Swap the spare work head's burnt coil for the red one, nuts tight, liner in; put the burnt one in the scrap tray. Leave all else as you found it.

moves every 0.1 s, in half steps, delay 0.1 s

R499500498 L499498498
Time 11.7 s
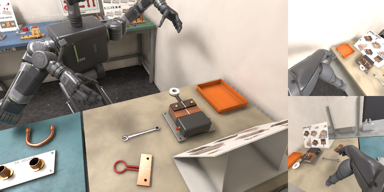C541 R450607379574563522531496405096t515488623i521606624m504606625r487607622l472604602e351631372 L536584492486564425401483504096t515512623i521394624m504394625r487393622l472396602e484586591

R497494499e496490500 L497492499e496492502
R498482501e486468499 L496480502e489472506
R496464502499500498500e479446503 L496466502499500498500e485450510
R496450502e475430505 L496452502e487436509
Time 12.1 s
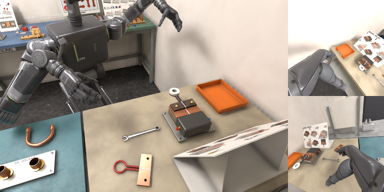C541 R450605379574563522531496405096t515488623i521606624m504606625r487607622l472604602e350629371 L535582492486564424401483504096t515512623i521394624m504394625r487393622l472396602e484584592

R496440500e481424506 L496440502e495432507
R497440499e485428506 L498440501e498434505
R499446498e487436509 L499448498e501440506
R501452497e487438509 L500450496e501440506
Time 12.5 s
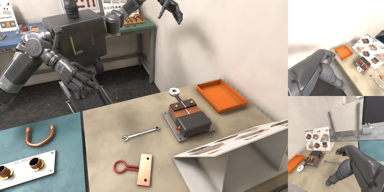C541 R450594379575563522531495405096t515488623i521606624m504606625r487607622l472604602e347615372 L535572493486564424401484504096t515512623i521394624m504394625r487393622l472396602e482572593

R501452497e487440509 L501450497e500442504
R499452498e489442508 L501452497e500442504
R499454498e489444508 L501454497e500446504
R500458496e489446508 L500454496e500446504
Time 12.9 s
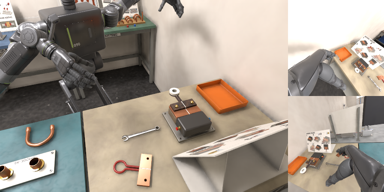C541 R450585379575563522532495405096t515488623i521606624m504606625r487607622l472604602e344604374 L535563493486564424401484504096t515512623i521394624m504394625r487393622l472396602e483561594

R500456496e490446508 L500454496e502446504
R500458496e492448507 L500456496e502446504
R501458497e492448507 L501456497e499448503
R501460497e494448506 L501458497e499446503
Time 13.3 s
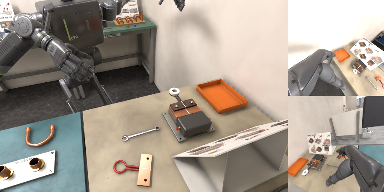C541 R450577379575563522531495405096t515488623i521606624m504606625r487607622l472604602e343593375 L535554492486564424401484504096t515512623i521394624m504394625r487393622l472396602e483551595

R501464497e490450508 L501462497e497446504
R501478497501500502500e489460506 L500476496501500502500e495452503
L500490496
hold
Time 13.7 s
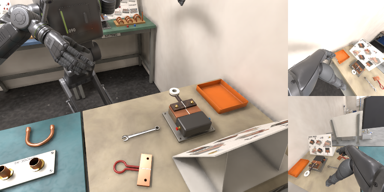C541 R450571379574563522532496405096t515488623i521606624m504606625r487607622l472604602e341584377 L535548492486564424401483504096t515512623i521394624m504394625r487393622l472396602e482541595

hold
hold
hold
L497520479500504504500t500499500i500501500m500502500r500502500l500501501
L495546457500508509500t500493501i500507501m500507500r500507500l500505503
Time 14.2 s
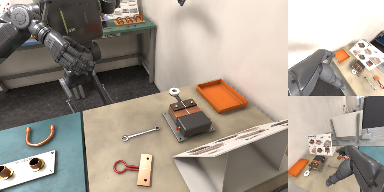C541 R450571379574563522531496405096t515488623i521606624m504606625r487607622l472604602e341583377 L535549492486564425402483504096t515512623i521394624m504394625r487393622l472396602e482540595

L492576431501514515500t500489501i500512501m500512500r500512500l500508504
L492590418502518517500t500485501i500514501m500512500r500512500l500508504
L489600410502520520500t500487500i500512500m500512500r500512500l501508504
L488604408502520520500t500488500i500511500m500512500r500512500l501507503
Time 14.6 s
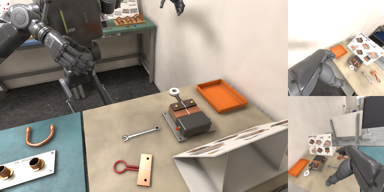C541 R450571379574563522531496405096t515488623i521606624m504606625r487607622l472604602e341583377 L534560482475563426404475512081t515501624i521406626m504405625r488404622l472403606e491542590

L488602411501520518500t500494500i500510500m500512500r500512500l501509502
L486602412502518520500t500493500i500505500m500505500r500505500l500505501
L483602418500516521500t500499500i500500499r500504500l500505500
L476606427501514522500t500491500i500503500m500501500l499504500
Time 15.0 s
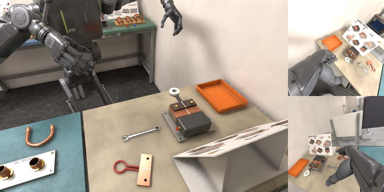C541 R450571379574563522531496405096t515488623i521606624m504606625r487607622l472604602e341583377 L531580465457559432410463524057t515490624i521418626m504418625r488418622l473413609e506553579

L466610441499508523500t500499500i500502500m500502500l500502500
L457612455498502526500t500494500i500504500l500502500
R497498499 L449616469498496529500t500502500i500499500
L444618476498494530500i500499500m500501500l500501500
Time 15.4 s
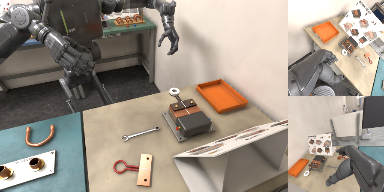C541 R451571379574563522531496405096t515488623i521606624m504606625r487607622l472604602e341583377 L525601453444551435419449530051t515486624i521420625m504419625r488419622l473416609e513566569

L441620480498494530500
L442620477497494531500t500501500
L443620479497494531500e501558472
L439620481498492530500
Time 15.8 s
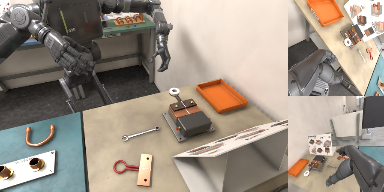C541 R450571379574563522531496405096t515488623i521606624m504606625r487607622l472604602e341583377 L514624448437537432430434529052t515487624i521420625m504420625r488419622l473417609e514576565

L433616491501490531500
L427612504503488530500
L422604520506484531500
L414598531509480529500
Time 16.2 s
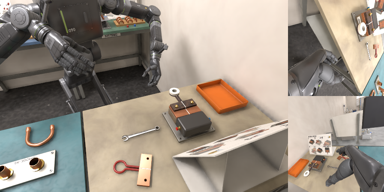C541 R450571379574563522531496405096t515488623i521606624m504606625r487607622l472604602e341583377 L501645446435524428444421525052t515487624i521420625m504420625r488419622l473417609e512587560

L411596537512478530500
L408592541512478530500
L408594544512478530500
L408592544512478530500
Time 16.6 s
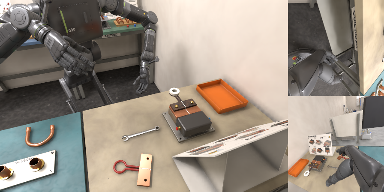C541 R450571379574563522532496405096t515488623i521606624m504606625r487607622l472604602e341583377 L485664452441516421458410513052t515487624i521420625m504420625r488419622l473417609e507597562

L408592541512478530500
L410592540512478530500
L422580536510482526500
L435566531509484520500
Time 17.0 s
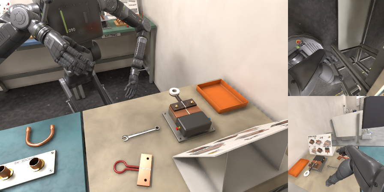C541 R450571379574563522532496405096t515488623i521606624m504606625r487607622l472604602e341583377 L468682460450511414476403502052t515487624i521420625m504420625r488419622l473417609e494609566

L451550522507488517500
L465536515506492511500
L483518507503496505500
hold
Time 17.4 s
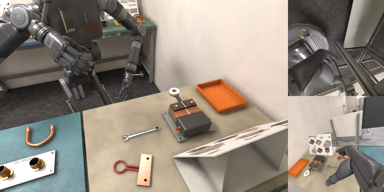C541 R450571379574563522531496405096t515488623i521606624m504606625r487607622l472604602e341583377 L458692464456509411488401496052t515487624i521420625m504420625r488419622l473417609e486615567

hold
hold
R503502501502500499500
R507508508507500501500
R515514519517500502500e516496496
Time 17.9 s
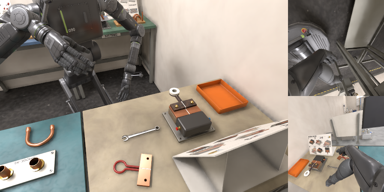C541 R450571379575563522531496405096t515488623i521606624m504606625r487607622l472604602e341583377 L457693465457510410488401495052t515487624i521420625m504420625r488419622l473417609e485616567

R524524530525502504500e521494493
R529532541532502505500e530494493 L501500502
R533540552539504508500e538494490
R537548564545506512500e547492490
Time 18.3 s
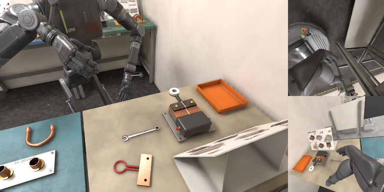C541 R454576385573560532530513406096t515488623i521606624m504606625r487607622l472604602e344583376 L457693465457510410488401495052t515487624i521420625m504420625r488419622l473417609e485616567

R538556573551508518500e556486490
R534564579552512524500e560482490
R528570585553518530500e568476490
R519574588550524537500e573470492
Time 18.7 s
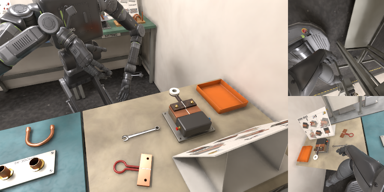C541 R461587400569556546520546414096t515488623i521606624m504606625r487607622l472604602e354581374 L457693465457510410488401495052t515487624i521420625m504420625r488419622l473417609e485616567

R509582586546530543500e578466496
R496586580539534550500e580460500
R482590571530542554500e581452501
R465588558518548558500e581446506
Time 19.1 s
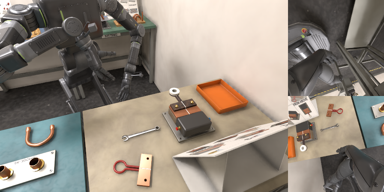C541 R462603417562560550487571430096t515488623i521606624m504606625r487607622l472604602e368575373 L457693465457510410488401495052t515487624i521420625m504420625r488419622l473417609e485616567

R451586540506554561500e577440508
R438580520494560560500e577440515 L499498498
R429570500481564556500e575438520
R421556481470566553500e571436525
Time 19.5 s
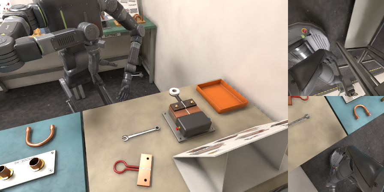C541 R452620423550581531439558446096t515488623i521606624m504606625r487607622l472604602e383564374 L457693465457509410488401495052t515487624i521420625m504420625r488419622l473417609e485616567

R419542465460564547500e566434528
R418526451451564540500e557436528
R420510441444562535500e554440532
R422492438440558528500e545442532
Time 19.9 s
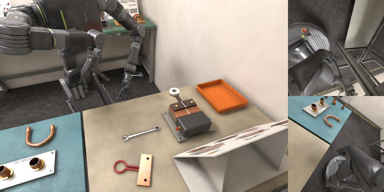C541 R436628414528595489408523469096t515488623i521606624m504606625r487607622l472604602e395553379 L457693465457509410488401495052t515487624i521420625m504420625r488419622l473417609e485616567

R430480438440552524500e541446532
R437472439441546517500e532450530
R447466445443540513500e531456531
R453466453448534510500e523462526
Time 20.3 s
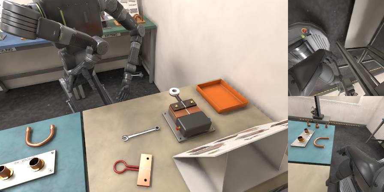C541 R422624401504585448400503496096t515488623i521606624m504606625r487607622l472604602e402542385 L457693465457509410488401495052t515487624i521420625m504420625r488419622l473417609e485616567

R463466461456528508500e520470523
R472472470466522505500e514478517
R480478479476514502500e509484513
R488486486485508501500e508490510
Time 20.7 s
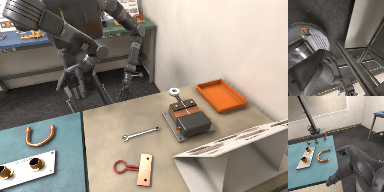C541 R415618394490568427401500514096t515488623i521606624m504606625r487607622l472604602e406536390 L457693465457509410488401495052t515487624i521420625m504420625r488419622l473417609e485616567

hold
hold
hold
B501501500
B504505503
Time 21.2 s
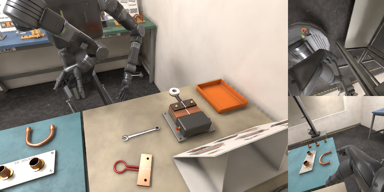C541 R414616393488564424401500516096t515488623i521606624m504606625r487607622l472604602e407535391 L457693465457509410488401495052t515487624i521420625m504420625r488419622l473417609e485616567

B510512508
L502500499501500502500 B517520513
B524528518
B530536523
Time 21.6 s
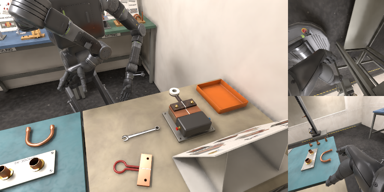C541 R421616393490564424401500514096t515488623i521606624m504606625r487607622l472604602e415535391 L462693466459510409488401495052t515487624i521420625m504420625r488419622l473417609e489616569

B535543527
B538548530
B541552532
B544555534
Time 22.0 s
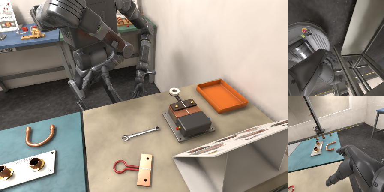C541 R450617395495564424400500507096t515488623i521606624m504606625r487607622l472604602e443535393 L486693471465510407489401494052t515487624i521420625m504420625r488419622l473417609e505616576

B545556535
R500500500 B545556535
B543554534
B541551532
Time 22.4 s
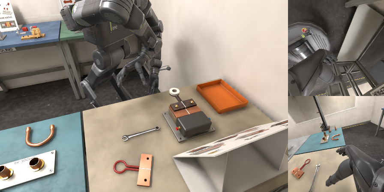C541 R489617403502564423400500497096t515488623i521606624m504606625r487607622l472604602e482535399 L517693482475510404490401493052t515487624i521420625m504420625r488419622l473417609e525616587

B538546529
B535542527
B529535522
B523528518
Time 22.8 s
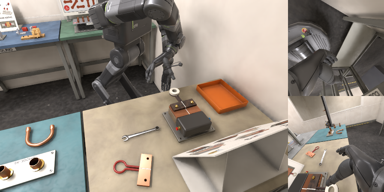C541 R522617412509564424401500488096t515488623i521606624m504606625r487607622l472604602e515535408 L543693493483510402491401492052t515487624i521420625m504420625r488419622l473417609e542616599

B517521513
B510512508
hold
hold
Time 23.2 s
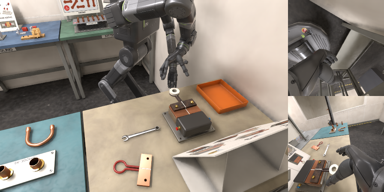C541 R537617418512564424401499484096t515488623i521606624m504606625r487607622l472604602e530535413 L555693499487509401492401492052t515487624i521420625m504420625r488419622l473417609e549616605

hold
hold
hold
hold
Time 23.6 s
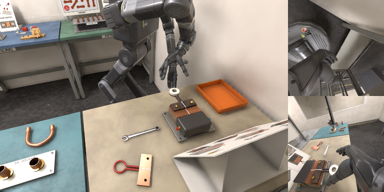C541 R536617417512564424401500484096t515488623i521606624m504606625r487607622l472604602e530535413 L554693499487510401491401492052t515487624i521420625m504420625r488419622l473417609e549616605

hold
hold
hold
hold
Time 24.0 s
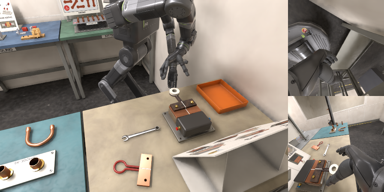C541 R537617417512564424401500484096t515488623i521606624m504606625r487607622l472604602e530535413 L555693499487510401491401492052t515487624i521420625m504420625r488419622l473417609e549616605

Ri498500500m500487500r500495501
Ri496500500m500461491r500472499l501485506
Ri495500500m501443468r501440477l505454502
Ri496500500m502452453r502440452l507436478
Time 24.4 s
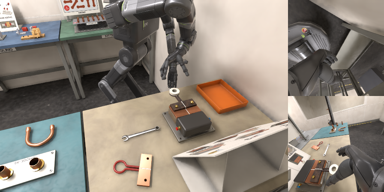C541 R536617417512564424401500484095t515488623i519606624m504591625r487599623l472602604e530535413 L555693499487509401491401492052t515487624i521420625m504420625r488419622l473417609e549616605

Rm502475459r504464447l506451454
Rr503491465l504479458
Rm501499492r500500487l501498479
Rm500500498l500502494
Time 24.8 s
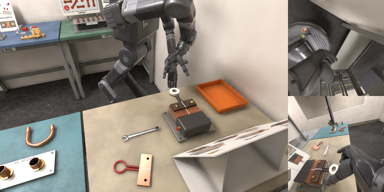C541 R536617417512564424401500484072t515488623i515605624m506544577r490540570l479537568e530535413 L555693499487510401491401492052t515487624i521420625m504420625r488419622l473417609e549616605

R498504496t500504501i500491501l500501496
R497514490t500510502i500490502
R496528484t500511501i500491501
R492540477t500506500i500494500
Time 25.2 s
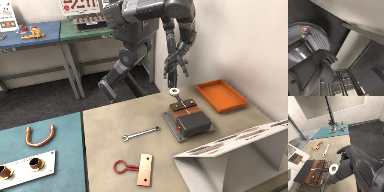C541 R536618417512564424401500484064t515492624i515598625m506543574r490540567l478539560e531535413 L555693499487510401491401492052t515487624i521420625m504420625r488419622l473417609e549616605

R491548475t500503500e496544477
R492550473e492556468 Le500500500
R494550476t500510501i500491501m500500498r500500498l501500499e490556469
R496542480t500503500i499500500m500500499r500500499l501500500e492550477
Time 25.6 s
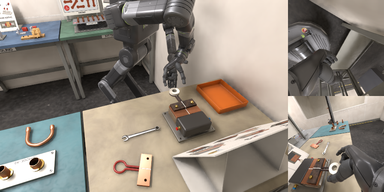C541 R535626413512564424401500484054t515499625i516592625m506543574r490540567l478539560e530543409 L555693499487510401491401491052t515487624i521420625m504420625r488419622l473417609e549617605

R498540488t500504500i500495500l501500499e490552478
R499526494t500498499i500505499m500500501l500500501e492538486
R500516496i500503500e497518495 Le500500500
hold
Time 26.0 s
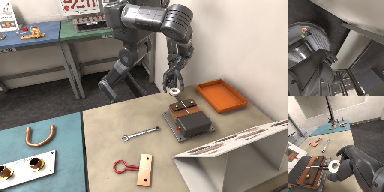C541 R535633410512564424401500484047t515504625i515588625m506543573r490540566l479539559e528552405 L555693499487510401491401492052t515487624i521420625m504420625r488419622l473417609e550615605

R499504498
hold
hold
hold
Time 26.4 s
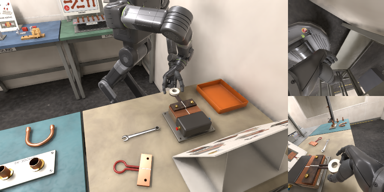C541 R535635410512564424401500484050t515502624i515592625m506544574r490540566l479539560e529553405 L555693499487510401491401492052t515487624i521420625m504420625r488419622l473417609e549616605

hold
hold
R499498498
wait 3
Rt500506500i500496500
hold
Rt500506500i500496500
Rt500505500i500495500
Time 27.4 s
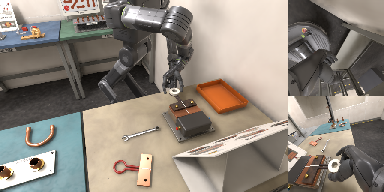C541 R535635410512564424401500484044t515507624i515589625m506544574r490540566l479539560e529553405 L555693499487510401491401492052t515487624i521420625m504420625r488419622l473417609e549616605

Rt500505500
Rt500505500i500495500
Rt500504500i500495500
Rt500499500i500495500
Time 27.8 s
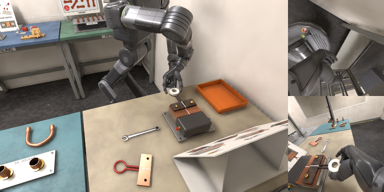C541 R535635410512564424401500484037t515511624i515583625m506544574r490540566l479539560e529553405 L555693499487510401491401492052t515487624i521420625m504420625r488419622l473417609e549616605

Ri500495500
Ri500495500
Ri500495500
Ri500495500
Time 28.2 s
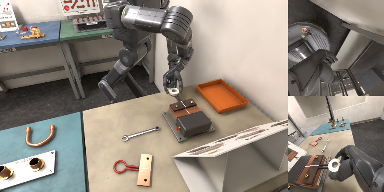C541 R535635410512564424401500484035t515510624i515577626m506544574r490540566l479539560e529553405 L555693499487510401491401492052t515487624i521420625m504420625r488419622l473417609e549616605

Ri500495500
Ri500495500
Ri500494500
Rt500502500i500498499
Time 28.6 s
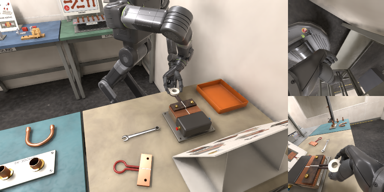C541 R535635410512564424401500484033t515510624i515572626m506544574r490540566l479539560e529553405 L555693499487510401491401492052t515487624i521420625m504420625r488419622l473417609e549616605

Rt500509500i500494499m500500499r500500499l500500499
Rt500515499i501489497m500500497r500500497l501500497
Rt501517499i502486497
Rm500500497r500500497
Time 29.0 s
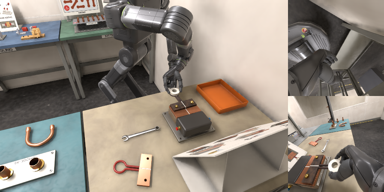C541 R535635410512564424401500484030t515512624i515571625m506544572r490540564l479539558e529553405 L555693499487510401491401492052t515487624i521420625m504420625r488419622l473417609e549616605

Rt501516498i502485496m500500497r500500497l501500497
Rm500500497
Rm500500497r500500497
Ri501485497m500500497r500500497l500500498
R499496498
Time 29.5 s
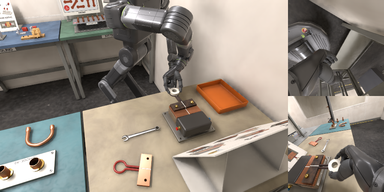C541 R535635410512564424401500484030t515512624i515571625m506544568r490540560l479539555e529553405 L555693499487510401491401492052t515487624i521420625m504420625r488419622l473417609e549616605

R499492498m500500497r500501498l500500498
R499484498
R499478498
R501468502i503484496m500501498r499501499l500501499
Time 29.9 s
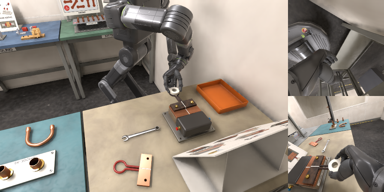C541 R534633410512564424401500484030t515513624i514571625m506544565r491540558l479539553e528552405 L555693499487510401491401492052t515487624i521420625m504420625r488419622l473417609e549616605

R506462506
R521468525
R540480544t500515498r500501499l500501499
R554494561
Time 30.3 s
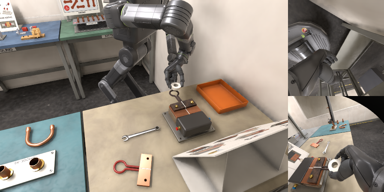C541 R537627413512564424401500484030t515512624i515571625m506545563r490541557l478540552e528548405 L555693499487510401491401492052t515487624i521420625m504420625r488419622l473417609e549616605

R559502566
R552514561r500502499l500501499
R543528549
R529550532e520558532
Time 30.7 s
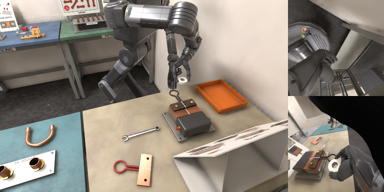C541 R547628425512564424401499484031t514512624i515571625m506545563r490543556l478542551e536552416 L555693499487509401491401492052t515487624i521420625m504420625r488419622l473417609e549616605

R516570516e509576516
R503578505e501582506
R500570500e494576501
R499552498e493556499
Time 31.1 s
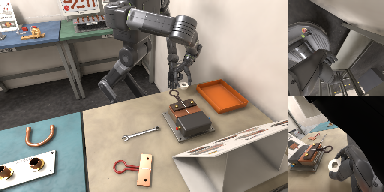C541 R550641428512564424401499484031t514512624i515571625m506545563r490543556l478542551e538564420 L555693499487510401491401492052t515487624i521420625m504420625r488419622l473417609e549616605

R499536498t502516498
R497522499
hold
Ri501486497
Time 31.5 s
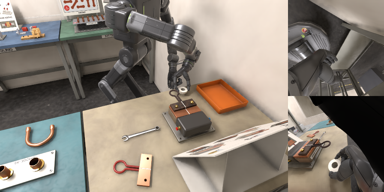C541 R550648428512564424401500484031t515512624i515571625m506545563r490543556l478542551e538573421 L555693499487510401491401492052t515487624i521420625m504420625r488419622l473417609e549616605

hold
hold
R499500498
R499502498
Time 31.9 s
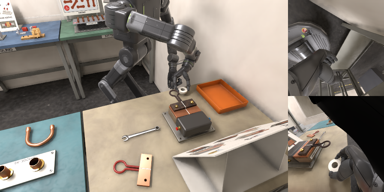C541 R550648428512564424401500484030t515512624i515571625m506545563r490543556l478542551e538573421 L555693499487510401491401492052t515487624i521420625m504420625r488419622l473417609e549616605

R499506498
R500506500e497510499
R500508500e494516497
R499506498
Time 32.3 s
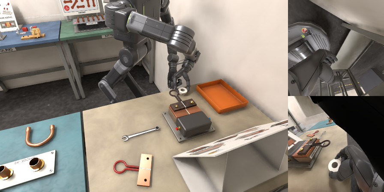C541 R550649428512564424401500484030t515513624i515571625m506545563r490543556l478542551e538574421 L555693499487510401491401492052t515487624i521420625m504420625r488419622l473417609e549616605

R499498498
hold
hold
hold
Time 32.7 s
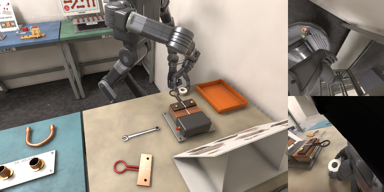C541 R550649428512564424401500484030t516513624i515571625m506545563r490543556l478542551e537575420 L555693499487510401491401492052t515487624i521420625m504420625r488419622l473417609e549616605

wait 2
Rt500514499i502486497
Rt500506500i501494499
Rt500499500i500501500
hold
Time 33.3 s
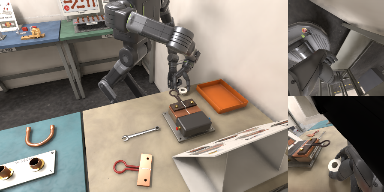C541 R550649428512564424401500484031t515512624i515571625m506545563r490543556l478542551e537575420 L555693499487510401491401492052t515487624i521420625m504420625r488419622l473417609e549616605

Rt501499500i500502500
Rt500498500i500502500
Rt500496500i500504500
R499500498t500492500i500513500m500499505r500498504l501498504
Ri500514500m500498507l500499503
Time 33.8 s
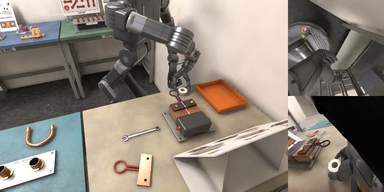C541 R550649428512564424401500484036t516509624i515575625m506545563r490543556l478542551e537575420 L555693499487510401491401492052t515487624i521420625m504420625r488419622l473417609e549616605

Rt499496500m500498508r500498507l501498506
Rt499501500m500500506
Rm500501504r500500503l500499502
Rm500501503r500500502l500500502
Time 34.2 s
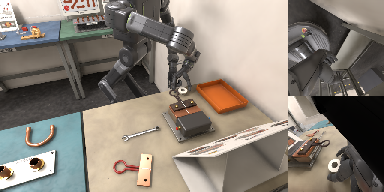C541 R550649428512564424401500484047t515503624i515588626m506543571r490541562l479540556e537575420 L555693499487510401491401492052t515487624i521420625m504420625r488419622l473417609e549616605

Rr500500502
hold
Rr500500502l501500502
R499496498t500496500i500505500
R499490498t500490500i500510500r500499501
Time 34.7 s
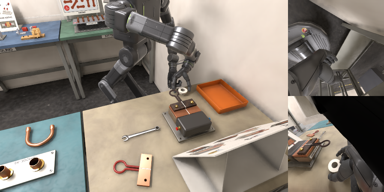C541 R550649428512564424401500484046t515505624i515589625m506544574r490541565l479539559e537575420 L555693499487510401491401492052t515487624i521420625m504420625r488419622l473417609e549616605

R501476497502500499500t500490500i500510500
R500454496509500500500
R499432494517498502500e494434469
R499410487523494505500e489402463
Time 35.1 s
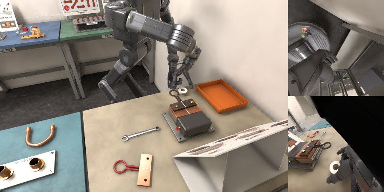C541 R550643428512567427401500484062t515494624i514600625m506544574r490540566l479539560e537572418 L555693499487509401491401492052t515487624i521420625m504420625r488419622l473417609e549616605

R498406476526484511500e480398459
R500420454528466514500e460408444
R498446435526446518500e447426436
R499466414525432521500e438414441
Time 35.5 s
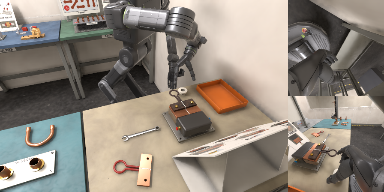C541 R551628423517579442405498469062t515494624i514599626m506544574r490540566l479539560e532554410 L555693499487510401491401492052t515487624i521420625m504420625r488419622l473417609e549616605

R498478405523424521500e426416440
R501482402523420521500e407436430
R503484405522418524500e389456422
R502488412520418528500e384478427
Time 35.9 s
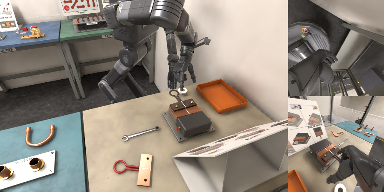C541 R551624407529590467432495427062t515494624i514599626m506544574r490540566l479539560e518539397 L555693499487509401491401492052t515487624i521420625m504420625r488419622l473417609e549616605

R504494425516420533500e383512427
R507500437511422537500e396532439
R507504446506426540500e411546451
R506504458501436536500e434536468
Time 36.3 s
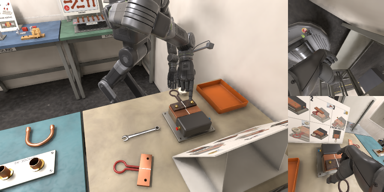C541 R552624394519598490479494402062t515494624i514599626m506544574r490540566l479539560e496539384 L555693499487510401491401491052t515487624i521420625m504420625r488419622l473417609e549616605

R505504468500446530500e455524481
R504506477501460522500e472506490
R503502485501472515500e481498494
hold
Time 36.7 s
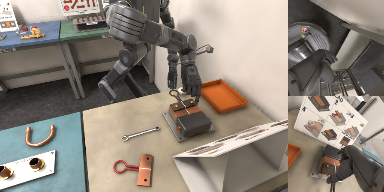C541 R552625388503600495513494401062t515494624i514599626m506544574r490540566l479539560e487544379 L555693499487510401491401492052t515487624i521420625m504420625r488419622l473417609e549616605

hold
R502500499
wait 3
Rt500498500i500502500
Rt501496499i501504499
Rt501494499i501505499
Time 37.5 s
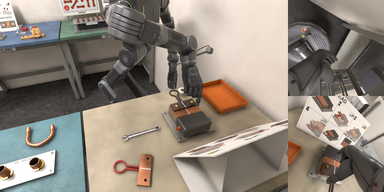C541 R552625388502600495517495402064t515493624i514601625m506544574r490540566l479539560e486544379 L555693499487510401491401491052t515487624i521420625m504420625r488419622l473417609e549616605

Ri500505499
Rt500497499i500503499
hold
hold
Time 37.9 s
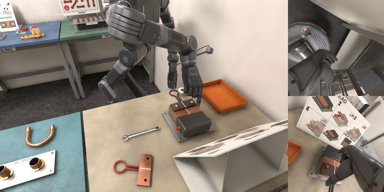C541 R552625388502600495517495402071t516488623i515605624m506544574r490540566l479539560e486544379 L555693499487510401491401492052t515487624i521420625m504420625r488419622l473417609e549616605

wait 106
R500504500t500511502i500495502
R501510502t500516501i500489501
R501518502t500516498i500489501
R502522504t500511493i500488497
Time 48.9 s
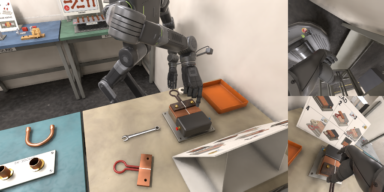C541 R552626388502600495517495402055t515500625i515597626m506544574r490540566l479539560e486544379 L555693499487510401491401491052t515487624i521420625m504420625r488419622l473417609e549616605

R501524502t500510487i500488489
R503526501t501510485i501486483
R503526501t501511488i501489485
R503524501t501513494i501490492
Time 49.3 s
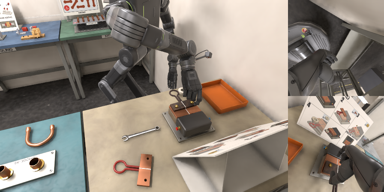C541 R552631388501600495517495402033t516514611i516580612m506544574r490540566l479539560e488547379 L555693499487510401491401491052t515487624i521420625m504420625r488419622l473417609e549616605

R501524502i501490498
R501524502t501511499i501488500e501522497
R501522502t500500499i500499499e501526497
R500518500t500507497i501493497m500500498r500500498l500500498e495526496
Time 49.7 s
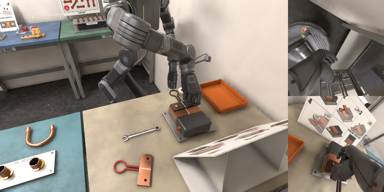C541 R553636389501600495517495402014t517526607i517567608m506544574r490540566l479539560e490550379 L555693499487510401491401491052t515487624i521420625m504420625r488419622l473417609e549616605

R499512498t500496500i501497500m499500500r500500501l500499500
R499508498t500501501i500496501m500500501r500500501
Rt501501502i500499502m500500501r500500501l500500501
hold
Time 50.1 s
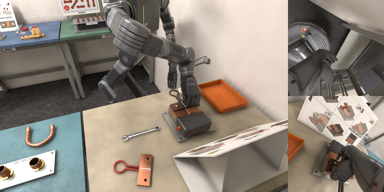C541 R553638388502600495517495402013t517526606i518564608m506543574r490540566l479539559e489553379 L555693499487510401491401491052t515487624i521420625m504420625r488419622l473417609e549616605

Rt500502499i500498499
Rt501508497i502491496m500500498r500501498l500500498
R502500499t500501500i500499500m500500501r499500500l501500500
R493500504i500502501m500500501r500500501
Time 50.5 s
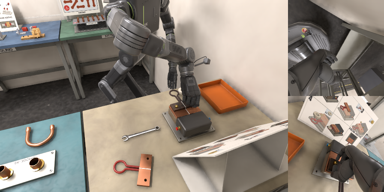C541 R553638388501600495517495402005t518531605i519560606m506543573r490540565l479539559e489553379 L555693499487510401491401491052t515487624i521420625m504420625r488419622l473417609e549616605

R479498512i499505502r500500501l500500501
R487500518
R520500516
R543500499
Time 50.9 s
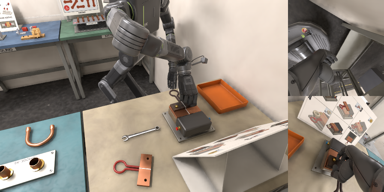C541 R550638391502600495517495402008t518531606i518564608m506543575r490540566l479539559e488554378 L555693499487510401491401491052t515487624i521420625m504420625r488419622l473417609e549616605

R539500476
R506500465i500498499
R468500467i500499500
R452500492
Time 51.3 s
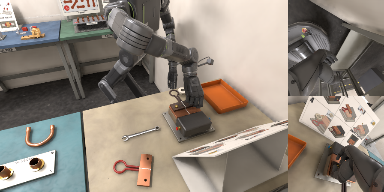C541 R555638387502600495517495402009t519529607i518564608m506543575r490540566l478539559e491554379 L555693499487510401491401492052t515487624i521420625m504420625r488419622l473417609e549616605

R458502519499500503500
R482504530t494503499
R527502529t496502499
R547500506
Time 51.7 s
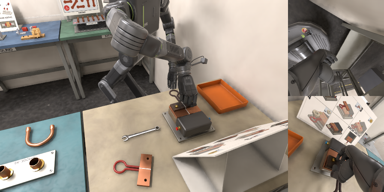C541 R550638390501600495517495402008t518531606i518564608m506543575r490540566l478539559e488554378 L554693499487510401491401491052t515487624i521420625m504420625r488419622l473417609e549616605

R540498478
R509500466t500499500
R468498467t501499500
R452500492t501500500
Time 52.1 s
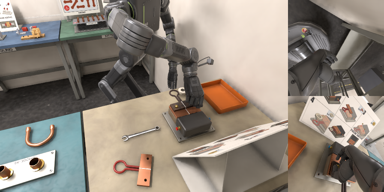C541 R556638387501600495518495402009t518529606i518564608m506543575r490540566l478539559e491554379 L555693499487510401491401492052t515487624i521420625m504420625r488419622l473417609e549616605

R455502518
R486502528t494503499
R527500529
R549500505t498501500
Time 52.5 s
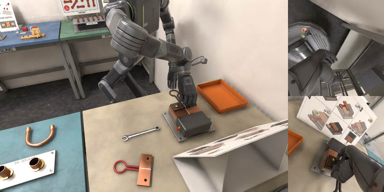C541 R550638390501600495517495402008t517531606i518564608m506543575r490540566l478539559e487554378 L554693499487510401491401491052t515487624i521420625m504420625r488419622l473417609e549616605

R540500478t499500500e516494505
R508500464t501500500e489490497
R467498468
R452498492t501499501
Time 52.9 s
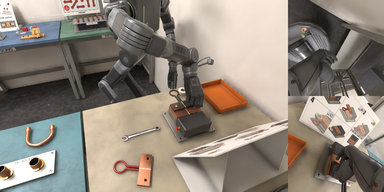C541 R556638387501600495517495402009t518530606i518564608m506543575r490540566l478539559e491554379 L555693499487509401491401492052t515487624i521420625m504420625r488419622l473417609e549616605

R456502520
R489502529t496503499
R530502529t498502499
R549500505
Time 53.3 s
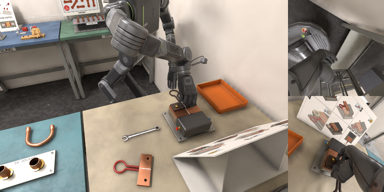C541 R550638390501600495517495402008t517531607i518564608m506543575r490540566l478539559e488554378 L554693499487510401491401491052t515487624i521420625m504420625r488419622l473417609e549616605

R539500476
R508500464t500499500
R468498467t501499500
R452498492
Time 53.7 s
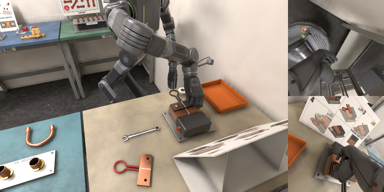C541 R556638387501600495517495402009t518530606i518564608m506543575r490540566l478539559e491554379 L555693499487510401491401492052t515487624i521420625m504420625r488419622l473417609e549616605

R456500520
R489502529t495503499
R530502529
R546500505t500501500
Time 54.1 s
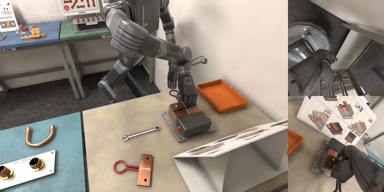C541 R550638390501600495517495402008t517530606i518564608m506543575r490540566l478539559e488554378 L554693499487510401491401491052t515487624i521420625m504420625r488419622l473417609e549616605

R539498476t501499500
R506500465
R468498467
R453500494
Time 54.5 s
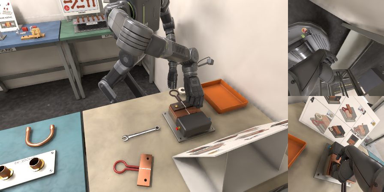C541 R555638387501600495517495402009t519529606i518564608m506543575r490540566l478539559e491554379 L555693499487510401491401492052t515487624i521420625m504420625r488419622l473417609e549616605

R458500519
R489502529t495503499
R530500529
R547500506e542498514
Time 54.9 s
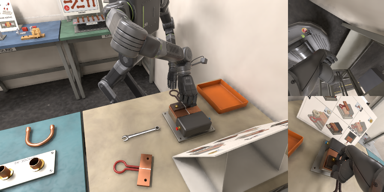C541 R550638390501600495517495402008t517530606i518564608m506543575r490540566l478539559e487554378 L554693499487510401491401491052t515487624i521420625m504420625r488419622l473417609e549616605

R540498478e520494507
R506500465
R468500467
R454498482
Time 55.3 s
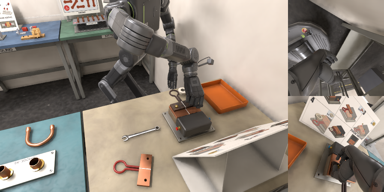C541 R556638387501600495517495402009t518530606i518564608m506543575r490540566l478539559e492554379 L555693499487510401491401492052t515487624i521420625m504420625r488419622l473417609e549616605

R462500489
R480502488
Rt498503499
Rt500501500
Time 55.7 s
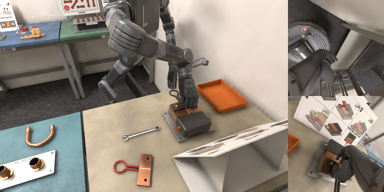C541 R550638385501600495517495402008t517530606i518564608m506543575r490540566l478539559e486554378 L554693499487510401491401491052t515487624i521420625m504420625r488419622l473417609e549616605

hold
hold
Rt501499500
R503498501
hold
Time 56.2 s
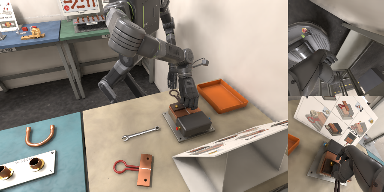C541 R550638385501600495517495402007t517531606i518564608m506543575r490540566l478539559e485554378 L555693499487510401491401492052t515487624i521420625m504420625r488419622l473417609e549616605

hold
hold
R496500523
R499500539
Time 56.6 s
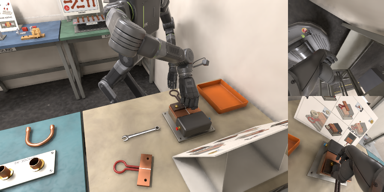C541 R550638386501600495517495402008t518530606i518564608m506543575r490540566l478539559e486554378 L555693499487510401491401491052t515487624i521420625m504420625r488419622l473417609e549616605

R520500541
R544498522
R544498489
R524500469
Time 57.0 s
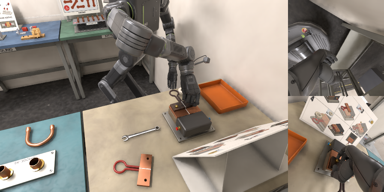C541 R554638391501600495517495402009t518530606i517566609m506543575r490540566l478539559e491554379 L555693499487510401491401491052t515487624i521420625m504420625r488419622l473417609e549616605

R484500463
R455498477
R455498509
R471500527t496502499
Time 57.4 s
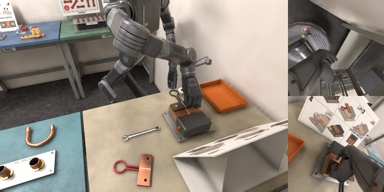C541 R552638387501600495518495402010t521528607i518564608m506543575r490540566l478539559e489554378 L555693499487509401491401492052t515487624i521420625m504420625r488419622l473417609e549616605

R513500532t497502499
R544500522t499501500
R544500489e531496510
R527500469
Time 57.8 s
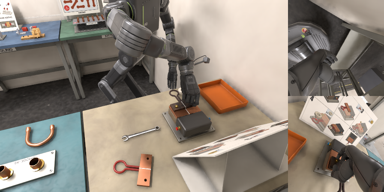C541 R554638391501600495517495402009t517531606i517566609m506543575r490540566l478539559e491555379 L554693499487510401491401491052t515487624i521420625m504420625r488419622l473417609e549616605

R486498462
R456498478
R455500509
R470502528t496502499
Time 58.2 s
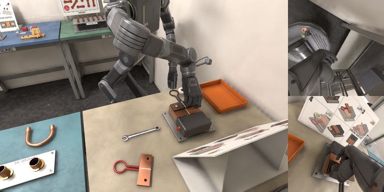C541 R552638387501600495518495402010t521528608i518564608m506543575r490540566l478539559e489554379 L555693499487509401491401492052t515487624i521420625m504420625r488419622l473417609e549616605

R511500533
R541500521
R546498488
R528498468
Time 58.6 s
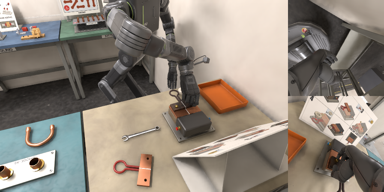C541 R554638391501600495517495402009t517530606i517566609m506543575r490540566l478539559e491554379 L554693499487510401491401491052t515487624i521420625m504420625r488419622l473417609e549616605

R487498464
R456500478
R453500510
R470500528
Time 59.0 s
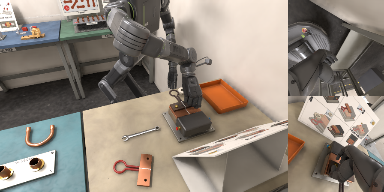C541 R553638387501600495518495402011t520528607i518564608m506543575r490540566l478539559e489554378 L555693499487509401491401492052t515487624i521420625m504420625r488419622l473417609e549616605

R511500533t498503499
R544500522t500501500
R545500491e534496511
R527498469
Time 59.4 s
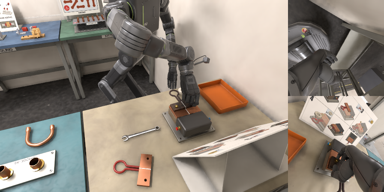C541 R554638391501600495517495402009t517531606i517566609m506543575r490540566l478539559e491555379 L554693499487510401491401491052t515487624i521420625m504420625r488419622l473417609e549616605

R487498464
R456498478
R455498509
R470500528
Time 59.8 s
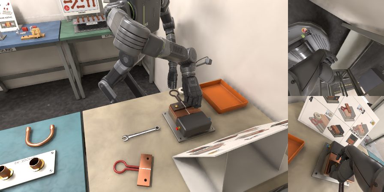C541 R552638387501600495518495402010t521528608i518564608m506543575r490540566l478539559e489554378 L555693499487509401491401492052t515487624i521420625m504420625r488419622l473417609e549616605

R513500532t498502499
R543500520
R547498490
R527498469
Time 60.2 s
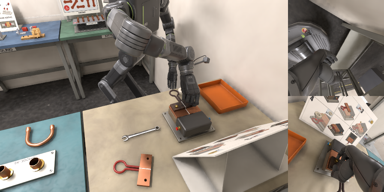C541 R554638391501600495517495402009t517531606i517566609m506543575r490540566l478539559e491554379 L555693499487510401491401491052t515487624i521420625m504420625r488419622l473417609e549616605

R485500465
R455498477
R455498509
R470500528
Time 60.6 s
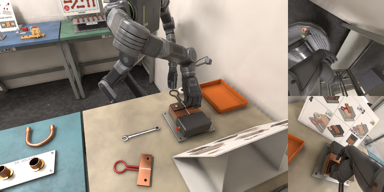C541 R552638387501600495518495402011t520528608i518564608m506543575r490540566l478539559e488554378 L555693499487509401491401492052t515487624i521420625m504420625r488419622l473417609e549616605

R514500533
R544500522
R546498488
R527498469
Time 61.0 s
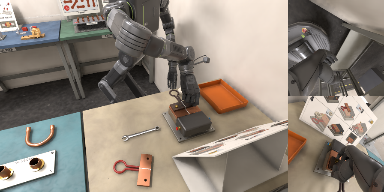C541 R554638391501600495517495402009t517531606i517566609m506543575r490540566l478539559e491555379 L555693499487510401491401491052t515487624i521420625m504420625r488419622l473417609e549616605

R484498463e473490492
R457498476
R457500487
hold
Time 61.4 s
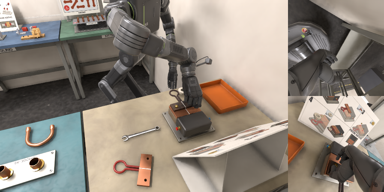C541 R553637387501600495518495402011t521527608i518564608m506543575r490540566l478539559e489553379 L555693499487509401491401492052t515487624i521420625m504420625r488419622l473417609e549616605

hold
hold
hold
R501498502
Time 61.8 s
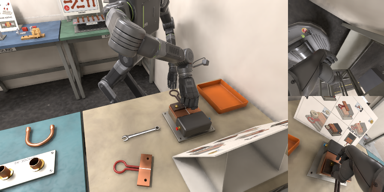C541 R550638385501600495517495402008t517531606i518564608m506543575r490540566l478539559e486553378 L555693499487510401491401491052t515487624i521420625m504420625r488419622l473417609e549616605

R498498505
R495498521t501500500
R498500538
R521500539
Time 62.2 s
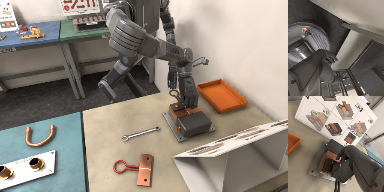C541 R550638388501600495517495402008t517531606i518564608m506543575r490540566l478539559e486553378 L555693499487510401491401491052t515487624i521420625m504420625r488419622l473417609e549616605

R544500522
R544498489
R526498468
R486498462
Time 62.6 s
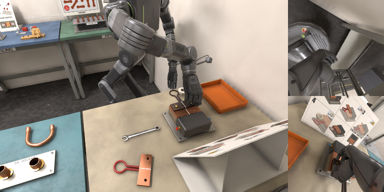C541 R556638390501600495517495402008t518531606i518564608m506543575r490540566l478539559e493554380 L555693499487510401491401491052t515487624i521420625m504420625r488419622l473417609e549616605

R455498477
R455498509t499500500
R470500528t495502499
R513498532
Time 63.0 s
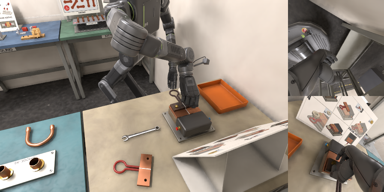C541 R550638388501600495517495402009t519530607i518564608m506543575r490540566l478539559e487554378 L555693499487510401491401492052t515487624i521420625m504420625r488419622l473417609e549616605

R543500520
R544498489
R527500469
R485498465
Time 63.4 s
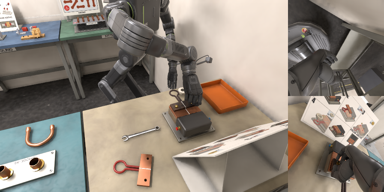C541 R556638390501600495517495402008t517530607i518564608m506543575r490540566l478539559e492555380 L555693499487510401491401491052t515487624i521420625m504420625r488419622l473417609e549616605

R457498480
R453498510
R470500528
R514500533
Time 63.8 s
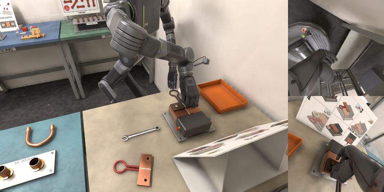C541 R550637388501600495517495402009t518530607i518564608m506543575r490540566l478539559e487554378 L555693499487510401491401492052t515487624i521420625m504420625r488419622l473417609e549616605

R543500520e550494516
R544500489e531494510
R527498469
R487498464
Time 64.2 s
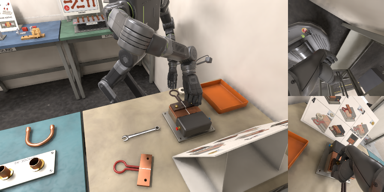C541 R556638390501600495517495402008t517530607i518564608m506543575r490540566l478539559e492554380 L555693499487510401491401491052t515487624i521420625m504420625r488419622l473417609e549616605

R456498478
R455498509
R470500528
R513500532
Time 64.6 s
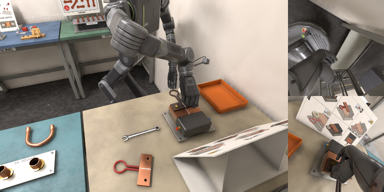C541 R550637388501600495517495402009t518530607i518564608m506543575r490540566l478539559e487554378 L555693499487510401491401492052t515487624i521420625m504420625r488419622l473417609e549616605

R544500522
R547498490
R527498469
R484500463
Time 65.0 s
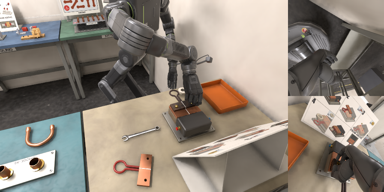C541 R556637390501600495517495402008t517530607i518564608m506543575r490540566l478539559e492554380 L555693499487510401491401491052t515487624i521420625m504420625r488419622l473417609e549616605

R454498479
R453498510
R473500526
R517500534
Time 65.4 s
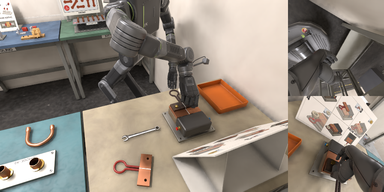C541 R550637388501600495517495402009t517530607i518564608m506543575r490540566l478539559e486554378 L555693499487510401491401492052t515487624i521420625m504420625r488419622l473417609e549616605

R544500522
R545498491
R522500470
R484498463
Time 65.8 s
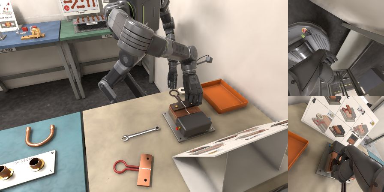C541 R556637390501600495517495402008t517530607i518564608m506543575r490540566l478539559e492555380 L555693499487510401491401491052t515487624i521420625m504420625r488419622l473417609e549616605

R455498477e457490487
R454498507
R473500526
R515500535
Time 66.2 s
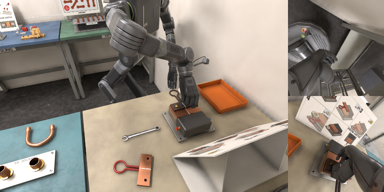C541 R550637388501600495517495402009t517530607i518564608m506543575r490540566l478539559e487554378 L555693499487510401491401492052t515487624i521420625m504420625r488419622l473417609e549616605

R544500522
R545498491
R524500469
R484500463
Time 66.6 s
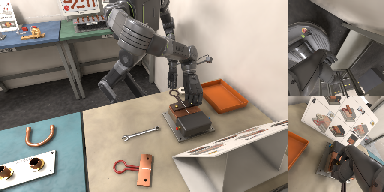C541 R556637390501600495517495402008t517530607i518564608m506543575r490540566l478539559e492554380 L555693499487510401491401491052t515487624i521420625m504420625r488419622l473417609e549616605

R456498474
R458498489
hold
Rt500502499
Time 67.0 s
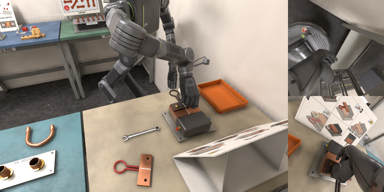C541 R550637386501600495517495402009t517530607i518564608m506543575r490540566l478539559e486554378 L555693499487510401491401492052t515487624i521420625m504420625r488419622l473417609e549616605

hold
hold
R511498512
R519496522
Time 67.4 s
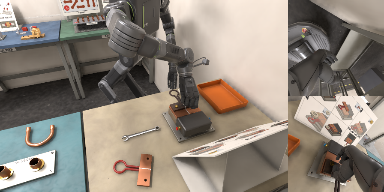C541 R550637386501600495517495402008t517530606i518564608m506543575r490540566l478539559e485554378 L555693499487510401491401491052t515487624i521420625m504420625r488419622l473417609e549616605

R518496520
hold
R503498501
hold
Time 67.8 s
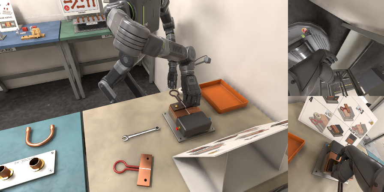C541 R553637389501600495517495402008t517531606i518564608m506543575r490540566l478539559e489554379 L555693499487510401491401492052t515487624i521420625m504420625r488419622l473417609e549616605

hold
hold
Rt500502500i500497500
Rt500504500i500495500
Ri500495500
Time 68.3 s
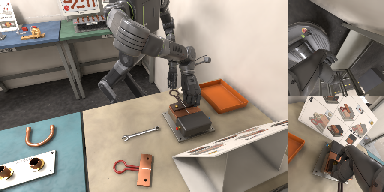C541 R553637389501600495517495402008t517531606i518563608m506543575r490540566l478539559e489554379 L555693499487510401491401491052t515487624i521420625m504420625r488419622l473417609e549616605

Rt500503500i501495500
Rt500498500i501495500
Rt500499499i500499499
Rt500501498i500497498m500500499r500500499l501500499
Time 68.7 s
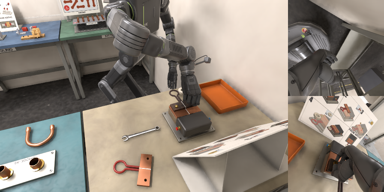C541 R553637389501600495517495402003t517533607i518558609m506543574r490540566l478539559e489554379 L555693499487510401491401492052t515487624i521420625m504420625r488419622l473417609e549616605

Rt501506497i501496497m500500497r500500497l501500497
Rt501506497i501495497
Rt501505498m500500497r500500497
Rt501506498i501494497m500500497r500500497l501500498
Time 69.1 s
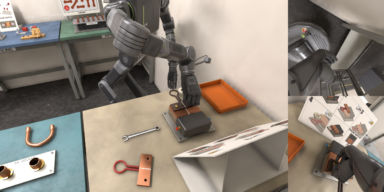C541 R553637389501600495517495402002t518533606i519558608m506543572r490540564l479539557e489554379 L555693499487510401491401491052t515487624i521420625m504420625r488419622l473417609e549616605

Rm500500497l501500498
Rt500505498m500500497r500500497l500500498
Rm500500497r500500497l500500498
hold
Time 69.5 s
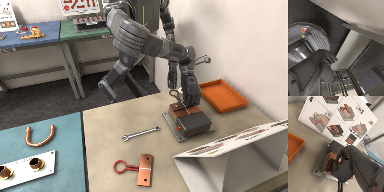C541 R553637389501600495517495402002t518534606i519558608m506543568r490540560l479539555e489554379 L555693499487510401491401491052t515487624i521420625m504420625r488419622l473417609e549616605

Rm500500497r500501497l500501498
hold
Ri501493497m500500497l500501498
hold
Rm500501498r499501499l500501499
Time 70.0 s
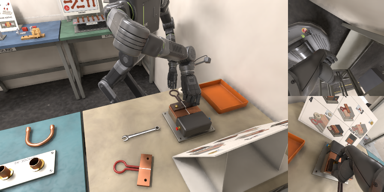C541 R553637389501600495517495402001t518534606i519557608m506544564r490541557l479540552e489554379 L555693499487510401491401492052t515487624i521420625m504420625r488419622l473417609e549616605

hold
hold
R499496498i501494496m500501500r500502499l500501500
R499492498
R501488497
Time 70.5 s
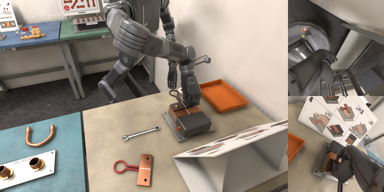C541 R553637389501600495517495402002t518534606i518557608m506545563r490543556l478542551e489554379 L555693499487510401491401492052t515487624i521420625m504420625r488419622l473417609e549616605

R501484497
R502480492
R505478479
R512484455
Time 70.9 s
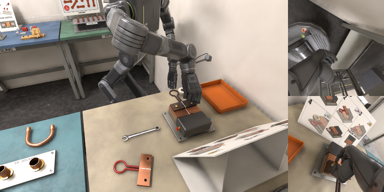C541 R553634388501600495517495402002t518534606i518557608m506545563r490543556l478542551e488553378 L555693499487510401491401492052t515487624i521420625m504420625r488419622l473417609e549616605

R516496430
R518504417
R518510420
R514518438
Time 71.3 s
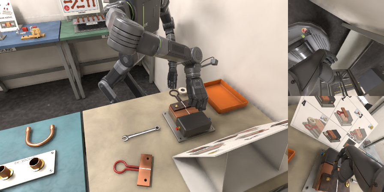C541 R556633375501600495517495402002t518534606i518557608m506545563r490543556l478542551e485552378 L555693499487510401491401491052t515487624i521420625m504420625r488419622l473417609e549616605

R508526461
R505528484
R503524494
R502516499
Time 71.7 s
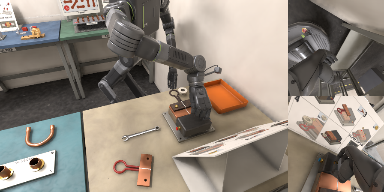C541 R558638368501600495517495402002t518534606i518557608m506545563r490543556l478542551e485554377 L555693499487510401491401491052t515487624i521420625m504420625r488419622l473417609e549616605

hold
hold
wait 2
R500500500
R500502500
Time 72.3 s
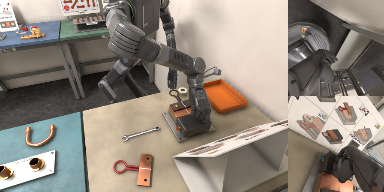C541 R558639368501600495517495402002t518534606i518557608m506545563r490543556l478542551e485555377 L555693499487510401491401491052t515487624i521420625m504420625r488419622l473417609e549616605

R500504500e505496502
R500506500
R500506500
R500498500
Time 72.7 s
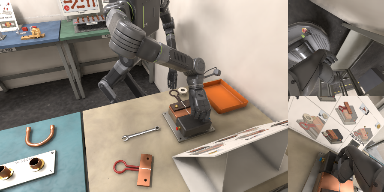C541 R558640368501600495517495402002t518534606i518557608m506545563r490543556l478542551e486555378 L555693499487510401491401491052t515487624i521420625m504420625r488419622l473417609e549616605

R500498500
hold
hold
hold
hold
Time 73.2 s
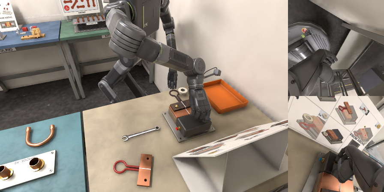C541 R558640368501600495517495402002t518534606i518557608m506545563r490543556l478542551e486555378 L555693499487510401491401491052t515487624i521420625m504420625r488419622l473417609e549616605

Rt499503499i501494497
Rt500501500i501498499
Rt500499500i500501500
Rt500499500
Rt500498500i499502500
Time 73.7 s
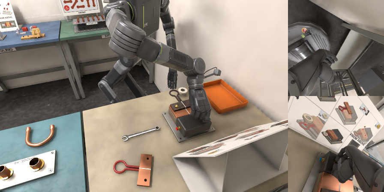C541 R558640368501600495517495402003t518534606i519558608m506545563r490543556l478542551e486555378 L555693499487510401491401491052t515487624i521420625m504420625r488419622l473417609e549616605

Rt500497500i499502500
Rt500494501i499506499m500500501r500499501l500500501
Rt500494500i499506499m500499505r500498504l501498503
Rt500496501i500504500m500500506r500499503l501497504
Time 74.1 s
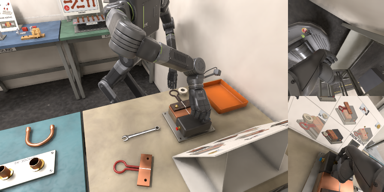C541 R558640368501600495517495402008t518530606i518561608m506545563r490543556l478542551e486555378 L555693499487510401491401491052t515487624i521420625m504420625r488419622l473417609e549616605

Rm500500506r500498506l500499504
Rm500500506r500499504l500499502
Rm500499505r500500504l500500502
Rt499499500r500500503
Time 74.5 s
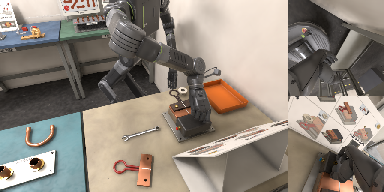C541 R558640368501600495517495402013t518527606i518565608m506545570r490541562l478540556e486555378 L555693499487510401491401491052t515487624i521420625m504420625r488419622l473417609e549616605

Rm500499502l500500503
Rr500500502l501500502
Rr500500502
R500498500t500502501l501500501
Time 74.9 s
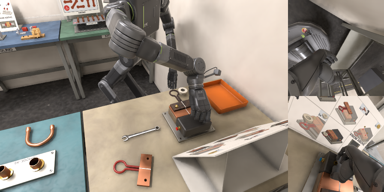C541 R558640368501600495517495402012t517527606i518565608m506543574r490541565l479539558e486555378 L555693499487510401491401491052t515487624i521420625m504420625r488419622l473417609e549616605

R500492500t500502500i500497499m500500499r500499500
R498480501t500504499i500495498m500500497r500500497l500500498
R496464502t501506497i501493497
R482458510t501506498m500500497r500500497l501500497
R459466525t500500501i499503502m500500502r500500502l500500502
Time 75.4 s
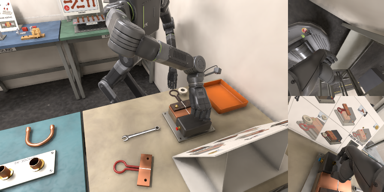C541 R557637368501600495517495402007t517531605i518561606m506543572r490540564l479539557e485553377 L555693499487510401491401491052t515487624i521420625m504420625r488419622l473417609e549616605

R437480539r500500502l500500502
R421492548m500500502
R420500546m500500502r500500501l500500501
R429502541
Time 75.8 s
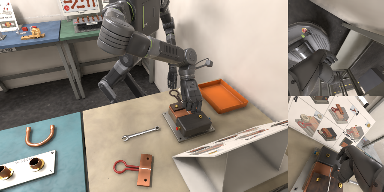C541 R547632374501600495517495402007t517531606i518563608m506543573r490540565l479539559e475552376 L555693499487510401491401492052t515487624i521420625m504420625r488419622l473417609e549616605

R443502533
R462502526
R475500516
hold
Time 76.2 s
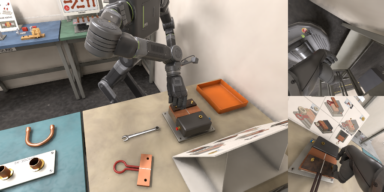C541 R535632381501600495517495402008t517531606i518564608m506543575r490540566l478539559e467553375 L555693499487510401491401492052t515487624i521420625m504420625r488419622l473417609e549616605

hold
hold
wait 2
R502514499
R500528500
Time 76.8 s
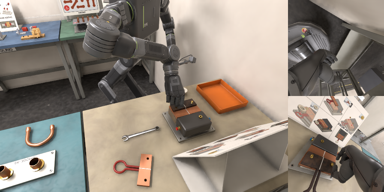C541 R534632382501600495517495402008t517531606i518564608m506543575r490540566l478539559e466553375 L555693499487510401491401491052t515487624i521420625m504420625r488419622l473417609e549616605

R500532500
R501524502
hold
R502504499
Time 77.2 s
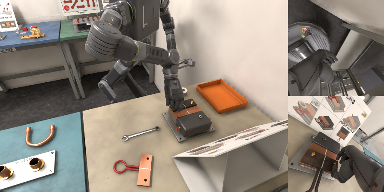C541 R534637382501600495517495402008t517531606i518564608m506543575r490540566l478539559e468555375 L555693499487510401491401491052t515487624i521420625m504420625r488419622l473417609e549616605

hold
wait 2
R487500509
R477500517
R500500521
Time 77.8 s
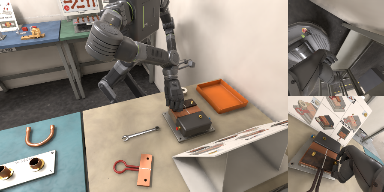C541 R533638382501600495517495402008t517531606i518564608m506543575r490540566l478539559e467556375 L555693499487510401491401491052t515487624i521420625m504420625r488419622l473417609e549616605

R534498511
R543498488
R527500467
R489498463i500498499
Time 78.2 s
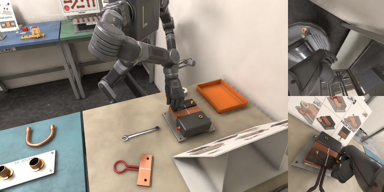C541 R536638384501600495517495402008t517531606i517565609m506543575r490540566l478539559e471556375 L554693499487510401491401491052t515487624i521420625m504420625r488419622l473417609e549616605

R459498479
R452500508e452516499
R466504530t496502499e481520499
R506502531t495503499
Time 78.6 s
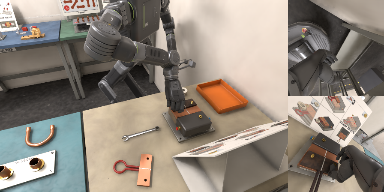C541 R533638381501600495518495402010t523528607i518564608m506543575r490540566l478539559e465556375 L555693499487509401491401492052t515487624i521420625m504420625r488419622l473417609e549616605

R543500520t498501500
R547500490t499500500
R529500470
R487500464
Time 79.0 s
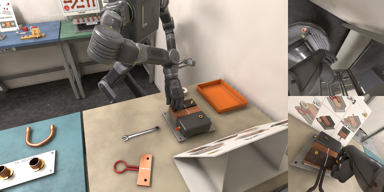C541 R536638384501600495517495402008t517531607i518564608m506543575r490540566l478539559e470558375 L554693499487510401491401491052t515487624i521420625m504420625r488419622l473417609e549616605

R458498477
R454500507
R466502530t496502499
R506502531t495503498
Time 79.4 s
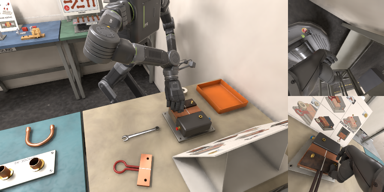C541 R533638381501600495517495402010t523528608i518564608m506543575r490540566l478539559e464558375 L555693499487509401491401492052t515487624i521420625m504420625r488419622l473417609e549616605

R541500521t498501499
R547500490t498500500
R528500468
R487500464
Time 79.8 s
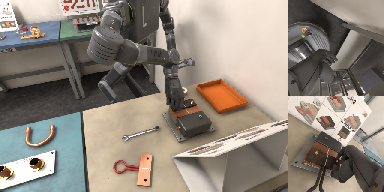C541 R536638384501600495517495402008t517531606i517565608m506543575r490540566l478539559e469559375 L554693499487510401491401491052t515487624i521420625m504420625r488419622l473417609e549616605

R456498478
R454498507t499501500
R469502526t496502499e496496500
R513502532t497502499e539496501
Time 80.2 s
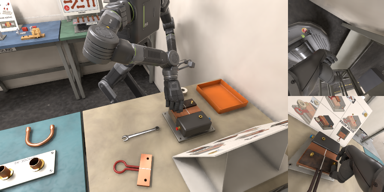C541 R532638381501600495517495402009t519529607i518564608m506543575r490540566l478539559e463559375 L555693499487509401491401492052t515487624i521420625m504420625r488419622l473417609e549616605

R544500522t499500500
R547498490
R527498469t501500500
R487498464
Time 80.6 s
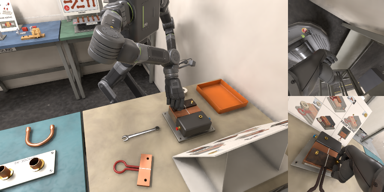C541 R536638384501600495517495402008t517530607i517564608m506543575r490540566l478539559e470558375 L555693499487510401491401491052t515487624i521420625m504420625r488419622l473417609e549616605

R456500478
R455500509
R470502528
R514502533t497503499
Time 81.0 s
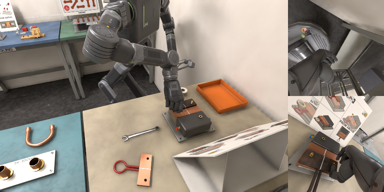C541 R532638381501600495517495402010t520528607i518564608m506543575r490540566l478539559e463558375 L555693499487509401491401492052t515487624i521420625m504420625r488419622l473417609e549616605

R543500520t499501500
R547498490
R528498468
R487500464
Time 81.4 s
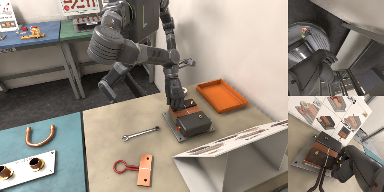C541 R536638384501600495517495402008t517531607i517565608m506543575r490540566l478539559e469559375 L555693499487510401491401491052t515487624i521420625m504420625r488419622l473417609e549616605

R456500478
R452500508t499500499
R467502527
R513502532t497502499
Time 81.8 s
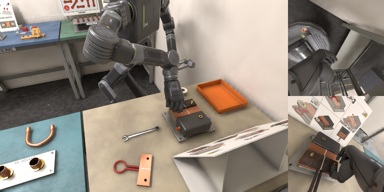C541 R532638381501600495517495402010t519529607i518564608m506543575r490540566l478539559e463559375 L555693499487509401491401492052t515487624i521420625m504420625r488419622l473417609e549616605

R545500519t500501500e557494501
R547498490
R527498469
R485498465
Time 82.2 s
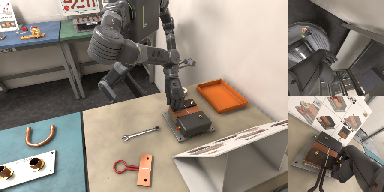C541 R536638384501600495517495402008t517530606i517564608m506543575r490540566l478539559e470558375 L555693499487510401491401491052t515487624i521420625m504420625r488419622l473417609e549616605

R457498476
R458500486
R474502489
Rt495504498
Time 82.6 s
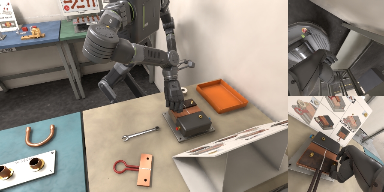C541 R533638380501600495518495402011t522527608i518564608m506543575r490540566l478539559e463558375 L555693499487509401491401492052t515487624i521420625m504420625r488419622l473417609e549616605

R492502490t494504497
Rt494505497
R489502501t493506497
R486502521t493507496
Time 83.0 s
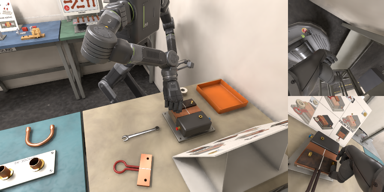C541 R532638380501600495518495402012t523527608i518564608m506543575r490540566l478539559e463558375 L555693499487509401491401492052t515487624i521420625m504420625r488419622l473417609e549616605

R498502533t492507496
R531500531t498501499
R548498508t501498502
R542498477t502497502
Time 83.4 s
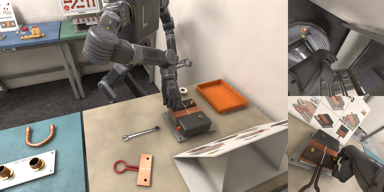C541 R532638384501600495517495402005t515533604i518564608m506543575r490540566l478539559e466559375 L554693499487510401491401491052t515487624i521420625m504420625r488419622l473417609e549616605

R508498464
R468498467
R453498494
R457502521
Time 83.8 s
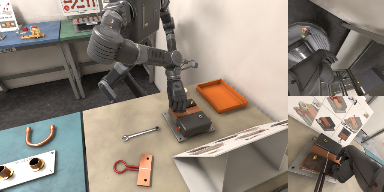C541 R536638380501600495518495402009t521529607i518564608m506543575r490540566l478539559e466558375 L555693499487510401491401492052t515487624i521420625m504420625r488419622l473417609e549616605

R489502529e513496499
R530500529
R549498505
R540500478
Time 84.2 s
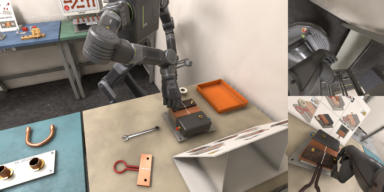C541 R532638384501600495517495402008t517530606i517564608m506543575r490540566l478539559e467558375 L554693499487510401491401491052t515487624i521420625m504420625r488419622l473417609e549616605

R508500464
R468498467
R453498494
R459500520
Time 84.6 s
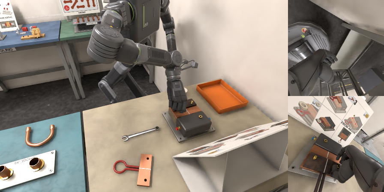C541 R536638380501600495518495402009t521529607i518564608m506543575r490540566l478539559e467558375 L555693499487510401491401492052t515487624i521420625m504420625r488419622l473417609e549616605

R489502529
R530502529
R547500506
R540498478i500499500
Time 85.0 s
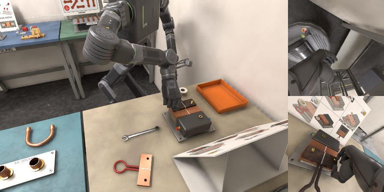C541 R532638384501600495517495402008t517530606i517564608m506543575r490540566l478539559e466559375 L554693499487510401491401491052t515487624i521420625m504420625r488419622l473417609e549616605

R508498464
R471498468
R453498494
R456500520
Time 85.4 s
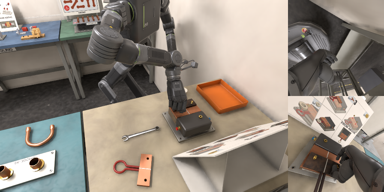C541 R536638380501600495518495402009t520529607i518564608m506543575r490540566l478539559e466558375 L555693499487510401491401492052t515487624i521420625m504420625r488419622l473417609e549616605

R489502529
R532502528
R549500507e553494501
R540498478e526492502
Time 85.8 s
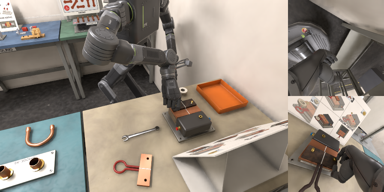C541 R532638384501600495517495402009t517530606i517564608m506543575r490540566l478539559e466559375 L554693499487510401491401491052t515487624i521420625m504420625r488419622l473417609e549616605

R508498464e486490499
R468498467
R453500494
R457500521
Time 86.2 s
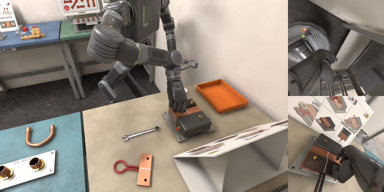C541 R536638380501600495518495402009t520529607i518564608m506543575r490540566l478539559e467558375 L555693499487510401491401492052t515487624i521420625m504420625r488419622l473417609e549616605

R489500529
R532500528
R549500505
R540500478
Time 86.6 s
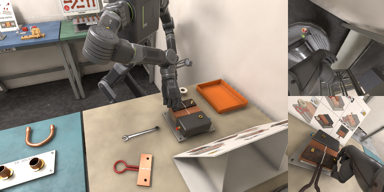C541 R532638384501600495517495402009t517530606i517564608m506543575r490540566l478539559e466558375 L554693499487510401491401491052t515487624i521420625m504420625r488419622l473417609e549616605

R508498464
R468498467
R453498494
R457500521
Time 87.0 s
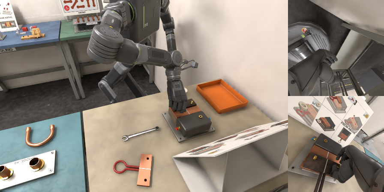C541 R536638380501600495518495402010t521529607i518564608m506543575r490540566l478539559e466558375 L555693499487510401491401492052t515487624i521420625m504420625r488419622l473417609e549616605

R489500529
R530500529
R549500505
R540498478
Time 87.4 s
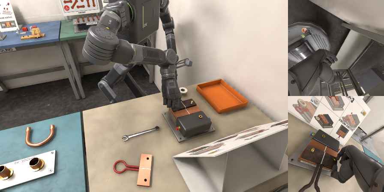C541 R532638384501600495517495402009t517530606i517564608m506543575r490540566l478539559e466559375 L554693499487510401491401491052t515487624i521420625m504420625r488419622l473417609e549616605

R508500464
R469498469e454494500
R455498484e450494500
R462500489
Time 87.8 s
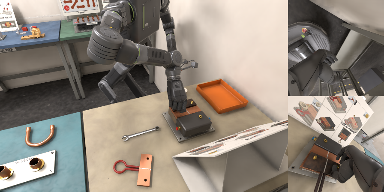C541 R536638380501600495518495402009t520529607i518564608m506543575r490540566l478539559e466559375 L555693499487510401491401492052t515487624i521420625m504420625r488419622l473417609e549616605

hold
Rt498502499
hold
Rt500501500
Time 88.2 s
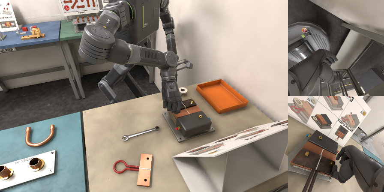C541 R531638379501600495517495402008t517530606i518564608m506543575r490540566l478539559e462558375 L554693499487510401491401491052t515487624i521420625m504420625r488419622l473417609e549616605

Rt501500500
R501498502
R502498504
hold
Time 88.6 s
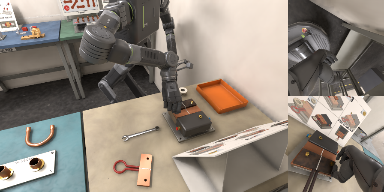C541 R531638379501600495517495402008t518531606i518564608m506543575r490540566l478539559e462558375 L555693499487510401491401492052t515487624i521420625m504420625r488419622l473417609e549616605

hold
R502500499
hold
R501498502
R498498522
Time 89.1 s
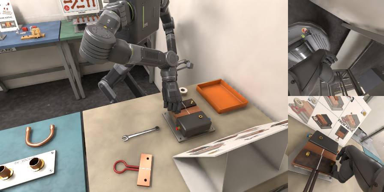C541 R531638379501600495517495402008t518531606i518564608m506543575r490540566l478539559e462558375 L555693499487510401491401491052t515487624i521420625m504420625r488419622l473417609e549616605

R501498538
R521500539
R544498522
R544498489
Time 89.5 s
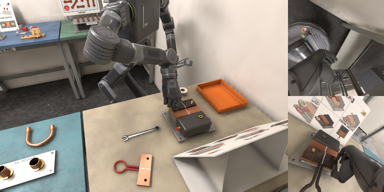C541 R533638385501600495517495402009t518531606i517566609m506543575r490540566l478539559e465558375 L555693499487510401491401491052t515487624i521420625m504420625r488419622l473417609e549616605

R528498468i501496498
R487498464
R458498477
R455498509
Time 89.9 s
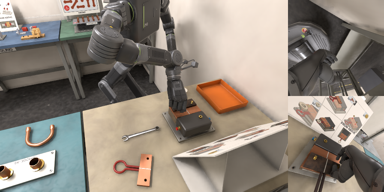C541 R536637381501600495518495402009t520529607i518563608m506543575r490540566l478539559e468558375 L555693499487510401491401492052t515487624i521420625m504420625r488419622l473417609e549616605

R471502530t496503499
R512500534
R544500522
R549498489e538490499
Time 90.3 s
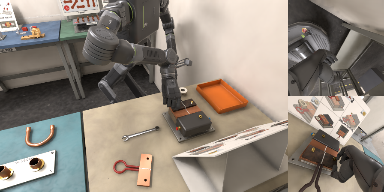C541 R532638385501600495517495402009t517530606i517565608m506543575r490540566l478539559e465559375 L554693499487510401491401491052t515487624i521420625m504420625r488419622l473417609e549616605

R529498470
R487498464
R456498478
R455498509
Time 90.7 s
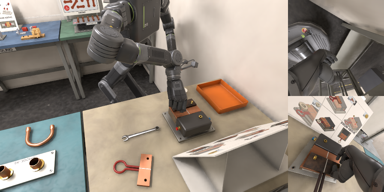C541 R536637381501600495518495402010t520529607i518563607m506543575r490540566l478539559e468558375 L555693499487510401491401492052t515487624i521420625m504420625r488419622l473417609e549616605

R472500529
R515500535
R546500521
R547500490
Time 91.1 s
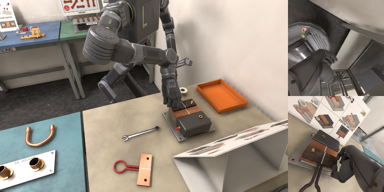C541 R532637385501600495517495402009t517530606i517565608m506543575r490540566l478539559e465558375 L554693499487510401491401491052t515487624i521420625m504420625r488419622l473417609e549616605

R527498469
R485498465
R456498478
R455500509
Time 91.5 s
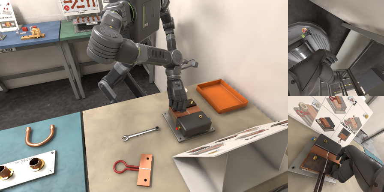C541 R536637380501600495518495402010t520529607i518563607m506543575r490540566l478539559e467558375 L555693499487510401491401492052t515487624i521420625m504420625r488419622l473417609e549616605

R472500529
R515500535e537498500
R544500522e557492501
R547498490
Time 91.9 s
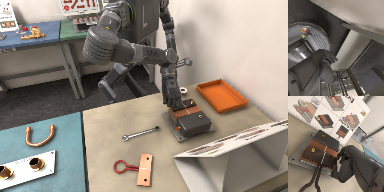C541 R532637385501600495517495402009t517530606i517565608m506543575r490540566l478539559e465559375 L554693499487510401491401491052t515487624i521420625m504420625r488419622l473417609e549616605

R528498468
R487498464
R456498478
R455500509
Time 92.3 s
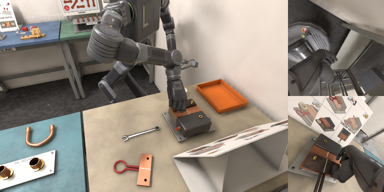C541 R536637381501600495518495402010t519528607i518563607m506543575r490540566l478539559e468558375 L555693499487510401491401492052t515487624i521420625m504420625r488419622l473417609e549616605

R474500528
R517500536
R546500521
R547500490
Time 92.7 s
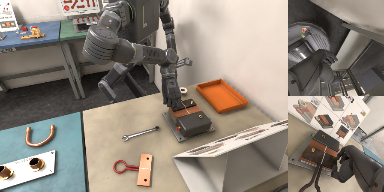C541 R533637385501600495517495402009t517530606i518565608m506543575r490540566l478539559e465558375 L554693499487510401491401491052t515487624i521420625m504420625r488419622l473417609e549616605

R524500469
R485498465
R458498477
R469498501
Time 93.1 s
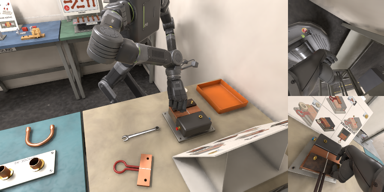C541 R536637381501600495518495402010t519528607i518563607m506543575r490540566l478539559e468558375 L555693499487510401491401492052t515487624i521420625m504420625r488419622l473417609e549616605

R495498512
R516496516t500502499
hold
hold
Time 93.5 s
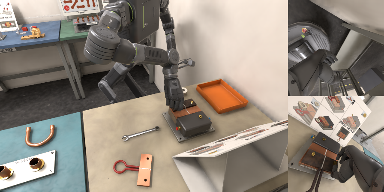C541 R534637382501600495517495402008t517530606i518563607m506543575r490540566l478539559e466558375 L555693499487510401491401491052t515487624i521420625m504420625r488419622l473417609e549616605

hold
hold
hold
hold
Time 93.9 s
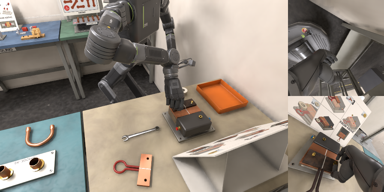C541 R534637382501600495517495402008t517531606i518563607m506543575r490540566l478539559e466558375 L555693499487510401491401491052t515487624i521420625m504420625r488419622l473417609e549616605

R499500498
hold
hold
hold
Rt500502500i500498500
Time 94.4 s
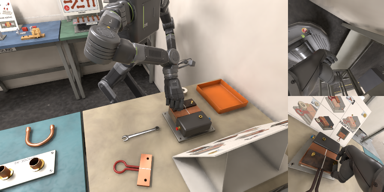C541 R534637382501600495517495402008t517531606i518563607m506543575r490540566l478539559e466558375 L555693499487510401491401491052t515487624i521420625m504420625r488419622l473417609e549616605

Rt500504500i500495500
hold
Rt500499500i500495500
Ri500495500
Rt500501499i500499499m500500499
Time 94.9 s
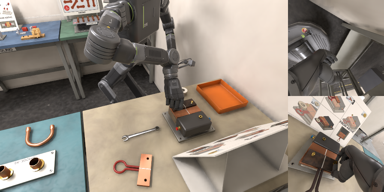C541 R534637382501600495517495402004t517532606i518559608m507543575r490540566l478539559e466558375 L555693499487510401491401492052t515487624i521420625m504420625r488419622l473417609e549616605

Rt501505498i501498498m500500497r500500498l500500498
Rt501507497i501497497r500500497l501500497
Rm500500497
Rt501506498i501494498m500500497r500500497l501501498
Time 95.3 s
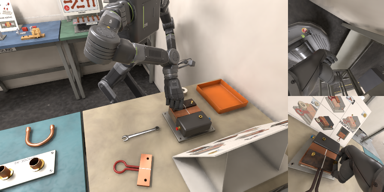C541 R534637382501600495517495402003t518533606i519558607m507543572r490540564l478539558e465558375 L555693499487510401491401491052t515487624i521420625m504420625r488419622l473417609e549616605

Rm500500497r500500497l501501498
Rm500500497l500500498
Rm500500497r500500497l500500498
hold
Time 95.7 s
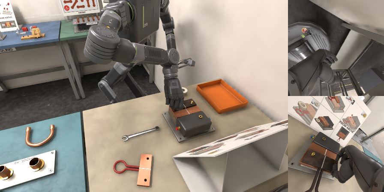C541 R534637382501600495517495402002t518533606i519558608m507543569r490540561l479540555e465558375 L555693499487510401491401492052t515487624i521420625m504420625r488419622l473417609e549616605

R502498499m500500497r500501497l500501498
R502496499
R502492499m500500497l500501498
R502488499m500501498r499501498
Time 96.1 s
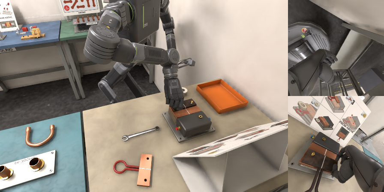C541 R534636382501600495517495402002t518533606i519558608m507543565r491541558l479541552e465558375 L555693499487510401491401491052t515487624i521420625m504420625r488419622l473417609e549616605

R504482495
R509476488t501507497i501494497m500501499r499501499l500501499
R518478470t500505498i500496498m500501499r500502499
R529490445t500506497e503490501
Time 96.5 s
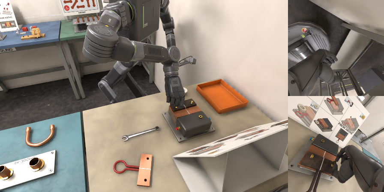C541 R535633381501600495517495402002t518534607i519557608m507544563r490542556l478542551e464557375 L555693499487510401491401492052t515487624i521420625m504420625r488419622l473417609e549616605

R537502430t500504498i500498499r500501500e509490500
R540506423m500500502r500499502l501499502
R534514433i501497499
R525520454t501505498i501496498
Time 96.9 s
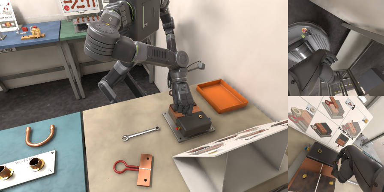C541 R541633368501600495517495402002t518534607i518557608m507545564r490542557l478542552e466556375 L555693499487510401491401491052t515487624i521420625m504420625r488419622l473417609e549616605

R514528476
R506526490m500500499r500501499l500500499
R501520497t500503498i500497498m500499500
R500510500m500499501r500500501l500500501
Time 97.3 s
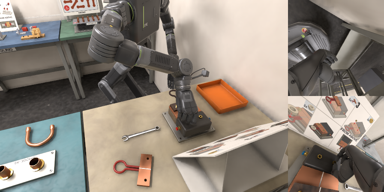C541 R543638363501600495517495402002t518534607i519557608m507545564r490542557l479541552e469557375 L555693499487510401491401491052t515487624i521420625m504420625r488419622l473417609e549616605

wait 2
Rt501504498i501496498
R500504500t501505498i501495498m500501499r500500498l500500499
R500506500t501506498m500501498r500501498l500500498
R502500499i501494497l500501498
Rr500501499
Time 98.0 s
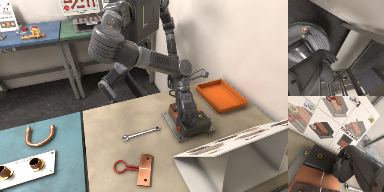C541 R543639363501600495517495402002t518534606i519557608m507545564r490542557l478541552e469558375 L555693499487510401491401492052t515487624i521420625m504420625r488419622l473417609e549616605

Rm500500499
R500500500
hold
hold
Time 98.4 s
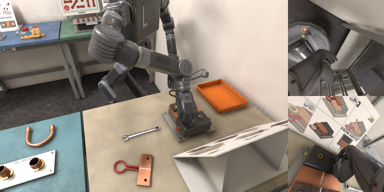C541 R543639363501600495517495402002t518534606i518557608m507545563r490543557l478542551e469558375 L555693499487510401491401491052t515487624i521420625m504420625r488419622l473417609e549616605

Rr500500499
Rt500502499i500497499
Rt500499500i500501500r500500501
Rr500500501
Rt500498500i500502500
Rt500497500i500503500
Rt500495501i499506500m500500501l500500501
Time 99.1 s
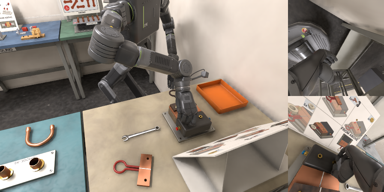C541 R543639363501600495517495402003t518533606i518558608m507545563r490543557l478542551e469558375 L555693499487510401491401491052t515487624i521420625m504420625r488419622l473417609e549616605

Rt500496500i499506500m500499505r500500503l501498503
Rm500498507r500498506l501497504
Rm500498508r500499504l500499504
Rm500500506l500499502
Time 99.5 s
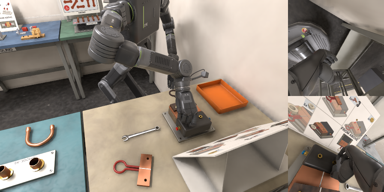C541 R543639363501600495517495402010t518529606i518565608m507544567r490542560l479540554e469558375 L555693499487510401491401491052t515487624i521420625m504420625r488419622l473417609e549616605

Rm500501504r500500502l500500502
Rt499500500
Rm500500502l500500502
Rr499500502
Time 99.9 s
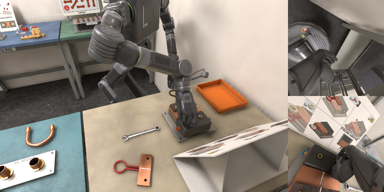C541 R543639363501600495517495402011t518529606i517565608m507544573r490542563l478539557e469558375 L555693499487510401491401491052t515487624i521420625m504420625r488419622l473417609e549616605

Rl500500502
R501496502t500496500i500504500r500499501
R501492502r500499501
R501482502500502500500l501500501
R499464503499504498500r500499501
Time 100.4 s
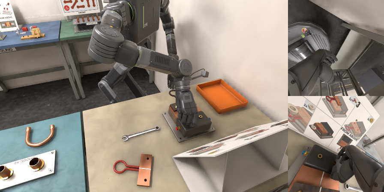C541 R543638363501600495517495402015t517526606i517569608m507543574r490541565l478539559e469558375 L555693499487510401491401491052t515487624i521420625m504420625r488419622l473417609e549616605

R500452512498514496500
R498458529495536491500
R496478548492558486500
R495494562489574481500
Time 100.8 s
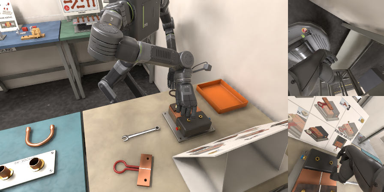C541 R543631366504600493502493400016t517525606i517569608m507543574r490540566l479539560e469556375 L555693499487510401491401491052t515487624i521420625m504420625r488419622l473417609e549616605

R495502569487582480500
R496506571487586480500e594522517
R496506571489586481500e600502525
R496506571489584481500e599480530
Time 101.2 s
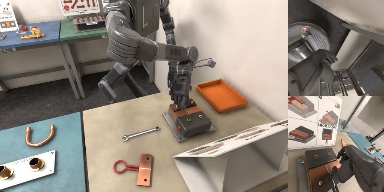C541 R542631379511598481450488414016t517525606i517569608m507543575r490540566l479539560e483559377 L555693499487510401491401491052t515487624i521420625m504420625r488419622l473417609e549616605

R495504566489582481500e592466534
R496504559489572483500e581468535
R496504548492562486500e559472529
R497502536494546489500
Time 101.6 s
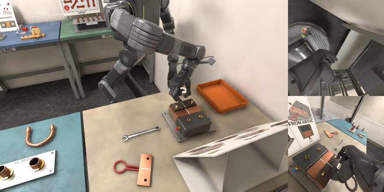C541 R541632390510594468414492449016t517525606i517569608m507543575r490540566l479539560e500555383 L555693499487510401491401492052t515487624i521420625m504420625r488419622l473417609e549616605

R496502523496530493500
R498502513498516496500
hold
hold
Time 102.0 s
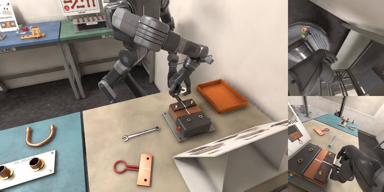C541 R541632394508593464406495466016t517525606i517569608m507543575r490540566l479539560e505554385 L555693499487510401491401492052t515487624i521420625m504420625r488419622l473417609e549616605

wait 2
R499506498
R499516498
R499526498
R500532500
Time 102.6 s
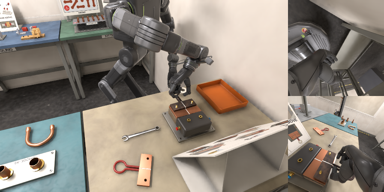C541 R541634394508593465406495466016t517525606i517569608m507543575r490540566l479539560e505555385 L555693499487510401491401492052t515487624i521420625m504420625r488419622l473417609e549616605

R500530500
R500526500
R500518500
R498514501
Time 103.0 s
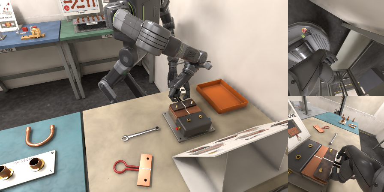C541 R541639394508593464406495466016t517525606i517569608m507543575r490540566l479539560e507558386 L555693499487510401491401491052t515487624i521420625m504420625r488419622l473417609e549616605

hold
hold
hold
Rt500502500i500497500
Rt500505500i500495500
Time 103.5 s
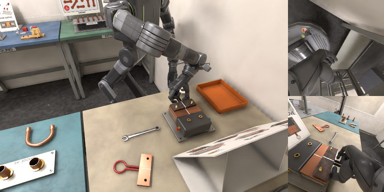C541 R541641395508593464406495466016t517525606i517569608m507543575r490540566l479539560e507559386 L555693499487510401491401492052t515487624i521420625m504420625r488419622l473417609e549616605

Ri500495500
Ri500495500
Ri501495500
Rt500501500i501495500
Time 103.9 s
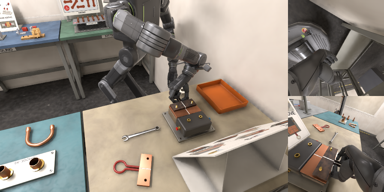C541 R541641395508593465406495466009t517530606i518563608m507543574r490540566l479539560e507559386 L555693499487510401491401492052t515487624i521420625m504420625r488419622l473417609e549616605

Rt500497500i501495500
Rt500502499i500497498m500500499
Rt501509496i502491494m500500497r500500498l500500498
R502500499t502517493i503486491r500500497
Rt502517492i503485491m500500497l501500497
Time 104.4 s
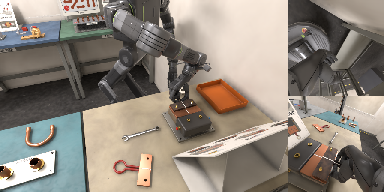C541 R541641394508593465406495466005t518531606i519559607m507543573r490540565l479539559e507559386 L555693499487510401491401492052t515487624i521420625m504420625r488419622l473417609e549616605

Rt502517492i503483491m500500497r500500497
Rt502517491i504483490m500500497r500500497l501501498
Rm500500497l500500498
Ri504482489m500500497r500500497l500500498
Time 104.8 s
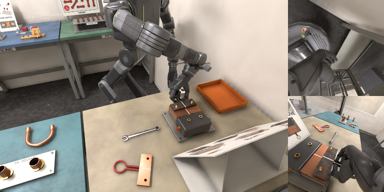C541 R541641395508593464406495466004t518532606i518559608m507543569r490540562l479540556e507559386 L555693499487510401491401492052t515487624i521420625m504420625r488419622l473417609e549616605

hold
R499500498497500499500m500500497r500501497l500501498
R499498498494500497500
R499496498489498497500m500500497r500501498l500501498
R499492498486498496500
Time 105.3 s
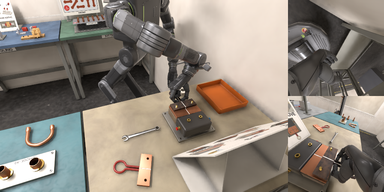C541 R541641395508592463406495466004t518532606i518559608m507543565r490540558l478541553e507559387 L555693499487510401491401492052t515487624i521420625m504420625r488419622l473417609e549616605

R499486498488500495500
R499482498t502517490m500501499r500501499l500501498
R499478498
R499476498500500500500
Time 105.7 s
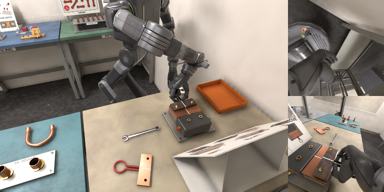C541 R541640394511589457406495466004t517532607i518559609m507544563r490541557l478541552e508559387 L555693499487510401491401492052t515487624i521420625m504420625r488419622l473417609e549616605

R499474498m500501500r499501499
R499470498
R502462499500498500500
R508452502500494500500e498462501
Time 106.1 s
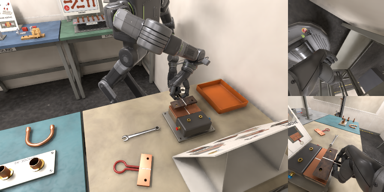C541 R541636394511590457406495466005t517532607i518560609m507545563r490542556l478542551e507557387 L555693499487510401491401492052t515487624i521420625m504420625r488419622l473417609e549616605

R529456511500478500500e521446518
R562466525498454501500e541448532
R588482536498434501500e548464538
R602492540500424500500e545480537
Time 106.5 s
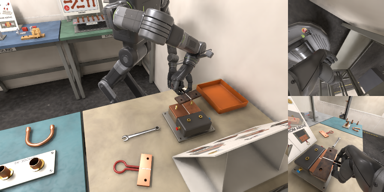C541 R546628396517590459412495454005t517532607i518560609m507545563r490542556l478542551e510548389 L555693499487510401491401491052t515487624i521420625m504420625r488419622l473417609e549616605

R605496538500422500500e532490526
R608496539499420498500e525494521
R608498539499420498500e522496520
R608498539499420498500e515488515
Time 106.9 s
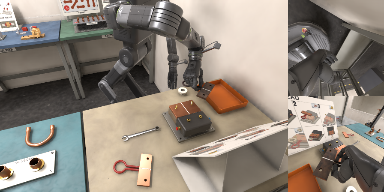C541 R567628404534590472445495417005t517532607i518560609m507545563r490542556l478542551e518546395 L555693499487510401491401492052t515487624i521420625m504420625r488419622l473417609e549616605

R607498537502420499500e512490514
R609498536502420499500e508490510
R605502534501424497500e505498504
R599508530501428497500e507508505
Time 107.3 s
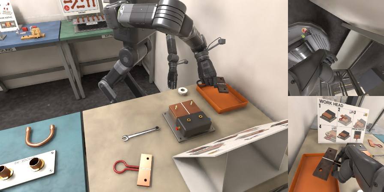C541 R588629412543590493494495400005t517532607i518560609m507545563r490542556l478542551e520545398 L555693499487510401491401492052t515487624i521420625m504420625r488419622l473417609e549616605

R578522526501442497500e509516504
R552538515501462497500
R524544507501480497500
R507540501
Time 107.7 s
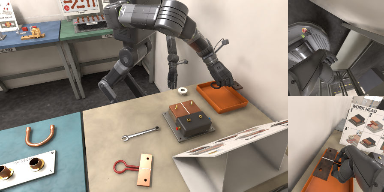C541 R604633418543590510532495405005t517532607i518560609m507545563r490542556l478542551e523547399 L555693499487510401491401492052t515487624i521420625m504420625r488419622l473417609e549616605

R500526500
R497512499
hold
hold
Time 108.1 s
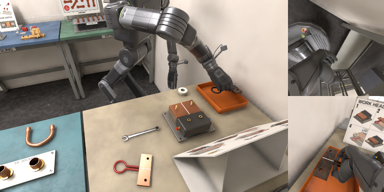C541 R605640418543589511535495406005t517532607i518560609m507545563r490542556l478542550e524552400 L555693499487510401491401491052t515487624i521420625m504420625r488419622l473417609e549616605

R497494499500500500500
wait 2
R499496498
hold
R499498498
R499508503
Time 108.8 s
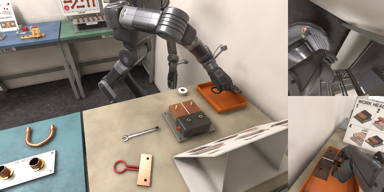C541 R605640418543589511535495406005t517532607i518560609m507545563r490542556l478542550e524552400 L555693499487510401491401492052t515487624i521420625m504420625r488419622l473417609e549616605

R502520504500502500500
R502536504500504500500
R503544501
R501544502
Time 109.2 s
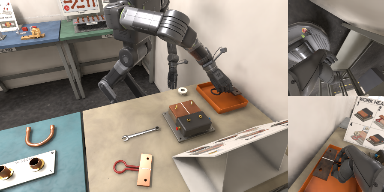C541 R605644419543590511534495406005t517532607i518560609m507545563r490542556l478542550e525555401 L555693499487510401491401491052t515487624i521420625m504420625r488419622l473417609e549616605

R498536501
R497526499
R497516499
R497506499e495516496
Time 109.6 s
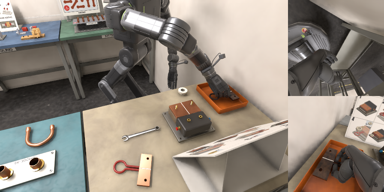C541 R606652419543590510533495406005t517532607i518560609m507545563r490542556l478542551e527562403 L555693499487510401491401491052t515487624i521420625m504420625r488419622l473417609e549616605

Re495510496
R497496499
hold
hold
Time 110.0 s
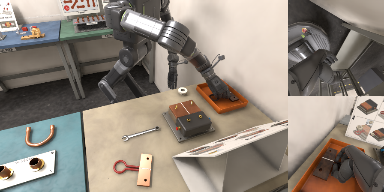C541 R606653419543590510533495406005t517532607i518560609m507545563r490542556l478542550e526564402 L555693499487510401491401492052t515487624i521420625m504420625r488419622l473417609e549616605

hold
hold
R496494497
R495494498
hold
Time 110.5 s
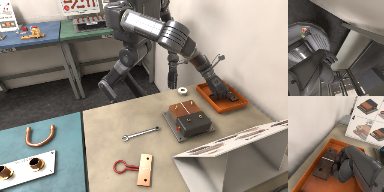C541 R606653419543590510533495406005t517532607i518560609m507545563r490542556l478542550e526564402 L555693499487510401491401492052t515487624i521420625m504420625r488419622l473417609e549616605

hold
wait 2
R499498498
R499502498
R497506499
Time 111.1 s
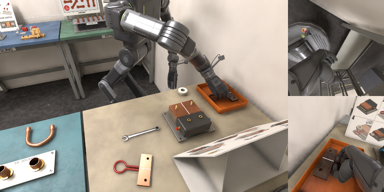C541 R606653419543590510533495406005t517532607i518560609m507545563r490542556l478542551e526564402 L555693499487510401491401492052t515487624i521420625m504420625r488419622l473417609e549616605

R497506499
R497504499
R497496499
hold
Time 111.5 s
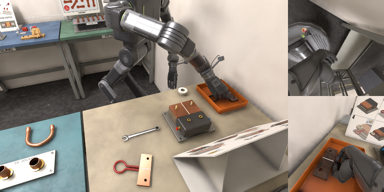C541 R605654419544589510533495406005t517532607i518560609m507545563r490542556l478542551e526565402 L555693499487510401491401492052t515487624i521420625m504420625r488419622l473417609e549616605

hold
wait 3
R500498500t501511494i502488493
Rt500502499i500498499
Rt500499500i500501500
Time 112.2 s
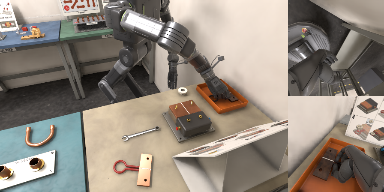C541 R605654419543589510533495406005t517532607i518560609m507545563r490542556l478542550e526565402 L555693499487510401491401492052t515487624i521420625m504420625r488419622l473417609e549616605

Rt500498500i500502500
Rt500497501i500502500
Rt500496501i500502500
Rt500493501i499508499m500499503r500499502l500499502
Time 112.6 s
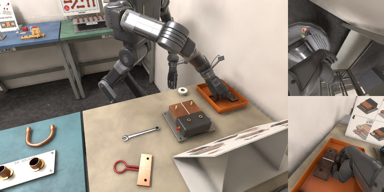C541 R606654419544589510533495406009t517530607i518562609m507545563r490542556l478542550e526564402 L555693499487510401491401492052t515487624i521420625m504420625r488419622l473417609e549616605

Rt500493499m500499506r500499504l500499503
Rt500493499l501498506
Rt500495499i500502499m500500506r500499506l501499503
Rt500500499m499500506
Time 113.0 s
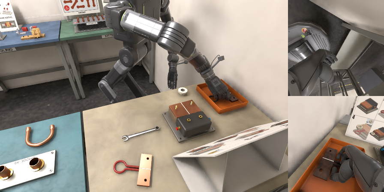C541 R605654419543589510533495406019t517522607i517569608m507544568r490541560l478540555e526564402 L555693499487510401491401492052t515487624i521420625m504420625r488419622l473417609e549616605

Rt500502500r500499505l500500502
Rt500503500r500500502
Rm500500501r500500502
Rl500500502
Rt500501500i500499500r500500501l501499502
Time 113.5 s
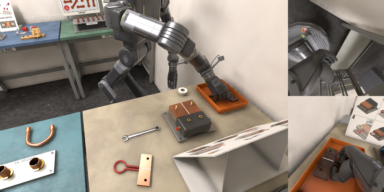C541 R605654419543589510533495406017t517524606i517570608m506544574r490540566l478540558e526565402 L555693499487510401491401492052t515487624i521420625m504420625r488419622l473417609e549616605

R499492498t500501499i500498499
R499484498t500501500i500499500
R499462498
R497442499t500500501
R495418496
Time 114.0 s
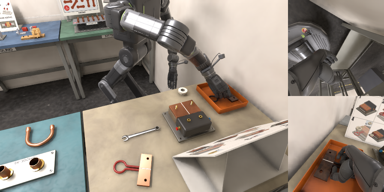C541 R605650419544589510533495406016t517525606i517569608m506544574r490540566l479539559e526563402 L555693499487510401491401492052t515487624i521420625m504420625r488419622l473417609e549616605

R492402493
R478402485500502500500
R462418477501504502500
R441446464501506502500e449452464
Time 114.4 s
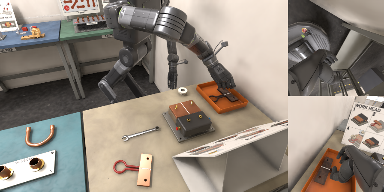C541 R603633418544589510532494406016t517525607i517569608m506544574r490540566l479539559e522551398 L555693499487509401491401492052t515487624i521420625m504420625r488419622l473417609e549616605

R424464453500506504500e439458460
R407484444500508504500e425482450
R400492438500508504500e409504443
R395500434500510504500e396524439
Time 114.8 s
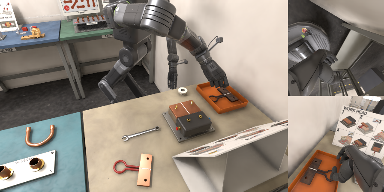C541 R588626409542590508528495404016t517525607i517569608m506544574r490540566l479539559e510543390 L555693499487510401491401492052t515487624i521420625m504420625r488419622l473417609e549616605

R395500434500510504500e391528446
R396500436500510504500e383528453
R397500438500508504500e376530461
R396500436498508505500e373526472
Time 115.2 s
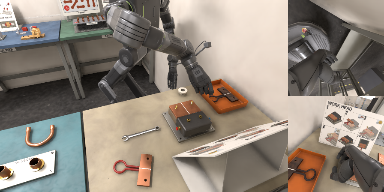C541 R569627396540591505522496403016t517525607i517569608m506544574r490540566l479539559e490548379 L555693499487510401491401491052t515487624i521420625m504420625r488419622l473417609e549616605

R396500436497510504500e370530483
R397500438497510504500e367526491
R397500438500510504500e363536504
R397500438500510504500
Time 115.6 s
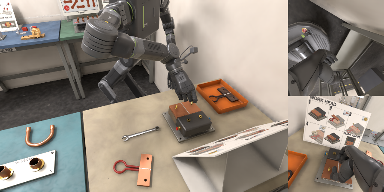C541 R549627384538592502517495401016t517525607i517569608m506544574r490540566l479539559e465553375 L555693499487510401491401491052t515487624i521420625m504420625r488419622l473417609e549616605

R396500436500510504500
R398498435500510504500
R398498435498510505500
R399500437498510505500
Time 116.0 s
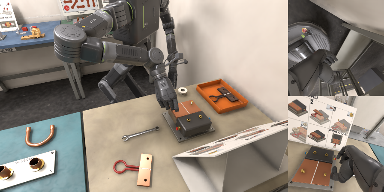C541 R528627372535593500510496401016t517525607i517569608m506544574r490540566l479539559e439558379 L554693499487510401491401491052t515487624i521420625m504420625r488419622l473417609e549616605

R399500437498508505500
R399500437500508504500
R399498437499510503500e406522570
R399500437499510503500e419522569
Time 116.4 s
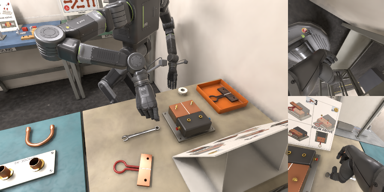C541 R509627360533594498505496400016t517525607i517569608m506544574r490540566l479539559e418562390 L554693499487510401491401492052t515487624i521420625m504420625r488419622l473417609e549616605

R401500436500510504500e433520564
R409504434498510505500
R421510431498510505500
R444524428498508505500
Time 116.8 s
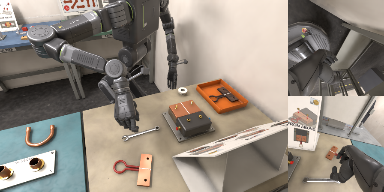C541 R490627347530595495498495400016t517525607i517569608m506544574r490540566l479539559e405566402 L554693499487510401491401491052t515487624i521420625m504420625r488419622l473417609e549616605

R467536422500508504500
R496550418500508504500
R514560413499510503500
R526558419499508503500
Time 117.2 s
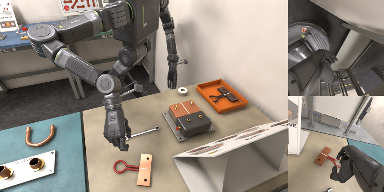C541 R484635332527596494493496400016t517525607i517569608m506544574r490540566l479539559e407564399 L554693499487510401491401491052t515487624i521420625m504420625r488419622l473417609e549616605

R526552431499506503500
R523538451499504503500
R517528465498504501500
R512516480
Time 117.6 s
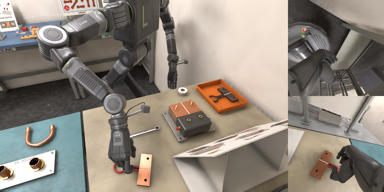C541 R488645320526596493490496401016t517525607i517569608m506544574r490540566l479539559e420562388 L555693499487510401491401491052t515487624i521420625m504420625r488419622l473417609e549616605

hold
hold
hold
hold
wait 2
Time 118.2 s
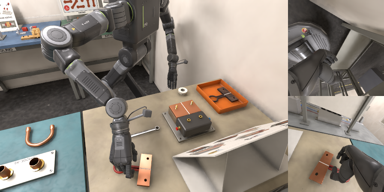C541 R489646318526596492489495401016t517525607i517569608m506544574r490540566l479539559e424562386 L554693499487510401491401491052t515487624i521420625m504420625r488419622l473417609e549616605

R505498502
hold
R505498502
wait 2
R503500501
R507510505
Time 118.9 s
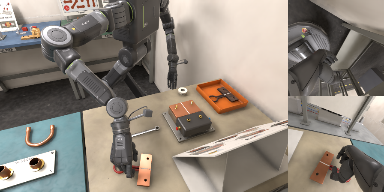C541 R489646318526596492489495401016t517525607i517569608m506544574r490540566l479539559e424562386 L554693499487510401491401491052t515487624i521420625m504420625r488419622l473417609e549616605

R509522509
R509532509
R506534506
R504530503
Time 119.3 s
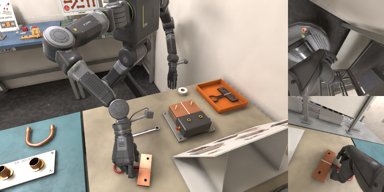C541 R490650319526596492489495401016t517525607i517569608m506544574r490540566l479539559e427562385 L554693499487510401491401491052t515487624i521420625m504420625r488419622l473417609e549616605

R504522503
hold
hold
hold
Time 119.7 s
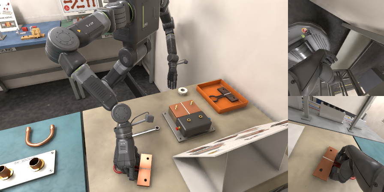C541 R491655320526596492489495401016t517525607i517569608m506544574r490540566l479539559e430562383 L554693499487510401491401491052t515487624i521420625m504420625r488419622l473417609e549616605

hold
R502502499
R502504499
R503506501
R503498501
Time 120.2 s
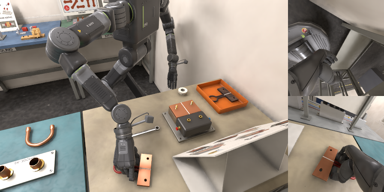C541 R491655319526596492489495401016t517525607i517569608m506544574r490540566l479539559e430562383 L555693499487510401491401491052t515487624i521420625m504420625r488419622l473417609e549616605

hold
Rt500499500
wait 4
Rt500505500i500495500
hold
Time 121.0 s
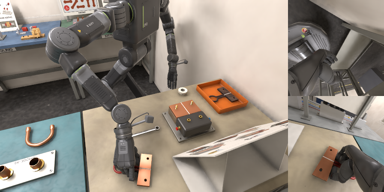C541 R491655320526596492489495401016t517525606i517569608m506544574r490540566l479539559e430562383 L554693499487510401491401491052t515487624i521420625m504420625r488419622l473417609e549616605

hold
Ri500495500
Rt500501500i500495500
Rt500502500i500495500
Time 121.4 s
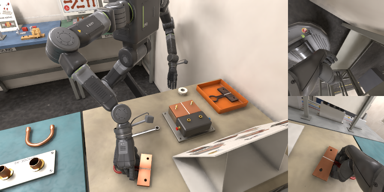C541 R491655320526596492489495401009t517530606i518564608m506544574r490540566l479539559e430562383 L554693499487510401491401491052t515487624i521420625m504420625r488419622l473417609e549616605

Rt500498500i501495500
Ri501495500
Rt500500499i500499499
R504500503t501506498i501496497m500500499r500500499l500500499
Ri501496497m500500497r500500497l500501498
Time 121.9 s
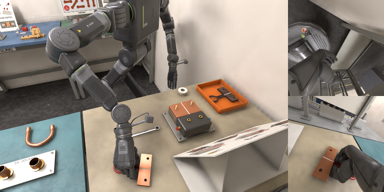C541 R490655319526596492489495401008t517528606i519558609m506544574r490540566l479539559e430562383 L554693499487510401491401491052t515487624i521420625m504420625r488419622l473417609e549616605

R504500503t501506498i501494497
Rt501506498m500500497r500500497l500501498
R504502500i501492496m500500497r500501498
Rt500506497i501491495r500501498l501500498
R504500498t501507496i502490495r500501498
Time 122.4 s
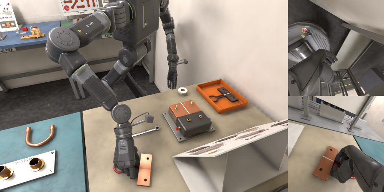C541 R491655320526596492489495401005t518531607i518560608m506544569r490541562l478540556e430562383 L554693499487510401491401491052t515487624i521420625m504420625r488419622l473417609e549616605

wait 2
R503500501t501509496i502489494m500500498r500501499l500500499
R503500501
Rt500510495i502488493r500501498l500501499
hold
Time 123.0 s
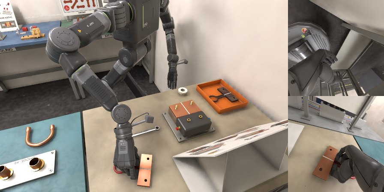C541 R491655320526596492489495401005t518532607i519560608m506544567r490542560l479540554e430562383 L554693499487510401491401491052t515487624i521420625m504420625r488419622l473417609e549616605

Rt500511494i501486492m500500499l500501499
hold
Rt501512493i502485491r500500499
hold
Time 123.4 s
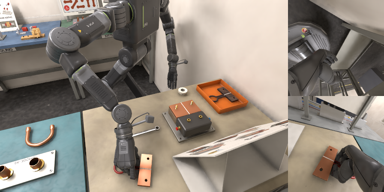C541 R491655320526596492489495401005t517532606i518560609m506544566r490542559l478541553e430562383 L554693499487510401491401491052t515487624i521420625m504420625r488419622l473417609e549616605

Rt501513493i503484490m500501499r500500499l500500499
hold
Rt502514492i504483489m500501498r500501499
hold
R503498501500500496500t501516491i502482488r500501499l500500499
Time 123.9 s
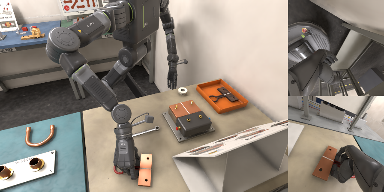C541 R491655320526596492489495401005t518532606i519560609m506545564r490542558l478541552e430562383 L554693499487510401491401491052t515487624i521420625m504420625r488419622l473417609e549616605

R500496500499500489500
R501492502499500487500
R503488501498500488500
R504482500498500492500
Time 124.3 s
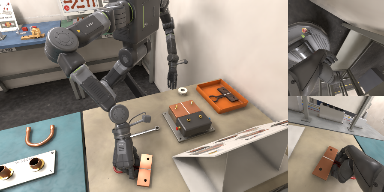C541 R491655320532595492489496401005t518532607i518560609m506545564r490543557l478541552e429562384 L554693499487510401491401491052t515487624i521420625m504420625r488419622l473417609e549616605

R504478500
R503476501t501517490i504482488m500500499r499500499l501501499
R501468502
R503454501
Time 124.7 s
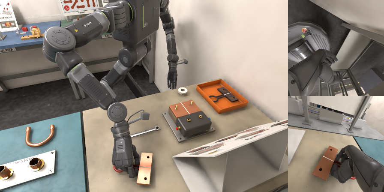C541 R491652320534594491489495401005t517532607i518559609m506545563r490543557l478542551e426562385 L554693499487510401491401491052t515487624i521420625m504420625r488419622l473417609e549616605

R502438504499502498500
R498424513499512498500e462492523
R492420527500524500500e463492525 Le503498496
R487430548500542500500
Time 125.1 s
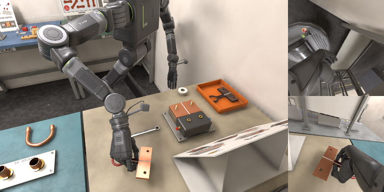C541 R490641321534593489484495401005t517532607i518559609m506545563r489543556l478542551e421561388 L554693499487510401491401491052t515487624i521420625m504420625r488419622l473417609e549616605

R484450566503556501500
R482464580502570499500
R484472587500576500500
R497482591500572500500
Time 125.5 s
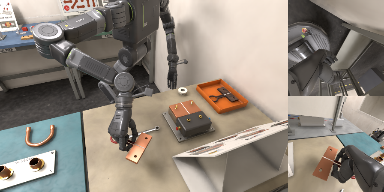C541 R486632333528593478449496414005t517532607i518559609m506545563r489543556l478542551e417560391 L554693499487510401491401491052t515487624i521420625m504420625r488419622l473417609e550616605

R515486590501560502500
R541490587501546502500
R559492582499534503500
R575496582500524500500
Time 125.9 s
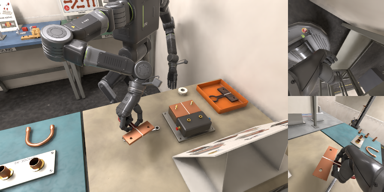C541 R489629349518594470421496439005t517532607i518559609m506545563r489543556l478542551e426560385 L554693499487510401491401491052t515487624i521420625m504420625r488419622l473417609e550616605

R583498580500518500500
R585498581500516500500
R587496580501516502500e629502473
R585496581500516500500e635498483
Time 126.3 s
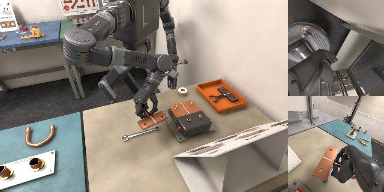C541 R504629364514593468414495449005t517532607i518559609m506545563r489543556l478542551e446561377 L554693499487510401491401491052t515487624i521420625m504420625r488419622l473417609e550616605

R587498580500516500500e639488492
R585498581500516500500e641474503
R585496581500516500500e648458517
R584496579500516500500e643452529
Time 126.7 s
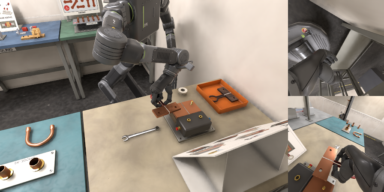C541 R520630379511594467409495458005t517532607i518560609m506545563r489543556l478542551e472559375 L555693499487510401491401491052t515487624i521420625m504420625r488419622l473417609e549616605

R582498574500514500500e630466538
R576502559500510500500e612478541
R565506544500506500500e587484539
R548506526e559490529
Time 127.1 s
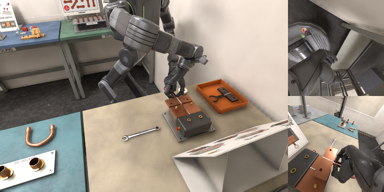C541 R535630391507593465406495466005t517532607i518560609m506545563r489543556l478542551e497553382 L555693499487510401491401492052t515487624i521420625m504420625r488419622l473417609e549616605

R534506516e539496522
R515504507
R506500503
hold
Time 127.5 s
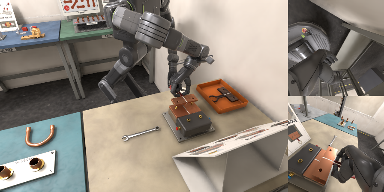C541 R541632394507594465406495466005t517532607i518560609m506545563r489543556l478542551e506551386 L555693499487510401491401491052t515487624i521420625m504420625r488419622l473417609e550615605

hold
L500498500
hold
hold
hold
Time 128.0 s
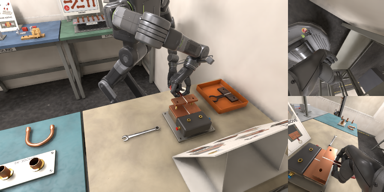C541 R541632394507594465406495466005t517532607i518560609m506545563r489543556l478542551e506552386 L555693499487510401491401491052t515487624i521420625m504420625r488419622l473417609e550615605

hold
R497496499
R495496498
hold
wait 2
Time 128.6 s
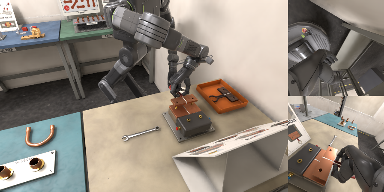C541 R540632394507594465406495466005t517532607i518560609m506545563r489543556l478542551e505552386 L555693499487510401491401491052t515487624i521420625m504420625r488419622l473417609e550615605

R499500503498502496500
R499504503496502493500
R497506504495502491500
R498502501496502493500
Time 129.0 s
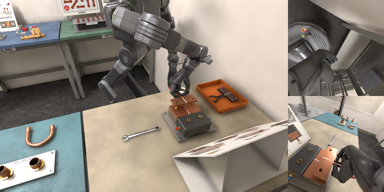C541 R540633394510593464406497467005t517532607i518560609m506545563r489543556l478542551e505552386 L555693499487510401491401491052t515487624i521420625m504420625r488419622l473417609e550615605

R498500501497502495500t502517488
hold
R498496501
hold
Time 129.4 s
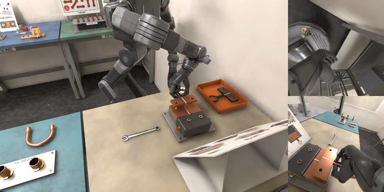C541 R540634394512592462405499468005t517532607i518560609m506545563r489543556l478542551e505552386 L555693499487510401491401491052t515487624i521420625m504420625r488419622l473417609e550615605

hold
hold
hold
R503496501501500502500
R504496503
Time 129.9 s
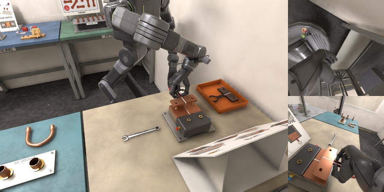C541 R540633394512592463405499468005t517532607i518560609m506545563r489543556l478542551e505552385 L555693499487510401491401491052t515487624i521420625m504420625r488419622l473417609e550615605

R504498503
R501502502
R498506501
R498506501
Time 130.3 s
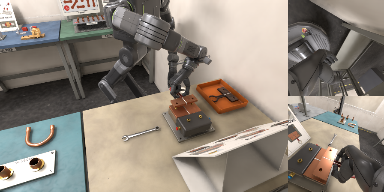C541 R541634395511592463405499468005t517532607i518560609m506545563r489543556l478542551e506553386 L555693499487510401491401491052t515487624i521420625m504420625r488419622l473417609e550615605

R498506501503500501500
R500506500505500502500
R500506500506500503500
R499506498506500503500
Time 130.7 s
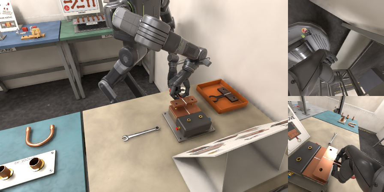C541 R541636395510593465405499468005t517532607i518560609m506545563r489543556l478542551e506554386 L555693499487510401491401491052t515487624i521420625m504420625r488419622l473417609e550615605

R500506500505500502500
R498506501505500502500
R498506501504500500500
R498506501
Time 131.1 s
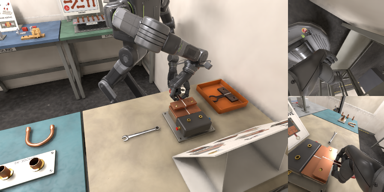C541 R541638395509595469405498468005t517533607i518560609m506545563r489543556l478542551e506555386 L555693499487510401491401491052t515487624i521420625m504420625r488419622l473417609e550615605

R498508501
R498506501
R497502499
hold
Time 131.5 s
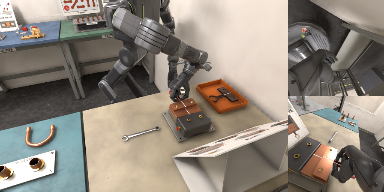C541 R541640395509595469405499468005t517533607i518560609m506545563r489543556l478542551e506556386 L555693499487510401491401491052t515487624i521420625m504420625r488419622l473417609e550615605

hold
R498500501501500502500t501509495i502490494
Rt501500500i500499500
Rt500499500i500501500
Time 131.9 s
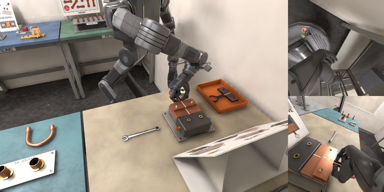C541 R541640395508595470405498468005t517532607i518560609m506545563r489543556l478542551e506556386 L555693499487510401491401491052t515487624i521420625m504420625r488419622l473417609e550615605

Rt500498500i500502500
Rt500497500i500503500
Rt500496501i500503500
Rt499493500i499509499m500499504r500498503l500498503
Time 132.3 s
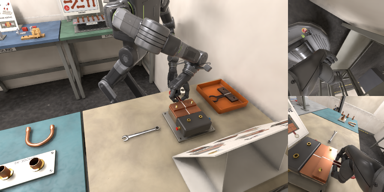C541 R540640395508595470405498468009t517530607i518562609m506545563r489543556l478542551e506556386 L555693499487510401491401491052t515487624i521420625m504420625r488419622l473417609e550615605

Rt500495500i499507499m500500506r501497504
Rt500497499i499505499m500500506r500498507l501498506
Rt500500499m500500506r500499505l500500504
Rm500499505r500500504l500500503
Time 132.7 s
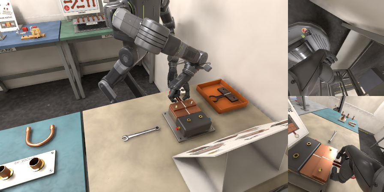C541 R540640395508595470405498468018t517524607i517569608m506545569r490540562l479540555e506556386 L555693499487510401491401492052t515487624i521420625m504420625r488419622l473417609e550615605

Rm500499504l500500502
Rr500500502
Rm500500501r500500502l500500502
Rm500500501l500500501
R499498498t500503500i500497500l501499502
R499492498i500497499l501499501
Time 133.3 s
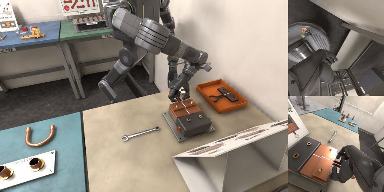C541 R540640395508595470405498468017t517525606i517570608m506544574r490540566l478540559e506556386 L555693499487510401491401492052t515487624i521420625m504420625r488419622l473417609e550615605

R501484497t501508498i502492497m500500498r500500498l501500499
R501468497500496500500t500501500i500499500m500501500r500500501l501500500
R501456490501488502500t501504498i501495498m500500499r500500499l500500499
R501460472504466507500t500497501i499502501m500500501r500500501l500500501
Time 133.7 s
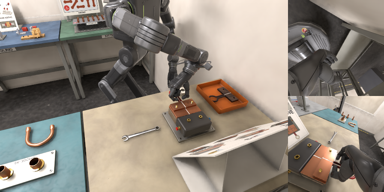C541 R541637395509595470406498467008t517530606i518564606m506544573r490540565l479539559e505555385 L555693499487510401491401491052t515487624i521420625m504420625r488419622l473417609e550615605

R503474451507444512500t500499501
R504490436508426518500m500500501
R504498429508418518500
R505500431508414518500
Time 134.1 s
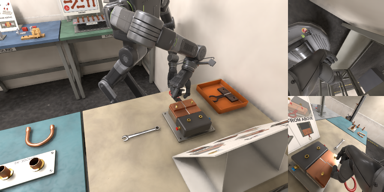C541 R541632387511597476421494439011t517529607i517566607m506544574r490540566l479539560e499549383 L555693499487510401491401492052t515487624i521420625m504420625r488419622l473417609e550615605

R505500431508414518500e418504472
R506500433508416518500e402528467
R505502431508416518500e398534472
R507500437507424517500e406530483
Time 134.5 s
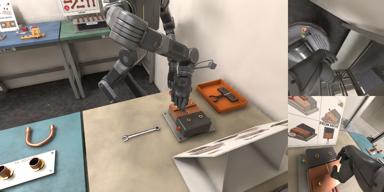C541 R542632375508599488466491406011t517529607i517566607m506544574r490540566l479539560e485549378 L555693499487510401491401492052t515487624i521420625m504420625r488419622l473417609e549616605

R505498447505438513500e426518490
R504500461503454510500
R505500472503468505500
R504500486502482504500
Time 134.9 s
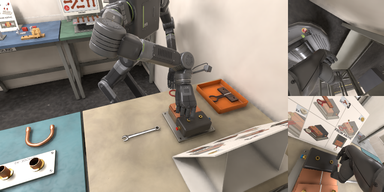C541 R543632365502600494508494401011t517529607i517566607m506544574r490540566l479539560e470553375 L555693499487510401491401491052t515487624i521420625m504420625r488419622l473417609e549616605

hold
R502498499500498500500
hold
hold
R501500502
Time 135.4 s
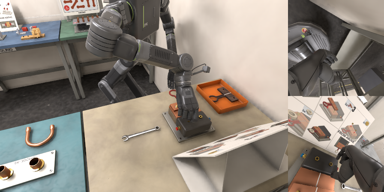C541 R543633363501600495517495402011t517529607i517566607m506544574r490540566l479539560e468553375 L555693499487510401491401491052t515487624i521420625m504420625r488419622l473417609e549616605

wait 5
R503500501
hold
hold
hold
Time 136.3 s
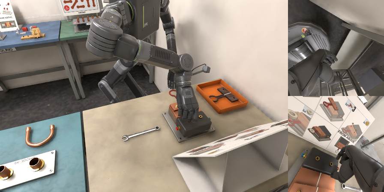C541 R543633363501600495517495402011t517529607i517566607m506544574r490540566l479539560e468553375 L555693499487510401491401491052t515487624i521420625m504420625r488419622l473417609e549616605

R503506501500508500500
R504516500500516500500
R507526501500518500500
R505528502500514500500
R503522501
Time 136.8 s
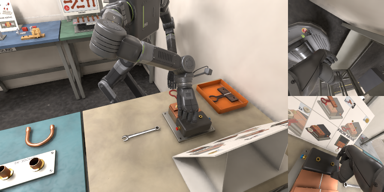C541 R544636363501600495509495401011t517529607i517566607m506544574r490540566l479539560e472554375 L555693499487510401491401491052t515487624i521420625m504420625r488419622l473417609e549616605

R500516500
hold
hold
hold
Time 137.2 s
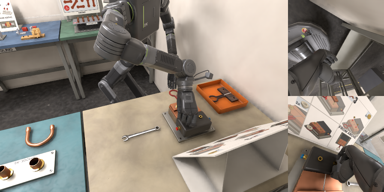C541 R544639363501600495506495400011t517529607i517566607m506544574r490540566l479539560e474556375 L555693499487510401491401491052t515487624i521420625m504420625r488419622l473417609e549616605

R503500501
R503502501
R502504499
R500504500
R500506500
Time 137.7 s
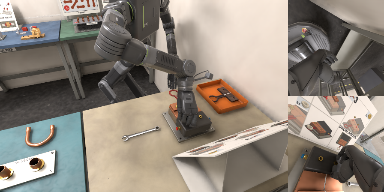C541 R544640363501600495506495400011t517529607i517566607m506544574r490540566l479539560e474556375 L555693499487510401491401491052t515487624i521420625m504420625r488419622l473417609e549616605

R500498500t500499500
hold
hold
hold
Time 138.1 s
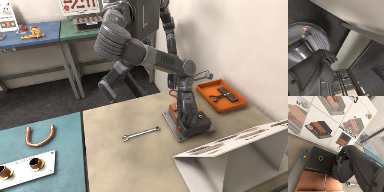C541 R544639363501600495506495400012t517528606i517566607m506544574r490540566l479539560e474556375 L555693499487510401491401491052t515487624i521420625m504420625r488419622l473417609e549616605

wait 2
Rt500505500i500496500
hold
R500500500i500495500
Ri500495500
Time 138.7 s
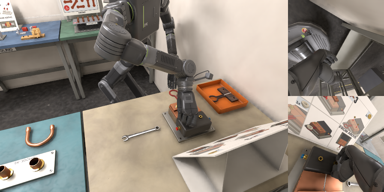C541 R544640363501600495506495400006t517532607i518563608m506544574r490540566l479539560e474556375 L555693499487510401491401491052t515487624i521420625m504420625r488419622l473417609e549616605

Rt500501500i500495500
Rt500501500i500495500
Rt500502500i500499500
Rt500500499i500499499
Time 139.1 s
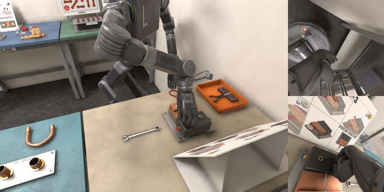C541 R544640363501600495506495400003t517533607i518558608m506544574r490540566l479539560e474556375 L555693499487510401491401491052t515487624i521420625m504420625r488419622l473417609e549616605

R500502500t501502498i501497498m500500497r500500497l500500498
Rt501503498i501496498l501500497
Rt501504498i501495498m500500497r500500497
Rm500500497r500500497l501501497
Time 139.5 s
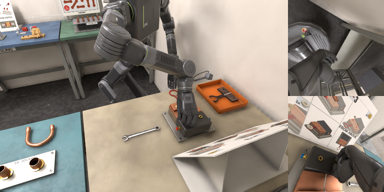C541 R544640363501600495506495400002t518534606i519558607m506544571r490540564l479539557e474556375 L555693499487510401491401491052t515487624i521420625m504420625r488419622l473417609e549616605

R502502499m500500497r500500497
Rm500500497l500500498
Rm500500497r500500497l500500498
hold
Rm500500497r500501497l500501498
hold
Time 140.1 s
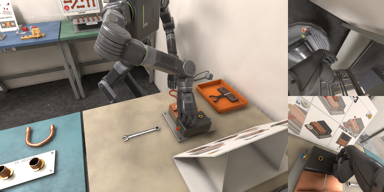C541 R544640363501600495506495400002t518534606i519558608m506544567r490540559l479540554e474556375 L555693499487510401491401491052t515487624i521420625m504420625r488419622l473417609e549616605

Rt500503499i501495498m500500497l500501498
Rm500501498r500501499
hold
hold
Rm500501499r499501499l500501499
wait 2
R501498502
R501492502
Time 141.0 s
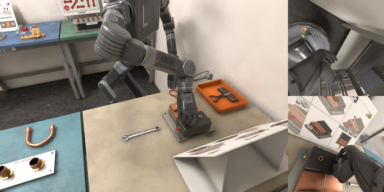C541 R544640363501600495506495400003t518534606i519558608m506545562r490542556l478542551e474556375 L555693499487510401491401492052t515487624i521420625m504420625r488419622l473417609e549616605

R500486500
R500480500
R499474503
R496468509500498500500
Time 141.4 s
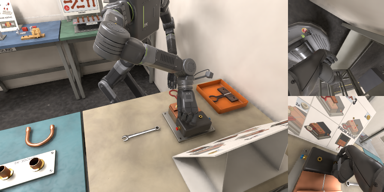C541 R544637363500600495506495400003t518534606i519558608m506545562r490542556l478542551e473555375 L555693499487510401491401491052t515487624i521420625m504420625r488419622l473417609e549616605

R487472526500496500500
R475480546500492500500
R469490560500488500500
R465496565500488500500
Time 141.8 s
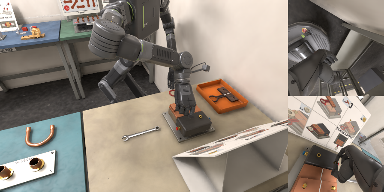C541 R541633369501600495510495401003t518534606i519558608m506545562r490542556l478542551e470554375 L555693499487510401491401491052t515487624i521420625m504420625r488419622l473417609e549616605

R467502561500488500500
R473504551501492502500
R482506537
R488504525
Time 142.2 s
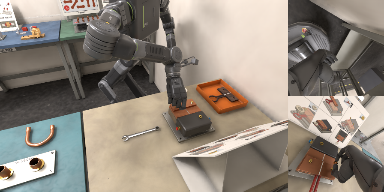C541 R535633380501600495517495402003t518534606i519558608m506545562r490542556l478542551e466554375 L555693499487510401491401491052t515487624i521420625m504420625r488419622l473417609e549616605

R494502515
R498500505
hold
hold
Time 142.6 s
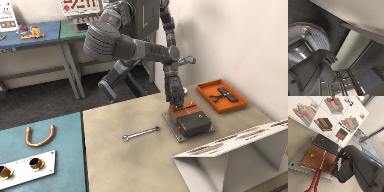C541 R534634382501600495517495402003t518534606i519558608m506545562r490542556l478542551e466555375 L555693499487510401491401491052t515487624i521420625m504420625r488419622l473417609e549616605

hold
R503502501
R503504501
R503506501
R500506500
R500506500
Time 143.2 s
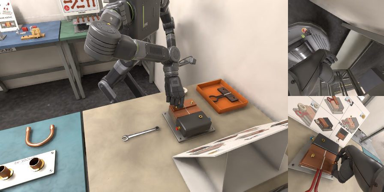C541 R534634382501600495517495402003t518534606i519558608m506545562r490542556l478542551e466555375 L555693499487510401491401491052t515487624i521420625m504420625r488419622l473417609e549616605

R500508500
R500508500
R500508500
hold
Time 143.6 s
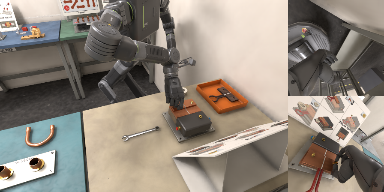C541 R534636382501600495517495402003t518534606i519558608m506545562r490542556l478542551e467556375 L555693499487510401491401491052t515487624i521420625m504420625r488419622l473417609e549616605

R502504499
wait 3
Rt500502500i500497499
Rt500500501i500499500
Rt500499500i500501500
R500502500t500498500i500502500
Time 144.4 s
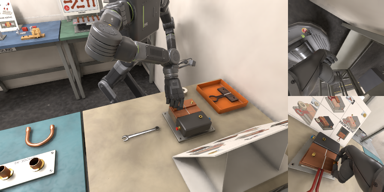C541 R534637382501600495517495402003t518533607i519558608m506545562r490542556l478542551e467556375 L555693499487510401491401492052t515487624i521420625m504420625r488419622l473417609e549616605

Rt500497501i500503500
Rt500496501i500503500
Rt500498500i500503500m500500501
Rt500500499i499503500m500499505r500498503l500499501
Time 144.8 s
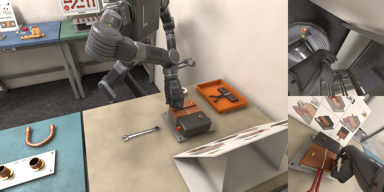C541 R534637382501600495517495402009t518530607i519561608m506545562r490542556l478542551e467556375 L555693499487510401491401491052t515487624i521420625m504420625r488419622l473417609e549616605

Rm500498507r500498506l501498505
Rm500498507r500499505l500498504
Rm500499507r500500503l501498506
Rr500500502
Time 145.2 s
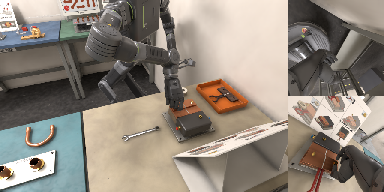C541 R534637382501600495517495402008t518530606i518563608m506543570r490540561l478540555e467556375 L555693499487510401491401491052t515487624i521420625m504420625r488419622l473417609e549616605

Rr500500502l501499504
Rr500500502
Rm500500501r500500502
R499500498r500500502
R489502488r500500502e487496501
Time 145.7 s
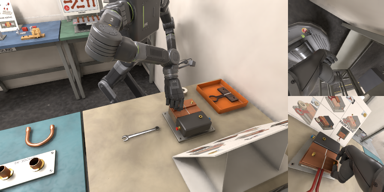C541 R534637382501600495517495402008t518530606i518564608m506543574r490540564l479539559e467556375 L555693499487510401491401491052t515487624i521420625m504420625r488419622l473417609e549616605

R484504479
R507502485
R536500499
R539498524
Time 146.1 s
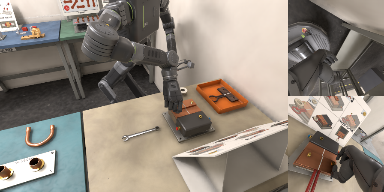C541 R533638380500600495517495402008t516530607i518564608m506543574r490540566l479539559e465556375 L554693499487510401491401491052t515487624i521420625m504420625r488419622l473417609e549616605

R523498538499500498500
R485500527t503501499
R455500506
R460498476
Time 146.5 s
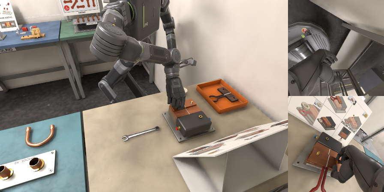C541 R535637385501600495517494402009t518530606i518565609m506543574r490540566l479539559e471556375 L555693499487510401491401491052t515487624i521420625m504420625r488419622l473417609e549616605

R483500464
R525498470t499500500i500499499
R549500494
R543500524e553492501
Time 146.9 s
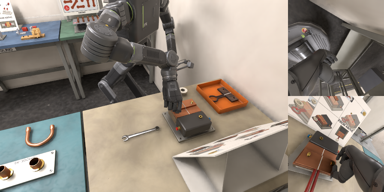C541 R533638380501600495517495402009t516530606i518564608m506543574r490540566l479539559e464556375 L554693499487510401491401491052t515487624i521420625m504420625r488419622l473417609e549616605

R521498539t504501500
R480500527t504502499
R454500507t501501500
R459498475
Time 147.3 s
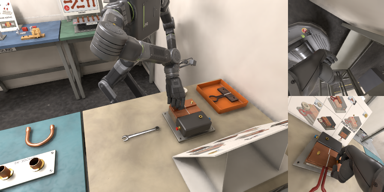C541 R535638385501600495517494402009t518530606i518565608m506543574r490540566l479539559e471556375 L555693499487510401491401491052t515487624i521420625m504420625r488419622l473417609e549616605

R483500461
R525498470i500498500
R550500495i500499500
R542500527
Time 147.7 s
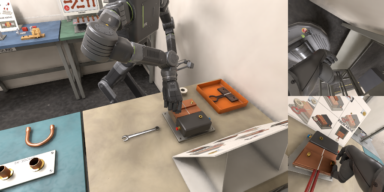C541 R533638380501600495517495402009t516530607i518564608m506543574r490540566l479539559e465556375 L554693499487510401491401491052t515487624i521420625m504420625r488419622l473417609e550616605

R521496539
R480500527t504501499
R455500504t501500500
R459500475
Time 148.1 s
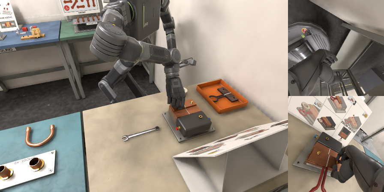C541 R535637385502600495517494402009t518530606i518565608m506543574r490540566l479539559e471556375 L555693499487510401491401491052t515487624i521420625m504420625r488419622l473417609e549616605

R482502462t499500500
R525498470
R550498495e548492501
R544498526e556492501
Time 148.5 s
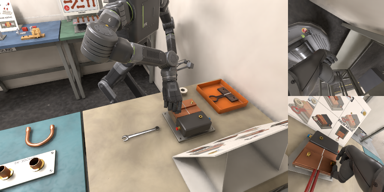C541 R533638380501600495517495402009t516529607i518564608m506543574r490540566l479539559e464556375 L554693499487510401491401491052t515487624i521420625m504420625r488419622l473417609e550616605

R521498539
R480500527t504502499
R453500505t501501500
R459500475
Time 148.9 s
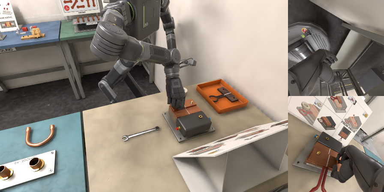C541 R535638385501600495517495402009t518530606i518565608m506543574r490540566l479539559e471556375 L555693499487510401491401492052t515487624i521420625m504420625r488419622l473417609e549616605

R482502462
R525498470e503514501
R549498494e534512500
R541500525
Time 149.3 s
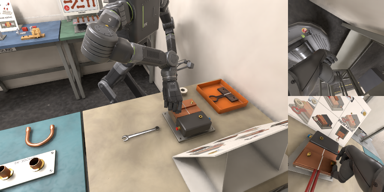C541 R533638380501600495517495402009t515530607i518564608m506543574r490540566l479539559e464557375 L554693499487510401491401491052t515487624i521420625m504420625r488419622l473417609e549616605

R521498539
R483500527t504501499
R455500506
R459500475
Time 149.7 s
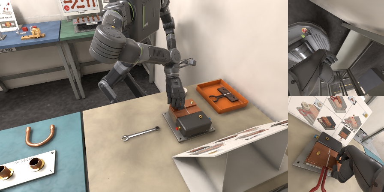C541 R535638385501600495517494402009t518530606i518565608m506543574r490540566l479539559e470558375 L555693499487510401491401491052t515487624i521420625m504420625r488419622l473417609e549616605

R482500462t499500500
R523498471
R550500495
R543500524
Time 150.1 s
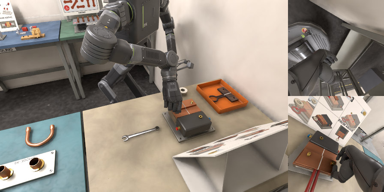C541 R533638380501600495517495402009t516529606i518564608m506543574r490540566l479539559e463558375 L554693499487510401491401491052t515487624i521420625m504420625r488419622l473417609e549616605

R521498539t505501500
R480500527t505502500
R453500510t501501500
R457500496
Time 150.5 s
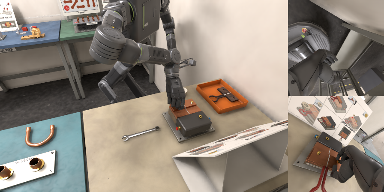C541 R535638385501600495517494402009t518530606i518565608m506543574r490540566l479539559e470559375 L555693499487510401491401491052t515487624i521420625m504420625r488419622l473417609e549616605

R472500499t499500500
hold
hold
hold
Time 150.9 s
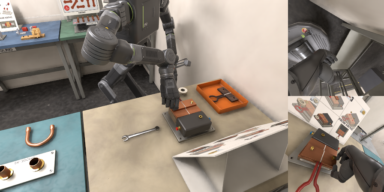C541 R530638385501600495517495402008t518530607i518564608m506543574r490540566l479539559e464559375 L554693499487510401491401492052t515487624i521420625m504420625r488419622l473417609e549616605

hold
hold
R501500497
hold
hold
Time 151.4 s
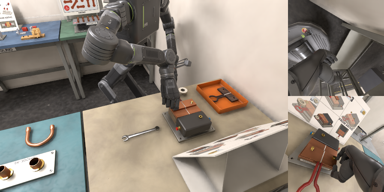C541 R530638384501600495517495402008t517530607i518564608m506543574r490540566l479539559e464559375 L555693499487510401491401491052t515487624i521420625m504420625r488419622l473417609e549616605

hold
R505500479
R511500462
R532500467e518488499
R549500494e548494501
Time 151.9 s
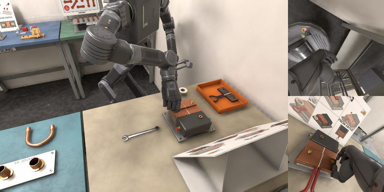C541 R531638380501600495517495402008t517530606i518564608m506543574r490540566l479539559e463559375 L555693499487510401491401492052t515487624i521420625m504420625r488419622l473417609e549616605

R541498525e553496501
R521498539t506502500
R482502526t505503499
R455500506t501501500
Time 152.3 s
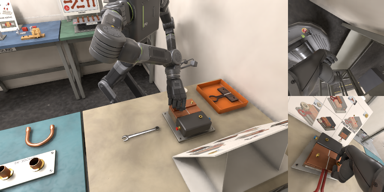C541 R537638384501600495517495402008t518530606i518564608m506543574r490540566l479539559e470558375 L555693499487510401491401491052t515487624i521420625m504420625r488419622l473417609e549616605

R460500476
R483502464
R523500471t499499500
R549500494
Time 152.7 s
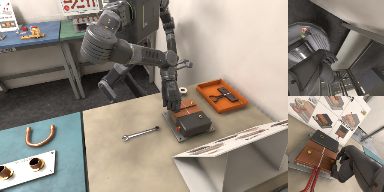C541 R531638380501600495517495402008t518531606i518564608m506543574r490540566l479539559e463558375 L554693499487510401491401492052t515487624i521420625m504420625r488419622l473417609e550616605

R543500524
R522500536
R484502525t505501500
R455500504t502500500
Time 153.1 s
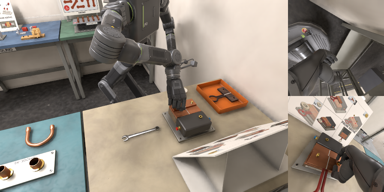C541 R537638384501600495517495402008t517530606i518564608m506543574r490540566l479539559e470558375 L555693499487510401491401491052t515487624i521420625m504420625r488419622l473417609e549616605

R459500475
R484500463t499500500
R523500471e513490499
R549500494
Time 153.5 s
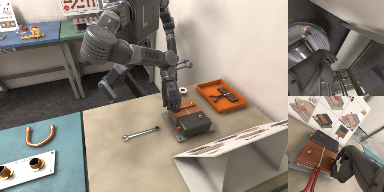C541 R531638380501600495517495402008t518530606i518564608m506543574r490540566l479539559e463559375 L554693499487510401491401492052t515487624i521420625m504420625r488419622l473417609e549616605

R542498523t500500501
R521498539t505500501
R485500527t506501500
R457502505
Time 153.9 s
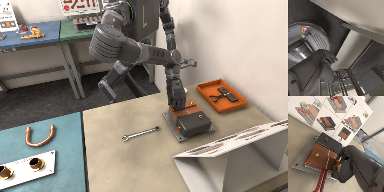C541 R536638384501600495517495402008t517530606i518564608m506543574r490540566l479539559e470558375 L555693499487510401491401491052t515487624i521420625m504420625r488419622l473417609e549616605

R461500476
R484500463
R522500470t499500501
R549500494
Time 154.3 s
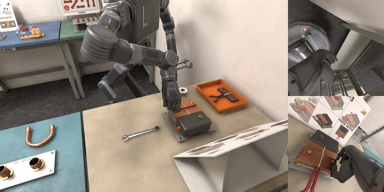C541 R531638380501600495517495402008t519531606i518564608m506543574r490540566l479539559e463558375 L554693499487510401491401492052t515487624i521420625m504420625r488419622l473417609e549616605

R543500524t499500500
R521500539t505500500
R485502527t506501500
R457500505
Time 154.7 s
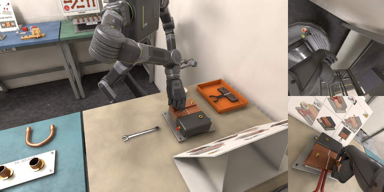C541 R536638384501600495517495402008t517530606i518564608m506543574r490540566l479539559e470558375 L555693499487510401491401491052t515487624i521420625m504420625r488419622l473417609e549616605

R459500475
R482500462
R520500471t499499500
R549500494e548494501
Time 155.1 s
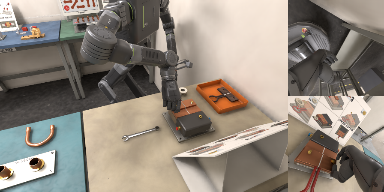C541 R531638380501600495517495402008t519531606i518564608m506543574r490540566l479539559e463558375 L554693499487510401491401492052t515487624i521420625m504420625r488419622l473417609e549616605

R543500524e556494501
R523498538
R485500527t505501500
R455500506
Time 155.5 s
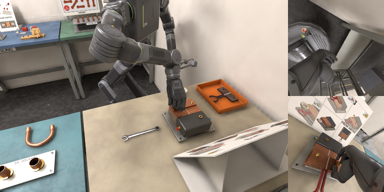C541 R537638384501600495517495402008t517530606i518564608m506543574r490540566l479539559e470557375 L555693499487510401491401491052t515487624i521420625m504420625r488419622l473417609e549616605

R459500475
R483500461
R523500471t499500500
R550500495
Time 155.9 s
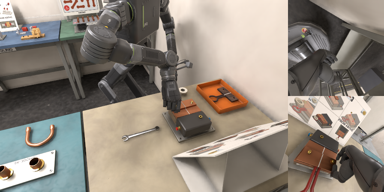C541 R531638380501600495517495402008t518530606i518564608m506543574r490540566l479539559e463558375 L554693499487510401491401492052t515487624i521420625m504420625r488419622l473417609e550616605

R543500524
R523498538t505500501
R487500526t506501500
R456500508t502500500
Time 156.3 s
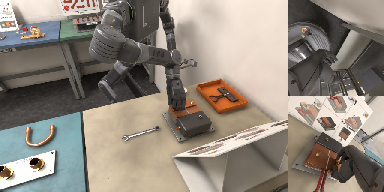C541 R537638384501600495517495402008t517531606i518564608m506543574r490540566l479539559e470558375 L555693499487510401491401491052t515487624i521420625m504420625r488419622l473417609e549616605

R455500497
hold
Rt499499500
hold
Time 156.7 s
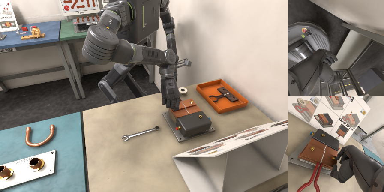C541 R530638384501600495517495402008t518531606i518564608m506543574r490540566l479539559e464558375 L554693499487510401491401491052t515487624i521420625m504420625r488419622l473417609e550616605

hold
hold
R504500477
R510500460t500500501
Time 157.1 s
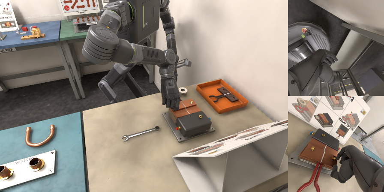C541 R530638384501600495517495402008t517530606i518564608m506543574r490540566l479539559e464558375 L555693499487510401491401491052t515487624i521420625m504420625r488419622l473417609e549616605

R532500467e515488499
R548500492
R540500524
R521498539t506500501
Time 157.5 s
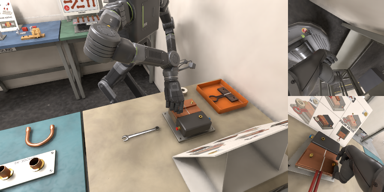C541 R534638380500600495517495401008t511530606i518564608m506543574r490540566l479539559e466557375 L554693499487510401491401492052t515487624i521420625m504420625r488419622l473417609e549616605

R488500527t508501500
R458500507t503501500
R459500475
R482500462t499500500
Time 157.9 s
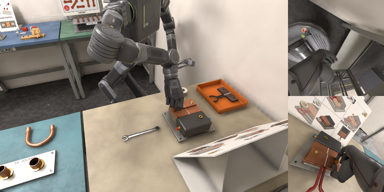C541 R533638384501600495517495402008t519531606i518565608m506543574r490540566l479539559e468558375 L555693499487510401491401491052t515487624i521420625m504420625r488419622l473417609e549616605

R520500471
R547500495t498499500
R543500524
R524500539
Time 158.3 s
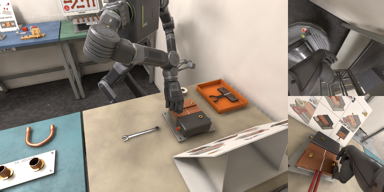C541 R534638380500600495517495402009t511530606i518564608m506543574r490540566l479539559e466557375 L554693499487510401491401492052t515487624i521420625m504420625r488419622l473417609e549616605

R487500526t506501500
R455500506
R459500475
R482500462
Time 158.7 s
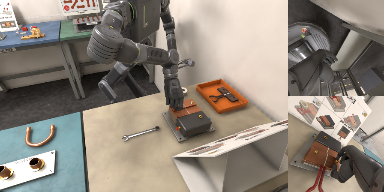C541 R533638384501600495517495402009t518531606i518565608m506543574r490540566l479539559e467558375 L555693499487510401491401491052t515487624i521420625m504420625r488419622l473417609e549616605

R522500470t499500500
R547500495e548492501
R543500524
R523498538
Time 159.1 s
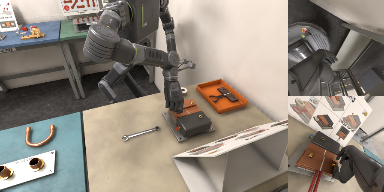C541 R534638380500600495517495401008t511530606i518564608m506543574r490540566l479539559e466558375 L554693499487510401491401492052t515487624i521420625m504420625r488419622l473417609e549616605

R489500526t507500500
R458500507
R460500476
R482500462t499500500
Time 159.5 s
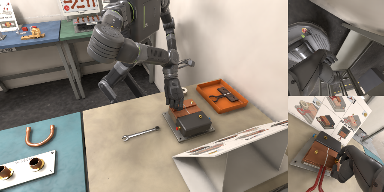C541 R533638384501600495517495402008t519531606i518565608m506543574r490540566l479539559e468558375 L555693499487510401491401491052t515487624i521420625m504420625r488419622l473417609e549616605

R523500471
R547500495t499500501
R543498524
R524498539
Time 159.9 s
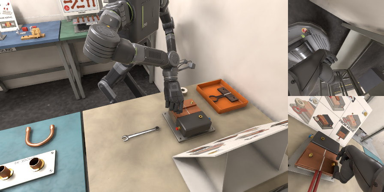C541 R534638380500600495516495401008t510531606i518564608m506543574r490540566l479539559e466557375 L554693499487510401491401492052t515487624i521420625m504420625r488419622l473417609e549616605

R490500531t508500501
R458502507t503500500
R459500475t502499500
R481500460t500499500
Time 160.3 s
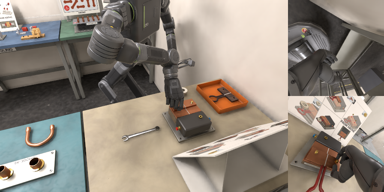C541 R533638384501600495517495402008t518531606i518565608m506543574r490540566l479539559e468558375 L555693499487510401491401491052t515487624i521420625m504420625r488419622l473417609e549616605

R523500471
R547500495e546492500
R543500524e556492501
R524500539
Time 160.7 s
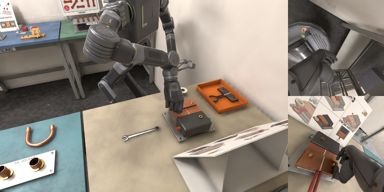C541 R534638380500600495516495401008t510530606i518564608m506543574r490540566l479539559e466558375 L554693499487510401491401491052t515487624i521420625m504420625r488419622l473417609e549616605

R492500532t509501500
R458500507t503501500
R459500475
R479500461t500499500
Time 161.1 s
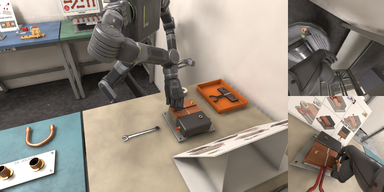C541 R533638384501600495517495402009t518531606i518565608m506543574r490540566l479539559e468557375 L555693499487510401491401491052t515487624i521420625m504420625r488419622l473417609e549616605

R520500471
R546498493
R534492511t500501500
R510484518t506500501
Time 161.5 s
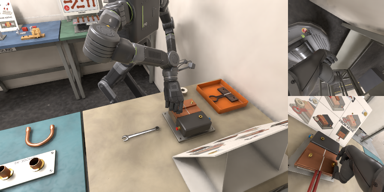C541 R534638380500600495516495401008t510530606i518564608m506543574r490540566l479539559e466557375 L554693499487510401491401492052t515487624i521420625m504420625r488419622l473417609e549616605

R499472514t508500501
R501464511t509501500
R499474503t503501500
Rt500500499
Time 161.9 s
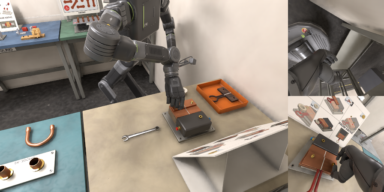C541 R534633382501600495517495402008t519530607i518564608m506543574r490540566l479539559e466556375 L555693499487510401491401491052t515487624i521420625m504420625r488419622l473417609e549616605

Rt498500500
hold
hold
hold
hold
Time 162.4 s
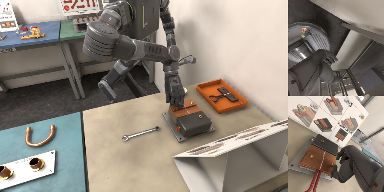C541 R534633382501600495517495402008t517530607i518564608m506543574r490540566l479539559e465555375 L555693499487510401491401491052t515487624i521420625m504420625r488419622l473417609e549616605

R501500502
hold
hold
R500498500
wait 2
R502494499t500498500i500502500
R505490497
R521492488
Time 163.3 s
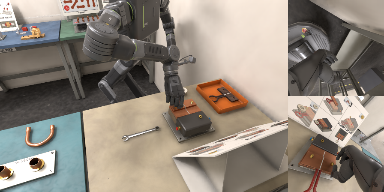C541 R534633382501600495517495402008t517530607i518564608m506543574r490540566l479539559e465555375 L555693499487510401491401491052t515487624i521420625m504420625r488419622l473417609e549616605

R544498476
R572504461
R588504449e566490505
R587504450
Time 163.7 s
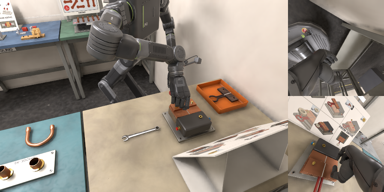C541 R541632378501600495517495402011t517529607i518566608m506543574r490540566l479539559e470555375 L555693499487510401491401491052t515487624i521420625m504420625r488419622l473417609e549616605

R574500457
R553500468
R536498478
R521500488
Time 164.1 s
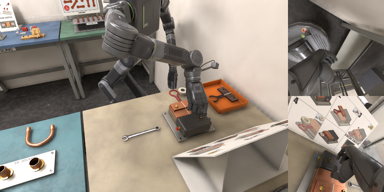C541 R555633370501600495517495402011t517529607i518566608m506543574r490540566l479539559e481554377 L555693499487510401491401491052t515487624i521420625m504420625r488419622l473417609e549616605

hold
R502500499
hold
hold
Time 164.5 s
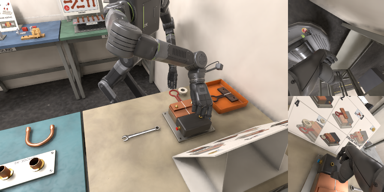C541 R558633368501600495517495402011t517529607i518566608m506543574r490540566l479539559e483554377 L555693499487510401491401491052t515487624i521420625m504420625r488419622l473417609e549616605

hold
R499508498500494500500
R501518497500490500500
R500526496500488500500
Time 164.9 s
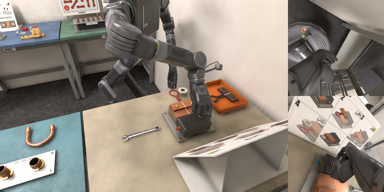C541 R558634368501600495519495402011t517529607i518566608m506543574r490540566l479539559e483554377 L555693499487510401491401491052t515487624i521420625m504420625r488419622l473417609e549616605

R501526497500492500500
R499522498
R500516500
R500508500
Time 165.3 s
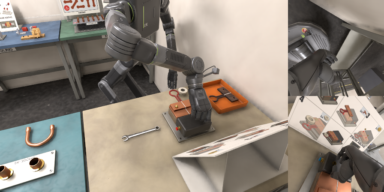C541 R558639367501600495523495403011t517529607i518566608m506543574r490540566l479539559e482557377 L555693499487510401491401491052t515487624i521420625m504420625r488419622l473417609e549616605

hold
R501500502
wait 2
R500500500
R500502500
R500504500
R500506500
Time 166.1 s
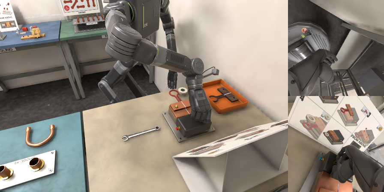C541 R558640368501600495523495403011t517529606i518566608m506543574r490540566l479539559e483557377 L555693499487510401491401491052t515487624i521420625m504420625r488419622l473417609e549616605

R500498500t500499500
hold
hold
hold
hold
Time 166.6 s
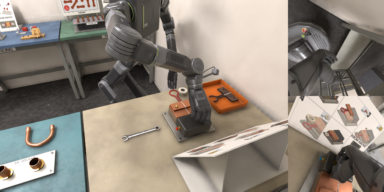C541 R558640368501600495523495403011t517528606i518566608m506543574r490540566l479539559e483557377 L555693499487510401491401491052t515487624i521420625m504420625r488419622l473417609e549616605

hold
Rt500505500i500495500
hold
Ri500495500
Ri500495500
Rt500501500i501495500
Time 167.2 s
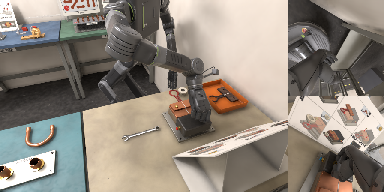C541 R558640368501600495523495403005t517532606i518561608m506543574r490540566l479539559e483557377 L555693499487510401491401491052t515487624i521420625m504420625r488419622l473417609e549616605

Rt500502500i501495500
R502500499t500499499i500499499
Rt500501498i500498498m500500499r500500499l500501499
R500502500t501503498i501496497m500500497r500500497l501500497
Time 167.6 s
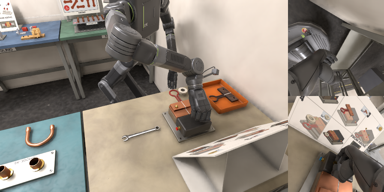C541 R558639368501600495523495403002t517533607i519558609m506543574r490540566l479539559e483557377 L555693499487510401491401491052t515487624i521420625m504420625r488419622l473417609e549616605

R500502500
R500502500t501504499m500500497r500500497l501501497
R500504500m500500497r500500497l501500497
Ri500495498m500500497
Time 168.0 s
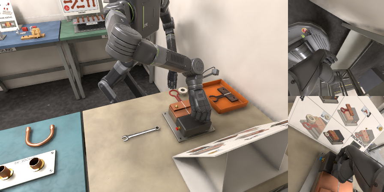C541 R558640368501600495523495403002t518534606i519557607m506543571r490540563l479539556e483557377 L555693499487510401491401491052t515487624i521420625m504420625r488419622l473417609e549616605

R499502498m500500497r500500497l500500498
hold
Rm500500497r500501497l500501498
R500502500
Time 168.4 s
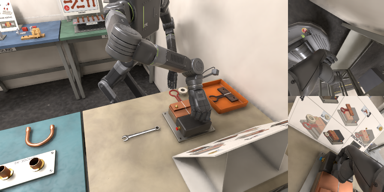C541 R558640368501600495523495403001t518534606i518558608m507543568r490540560l479540554e483558377 L555693499487510401491401492052t515487624i521420625m504420625r488419622l473417609e549616605

hold
Rm500501498r500501498l500501499
hold
hold
Rm500501498r499501499l500501499
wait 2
R500498500
R500494500
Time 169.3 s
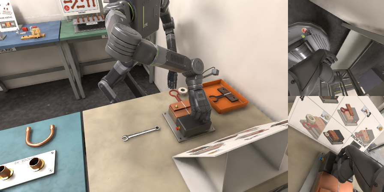C541 R558640368501600495523495403002t518534606i518558608m507545562r490542556l478542551e483558377 L555693499487510401491401492052t515487624i521420625m504420625r488419622l473417609e549616605

R500488500
R500482500
R499472503
R499466510
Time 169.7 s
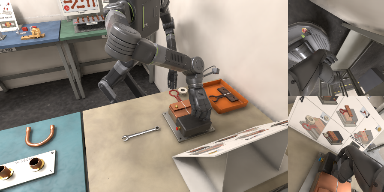C541 R557638367501600495523495403002t518534606i518557608m507545562r490542556l478542551e482557377 L555693499487510401491401491052t515487624i521420625m504420625r488419622l473417609e549616605

R496470530500502500500
R489482551500506500500
R485492568500508500500
R483496573500508500500
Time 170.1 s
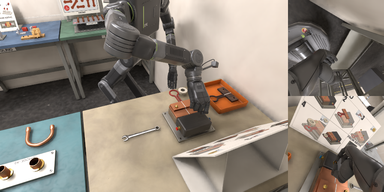C541 R556633374501600495521495402002t518534606i518557608m507545562r490542556l478542551e481555377 L555693499487510401491401491052t515487624i521420625m504420625r488419622l473417609e549616605

R486500567500506500500
R488502557
R491504542501502502500
R493504529501502502500
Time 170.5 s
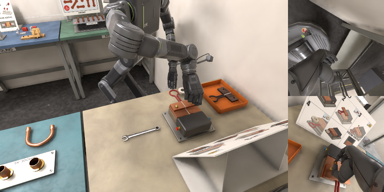C541 R553633386502600495518494402002t518534606i518557608m507545562r490542556l478542551e485555377 L555693499487510401491401491052t515487624i521420625m504420625r488419622l473417609e549616605

R497504515
hold
hold
hold
hold
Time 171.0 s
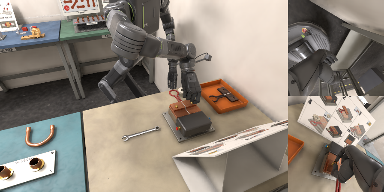C541 R553634389501600495517495402002t518534606i518557608m507545562r490542556l478542551e487556378 L555693499487510401491401491052t515487624i521420625m504420625r488419622l473417609e549616605

R502500499
R502502499
R502506499
R500506500
R500506500
R500506500
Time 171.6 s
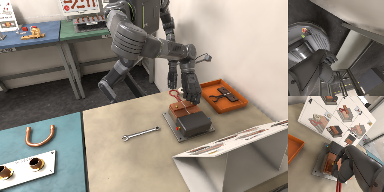C541 R553635389501600495517495402002t518534606i518557608m507545562r490542556l478542551e487556378 L555693499487510401491401491052t515487624i521420625m504420625r488419622l473417609e549616605

R499508498
R500510500
R502508499
Rt499504498i501494497r500501500
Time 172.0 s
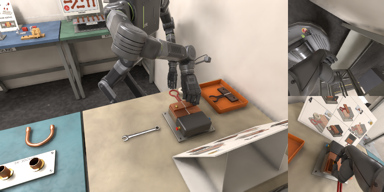C541 R553636389501600495517495402002t518534606i518557608m507545562r490542556l478542551e487557378 L555693499487510401491401492052t515487624i521420625m504420625r488419622l473417609e549616605

R502506499
hold
hold
R502500499
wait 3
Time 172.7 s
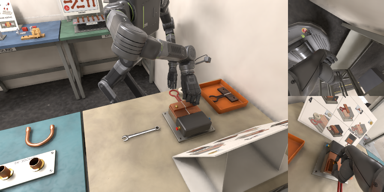C541 R553636389501600495517495402002t517534606i518558608m507545562r490543556l478542551e487557378 L555693499487510401491401492052t515487624i521420625m504420625r488419622l473417609e549616605

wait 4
Rt500503499i501495498
Rt500501500i500499500
Rt500499500i500501500
R502500499t500498500i500502500
Rt500497501i500503500
Rt500497501
Rt500497500i499503500
Rt500499499i499504499m500499505r500500503l500499501
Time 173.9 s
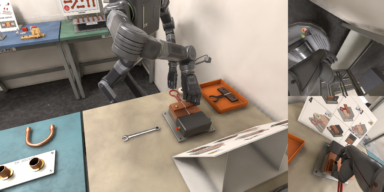C541 R553636389501600495517495402006t517531607i518560608m507545562r490543556l478542551e487557378 L555693499487510401491401491052t515487624i521420625m504420625r488419622l473417609e549616605

Rm500499506r500499504l501498505
Rt500501500i500502500r500498507l500498504
Rm500500506l501498506
Rm500500506r500500503
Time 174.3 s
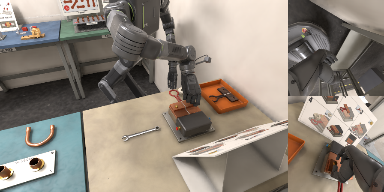C541 R553636389501600495517495402009t517530606i518564608m507544568r490542560l478540554e487557378 L555693499487510401491401491052t515487624i521420625m504420625r488419622l473417609e549616605

Ri500499500r500500502l501500504
Rr500500502l500500502
hold
hold
R492502493r500499501
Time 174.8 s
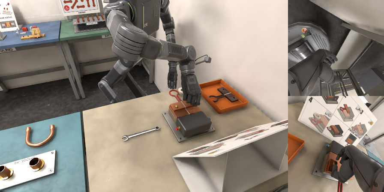C541 R553636389501600495517495402008t517531606i518564608m507544574r490541565l478539559e487557378 L555693499487510401491401491052t515487624i521420625m504420625r488419622l473417609e549616605

R480508481m500500501
R494510481
R526506493
R541500516
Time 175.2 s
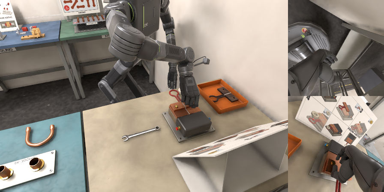C541 R551637386501600495517495402008t517530606i518563608m507544574r490540566l478539559e485558377 L555693499487510401491401492052t515487624i521420625m504420625r488419622l473417609e549616605

R529498536t503500500
R499498532t506501500
R463502516t502500500
R456500486
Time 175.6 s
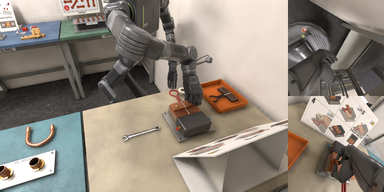C541 R555638391501600495517495402008t517530606i518563608m507544574r490540566l478539559e490558379 L555693499487510401491401491052t515487624i521420625m504420625r488419622l473417609e549616605

R468502463t499500500
R507498467i500497499
R541498482i500500499
R547498515
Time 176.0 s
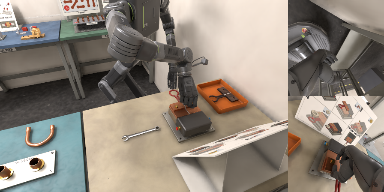C541 R550638386501600495517495402008t517530607i518564608m507544574r490540566l478539559e484558377 L555693499487510401491401492052t515487624i521420625m504420625r488419622l473417609e549616605

R529498536
R498498533t505502499
R461502517
R456500486
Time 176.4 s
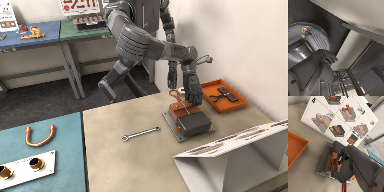C541 R555638391501600495517495402009t517530607i518564607m507544574r490540566l478539559e490559379 L555693499487510401491401491052t515487624i521420625m504420625r488419622l473417609e549616605

R468502463i500497500
R508498464i500497500
R541498482t499500500e530496509
R547500515e545496512
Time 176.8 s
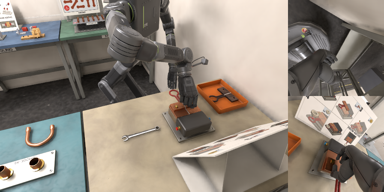C541 R550638386501600495517495402008t518531606i518564608m507544574r490540566l478539559e484559377 L555693499487510401491401492052t515487624i521420625m504420625r488419622l473417609e549616605

R530498538t502501500e541500512
R499498532t505501500e514500504
R461502517
R455500484
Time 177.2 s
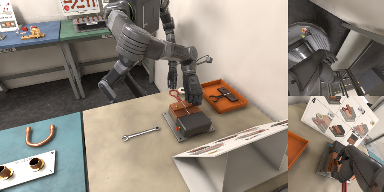C541 R555638392501600495517495402009t517530607i518563608m507544574r490540566l478539559e491558379 L555693499487510401491401492052t515487624i521420625m504420625r488419622l473417609e549616605

R469502464i500498499
R506498465
R541498482
R546498513
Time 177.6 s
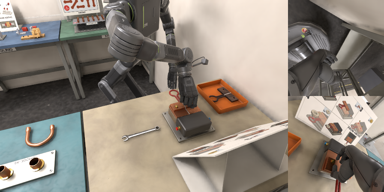C541 R550638387501600495517495402009t518530607i518564608m507544574r490540566l478539559e485558377 L555693499487510401491401492052t515487624i521420625m504420625r488419622l473417609e549616605

R529498536t502502499
R498500533t504503499
R461502517
R455500484
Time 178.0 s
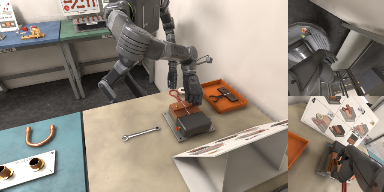C541 R555638391501600495517495402009t517530606i518564608m507544574r490540566l478539559e491558379 L555693499487510401491401491052t515487624i521420625m504420625r488419622l473417609e549616605

R469502464t500499500
R509498466t500499500
R541498484
R547500515
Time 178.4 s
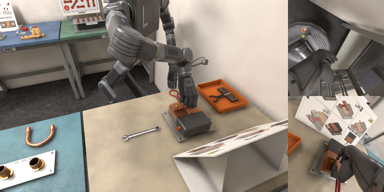C541 R550638387501600495517495402009t518530606i518564608m507544574r490540566l478539559e484558377 L554693499487510401491401492052t515487624i521420625m504420625r488419622l473417609e549616605

R529498536
R497500531t505502500
R460502515t501501500
R455500484
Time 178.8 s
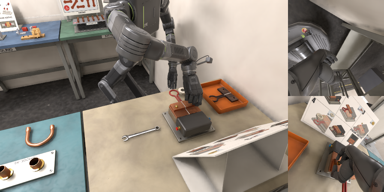C541 R555638391501600495517495402009t518530606i518564608m507544574r490540566l478539559e490559379 L555693499487510401491401491052t515487624i521420625m504420625r488419622l473417609e549616605

R469502464e462488489
R507500467e495490498
R541500484
R549500514
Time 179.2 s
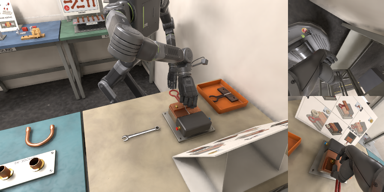C541 R550638387501600495517495402008t518531606i518564608m507544574r490540566l478539559e485558377 L554693499487510401491401491052t515487624i521420625m504420625r488419622l473417609e549616605

R529498536
R497500531t504501500
R460502515t501501500
R453500498
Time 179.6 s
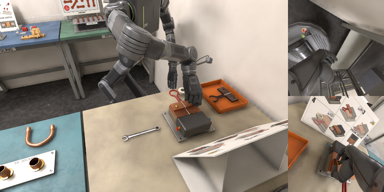C541 R555638391501600495517495402008t517530606i518564608m507544574r490540566l478539559e491558379 L555693499487510401491401491052t515487624i521420625m504420625r488419622l473417609e549616605

R464500497
R485500501t500499500i500497499
hold
hold
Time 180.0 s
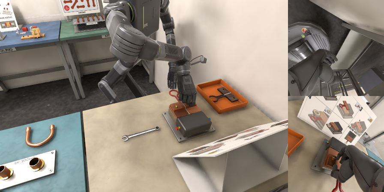C541 R549638391501600495517495402008t518531606i518564608m507544574r490540566l478539559e486558377 L555693499487510401491401491052t515487624i521420625m504420625r488419622l473417609e549616605

hold
R502500495
R504498477
R511500462
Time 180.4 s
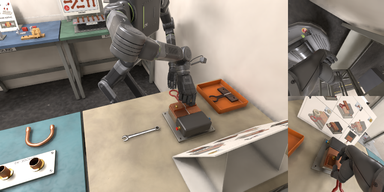C541 R549638391501600495517495402009t517530606i518564608m507544574r490540566l478539559e486558378 L555693499487510401491401491052t515487624i521420625m504420625r488419622l473417609e549616605

R531500469
R547500495
R539498524
R518500538t504501500
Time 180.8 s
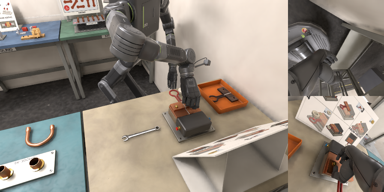C541 R553638387500600495517495402009t513529606i518564608m507544574r490540566l478539559e487558378 L554693499487510401491401491052t515487624i521420625m504420625r488419622l473417609e549616605

R482502526t504502500
R455500506t501501500
R459500475
R483500464
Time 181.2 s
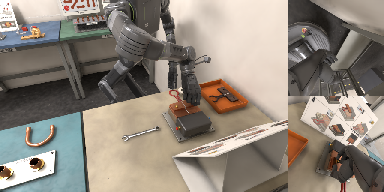C541 R553638391501600495517495402009t518531606i517566608m507544574r490540566l478539559e488558378 L555693499487510401491401491052t515487624i521420625m504420625r488419622l473417609e549616605

R523500471
R546500493
R540500524t500499500
R521500539t504500501
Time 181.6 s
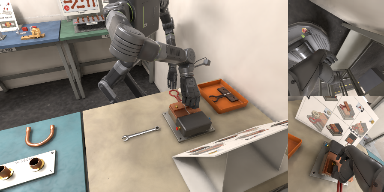C541 R552638387500600495517495402008t513530606i518564608m507544574r490540566l478539559e487558378 L554693499487510401491401492052t515487624i521420625m504420625r488419622l473417609e549616605

R485502527t504501500
R455502506
R457500476
R480500463e474490494
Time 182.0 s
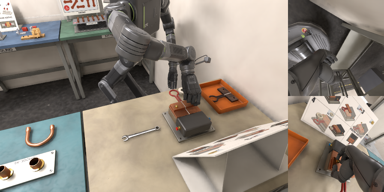C541 R553638391501600495517495402009t518531606i517566608m507544574r490540566l478539559e488559378 L555693499487510401491401491052t515487624i521420625m504420625r488419622l473417609e549616605

R520500471
R546500493
R540500524t500499500
R521500539t504500501
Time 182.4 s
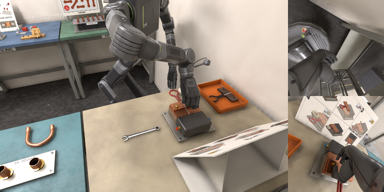C541 R552638387500600495517495402009t513530606i518564608m507544574r490540566l478539559e487557378 L554693499487510401491401492052t515487624i521420625m504420625r488419622l473417609e549616605

R483502527t504501500
R455500506
R459500475
R479500461
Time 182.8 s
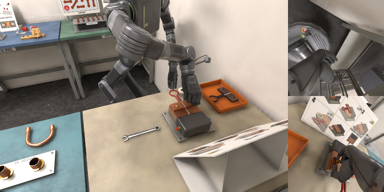C541 R553638391501600495517495402010t518530606i517566608m507544574r490540566l478539559e489558378 L555693499487510401491401492052t515487624i521420625m504420625r488419622l473417609e549616605

R520500471t499500501
R546500493
R541500525t499500500
R519500540
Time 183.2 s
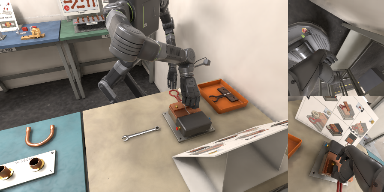C541 R552638387500600495517495402009t513530606i518564608m507544574r490540566l478539559e487558378 L554693499487510401491401492052t515487624i521420625m504420625r488419622l473417609e549616605

R483502527t504501499
R455502506t502500500
R459500475
R482500462
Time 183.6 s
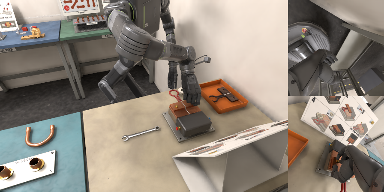C541 R553638391501600495517495402010t517531606i517566608m507544574r490540566l478539559e489558378 L555693499487510401491401491052t515487624i521420625m504420625r488419622l473417609e549616605

R520500471
R546500493t499500500
R541500525
R521500539t504500501
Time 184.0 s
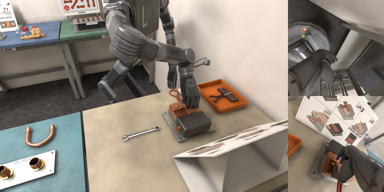C541 R552638387500600495517495402008t513530606i518564608m507544574r490540566l478539559e487558378 L554693499487510401491401492052t515487624i521420625m504420625r488419622l473417609e549616605

R485502527t504500500
R455500504
R456500474e457488487
R477500462e467490490
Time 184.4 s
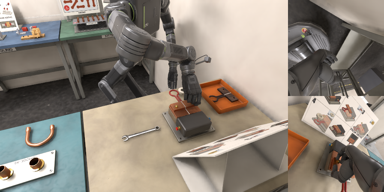C541 R553638391501600495517495402009t518531606i518566608m507544574r490540566l478539559e489559378 L555693499487510401492401491052t515487624i521420625m504420625r488419622l473417609e549616605

R519500472e505498502
R547500495e538502511
R540500524
R520500537
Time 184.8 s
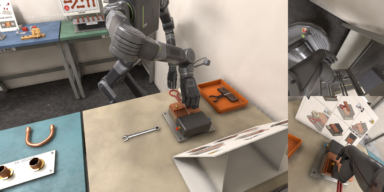C541 R552638387500600495517495402009t513530606i518564608m507544574r490540566l478539559e487558378 L554693499487510401491401491052t515487624i521420625m504420625r488419622l473417609e549616605

R482502526t504501500
R455500509
R452500496
Rt499500500
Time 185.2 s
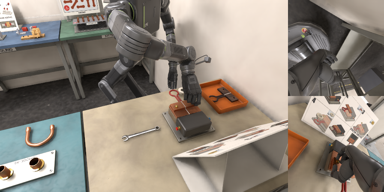C541 R553638391501600495517495402010t518531606i517566609m507544574r490540566l478539559e489558378 L555693499487510401491401492052t515487624i521420625m504420625r488419622l473417609e549616605

hold
Ri500499500
hold
Rt500499501
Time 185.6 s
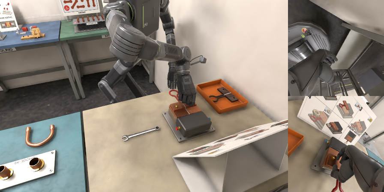C541 R549638391501600495517495402008t517531606i518564608m507544574r490540566l478539559e486558378 L555693499487510401491401492052t515487624i521420625m504420625r488419622l473417609e549616605

R503500496
R504500477
R511500462t500499501
R530500468
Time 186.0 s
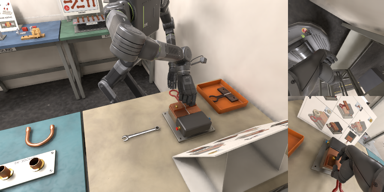C541 R549638390501600495517495402008t517530606i518563608m507544574r490540566l478539559e486558378 L555693499487510401491401492052t515487624i521420625m504420625r488419622l473417609e549616605

R546502493
R539502524t501499500
R518500538t504499500
R485502527t505500500
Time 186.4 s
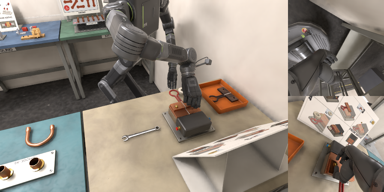C541 R554638388501600495517495402009t513530607i518563608m507544574r490540566l478539559e489558378 L554693499487510401491401492052t515487624i521420625m504420625r488419622l473417609e549616605

R457502505t503500500
R457502476t502500500
R477502462t500501500
R518500470
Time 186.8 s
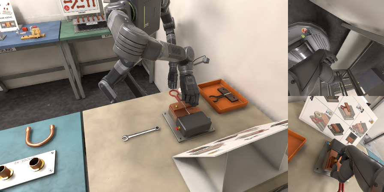C541 R551638390501600495517495402009t519530606i518565608m507544574r490540566l478539559e486558378 L555693499487510401491401492052t515487624i521420625m504420625r488419622l473417609e549616605

R546500493
R542500523t500501500
R521500539
R481502528t504502500
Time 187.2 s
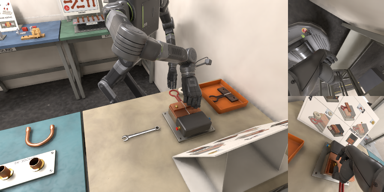C541 R555638388501600495517495402010t514529607i518563608m507544574r490540566l478539559e489558378 L554693499487510401491401492052t515487624i521420625m504420625r488419622l473417609e549616605

R454500507e470494491
R456500474
R477502462
R520500471t499499500
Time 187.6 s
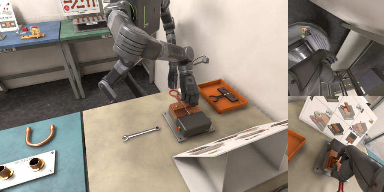C541 R551638390501600495517495402008t518531606i518565608m507544574r490540566l478539559e486557378 L555693499487510401491401492052t515487624i521420625m504420625r488419622l473417609e549616605

R546500493
R543500524
R523500538t504500501
R487500530t507500500
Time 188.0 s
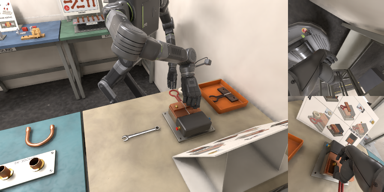C541 R554638388501600495517495402009t512530606i518563608m507544574r490540566l478539559e489558378 L554693499487510401491401492052t515487624i521420625m504420625r488419622l473417609e549616605

R455500506
R457500476
R479502461t500500501
R520500471t499500500
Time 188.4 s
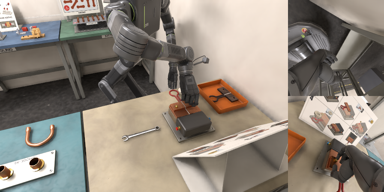C541 R551638390501600495517495402009t518531606i518565608m507544574r490540566l478539559e486558378 L555693499487510401491401492052t515487624i521420625m504420625r488419622l473417609e549616605

R546500493
R540500524
R523500538t504500501
R489500529t508500500
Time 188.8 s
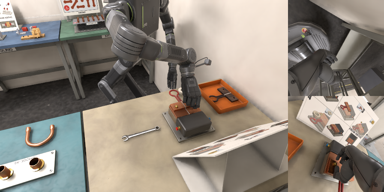C541 R553638388500600495517495402009t511530606i518563608m507544574r490540566l478539559e489558378 L554693499487510401491401492052t515487624i521420625m504420625r488419622l473417609e549616605

R458502507
R457500476
R480502463t500500501e470490491
R520500471t499500501
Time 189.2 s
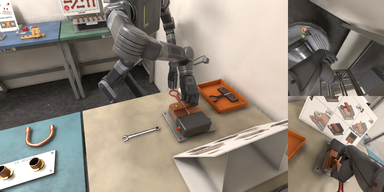C541 R551638390501600495517495402009t519530606i518564608m507544574r490540566l478539559e486558378 L555693499487510401491401491052t515487624i521420625m504420625r488419622l473417609e549616605

R546500493
R542500523
R520502537t504502500
R482504526t504502499
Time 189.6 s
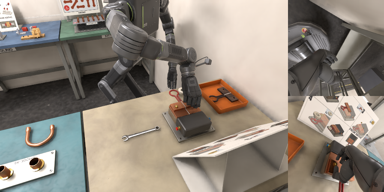C541 R554638388501600495517495402010t514529607i518563608m507544574r490540566l478539559e489557379 L554693499487510401491401492052t515487624i521420625m504420625r488419622l473417609e549616605

R453502505
R457500476t501499500
R480500463t500499500
R522500470
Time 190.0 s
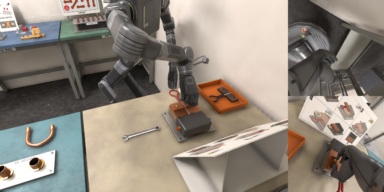C541 R550638390501600495517495402007t518532606i518564608m507544574r490540566l478539559e486557378 L555693499487510401491401491052t515487624i521420625m504420625r488419622l473417609e549616605

R545500491t500499501
R532492512
R508484518t504499501
R500474516t509499501
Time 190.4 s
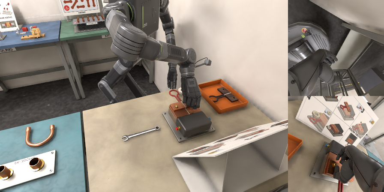C541 R553638387500600495517495402008t510531606i518563608m507544574r490540566l478539559e488557378 L554693499487510401491401492052t515487624i521420625m504420625r488419622l473417609e549616605

R498468508t507500500
R496476502t502500500
R497486499
hold
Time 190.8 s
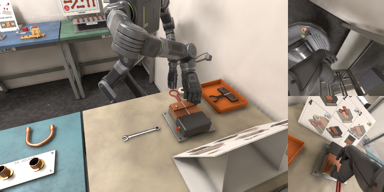C541 R553633389501600495517495402009t519530607i518563608m507544574r490540566l478539559e487555378 L555693499487510401491401492052t515487624i521420625m504420625r488419622l473417609e549616605

hold
hold
R482494492500518500500t500499500i500502500
R464488483500540500500
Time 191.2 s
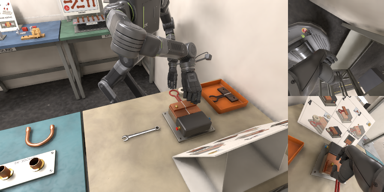C541 R553633389501600495516495401009t518530607i518563608m507544574r490540566l478539559e487555378 L555693499487510401491401491052t515487624i521420625m504420625r488419622l473417609e549616605

R442484473498564501500
R433484466498576501500e493498499
R430488463498584501500
R432492464498586501500
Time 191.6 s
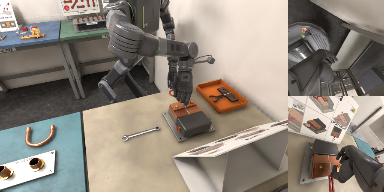C541 R542630384499600494475494403010t518529607i518565608m507544574r490540566l478539559e485555377 L555693499487510401491401492052t515487624i521420625m504420625r488419622l473417609e549616605

R436500467499586503500e492496498
R439500467499586503500e496490500
R442502468497586504500e496482500 Le498502501
R440502469497586504500e487492498
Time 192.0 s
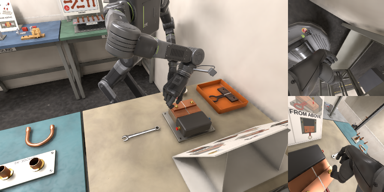C541 R529630377495600495427493432010t518529607i518565608m507544574r490540566l478539559e482555377 L555693499487510401491401491052t515487624i521420625m504420625r488419622l473417609e549616605

R442504468499586503500
R440500469501586502500
R440502469501586502500
R440504469502586504500
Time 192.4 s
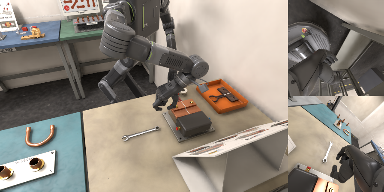C541 R518631372492600499402492482010t518529607i518565608m507544574r490540566l478539559e478555376 L555693499487510401491401491052t515487624i521420625m504420625r488419622l473417609e549616605

R442502468502584504500
R440504469502584504500
R442506468499584503500
R441514471499584503500e452508499
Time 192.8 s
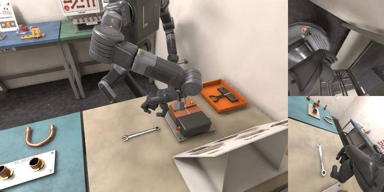C541 R506631366491599505408490537010t518529607i518565608m507544574r490540566l478539559e469558375 L555693499487510401491401491052t515487624i521420625m504420625r488419622l473417609e549616605

R443528472501586502500
R450542475501584502500
R459552479501574502500
R470554482500560500500
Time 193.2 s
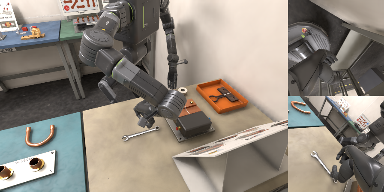C541 R496638361493599510442488580010t518529607i518565608m507544574r490540566l478539559e460561375 L555693499487510401491401491052t515487624i521420625m504420625r488419622l473417609e549616605

R477544487500544500500
R486532492500532500500
R494516497500518500500
R498506501
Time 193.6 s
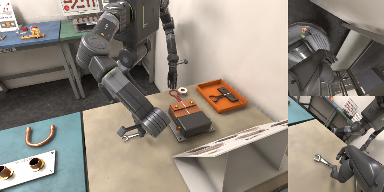C541 R492646358496599512467488594010t518529607i518565608m507544574r490540566l478539559e457565376 L555693499487510401491401491052t515487624i521420625m504420625r488419622l473417609e549616605

R501500502
hold
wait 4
R504496503
hold
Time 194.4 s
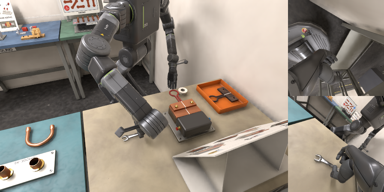C541 R491646358496599512468488594010t518529607i518565608m507544574r490540566l478539559e457565376 L555693499487510401491401491052t515487624i521420625m504420625r488419622l473417609e549616605

hold
hold
R505512504
R507526508500498500500
R508536510
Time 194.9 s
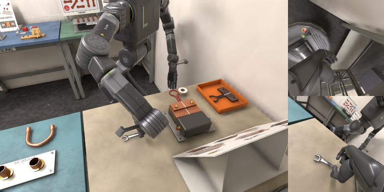C541 R492647359496599512468488594010t518529607i518565608m507544574r490540566l478539559e457565376 L555693499487510401491401491052t515487624i521420625m504420625r488419622l473417609e549616605

R506536506
R505530504
R504522503
R503510501
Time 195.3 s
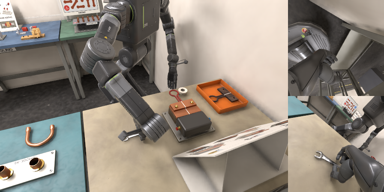C541 R493654360496599512467488594010t518529607i518565608m507544574r490540566l478539559e460569376 L555693499487510401491401491052t515487624i521420625m504420625r488419622l473417609e549616605

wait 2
R501500502
R501502502
R501506502
R501498502t499500500
Rt499499500
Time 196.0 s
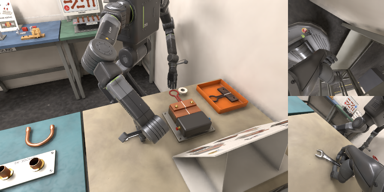C541 R493655360496599511467488594010t518529606i518565608m507544574r490540566l478539559e461569376 L555693499487510401491401491052t515487624i521420625m504420625r488419622l473417609e549616605

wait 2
R503498501
hold
Rt500504500i500495500
Rt500505500
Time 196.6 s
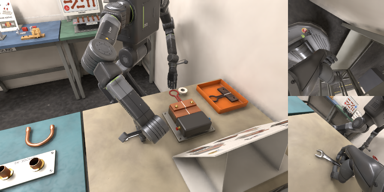C541 R493655360496599512467488594011t517528606i518565608m507544574r490540566l478539559e461569376 L555693499487510401491401491052t515487624i521420625m504420625r488419622l473417609e549616605

Ri500495500
Ri501495500
Ri501495500
Rt501502500i501495500
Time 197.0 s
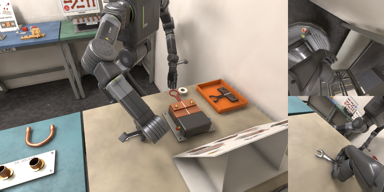C541 R493655360496599512467488594004t517533606i518560608m507544574r490540566l478539559e461569376 L555693499487510401491401491052t515487624i521420625m504420625r488419622l473417609e549616605

Rt501500500i500499499
Rt500501499i500498498m500500499r500500499
Rt500502498i500496497m500500497r500500497l501501498
R500500500t500503498
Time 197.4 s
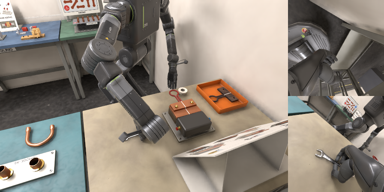C541 R493655360496599512467488594003t518533606i518558608m507544574r490540565l478539559e461569376 L555693499487510401491401491052t515487624i521420625m504420625r488419622l473417609e549616605

R501502502t500504498i501494498m500500497r500500497l501501497
Rm500500497r500500497
Rm500500497l501500498
Rm500500497r500500497l500500498
hold
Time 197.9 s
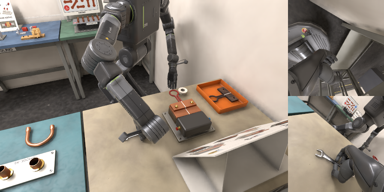C541 R493655360496599511467488594002t518534606i518557608m507544569r490540561l479540555e461569376 L555693499487510401491401491052t515487624i521420625m504420625r488419622l473417609e549616605

Rm500500497r500501497l500500498
hold
R500500500m500500497r500501498l500501498
hold
Rm500500497r500501498l500501498
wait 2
Rm500501499r500502499l500501499
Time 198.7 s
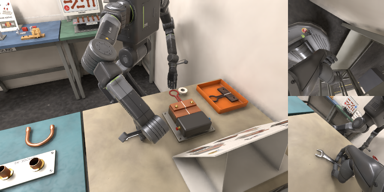C541 R493655360496599512467488594002t517534606i518557608m507544563r490542556l478541551e461569376 L555693499487510401491401491052t515487624i521420625m504420625r488419622l473417609e549616605

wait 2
R503498501
R503494501
R501488502
R500482500
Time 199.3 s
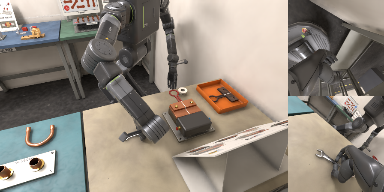C541 R493655360496599512467488594003t518534606i518557609m507545562r490543556l478542551e461569376 L555693499487510401491401491052t515487624i521420625m504420625r488419622l473417609e549616605

R501478502
R503476501
R503472501
R501468502
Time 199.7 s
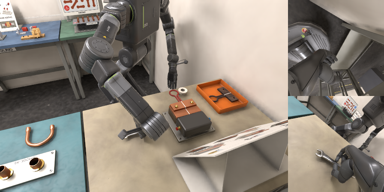C541 R493651360496599511467488594002t518534606i518557609m507545562r490543556l478542551e459568376 L555693499487510401491401491052t515487624i521420625m504420625r488419622l473417609e549616605

R501456502
R503444501
R503428501500498500500
R505418502500494500500
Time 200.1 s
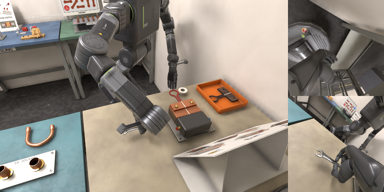C541 R493643360496599511467488594002t518534606i518557609m507545562r490543556l478542551e456565376 L555693499487510401491401491052t515487624i521420625m504420625r488419622l473417609e549616605

R510424501500480500500
R520438503501464502500
R530462504501446502500
R540478506501432502500
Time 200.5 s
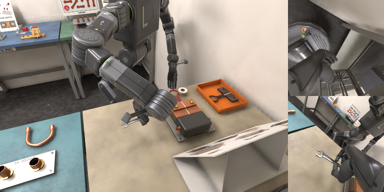C541 R495630360495599511453488587002t518534606i518557609m507545562r490543556l478542551e454561376 L554693499487510401491401491052t515487624i521420625m504420625r488419622l473417609e549616605

R542490506500422500500e559484495
R543494508500418500500e554484498
R543496508498414501500e550480500
R542498509498414501500e548476501
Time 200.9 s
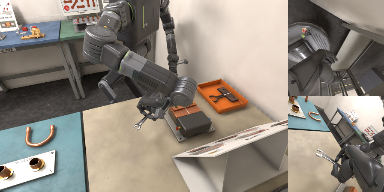C541 R502628361490599507416488553002t518534606i518557609m507545562r490543556l478542551e464558375 L555693499487510401491401491052t515487624i521420625m504420625r488419622l473417609e549616605

R542496506500416500500
R541496507500418500500
R541498507500416500500
R542498509498414501500t499503499i502494496
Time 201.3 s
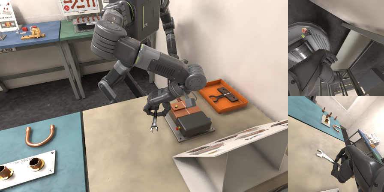C541 R510628362488599501401488500002t518534606i518557609m507545562r490543556l478542551e471554375 L555693499487510401491401491052t515487624i521420625m504420625r488419622l473417609e549616605

R541496507500416500500
R541496507500416500500
R541496507500416500500e499482503
R541496507499416498500t500505497i500494497e491488500
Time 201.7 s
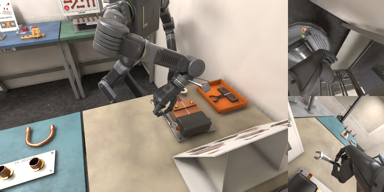C541 R517627363489599494416488447003t517533607i520557608m507545562r490543556l478542551e473552376 L555693499487510401491401491052t515487624i521420625m504420625r488419622l473417609e549616605

R542498506499416498500e484494500
R545500507499420498500
R554506507500426500500
R564510508500432500500
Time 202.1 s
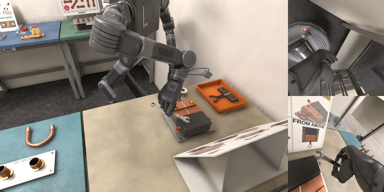C541 R526628364494599489455488412003t517533607i519557608m507545562r490543556l478542551e471551376 L555693499487510401491401491052t515487624i521420625m504420625r488419622l473417609e549616605

R567512509500444500500
R562514509499458498500
R549512507499472498500
R537508505500480500500
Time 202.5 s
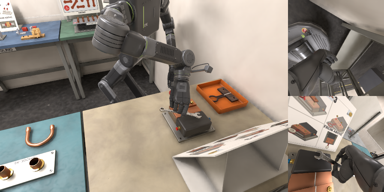C541 R538630366498599488488488401003t517533607i519557608m507545562r490543556l478542551e473551376 L555693499487510401491401491052t515487624i521420625m504420625r488419622l473417609e549616605

R519502501
R507500501
R500500500501500497500
hold
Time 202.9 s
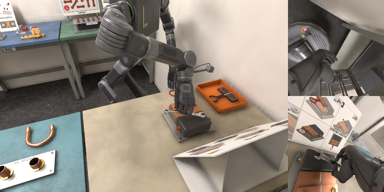C541 R541631366499599488494488401003t517533607i519557609m507545562r490543556l478542551e476551376 L555693499487510401491401491052t515487624i521420625m504420625r488419622l473417609e549616605

R500498500
hold
hold
R500510500500496500500
R499522498503492501500
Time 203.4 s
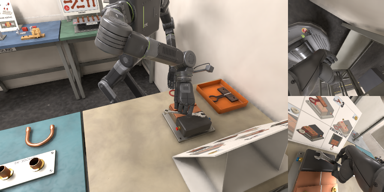C541 R541631366500599488494488401003t517533607i519557609m507545562r490543556l478542551e476551376 L555693499487510401491401491052t515487624i521420625m504420625r488419622l473417609e549616605

R497532499503492501500
R499530498502494499500
R500524500500496500500
R500518500
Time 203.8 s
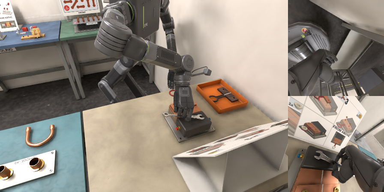C541 R541636366500599489499489401003t517533607i519557609m507545562r490543556l478542551e475553376 L555693499487510401491401491052t515487624i521420625m504420625r488419622l473417609e549616605

hold
hold
hold
hold
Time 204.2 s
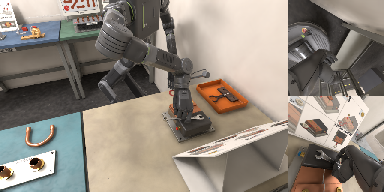C541 R541639366500599490500490401003t517533607i519557608m507545562r490543556l478542551e476554376 L555693499487510401491401491052t515487624i521420625m504420625r488419622l473417609e549616605

R502502499
R502504499
R500506500
R500498500
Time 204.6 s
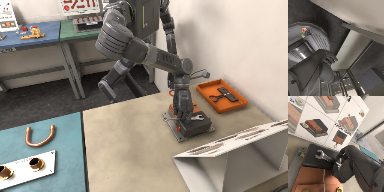C541 R541639366500599489500489401003t517533607i519557609m507545562r490543556l478542551e476554376 L555693499487510401491401491052t515487624i521420625m504420625r488419622l473417609e549616605

hold
hold
hold
hold
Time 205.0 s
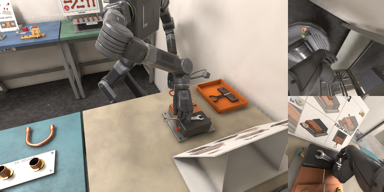C541 R541639366500599490500490401003t517533607i519557609m507545562r490543556l478542551e476554376 L555693499487510401491401491052t515487624i521420625m504420625r488419622l473417609e549616605

hold
Rt501503498i501496498
Rt500501500i500499500
Rt500499500i500501500
Rt500498500i500502500
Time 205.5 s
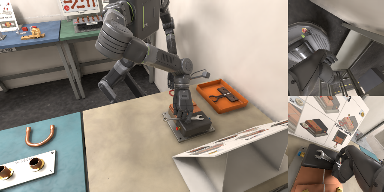C541 R541639366500599490500490401003t517533607i519557609m507545562r490543556l478542551e476554376 L555693499487510401491401491052t515487624i521420625m504420625r488419622l473417609e549616605

Rt500497500i500503499
Rt500494500i499508499m500499504r500499502l500499501
Rm500499506r500498506l501498505
Rt501497500m499500507r500498504l500498504
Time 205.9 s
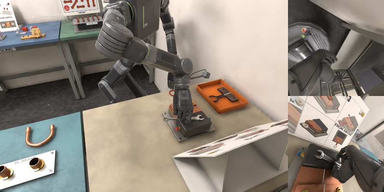C541 R541639366500599489500489401008t517530607i519561608m507545563r490543556l478542551e476554376 L555693499487510401491401491052t515487624i521420625m504420625r488419622l473417609e549616605

Rm499500506r500497504l501498506
Rm500500506r500498504
Rl501499504
hold
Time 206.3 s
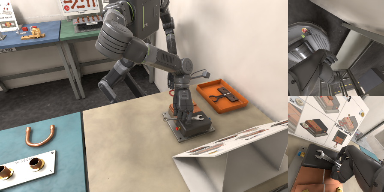C541 R541639366500599489500489401013t518527607i518566608m506544571r490540562l478539557e476554376 L555693499487510401491401491052t515487624i521420625m504420625r488419622l473417609e549616605

Rm500500501r500500502
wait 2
Rr500501501
hold
R501494502
R501488502
R500474500506504499500
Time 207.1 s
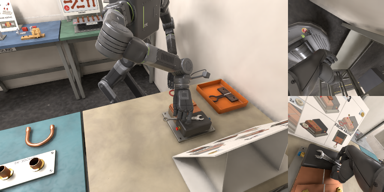C541 R541639366500599490500490401013t518527607i518566608m506544574r491540566l479539559e476554376 L555693499487510401491401491052t515487624i521420625m504420625r488419622l473417609e549616605

R499464498513506499500
R484460500518508499500
R465466503516508500500
R452478504
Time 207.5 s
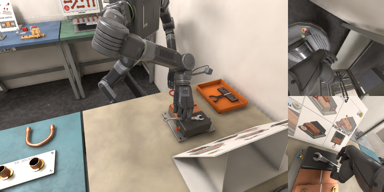C541 R540633366500600496497496400013t518527607i518566608m506544574r491540566l479539559e472552375 L555693499487510401491401491052t515487624i521420625m504420625r488419622l473417609e549616605

R451488506e442512498
R457496505e452516499
R468498504e463512500
R483498502e479506503
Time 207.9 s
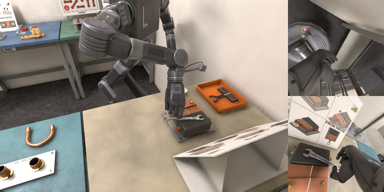C541 R531630367500600500494500400013t518527607i518566608m506544574r491540566l479539559e461553375 L555693499487510401491401491052t515487624i521420625m504420625r488419622l473417609e549617605

hold
hold
hold
Ri500501501m500500501
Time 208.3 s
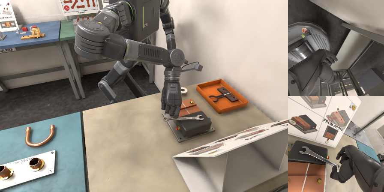C541 R529630367500600500494500400013t518527607i518566608m506544574r491540566l479539559e458554375 L555693499487510401491401491052t515487624i521420625m504420625r488419622l473417609e549616605

Rt500496507i499507509m499500509
Rt501483516i501521517m498508529
Rt499469517i501533515m499534546
Rt500468510i504531507m500557541
Rt498476501i506516500m501548523
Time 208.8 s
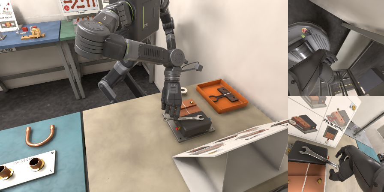C541 R529630367500600500494500400042t518512622i518587625m505551603r491540566l479539559e458554375 L555693499487510401491401491052t515487624i521420625m504420625r488419622l473417609e549616605

Rt498488498i505507499m502531505
Rm501514499
hold
Rt499505501i501496501m500494500
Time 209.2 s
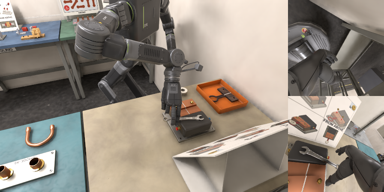C541 R529630367500600500494500400096t516488623i523604625m506602625r491540566l479539559e458554375 L555693499487510401491401491052t515487624i521420625m504420625r488419622l473417609e549616605

R502502499500498500500t499511501i500489501m500487500
R501506497500496500500t500515501i500485501m500487500
R503508496500494500500t500513500i500488500m500488500
R503510496500492500500t500512500i500489500m500488500
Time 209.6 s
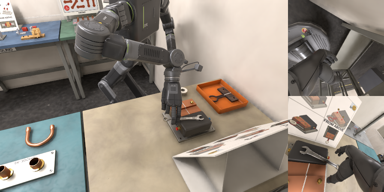C541 R529631367500600500495500400081t515498624i523595626m506593625r491540566l479539559e458554375 L555693499487510401491401491052t515487624i521420625m504420625r488419622l473417609e549616605

R503510496500492500500t500513500i500488500m500488500
R503510496500492500500t500514500i500489500m500488500
R503508496500494500500t500512500i500489500m500488500
R501506497500496500500t500510500i500488500m500488500
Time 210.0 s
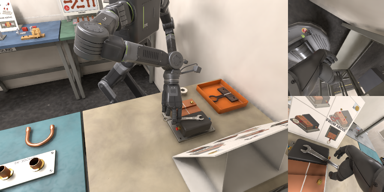C541 R529633366500600500500500400051t515513624i524580626m506579625r491540566l479539559e458555375 L555693499487510401491401491052t515487624i521420625m504420625r488419622l473417609e549616605

R501504497500496500500t500509500i500488500m500489500
R502502499t500509500i500494500m500495500
Rt500503500i500495500m500496500
Rt500503500
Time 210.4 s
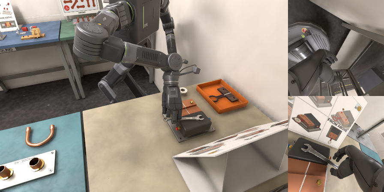C541 R529634366500600500503500400027t515525624i524567626m506566625r491540566l479539559e457555375 L555693499487510401491401491052t515487624i521420625m504420625r488419622l473417609e549616605

Rt500503499i500496499m500497499
Rt500501500i500499500m501500500
Rt500501500
R503502501
R503508501
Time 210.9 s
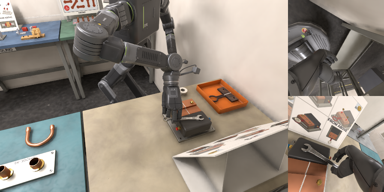C541 R529634366500600500503500400021t515528624i524564626m507565625r491540566l479539559e457555375 L555693499487510401491401491052t515487624i521420625m504420625r488419622l473417609e549616605

R500512500m499500500
R500512500
R500512500
R503512501
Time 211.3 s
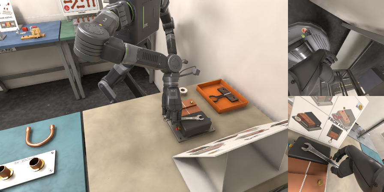C541 R529636366500600500503500400021t515528624i524565626m506565625r491540566l479539559e458556375 L555693499487510401491401491052t515487624i521420625m504420625r488419622l473417609e549616605

R503512501
R503512501
R502512499
R500512500
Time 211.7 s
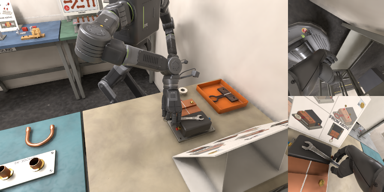C541 R529638366500600500503500400021t515528624i524565626m506565625r491540566l479539559e459557375 L555693499487510401491401491052t515487624i521420625m504420625r488419622l473417609e549616605

R500512500
R501512502
R503512501
hold
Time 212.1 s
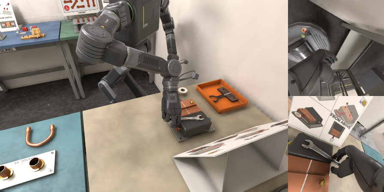C541 R529641366500600500503500400021t515528624i524565626m506565625r491540566l479539559e459558375 L555693499487510401491401491052t515487624i521420625m504420625r488419622l473417609e549616605

hold
hold
Rt500503500i500496500m500498500
Rt500505500i500494500m500495500
Ri500494500
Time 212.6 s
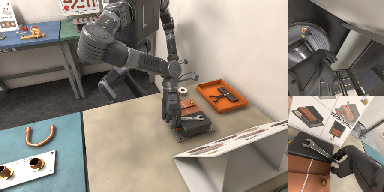C541 R529642366500600500503500400020t515529624i524564626m506565625r491540566l479539559e460558375 L555693499487510401491401491052t515487624i521420625m504420625r488419622l473417609e549616605

Rt500504500i500494500m500495500
Rt500504500i500494500m500495500
Rt500504500i500494499m500495500
Rt500504500i500494499m500495500
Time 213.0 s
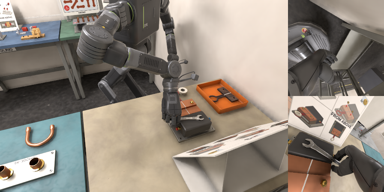C541 R529642366500600500503500400008t515534624i524557626m506559625r491540566l479539559e460558375 L555693499487510401491401491052t515487624i521420625m504420625r488419622l473417609e549616605

Rt500504500m500495500
Rt500504500m500495500
Rt500505500
Rt500502500m500499500
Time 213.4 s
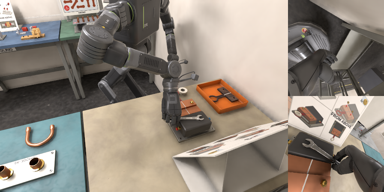C541 R529642366500600500503500400000t515539624i524551625m506552625r491540566l479539559e460558375 L555693499487510401491401491052t515487624i521420625m504420625r488419622l473417609e549616605

Rt500507497i499496499m500497498r500500499
Rt501513494i498493497m500494496r500500497l500501498
Rt502517492i497490496m499492495l501500497
Rr500500497
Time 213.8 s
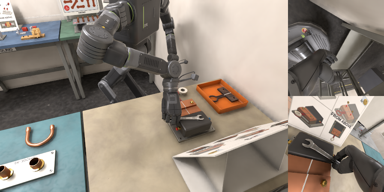C541 R529642366500600500503500400000t515542624i524551625m506550624r491540565l479539559e460558375 L555693499487510401491401491052t515487624i521420625m504420625r488419622l473417609e549616605

Rt502514495r499500497l501501498
R500496500m500494497l500500498
R500494500r500500497l500500498
R500488500l500500498
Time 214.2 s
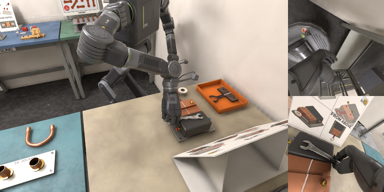C541 R529642366500600500503500400000t515543623i523550625m505549623r490540561l479540555e460558375 L555693499487510401491401491052t515487624i521420625m504420625r488419622l473417609e549616605

R503484501r500501497l500501498
R503478501l500501498
R502474499r500501498l500501498
R500472500r500501498
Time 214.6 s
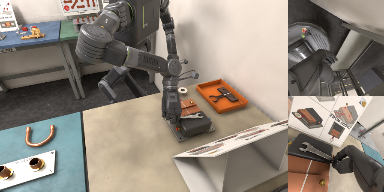C541 R529639366500600500503500400000t515543623i523550625m506549624r490541558l479540553e459557375 L555693499487510401491401491052t515487624i521420625m504420625r488419622l473417609e549616605

R501470502l500501499
R501464502r499501499l500501499
R500458500r499501499
R489454501500496500500
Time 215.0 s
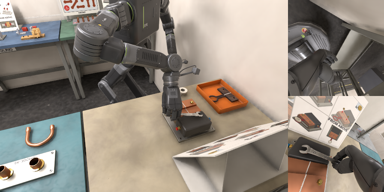C541 R529634366500600500503500400000t515543623i523550625m506549624r490542556l478541551e457556375 L555693499487510401491401491052t515487624i521420625m504420625r488419622l473417609e549616605

R477454504498490501500r500501499
R454464507497484504500
R436480508497480504500i497491496
R422494511497476504500
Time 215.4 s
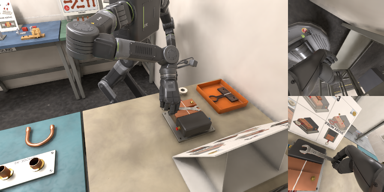C541 R525626367500600499509499400000t515543623i523550625m506549624r490543556l478542551e449555377 L555693499487510401491401491052t515487624i521420625m504420625r488419622l473417609e549616605

R418502513496474502500
R426508511496476502500i498490496
R442516507496482502500
R459522504497488504500
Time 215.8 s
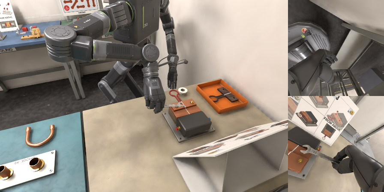C541 R510626369498600497524497403000t515543623i522550625m506549624r490543556l478542551e428560384 L554693499487510401491401491052t515487624i521420625m504420625r488419622l473417609e549616605

R475522505t502513495
R488516502500496500500
hold
hold
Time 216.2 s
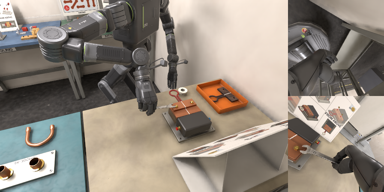C541 R503630369497600496530497405000t515543623i523550625m506549624r490543556l478542551e421563388 L555693499487510401491401491052t515487624i521420625m504420625r488419622l473417609e549616605

hold
hold
hold
Rt501513495
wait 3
R503502501498502501500
R504506503498506501500
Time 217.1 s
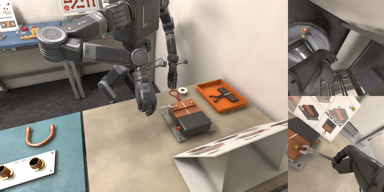C541 R503630369498600496530497405000t515543623i523550625m506549624r490543556l478542551e420563388 L555693499487510401491401491052t515487624i521420625m504420625r488419622l473417609e549616605

R506512506497508499500
R507512508497510499500
R504512507497508499500
R504510507499508498500
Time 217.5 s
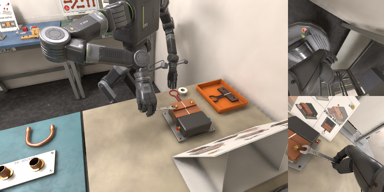C541 R504632370497600494525495403000t515543623i523550625m506549624r490543556l478542551e423562387 L555693499487510401491401491052t515487624i521420625m504420625r488419622l473417609e549616605

R503508505
R504504503500504500500
R503502501
hold
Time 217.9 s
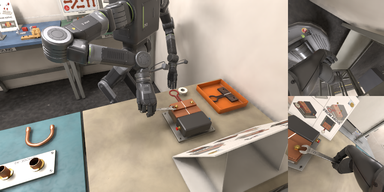C541 R504634371498600494522494403000t515543623i523550625m506549624r490543556l478542551e425562385 L555693499487510401491401491052t515487624i521420625m504420625r488419622l473417609e549616605

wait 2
R504498503
R506498503
R509498504
R509498504
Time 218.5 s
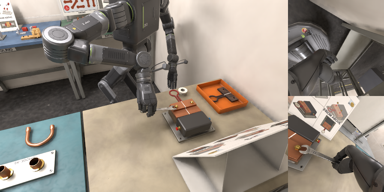C541 R504634371498600494522494403000t515543623i523550625m506549624r490543556l478542551e426562385 L555693499487510401491401491052t515487624i521420625m504420625r488419622l473417609e549616605

R512498505
R513498507
R513498507
R511498508
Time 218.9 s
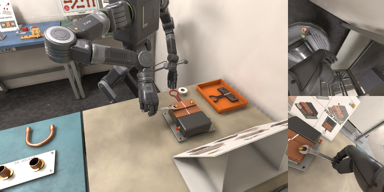C541 R506634372498600494522494403000t515543623i523550625m506549624r490543556l478542551e428561384 L555693499487510401491401491052t515487624i521420625m504420625r488419622l473417609e549616605

R511498508i498490495
R510498506
R509498504
R508498502i497491496
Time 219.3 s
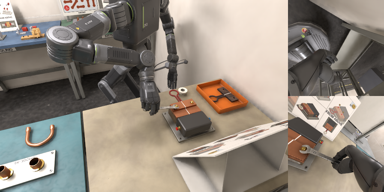C541 R507634373498600494522494403000t515543623i524549624m506549624r490543556l478542551e431561383 L555693499487510401491401491052t515487624i521420625m504420625r488419622l473417609e549616605

hold
hold
hold
R500500516500516500500
R497500531500532500500
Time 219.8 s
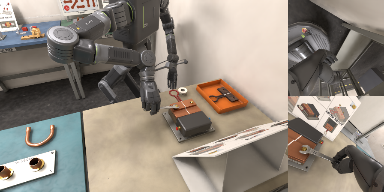C541 R508634373498600494522494403000t515543623i524549624m506549624r490543556l478542551e431561382 L554693499487510401491401491052t515487624i521420625m504420625r488419622l473417609e549616605

R497498540500542500500
R500498541499542503500
R502498542499542503500
R504498541499542503500
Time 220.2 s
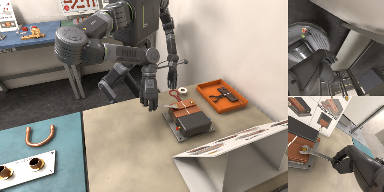C541 R507634380497600494499494400000t515543623i524549624m506549624r490543556l478542551e441560379 L555693499487510401491401491052t515487624i521420625m504420625r488419622l473417609e549616605

R507498542500544500500
R508498539500542500500
R508498527500528500500
R505498513
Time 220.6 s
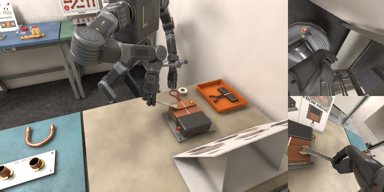C541 R507634387495600495472494404000t515543623i524549624m506549624r490543556l478542551e455560376 L555693499487510401491401491052t515487624i521420625m504420625r488419622l473417609e549616605

Rt502512495
R503500501
Ri496490496
R507500508501510502500
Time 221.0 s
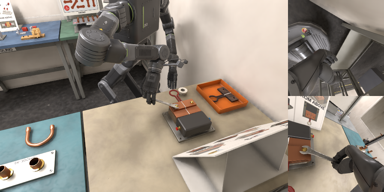C541 R507634389495600496467494406000t515543623i524549625m506548624r490543556l478542551e458560375 L554693499487510401491401491052t515487624i521420625m504420625r488419622l473417609e549616605

R510498522500524500500
R517498534500536500500i498489495
R518498538500542500500e572502502
R521500539501542502500e574492503
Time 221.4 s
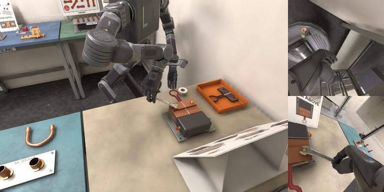C541 R509634393494600497452494412000t515543623i523549625m506548624r490543556l478542551e463561375 L555693499487510401491401491052t515487624i521420625m504420625r488419622l473417609e549616605

R525498537501542502500e574484505
R528498535500542500500e571484509
R532498533500544500500e564478508
R532498530500544500500e564476513
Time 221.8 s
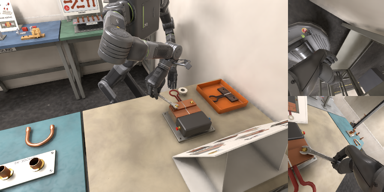C541 R512634400493600499430494429000t515543623i524549625m506548624r490543556l478542551e476559376 L555693499487510401491401491052t515487624i521420625m504420625r488419622l473417609e549616605

R534498529500544500500e561476515
R538498527500542500500e553482514
R540498524500542500500
R541498521500542500500
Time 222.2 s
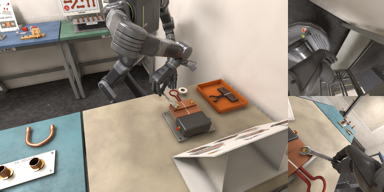C541 R518634405493600501413494451000t515543623i524549625m506548624r490543556l478542551e487555378 L555693499487510401491401491052t515487624i521420625m504420625r488419622l473417609e549616605

R543498520500544500500t502511496
R545500516500544500500
R546498513500542500500
R549498510499542498500i495488494
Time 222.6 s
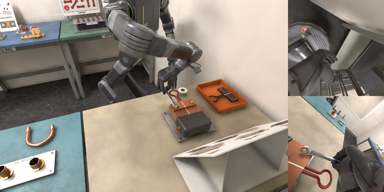C541 R524634409493600503403494477000t516544623i525550625m506548624r490543556l478542551e493556380 L554693499487510401491401491052t515487624i521420625m504420625r488419622l473417609e549616605

R550498509499542498500t501514494i496491496
R553500505500544500500
R552500503500542500500
R550500500500542500500
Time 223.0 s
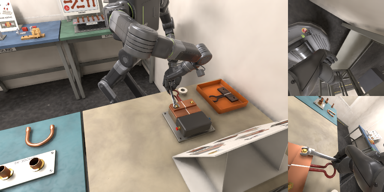C541 R532634410494600505400493505000t516546622i524554626m506549624r490543556l478542551e497558381 L554693499487510401491401491052t515487624i521420625m504420625r488419622l473417609e549616605

R550498495499542498500
R551498493499544498500
R551500488499542498500
R551500486500542500500e515502507
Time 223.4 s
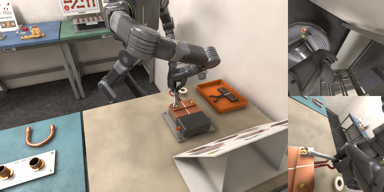C541 R539634410496600506406494532000t517548622i524556626m506549624r490543556l478542551e499560382 L554693499487510401491401492052t515487624i521420625m504420625r488419622l473417609e549616605

R551500481500542500500
R549498478500544500500
R550498475499544498500t500509496
R546498472499544498500
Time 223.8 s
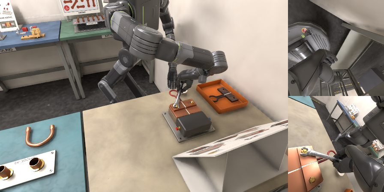C541 R546634408497600507418493557000t517549621i525557627m506549624r490543556l478542551e501561383 L554693499487510401491401492052t515487624i521420625m504420625r488419622l473417609e549616605

R544500469500542500500
R536500471500534500500
R527500478500520500500
hold
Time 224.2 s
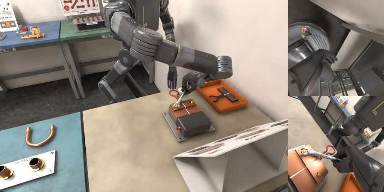C541 R552634404499600507434494575000t517550621i525557627m506549624r490543556l478542551e501563383 L554693499487510401491401492052t515487624i521420625m504420625r488419622l473417609e549616605

hold
hold
R513498486500504500500
R516498484500508500500
R519498480500512500500
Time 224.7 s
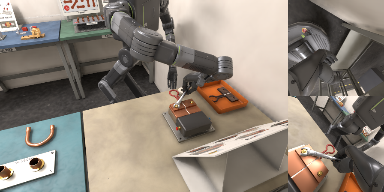C541 R552634404499600507436494577000t517550621i525558627m506549624r490543556l478542551e501563383 L555693499487509401491401492052t515487624i521420625m504420625r488419622l473417609e549616605

R519500480500514500500
R520500478500514500500
R520500478500516500500
R521498475500516500500
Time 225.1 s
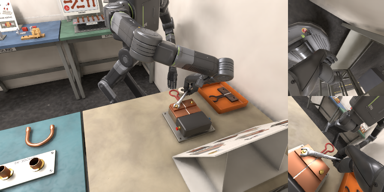C541 R554634402500600507442494582000t517551621i525558627m506550624r490543556l478542551e501563383 L554693499487509401491401492052t515487624i521420625m504420625r488419622l473417609e549616605

R519500476500516500500
R519500476500516500500
R503502496500500500500
hold
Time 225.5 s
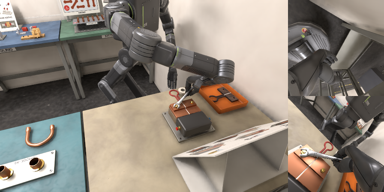C541 R555634401500600507450494586000t517552620i526559627m506551625r490543556l478542551e501564383 L554693499487509401491401492052t515487624i521420625m504420625r488419622l473417609e549616605

hold
hold
hold
hold
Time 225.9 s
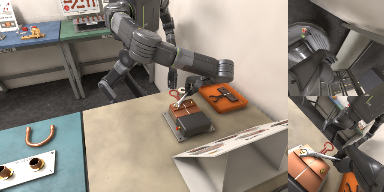C541 R555634402500600507447494585000t517551621i525557627m506549624r490543555l478542551e500564383 L555693499487510401491401492052t515487624i521420625m504420625r488419622l473417609e549616605

R505498493
R501498497501492502500
R496498502501486502500
R492498507500480500500
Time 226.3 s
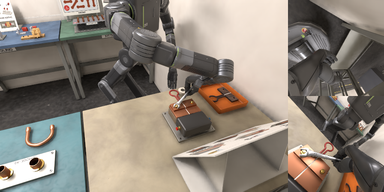C541 R554634402500600507445494583000t517550621i525556627m506549624r490543555l478542551e500563383 L555693499487510401491401492052t515487624i521420625m504420625r488419622l473417609e549616605

R489498508500480500500
hold
R494498501501494502500
hold
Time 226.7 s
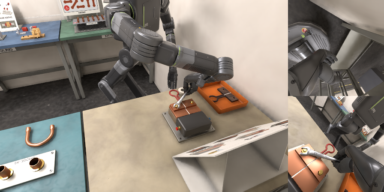C541 R553634404499600507437494577000t517549621i524554626m505547623r490543555l478542551e501563383 L555693499487510401491401491052t515487624i521420625m504420625r488419622l473417609e549616605

hold
hold
R501498502
R501498506
R504496511
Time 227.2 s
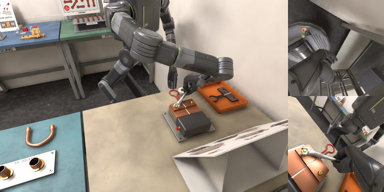C541 R553634404499600508437493577000t517549621i524554626m505547623r490543555l478542551e501563383 L555693499487510401491401491052t515487624i521420625m504420625r488419622l473417609e549616605

R505494518
R508494518
R508492518
R507490517
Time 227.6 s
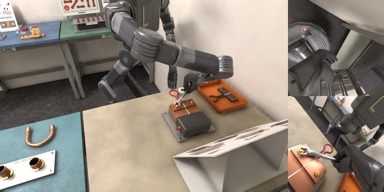C541 R553633406499600508437493577000t517549621i524554626m505547623r490543555l478542551e502563383 L555693499487510401491401491052t515487624i521420625m504420625r488419622l473417609e549616605

R504484516
R503484510
R500484504
R500490500
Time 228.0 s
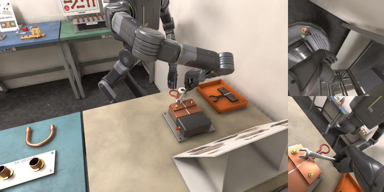C541 R555631409499600508437493577000t517549621i524554626m505547623r490543556l478542551e502562384 L555693499487510401491401491052t515487624i521420625m504420625r488419622l473417609e549616605

hold
hold
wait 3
R496500500
hold
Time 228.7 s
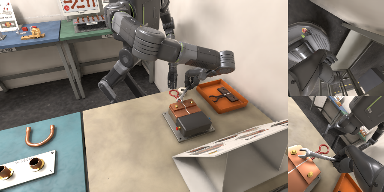C541 R555630409499600508437493577000t517549621i524554626m505547623r490543556l478542551e502562384 L555693499487510401491401491052t515487624i521420625m504420625r488419622l473417609e549616605

hold
hold
R496480500500494500500
R491466500500486500500
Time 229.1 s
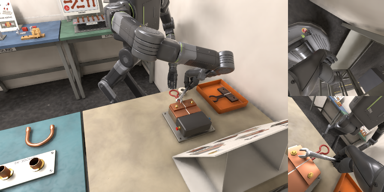C541 R554630409499600508436493577000t517549621i524554626m505547623r490543556l478542551e502562384 L555693499487510401491401491052t515487624i521420625m504420625r488419622l473417609e549616605

R479464503500462500500
R463480504501438502500
R454492507504420503500
R451496506504414503500e514470508
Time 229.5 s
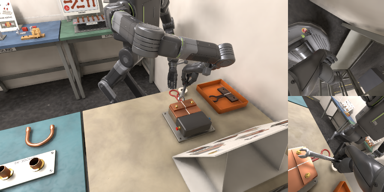C541 R549625410496600508418493556000t517549621i524554626m505547623r490543556l478542551e502559384 L555693499487510401491401491052t515487624i521420625m504420625r488419622l473417609e549616605

R448498506504412503500e511460508
R448498506501412502500e513442511
R447500507502414504500e509456509
R449498507504416503500
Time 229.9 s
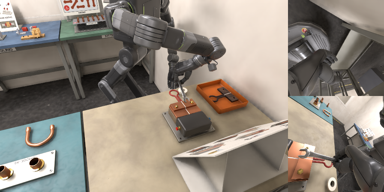C541 R540625411491599506400491501000t517549621i524554626m505547623r490543556l478542551e504552385 L555693499487510401491401492052t515487624i521420625m504420625r488419622l473417609e549616605

R453510505504428503500
R461518503501442502500
R470524503501460502500
R479522503501472502500
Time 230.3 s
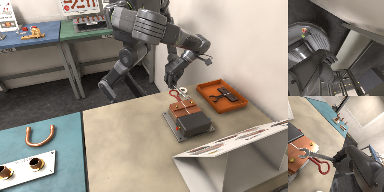C541 R531627412488599503410490458000t517549621i524554626m505547623r490543556l478542551e503549385 L555693499487510401491401492052t515487624i521420625m504420625r488419622l473417609e549616605

R488514502500486500500
hold
hold
hold
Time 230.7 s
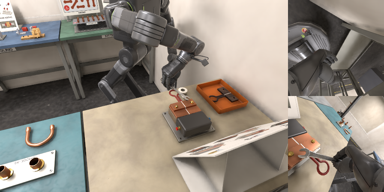C541 R529630412488599502414490450000t517549621i524554626m505547623r490543556l478542551e503550385 L555693499487510401491401492052t515487624i521420625m504420625r488419622l473417609e549616605

hold
R501502497
R503506496501502497500
R504512495504502495500
R505514497503502494500
R505512497503502494500
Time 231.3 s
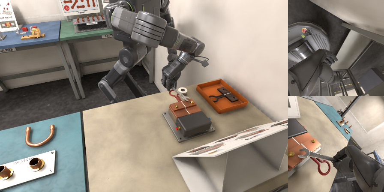C541 R529631412489599503414492450000t517549621i524554626m505547623r490543556l478542551e503550384 L555693499487510401491401492052t515487624i521420625m504420625r488419622l473417609e549616605

R504510498503502494500
R503506496
R501506497
hold
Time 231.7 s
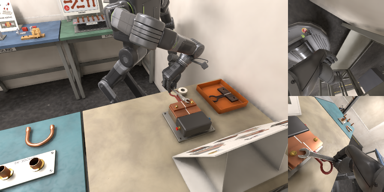C541 R530634412492600505413496451000t517549621i524554626m505547623r490543556l478542551e501552384 L555693499487510401491401492052t515487624i521420625m504420625r488419622l473417609e549616605

hold
Ri497488496
hold
hold
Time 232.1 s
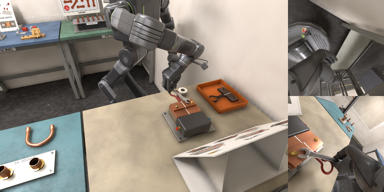C541 R530634411493600505413496451000t517549621i524554626m505547623r490543556l478542551e501552384 L555693499487510401491401492052t515487624i521420625m504420625r488419622l473417609e549616605

R504498498502498499500
R506498499
R508500498
R510500497
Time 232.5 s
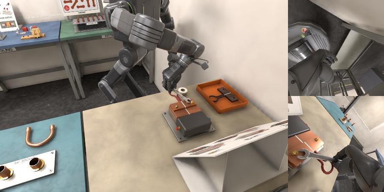C541 R531634411493600506413497450000t517548621i525554627m505547623r490543556l478542551e501552383 L555693499487510401491401492052t515487624i521420625m504420625r488419622l473417609e549616605

R511500494
R514502492
R514502492
R512502493
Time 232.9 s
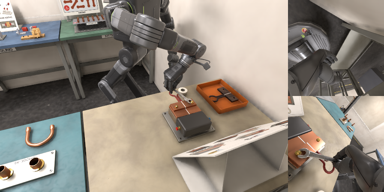C541 R533634410493600506413497451000t517548621i525554626m505547623r490543555l478542551e502552384 L555693499487510401491401492052t515487624i521420625m504420625r488419622l473417609e549616605

R511500494
R507498496
R505498497
hold
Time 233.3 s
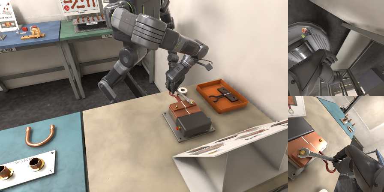C541 R534634410493600506413497451000t517548621i525554626m505547623r490543555l478542551e503552384 L555693499487510401491401491052t515487624i521420625m504420625r488419622l473417609e549616605

R504500498
hold
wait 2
R513498507500514500500
R524498514500530500500
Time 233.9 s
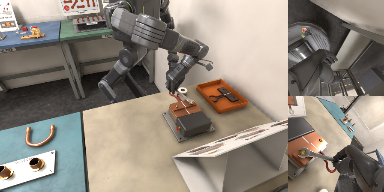C541 R535634410493600506413497451000t516548621i525554626m505547623r490543555l478542551e503552384 L555693499487510401491401492052t515487624i521420625m504420625r488419622l473417609e549616605

R534498520500540500500
R536500519498542501500
R538500516500542500500e527506515
R537500514500542500500
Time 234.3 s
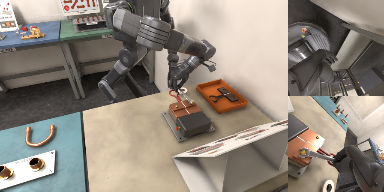C541 R540634414494600507404496474000t516548621i525554626m505547623r490543555l478542551e507554386 L555693499487510401491401492052t515487624i521420625m504420625r488419622l473417609e549616605

R539498508500542500500
R542500509501542497500
R545502507501542497500
R543500504500544500500t501510496
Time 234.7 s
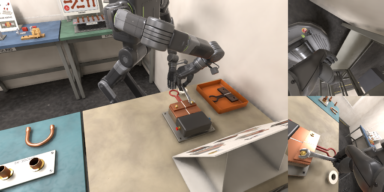C541 R547634416496600508400496501000t517549621i525554627m505547623r490543555l478542551e511556389 L555693499487510401491401491052t515487624i521420625m504420625r488419622l473417609e549617605

R541500500500544500500
R539500497500542500500
R540498494499542498500
R541500491499542498500
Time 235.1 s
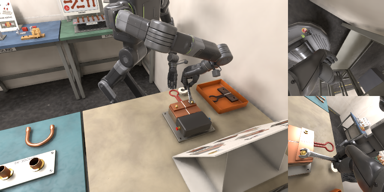C541 R555634417498600509404496528000t517549621i525554627m505547623r490543555l478542551e513558390 L555693499487510401491401492052t515487624i521420625m504420625r488419622l473417609e549616605

R541500487500542500500
R540500485500542500500
R540500481500542500500t500510495
R539500479499542498500
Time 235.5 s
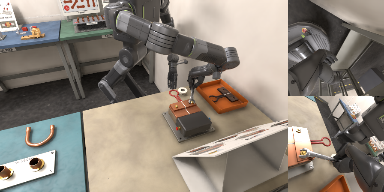C541 R562634415501600509415496553000t517549621i525555627m505547623r490543556l478542551e515561392 L555693499487510401491401492052t515487624i521420625m504420625r488419622l473417609e549616605

R537500475500542500500
R536498474500544500500
R534500470500544500500
R533500468499544498500
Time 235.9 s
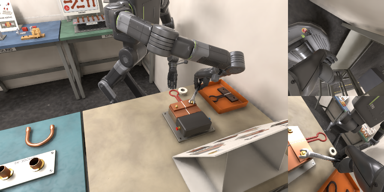C541 R569634412503600508433496574000t517549621i525555627m505547623r490543556l478542551e516563392 L555693499487509401491401492052t515487624i521420625m504420625r488419622l473417609e549616605

R531500465499542498500
R530498463500544500500
R528500460500544500500t500509496
R525500459500544500500
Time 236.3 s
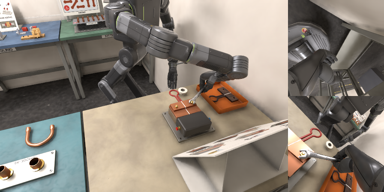C541 R574634407505600507456496590000t517549621i525555627m505547623r490543556l478542551e515564392 L555693499487509401491401492052t515487624i521420625m504420625r488419622l473417609e549616605

R522500456500542500500
R520500453500542500500m500495497
R519500451500544500500
R515500448500544500500
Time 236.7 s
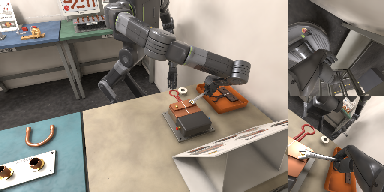C541 R578634401507600505481496598000t517550621i525556627m506548623r490543556l478542551e513566390 L555693499487509401491401492052t515487624i521420625m504420625r488419622l473417609e549616605

R511500449500544500500e481496486
R507500446500544500500e480492484
R504500445498544501500e473492483
R502500446500542500500
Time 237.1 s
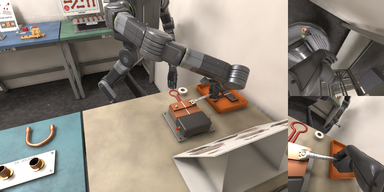C541 R580634395508600503508496600000t517550621i525556627m506548623r490543556l478542551e509565388 L555693499487509401491401492052t515487624i521420625m504420625r488419622l473417609e549616605

R499500457500528500500
hold
Ri496484494m499494497
hold
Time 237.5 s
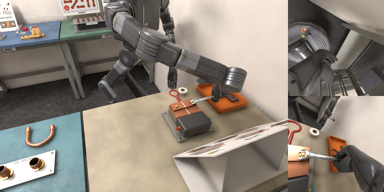C541 R581634391508600502523497597000t517551621i526557627m506548623r490543555l478542551e505565386 L555693499487509401491401492052t515487624i521420625m504420625r488419622l473417609e549616605

hold
R497500479500506500500
R497500474500510500500i494486495
R495500471500514500500
R496500468500516500500t500507497
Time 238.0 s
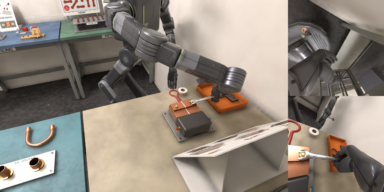C541 R581634390508600501525497597000t517551621i527556627m505548623r490543555l478542551e505564385 L555693499487509401491401492052t515487624i521420625m504420625r488419622l473417609e549616605

R496500468500516500500
R496502468500516500500
R493500467502516499500
R493500467502516499500
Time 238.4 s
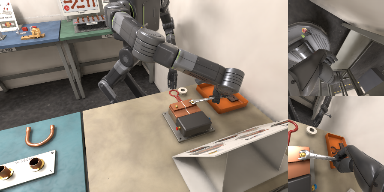C541 R581634388508600500534497594000t517551621i525557627m505549623r490543555l478542551e502564384 L555693499487509401491401492052t515487624i521420625m504420625r488419622l473417609e549616605

R493500467500516500500
R493502467500516500500
R492500465500518500500
R491500466502516499500
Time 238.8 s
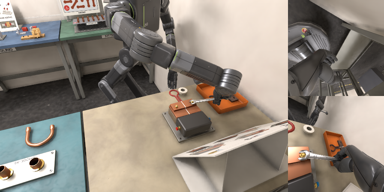C541 R580634386508600499542497591000t517551621i525557627m505549623r490543556l478542551e500564383 L555693499487509401491401492052t515487624i521420625m504420625r488419622l473417609e549616605

R491500466502516499500
R491502466502516499500
R490502465500518500500
R488500466500518500500
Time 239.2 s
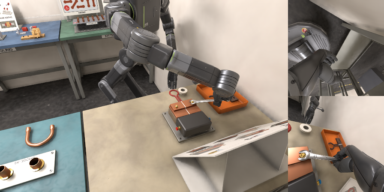C541 R580634383509600499550497587000t517551621i525557627m505549623r490543556l478542551e497563381 L555693499487509401491401492052t515487624i521420625m504420625r488419622l473417609e549616605

R487500464500518500500i496484494
R487500464503516501500m500493497
R487502464501516502500
R486502467500516500500
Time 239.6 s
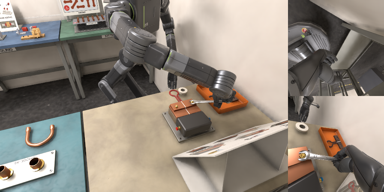C541 R579634381508600498558497582000t517551621i525557627m506549624r490543555l478542551e495563380 L555693499487509401491401492052t515487624i521420625m504420625r488419622l473417609e549616605

R484500467500518500500
R483500466502518499500
R483502466502516499500
R498500496500500500500
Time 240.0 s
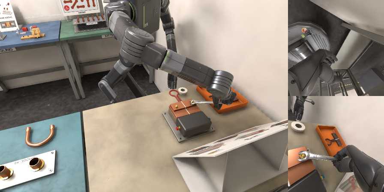C541 R578634379507600497565497576000t518551621i525557627m506550624r490543556l478542551e492562379 L555693499487509401491401492052t515487624i521420625m504420625r488419622l473417609e549616605

hold
hold
hold
hold
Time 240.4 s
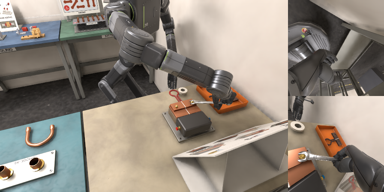C541 R579634380507600497565498576000t517551621i525556627m506549624r490543555l478542551e492561379 L555693499487510401491401492052t515487624i521420625m504420625r488419622l473417609e549616605

hold
hold
R493500488502504499500
R491498484502508499500
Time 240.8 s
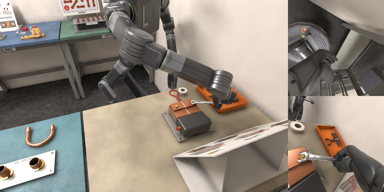C541 R579634380508600497565498576000t517551621i525556627m506549624r490543555l478542551e492561379 L555693499487510401491401492052t515487624i521420625m504420625r488419622l473417609e549616605

R489498481502514499500
R489498476500516500500
R487500473500516500500
R486500471500516500500
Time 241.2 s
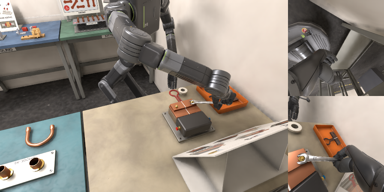C541 R578634379507600496570497571000t517551621i525556627m506550624r490543555l478542551e490561379 L555693499487509401491401492052t515487624i521420625m504420625r488419622l473417609e549616605

R486500467502516499500
R484500463502518499500
R483500461502518499500
R500500496500496500500 B500500500
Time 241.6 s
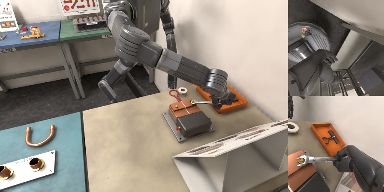C541 R578634379507600496575497566000t518552620i525557627m507552625r490543555l478542551e488560378 L555693500487509401491401492052t515487624i521420625m504420625r488419622l473417609e549616605

R501500497
hold
Rt500508496i496486495m499493497
hold
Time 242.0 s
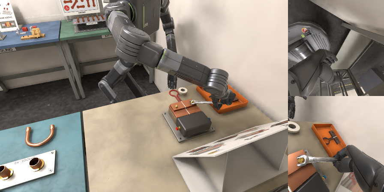C541 R578634379507600495573498569000t517551621i525556627m506550624r490542555l478542551e489560378 L555693499487510401491401492052t515487624i521420625m504420625r488419622l473417609e549617605

hold
R499498494502490499500
R501500497502476499500
R504500503502468499500
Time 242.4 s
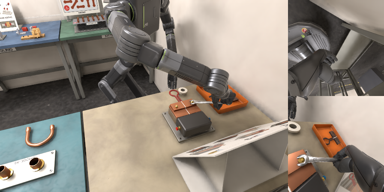C541 R579634380508600496570498571000t517551621i525556627m506550624r490542555l478542551e490560379 L555693499487509401491401492052t515487624i521420625m504420625r488419622l473417609e549616605

R503498505503468501500m500495498
R502498508501470502500
R501498506500474500500t500510495
R501498506500484500500i497488496m499494497
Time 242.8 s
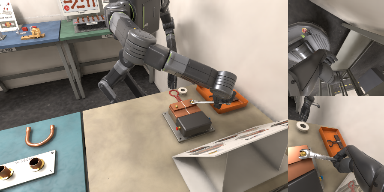C541 R579634381508600498554497584000t517550621i525555627m506548624r490543555l478542551e495563381 L555693499487510401491401491052t515487624i521420625m504420625r488419622l473417609e549616605

hold
Rm499495497
hold
hold
R503496501
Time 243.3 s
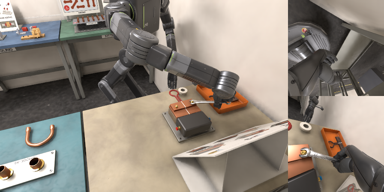C541 R580634381509600498550497586000t517549621i525555627m505546623r490543555l478542551e497564381 L555693499487510401491401491052t515487624i521420625m504420625r488419622l473417609e549616605

R507496501
R512494500
R515494503t501511495
R519494501
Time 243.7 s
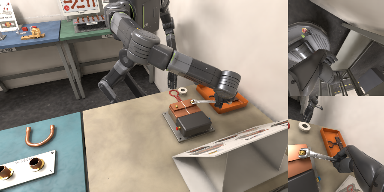C541 R581634381509600498550497586000t517549621i525554627m505546623r490543555l478542551e498564382 L555693499487510401491401491052t515487624i521420625m504420625r488419622l473417609e549616605

R520494503
R519490501
R514486501i497489496
R509482500
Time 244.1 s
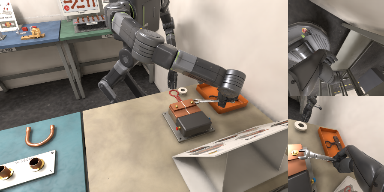C541 R585633382508600498550497586000t517549621i525554627m505546623r490543555l478542551e502564384 L555693499487510401491401491052t515487624i521420625m504420625r488419622l473417609e549616605

R504484500
R500488500
hold
Ri497490496
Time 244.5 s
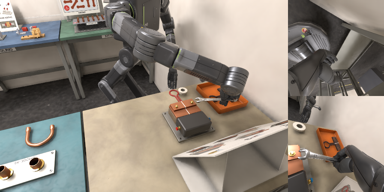C541 R586631382509600498550497586000t517549621i525554627m505546623r490543555l478542551e503563384 L555693499487510401491401491052t515487624i521420625m504420625r488419622l473417609e549616605

hold
hold
R495476498500498500500t501512495
R485458497500496500500
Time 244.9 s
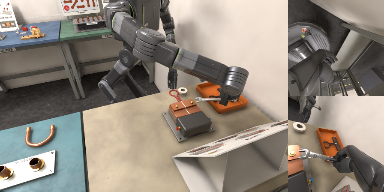C541 R586630382509600498550497586000t517549621i526553626m505546623r490543555l478542551e503563384 L555693499487510401491401491052t515487624i521420625m504420625r488419622l473417609e549616605

R458452489499492498500
R427466483497486499500
R400478475495480498500t502511494
R390484474495476498500
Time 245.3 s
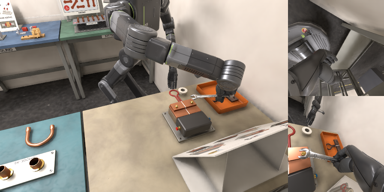C541 R577623379510600497544498590000t517550621i526554626m505547623r490543555l478542551e496559381 L555693499487510401491401492052t515487624i521420625m504420625r488419622l473417609e549616605

R387490473495476498500
R387492473496476500500
R388498475496478500500
R389502472497480499500
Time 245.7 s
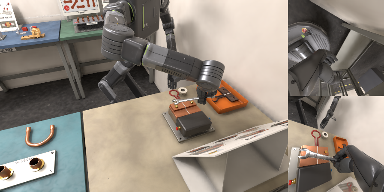C541 R555621374512599495530501595000t517550621i526554626m505547623r490543555l478542551e478556376 L555693499487510401491401491052t515487624i521420625m504420625r488419622l473417609e549616605

R390506474497482499500e414496497
R389508472497484499500t502512495
R390510474497484499500
R390510474497484499500
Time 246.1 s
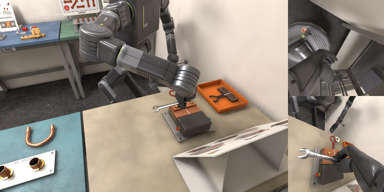C541 R534623369514599494519503598000t517550621i526554626m505547623r490543555l478542551e461556375 L555693499487510401491401491052t515487624i521420625m504420625r488419622l473417609e549616605

R390510474497484499500
R390512474497484499500t502512494
R398518476497486499500
R413532479498488501500
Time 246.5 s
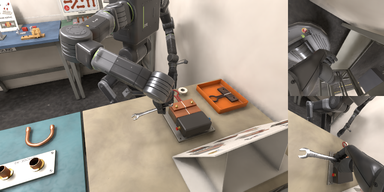C541 R513625364516598494508505600000t517550621i526554626m505547623r490543555l478542551e445558378 L555693499487510401491401491052t515487624i521420625m504420625r488419622l473417609e549616605

R442556486498492501500
R468580492
R490588499498498501500
R500578500t503512494
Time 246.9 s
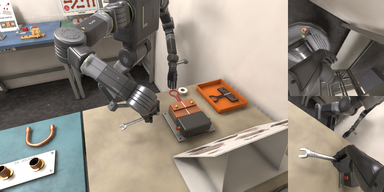C541 R502637361517598494504506600000t517550621i526554626m505547623r490543555l478542551e439560379 L555693499487510401491401491052t515487624i521420625m504420625r488419622l473417609e549616605

R505558502
R503542501
R503520501
R501506502
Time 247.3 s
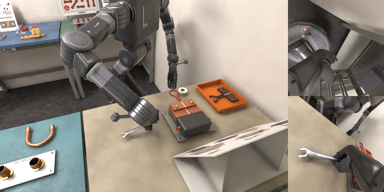C541 R502648361516598493503506600000t517550621i526554626m505547623r490543555l478542551e443563378 L555693499487510401491401491052t515487624i521420625m504420625r488419622l473417609e549616605

hold
hold
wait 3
R505496502
Re505496497
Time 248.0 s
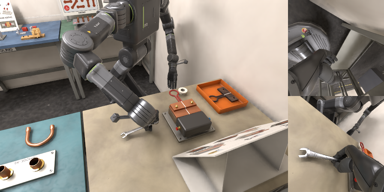C541 R502649361517598493504506600000t517550621i526554626m505547623r490543555l478542551e443563378 L555693499487510401491401491052t515487624i521420625m504420625r488419622l473417609e549616605

hold
hold
hold
hold
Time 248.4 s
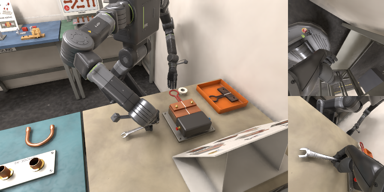C541 R503648361517598493503506600000t517550621i526554626m505547623r490543555l478542551e444562378 L555693499487510401491401491052t515487624i521420625m504420625r488419622l473417609e549617606

Rt503513494
R503502501
R503504501
R503504501
R501504502
R501504502
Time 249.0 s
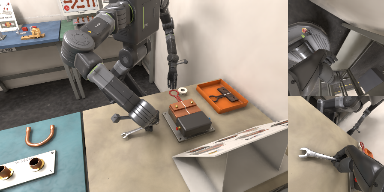C541 R503649361517598493503506600000t517550621i526554626m505547623r490543555l478542551e444563378 L555693499487510401491401491052t515487624i521420625m504420625r488419622l473417609e549617606

hold
R503500501t504513493
hold
hold
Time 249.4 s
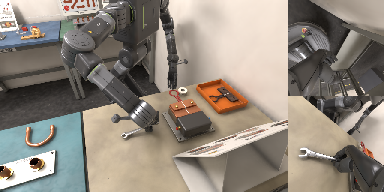C541 R503650361517598493503506600000t518551621i526554626m505547623r490543555l478542551e444563378 L555693499487510401491401491052t515487624i521420625m504420625r488419622l473417609e549617606

Rt502506497i498495499m500498499
Rt500500501i500499500m500500501
Rt500499500i500501500m500501500
Rt500499500i500502500m500502500
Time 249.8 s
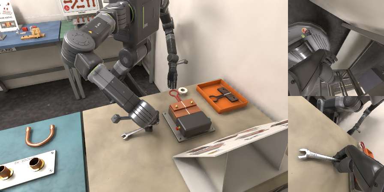C541 R503650361517598493503506600000t517549622i526556627m505547624r490543555l478542551e444563378 L555693499487510401491401491052t515487624i521420625m504420625r488419622l473417609e549617606

R502500499t500498499i500503499m500503499
Rt500497500m500504500
Ri500504499m500504500
hold
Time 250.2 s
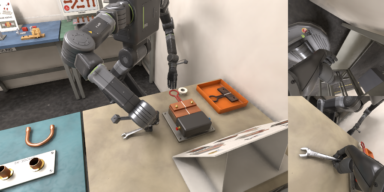C541 R503650361517598493503506600000t518549620i526558626m505549623r490543555l478542551e444563378 L555693499487510401491401491052t515487624i521420625m504420625r488419622l473417609e549617606

Ri499503500
hold
Ri500502501
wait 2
Rt498492502i499505500m500507501r500499502l500499501
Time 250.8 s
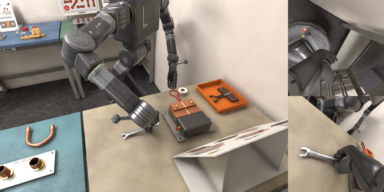C541 R503650361517598493503506600000t518547621i525560626m505552623r490543555l478542551e444563378 L555693499487510401491401491052t515487624i521420625m504420625r488419622l473417609e549617606

Rt498489503m501508502r500498506l501498505
Rt498488503i498504500m501507502r500499505l500499504
Rm501504501r500499507l500499503
Rt499496501i498500500m500503501l501498503
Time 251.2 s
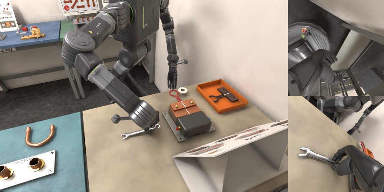C541 R503650361517598493503506600011t516536624i524564626m506560625r490541560l478540555e444563378 L555693499487510401491401491052t515487624i521420625m504420625r488419622l473417609e549617606

Rt499498500m500502500r500499505l501498503
Ri499499499r500500502
Rt500499500r500500502
Ri501498500m500499500l500501501
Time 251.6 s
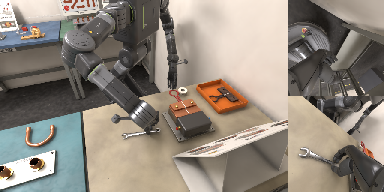C541 R503650361517598493503506600015t515533624i522563625m506562625r490540565l479538558e444563378 L555693499487510401491401491052t515487624i521420625m504420625r488419622l473417609e549617606

Rt500496500i501502500m500503500
Rt500492500i501507500m500507500l500501501
Ri501507500
hold
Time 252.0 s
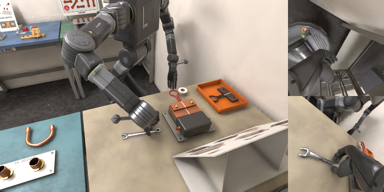C541 R503650361517598493503506600024t515528624i523566625m506566625r490540566l479539559e444563378 L555693499487510401491401491052t515487624i521420625m504420625r488419622l473417609e549617606

hold
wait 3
R503490501t500494500i500506500m500505500
R503480501t500489500i500514500m500511500
R503458501t500484500i500517500m500516500
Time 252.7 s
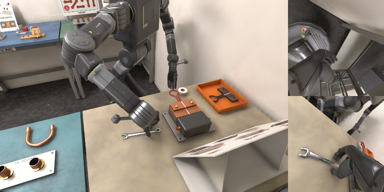C541 R503650361517598493504506600031t515524624i524570625m506570625r490540566l478539559e444563378 L555693499487510401491401491052t515487624i521420625m504420625r488419622l473417609e549617606

R502440504499496503500t500482500i500517500m500518500
R508422511497490506500t500481500i500516500m500518500
R518418524493478513500t500485500i500513500m500515500
R533430544487464523500
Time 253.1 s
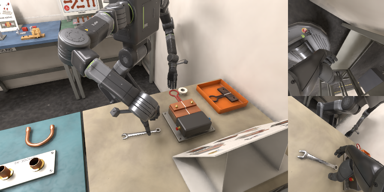C541 R503640362515599493501507600072t515504625i524591625m506590626r490540566l478539559e441561379 L555693499487510401491401491052t515487624i521420625m504420625r488419622l473417609e549617606

R546448559483448532500e568476483
R557466574480436538500e600472479
R560476581476430540500e623468483
R558484585476428543500
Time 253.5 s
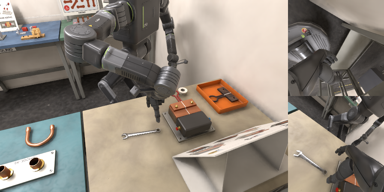C541 R510629371501599485469514594090t515494624i524599625m506599625r490540566l478539559e451557376 L555693499487510401491401492052t515487624i521420625m504420625r488419622l473417609e549616605

R559482586476428543500
R557484587476430543500
R557486587476430540500
R557490592475434534500
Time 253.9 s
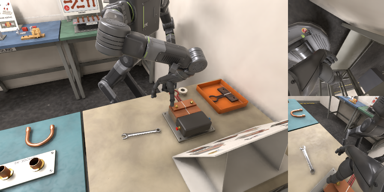C541 R520626387486593466426513566090t515495624i524599625m506599625r490540566l478539559e479552376 L555693499487510401491401491052t515487624i521420625m504420625r488419622l473417609e549616605

R559494595474440528500e660480567
R560500602474446519500e653478583
R563502602473452513500e645484598
R563506607474456507500e629494607
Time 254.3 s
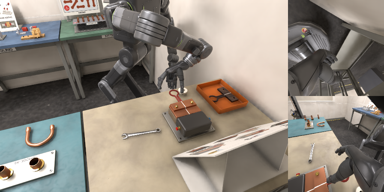C541 R531624403487582445404504529090t515495624i524599625m506599625r490540566l478539559e509549388 L555693499487510401491401491052t515487624i521420625m504420625r488419622l473417609e549616605

R563508607475458505500e620506619
R561512603477458504500e604518623
R556516595479460503500e584532616
R541526571483470502500e556548586
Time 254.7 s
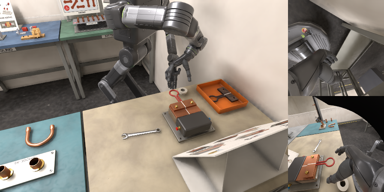C541 R544626423501571430400502500090t515495624i524599625m506599625r490540566l478539559e532550410 L555693499487510401491401491052t515487624i521420625m504420625r488419622l473417609e549617606

R527540545489482501500e530564550
R511544519496492500500e509566516
R505538504e499556503
R499524498e495536496
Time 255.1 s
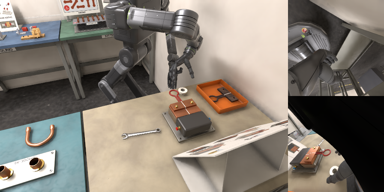C541 R550632434511565425401500486090t515495624i524599625m506600625r490540566l478539559e539560421 L555693499487509401491401492052t515487624i521420625m504420625r488419622l473417609e549616605

Re499510498
hold
hold
hold
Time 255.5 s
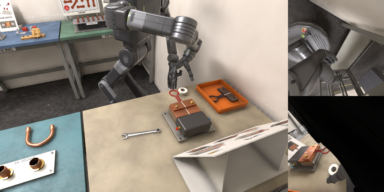C541 R550635434511565425401500485090t515495624i524599625m506600625r490540566l478539559e539565421 L555693499487510401491401492052t515487624i521420625m504420625r488419622l473417609e549617605

hold
hold
R498502496
R495502496
hold
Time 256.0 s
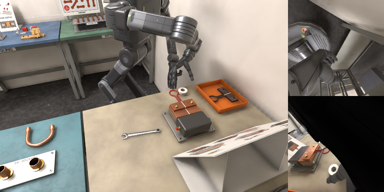C541 R550635434512565425401501485090t515495624i524599625m506600625r490540566l478539559e539564421 L555693499487510401491401492052t515487624i521420625m504420625r488419622l473417609e549617606

hold
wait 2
Rt500499500i498501500m499491499
Rt500497499i495504499m498470490
Rt501495499i493505499m499451470
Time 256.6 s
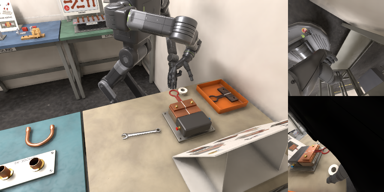C541 R550635433511565425401500485089t515494624i524600625m506598625r490540566l478539559e539565421 L555693499487510401491401492052t515487624i521420625m504420625r488419622l473417609e549617606

Rt500494499i493505499m501455457
Rm502474463
hold
Rt500499500m500498493
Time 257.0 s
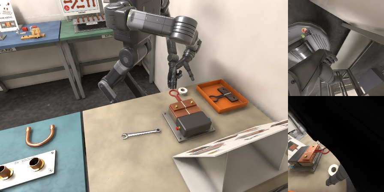C541 R550635433511565425401500485071t515489623i516605624m506545585r490540566l478539559e539565421 L555693499487510401491401492052t515487624i521420625m504420625r488419622l473417609e549617606

Rm500500495
Rm500500496
hold
R501502497t500504501i500496501
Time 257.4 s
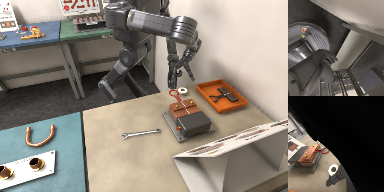C541 R550635433511565425401500485071t515488623i515604624m506544575r490540566l478539559e539565421 L555693499487510401491401492052t515487624i521420625m504420625r488419622l473417609e549617606

R501514493t500509501i500491501
R503528489t500511501i500489500
R503542485t500507500i500494499e494536497
R505548484t500506500e493542499
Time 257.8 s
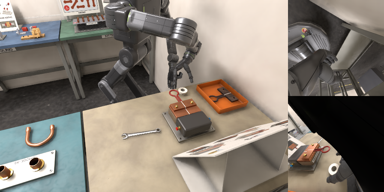C541 R551638432511565425401500485055t515497624i515592627m506543575r490540566l478539559e539566421 L555693499487510401491401492052t515487624i521420625m504420625r488419622l473417609e549617606

R502546483
R502538487
R501528493e496524502
R501518497e495524498
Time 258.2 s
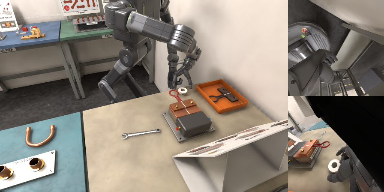C541 R551647430511565425401500485051t515501624i515591625m506543575r490540566l478539559e538573421 L555693499487509401491401492052t515487624i521420625m504420625r488419622l473417609e549616605

R499508498
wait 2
Rt500502500i500498500
R499500498t500506500i500494500
hold
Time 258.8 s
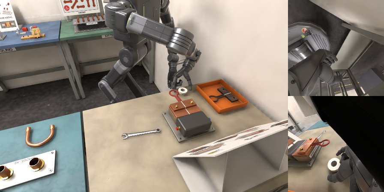C541 R551649430512565425401500485051t515502624i515591625m506543575r490540566l478539559e537576420 L555693499487510401491401492052t515487624i521420625m504420625r488419622l473417609e549616605

Rt500506500i500494500
Rt500505500i500495500
Rt500505500i500494500
Rt500504500i500495500
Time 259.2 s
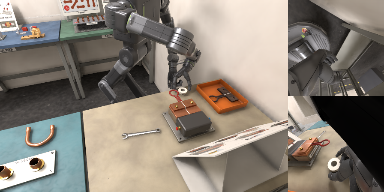C541 R551649430512565425401500485040t515509624i515584625m506543575r490540566l478539559e537576420 L555693499487510401491401492052t515487624i521420625m504420625r488419622l473417609e549616605

Rt500504500i500495500
Rt500504500i500495500
Rt500504500i500495500
Rt500504500i500495500
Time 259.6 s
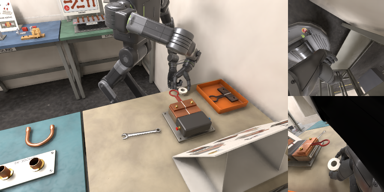C541 R551649430511565425401500485032t515513624i515578625m506543575r490540566l478539559e537576420 L555693499487510401491401492052t515487624i521420625m504420625r488419622l473417609e549616605

Rt500501500i500499500
Rt500506499i500494499m500500498r500500499
Rt501512499i501489498m500500497r500500497l501500497
Rt501514498i501486497m500500497
Rm500500497r500500497
Rt501515498i502485498m500500497r500500497l501501498
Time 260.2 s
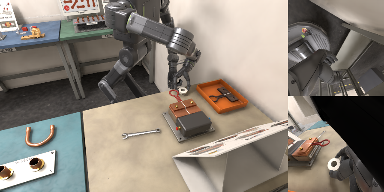C541 R551649430511565425401500485028t515516624i515575625m506544572r490540564l479539557e537576420 L555693499487510401491401492052t515487624i521420625m504420625r488419622l473417609e549616605

Rm500500497r500500497l501501498
Rm500500497r500500497l500500498
Rm500500497r500500497l500500498
R499498498
R499494498m500500497r500501497l500501498
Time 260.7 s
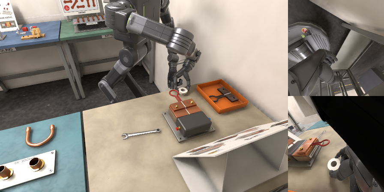C541 R551649430511565425401500485028t515516624i516575626m506544567r490540560l479540554e537576420 L555693499487510401491401492052t515487624i521420625m504420625r488419622l473417609e549616605

R499484498
R499466498e505466497
R499448498m500501498r499501498l500501499e508444498
R499428498e506430494
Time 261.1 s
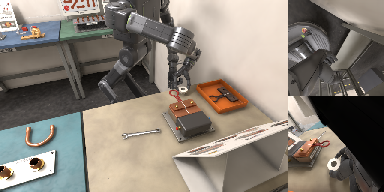C541 R551646430511565425401500485028t515516624i516575626m506544565r490541557l479541552e537574420 L555693499487510401491401492052t515487624i521420625m504420625r488419622l473417609e549616605

R497418495e504418495
R492420489r500502499e499418489
R482432476e489428481
R465454462e476454461
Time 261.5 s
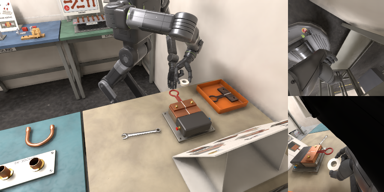C541 R551632429512565425401501485029t515516624i516575626m506545563r490542556l478541551e538559419 L555693499487509401491401492052t515487624i521420625m504420625r488419622l473417609e549616605

R454470445500500500500
R444488435
R444492435
R449498441
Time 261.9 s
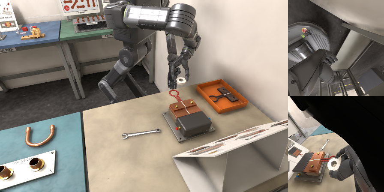C541 R543625420512565425401501485029t515516624i516575626m506545563r490543556l478541551e532551410 L555693499487510401491401492052t515487624i521420625m504420625r488419622l473417609e549616605

R463502457e478478476
R478510473e492488493
R489512488
R495510496
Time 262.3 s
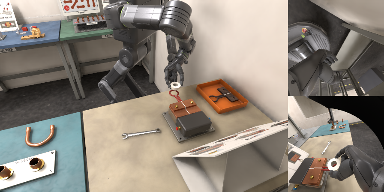C541 R535626411512565425401501485029t515516624i516575626m506545563r490543556l478541551e527548404 L555693499487510401491401491052t515487624i521420625m504420625r488419622l473417609e549617606

hold
R499500498500498500500
R500500500
hold
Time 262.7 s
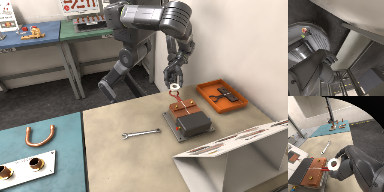C541 R535627411512565425401501485029t515516624i516575626m506545563r490543556l478541551e527549403 L555693499487510401491401491052t515487624i521420625m504420625r488419622l473417609e549617606

hold
Rt503515498i501486497
hold
hold
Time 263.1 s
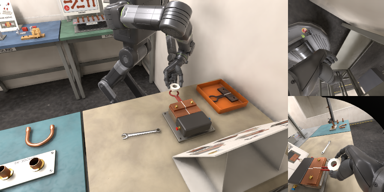C541 R535627411513565425401501484029t515516624i516574626m506545563r490543556l478541551e527549404 L555693499487510401491401492052t515487624i521420625m504420625r488419622l473417609e549617606

R499504498
R500512500
R500518500
R500520500t500515498
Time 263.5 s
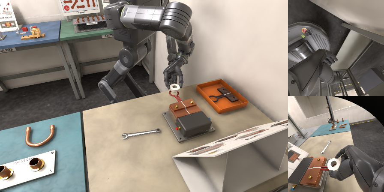C541 R535629411513565425401500484029t516516624i515574625m506545563r490543556l478541551e527549404 L555693499487510401491401492052t515487624i521420625m504420625r488419622l473417609e549617606

R499516498
R499514498
R497512499
R497512499
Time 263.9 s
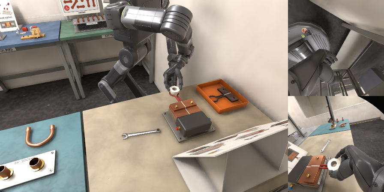C541 R535632411513565425401501484029t516516624i515574625m506545563r490543556l478541551e528552404 L555693499487510401491401492052t515487624i521420625m504420625r488419622l473417609e549617606

hold
hold
hold
hold
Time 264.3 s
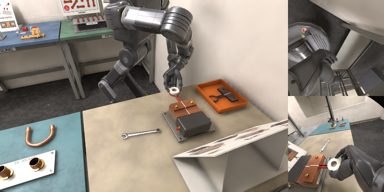C541 R535633411513565425401500484029t516516624i515574625m506545563r490543556l478541551e528553405 L555693499487510401491401492052t515487624i521420625m504420625r488419622l473417609e549617606

R501500497
R501502497
R499506498
R499508498
R499508498
R500506500
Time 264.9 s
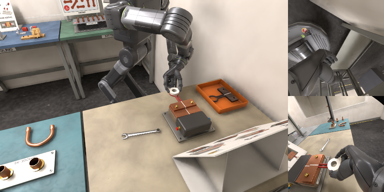C541 R535634411513565425401501484029t516516624i515574625m506545563r490543556l478541551e529554405 L555693499487510401491401492052t515487624i521420625m504420625r488419622l473417609e549617606

R498506501
R499498498
hold
hold
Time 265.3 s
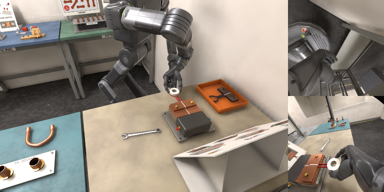C541 R535635411513564425401500484029t516515624i516574625m506545563r490543556l478541551e529555405 L555693499487510401491401492052t515487624i521420625m504420625r488419622l473417609e549617606

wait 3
Rt500510499i501491499
Rt500502500i500498500
Rt500499500i500501500
Rt500499500i500501500
R499500498t500498500i500502500
Rt500498500i500502500
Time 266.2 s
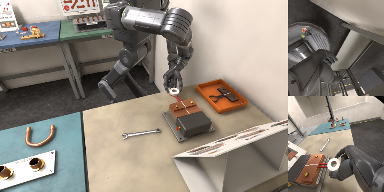C541 R535635411513565425401501484032t515513625i516576626m506545563r490543556l478541551e529554405 L555693499487510401491401492052t515487624i521420625m504420625r488419622l473417609e549617606

Rt500493500i500508500m500499503r500499502l500499502
Rt500489500i500513500m500500506r500496503l500499504
Rt500492500m500498507r500499505l500499503
Rm500500506r500499503l501499505
Rm500500505r500501505
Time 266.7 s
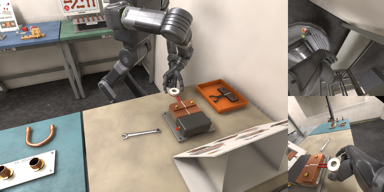C541 R535635411513565425401501484047t515504625i515588626m506544568r490540559l478540554e529554405 L555693499487510401491401492052t515487624i521420625m504420625r488419622l473417609e549617606

Rr500499505l501499504
Rm500500503r500499505
Rr500500502
Rr500500501l500500501
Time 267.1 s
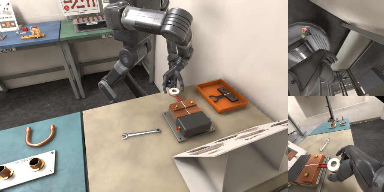C541 R535635411513565425401501484048t515503625i515590626m506544574r490540565l479539559e529554405 L555693499487510401491401492052t515487624i521420625m504420625r488419622l473417609e549617606

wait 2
R499492498t500496500i500505500
R499482498t500491500i500509500
R499468498
R499456498
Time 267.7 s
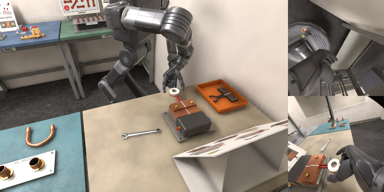C541 R535633411513565425401501484058t515497625i515597626m506543574r490540566l479539560e528553405 L555693499487510401491401492052t515487624i521420625m504420625r488419622l473417609e549617606

R499438498
R499426498e488434502
R499418498e488418511
R501418497e482418510
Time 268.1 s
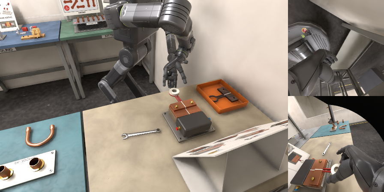C541 R535621411513565425401501484062t515494625i515599626m506543574r490540566l479539560e526545403 L555693499487509401491401492052t515487624i521420625m504420625r488419622l473417609e549617606

R499428498e480438504
R498440496e482446508
R498454496e487450514
R501468497e493460517
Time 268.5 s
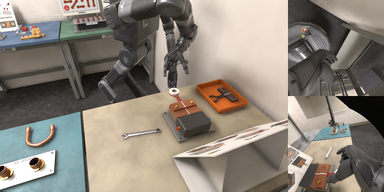C541 R535608411513565425401501484062t515494625i515599626m506543574r490540566l479539560e522532405 L555693499487509401491401492052t515487624i521420625m504420625r488419622l473417609e549616605

R499482498e495474512
Re498490505
R499498498
hold
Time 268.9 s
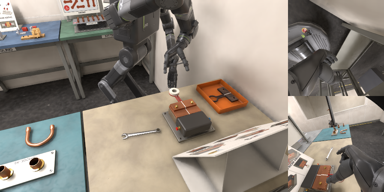C541 R535605411513565425401501484062t515494625i515599626m506543574r490540566l479539560e521526407 L555693499487510401491401492052t515487624i521420625m504420625r488419622l473417609e549617606

R501500497
hold
hold
hold
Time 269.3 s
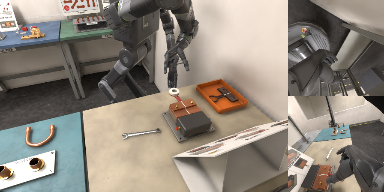C541 R535605411513565425401501484062t515494625i515599626m506543574r490540566l479539560e521526407 L555693499487510401491401492052t515487624i521420625m504420625r488419622l473417609e549617606

hold
hold
hold
hold
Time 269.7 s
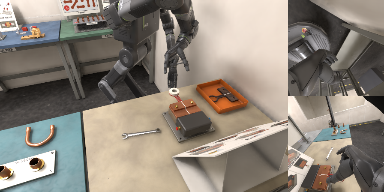C541 R535605411513565425401501484062t515494625i515599626m506543574r490540566l479539560e521526407 L555693499487510401491401492052t515487624i521420625m504420625r488419622l473417609e549617606

done
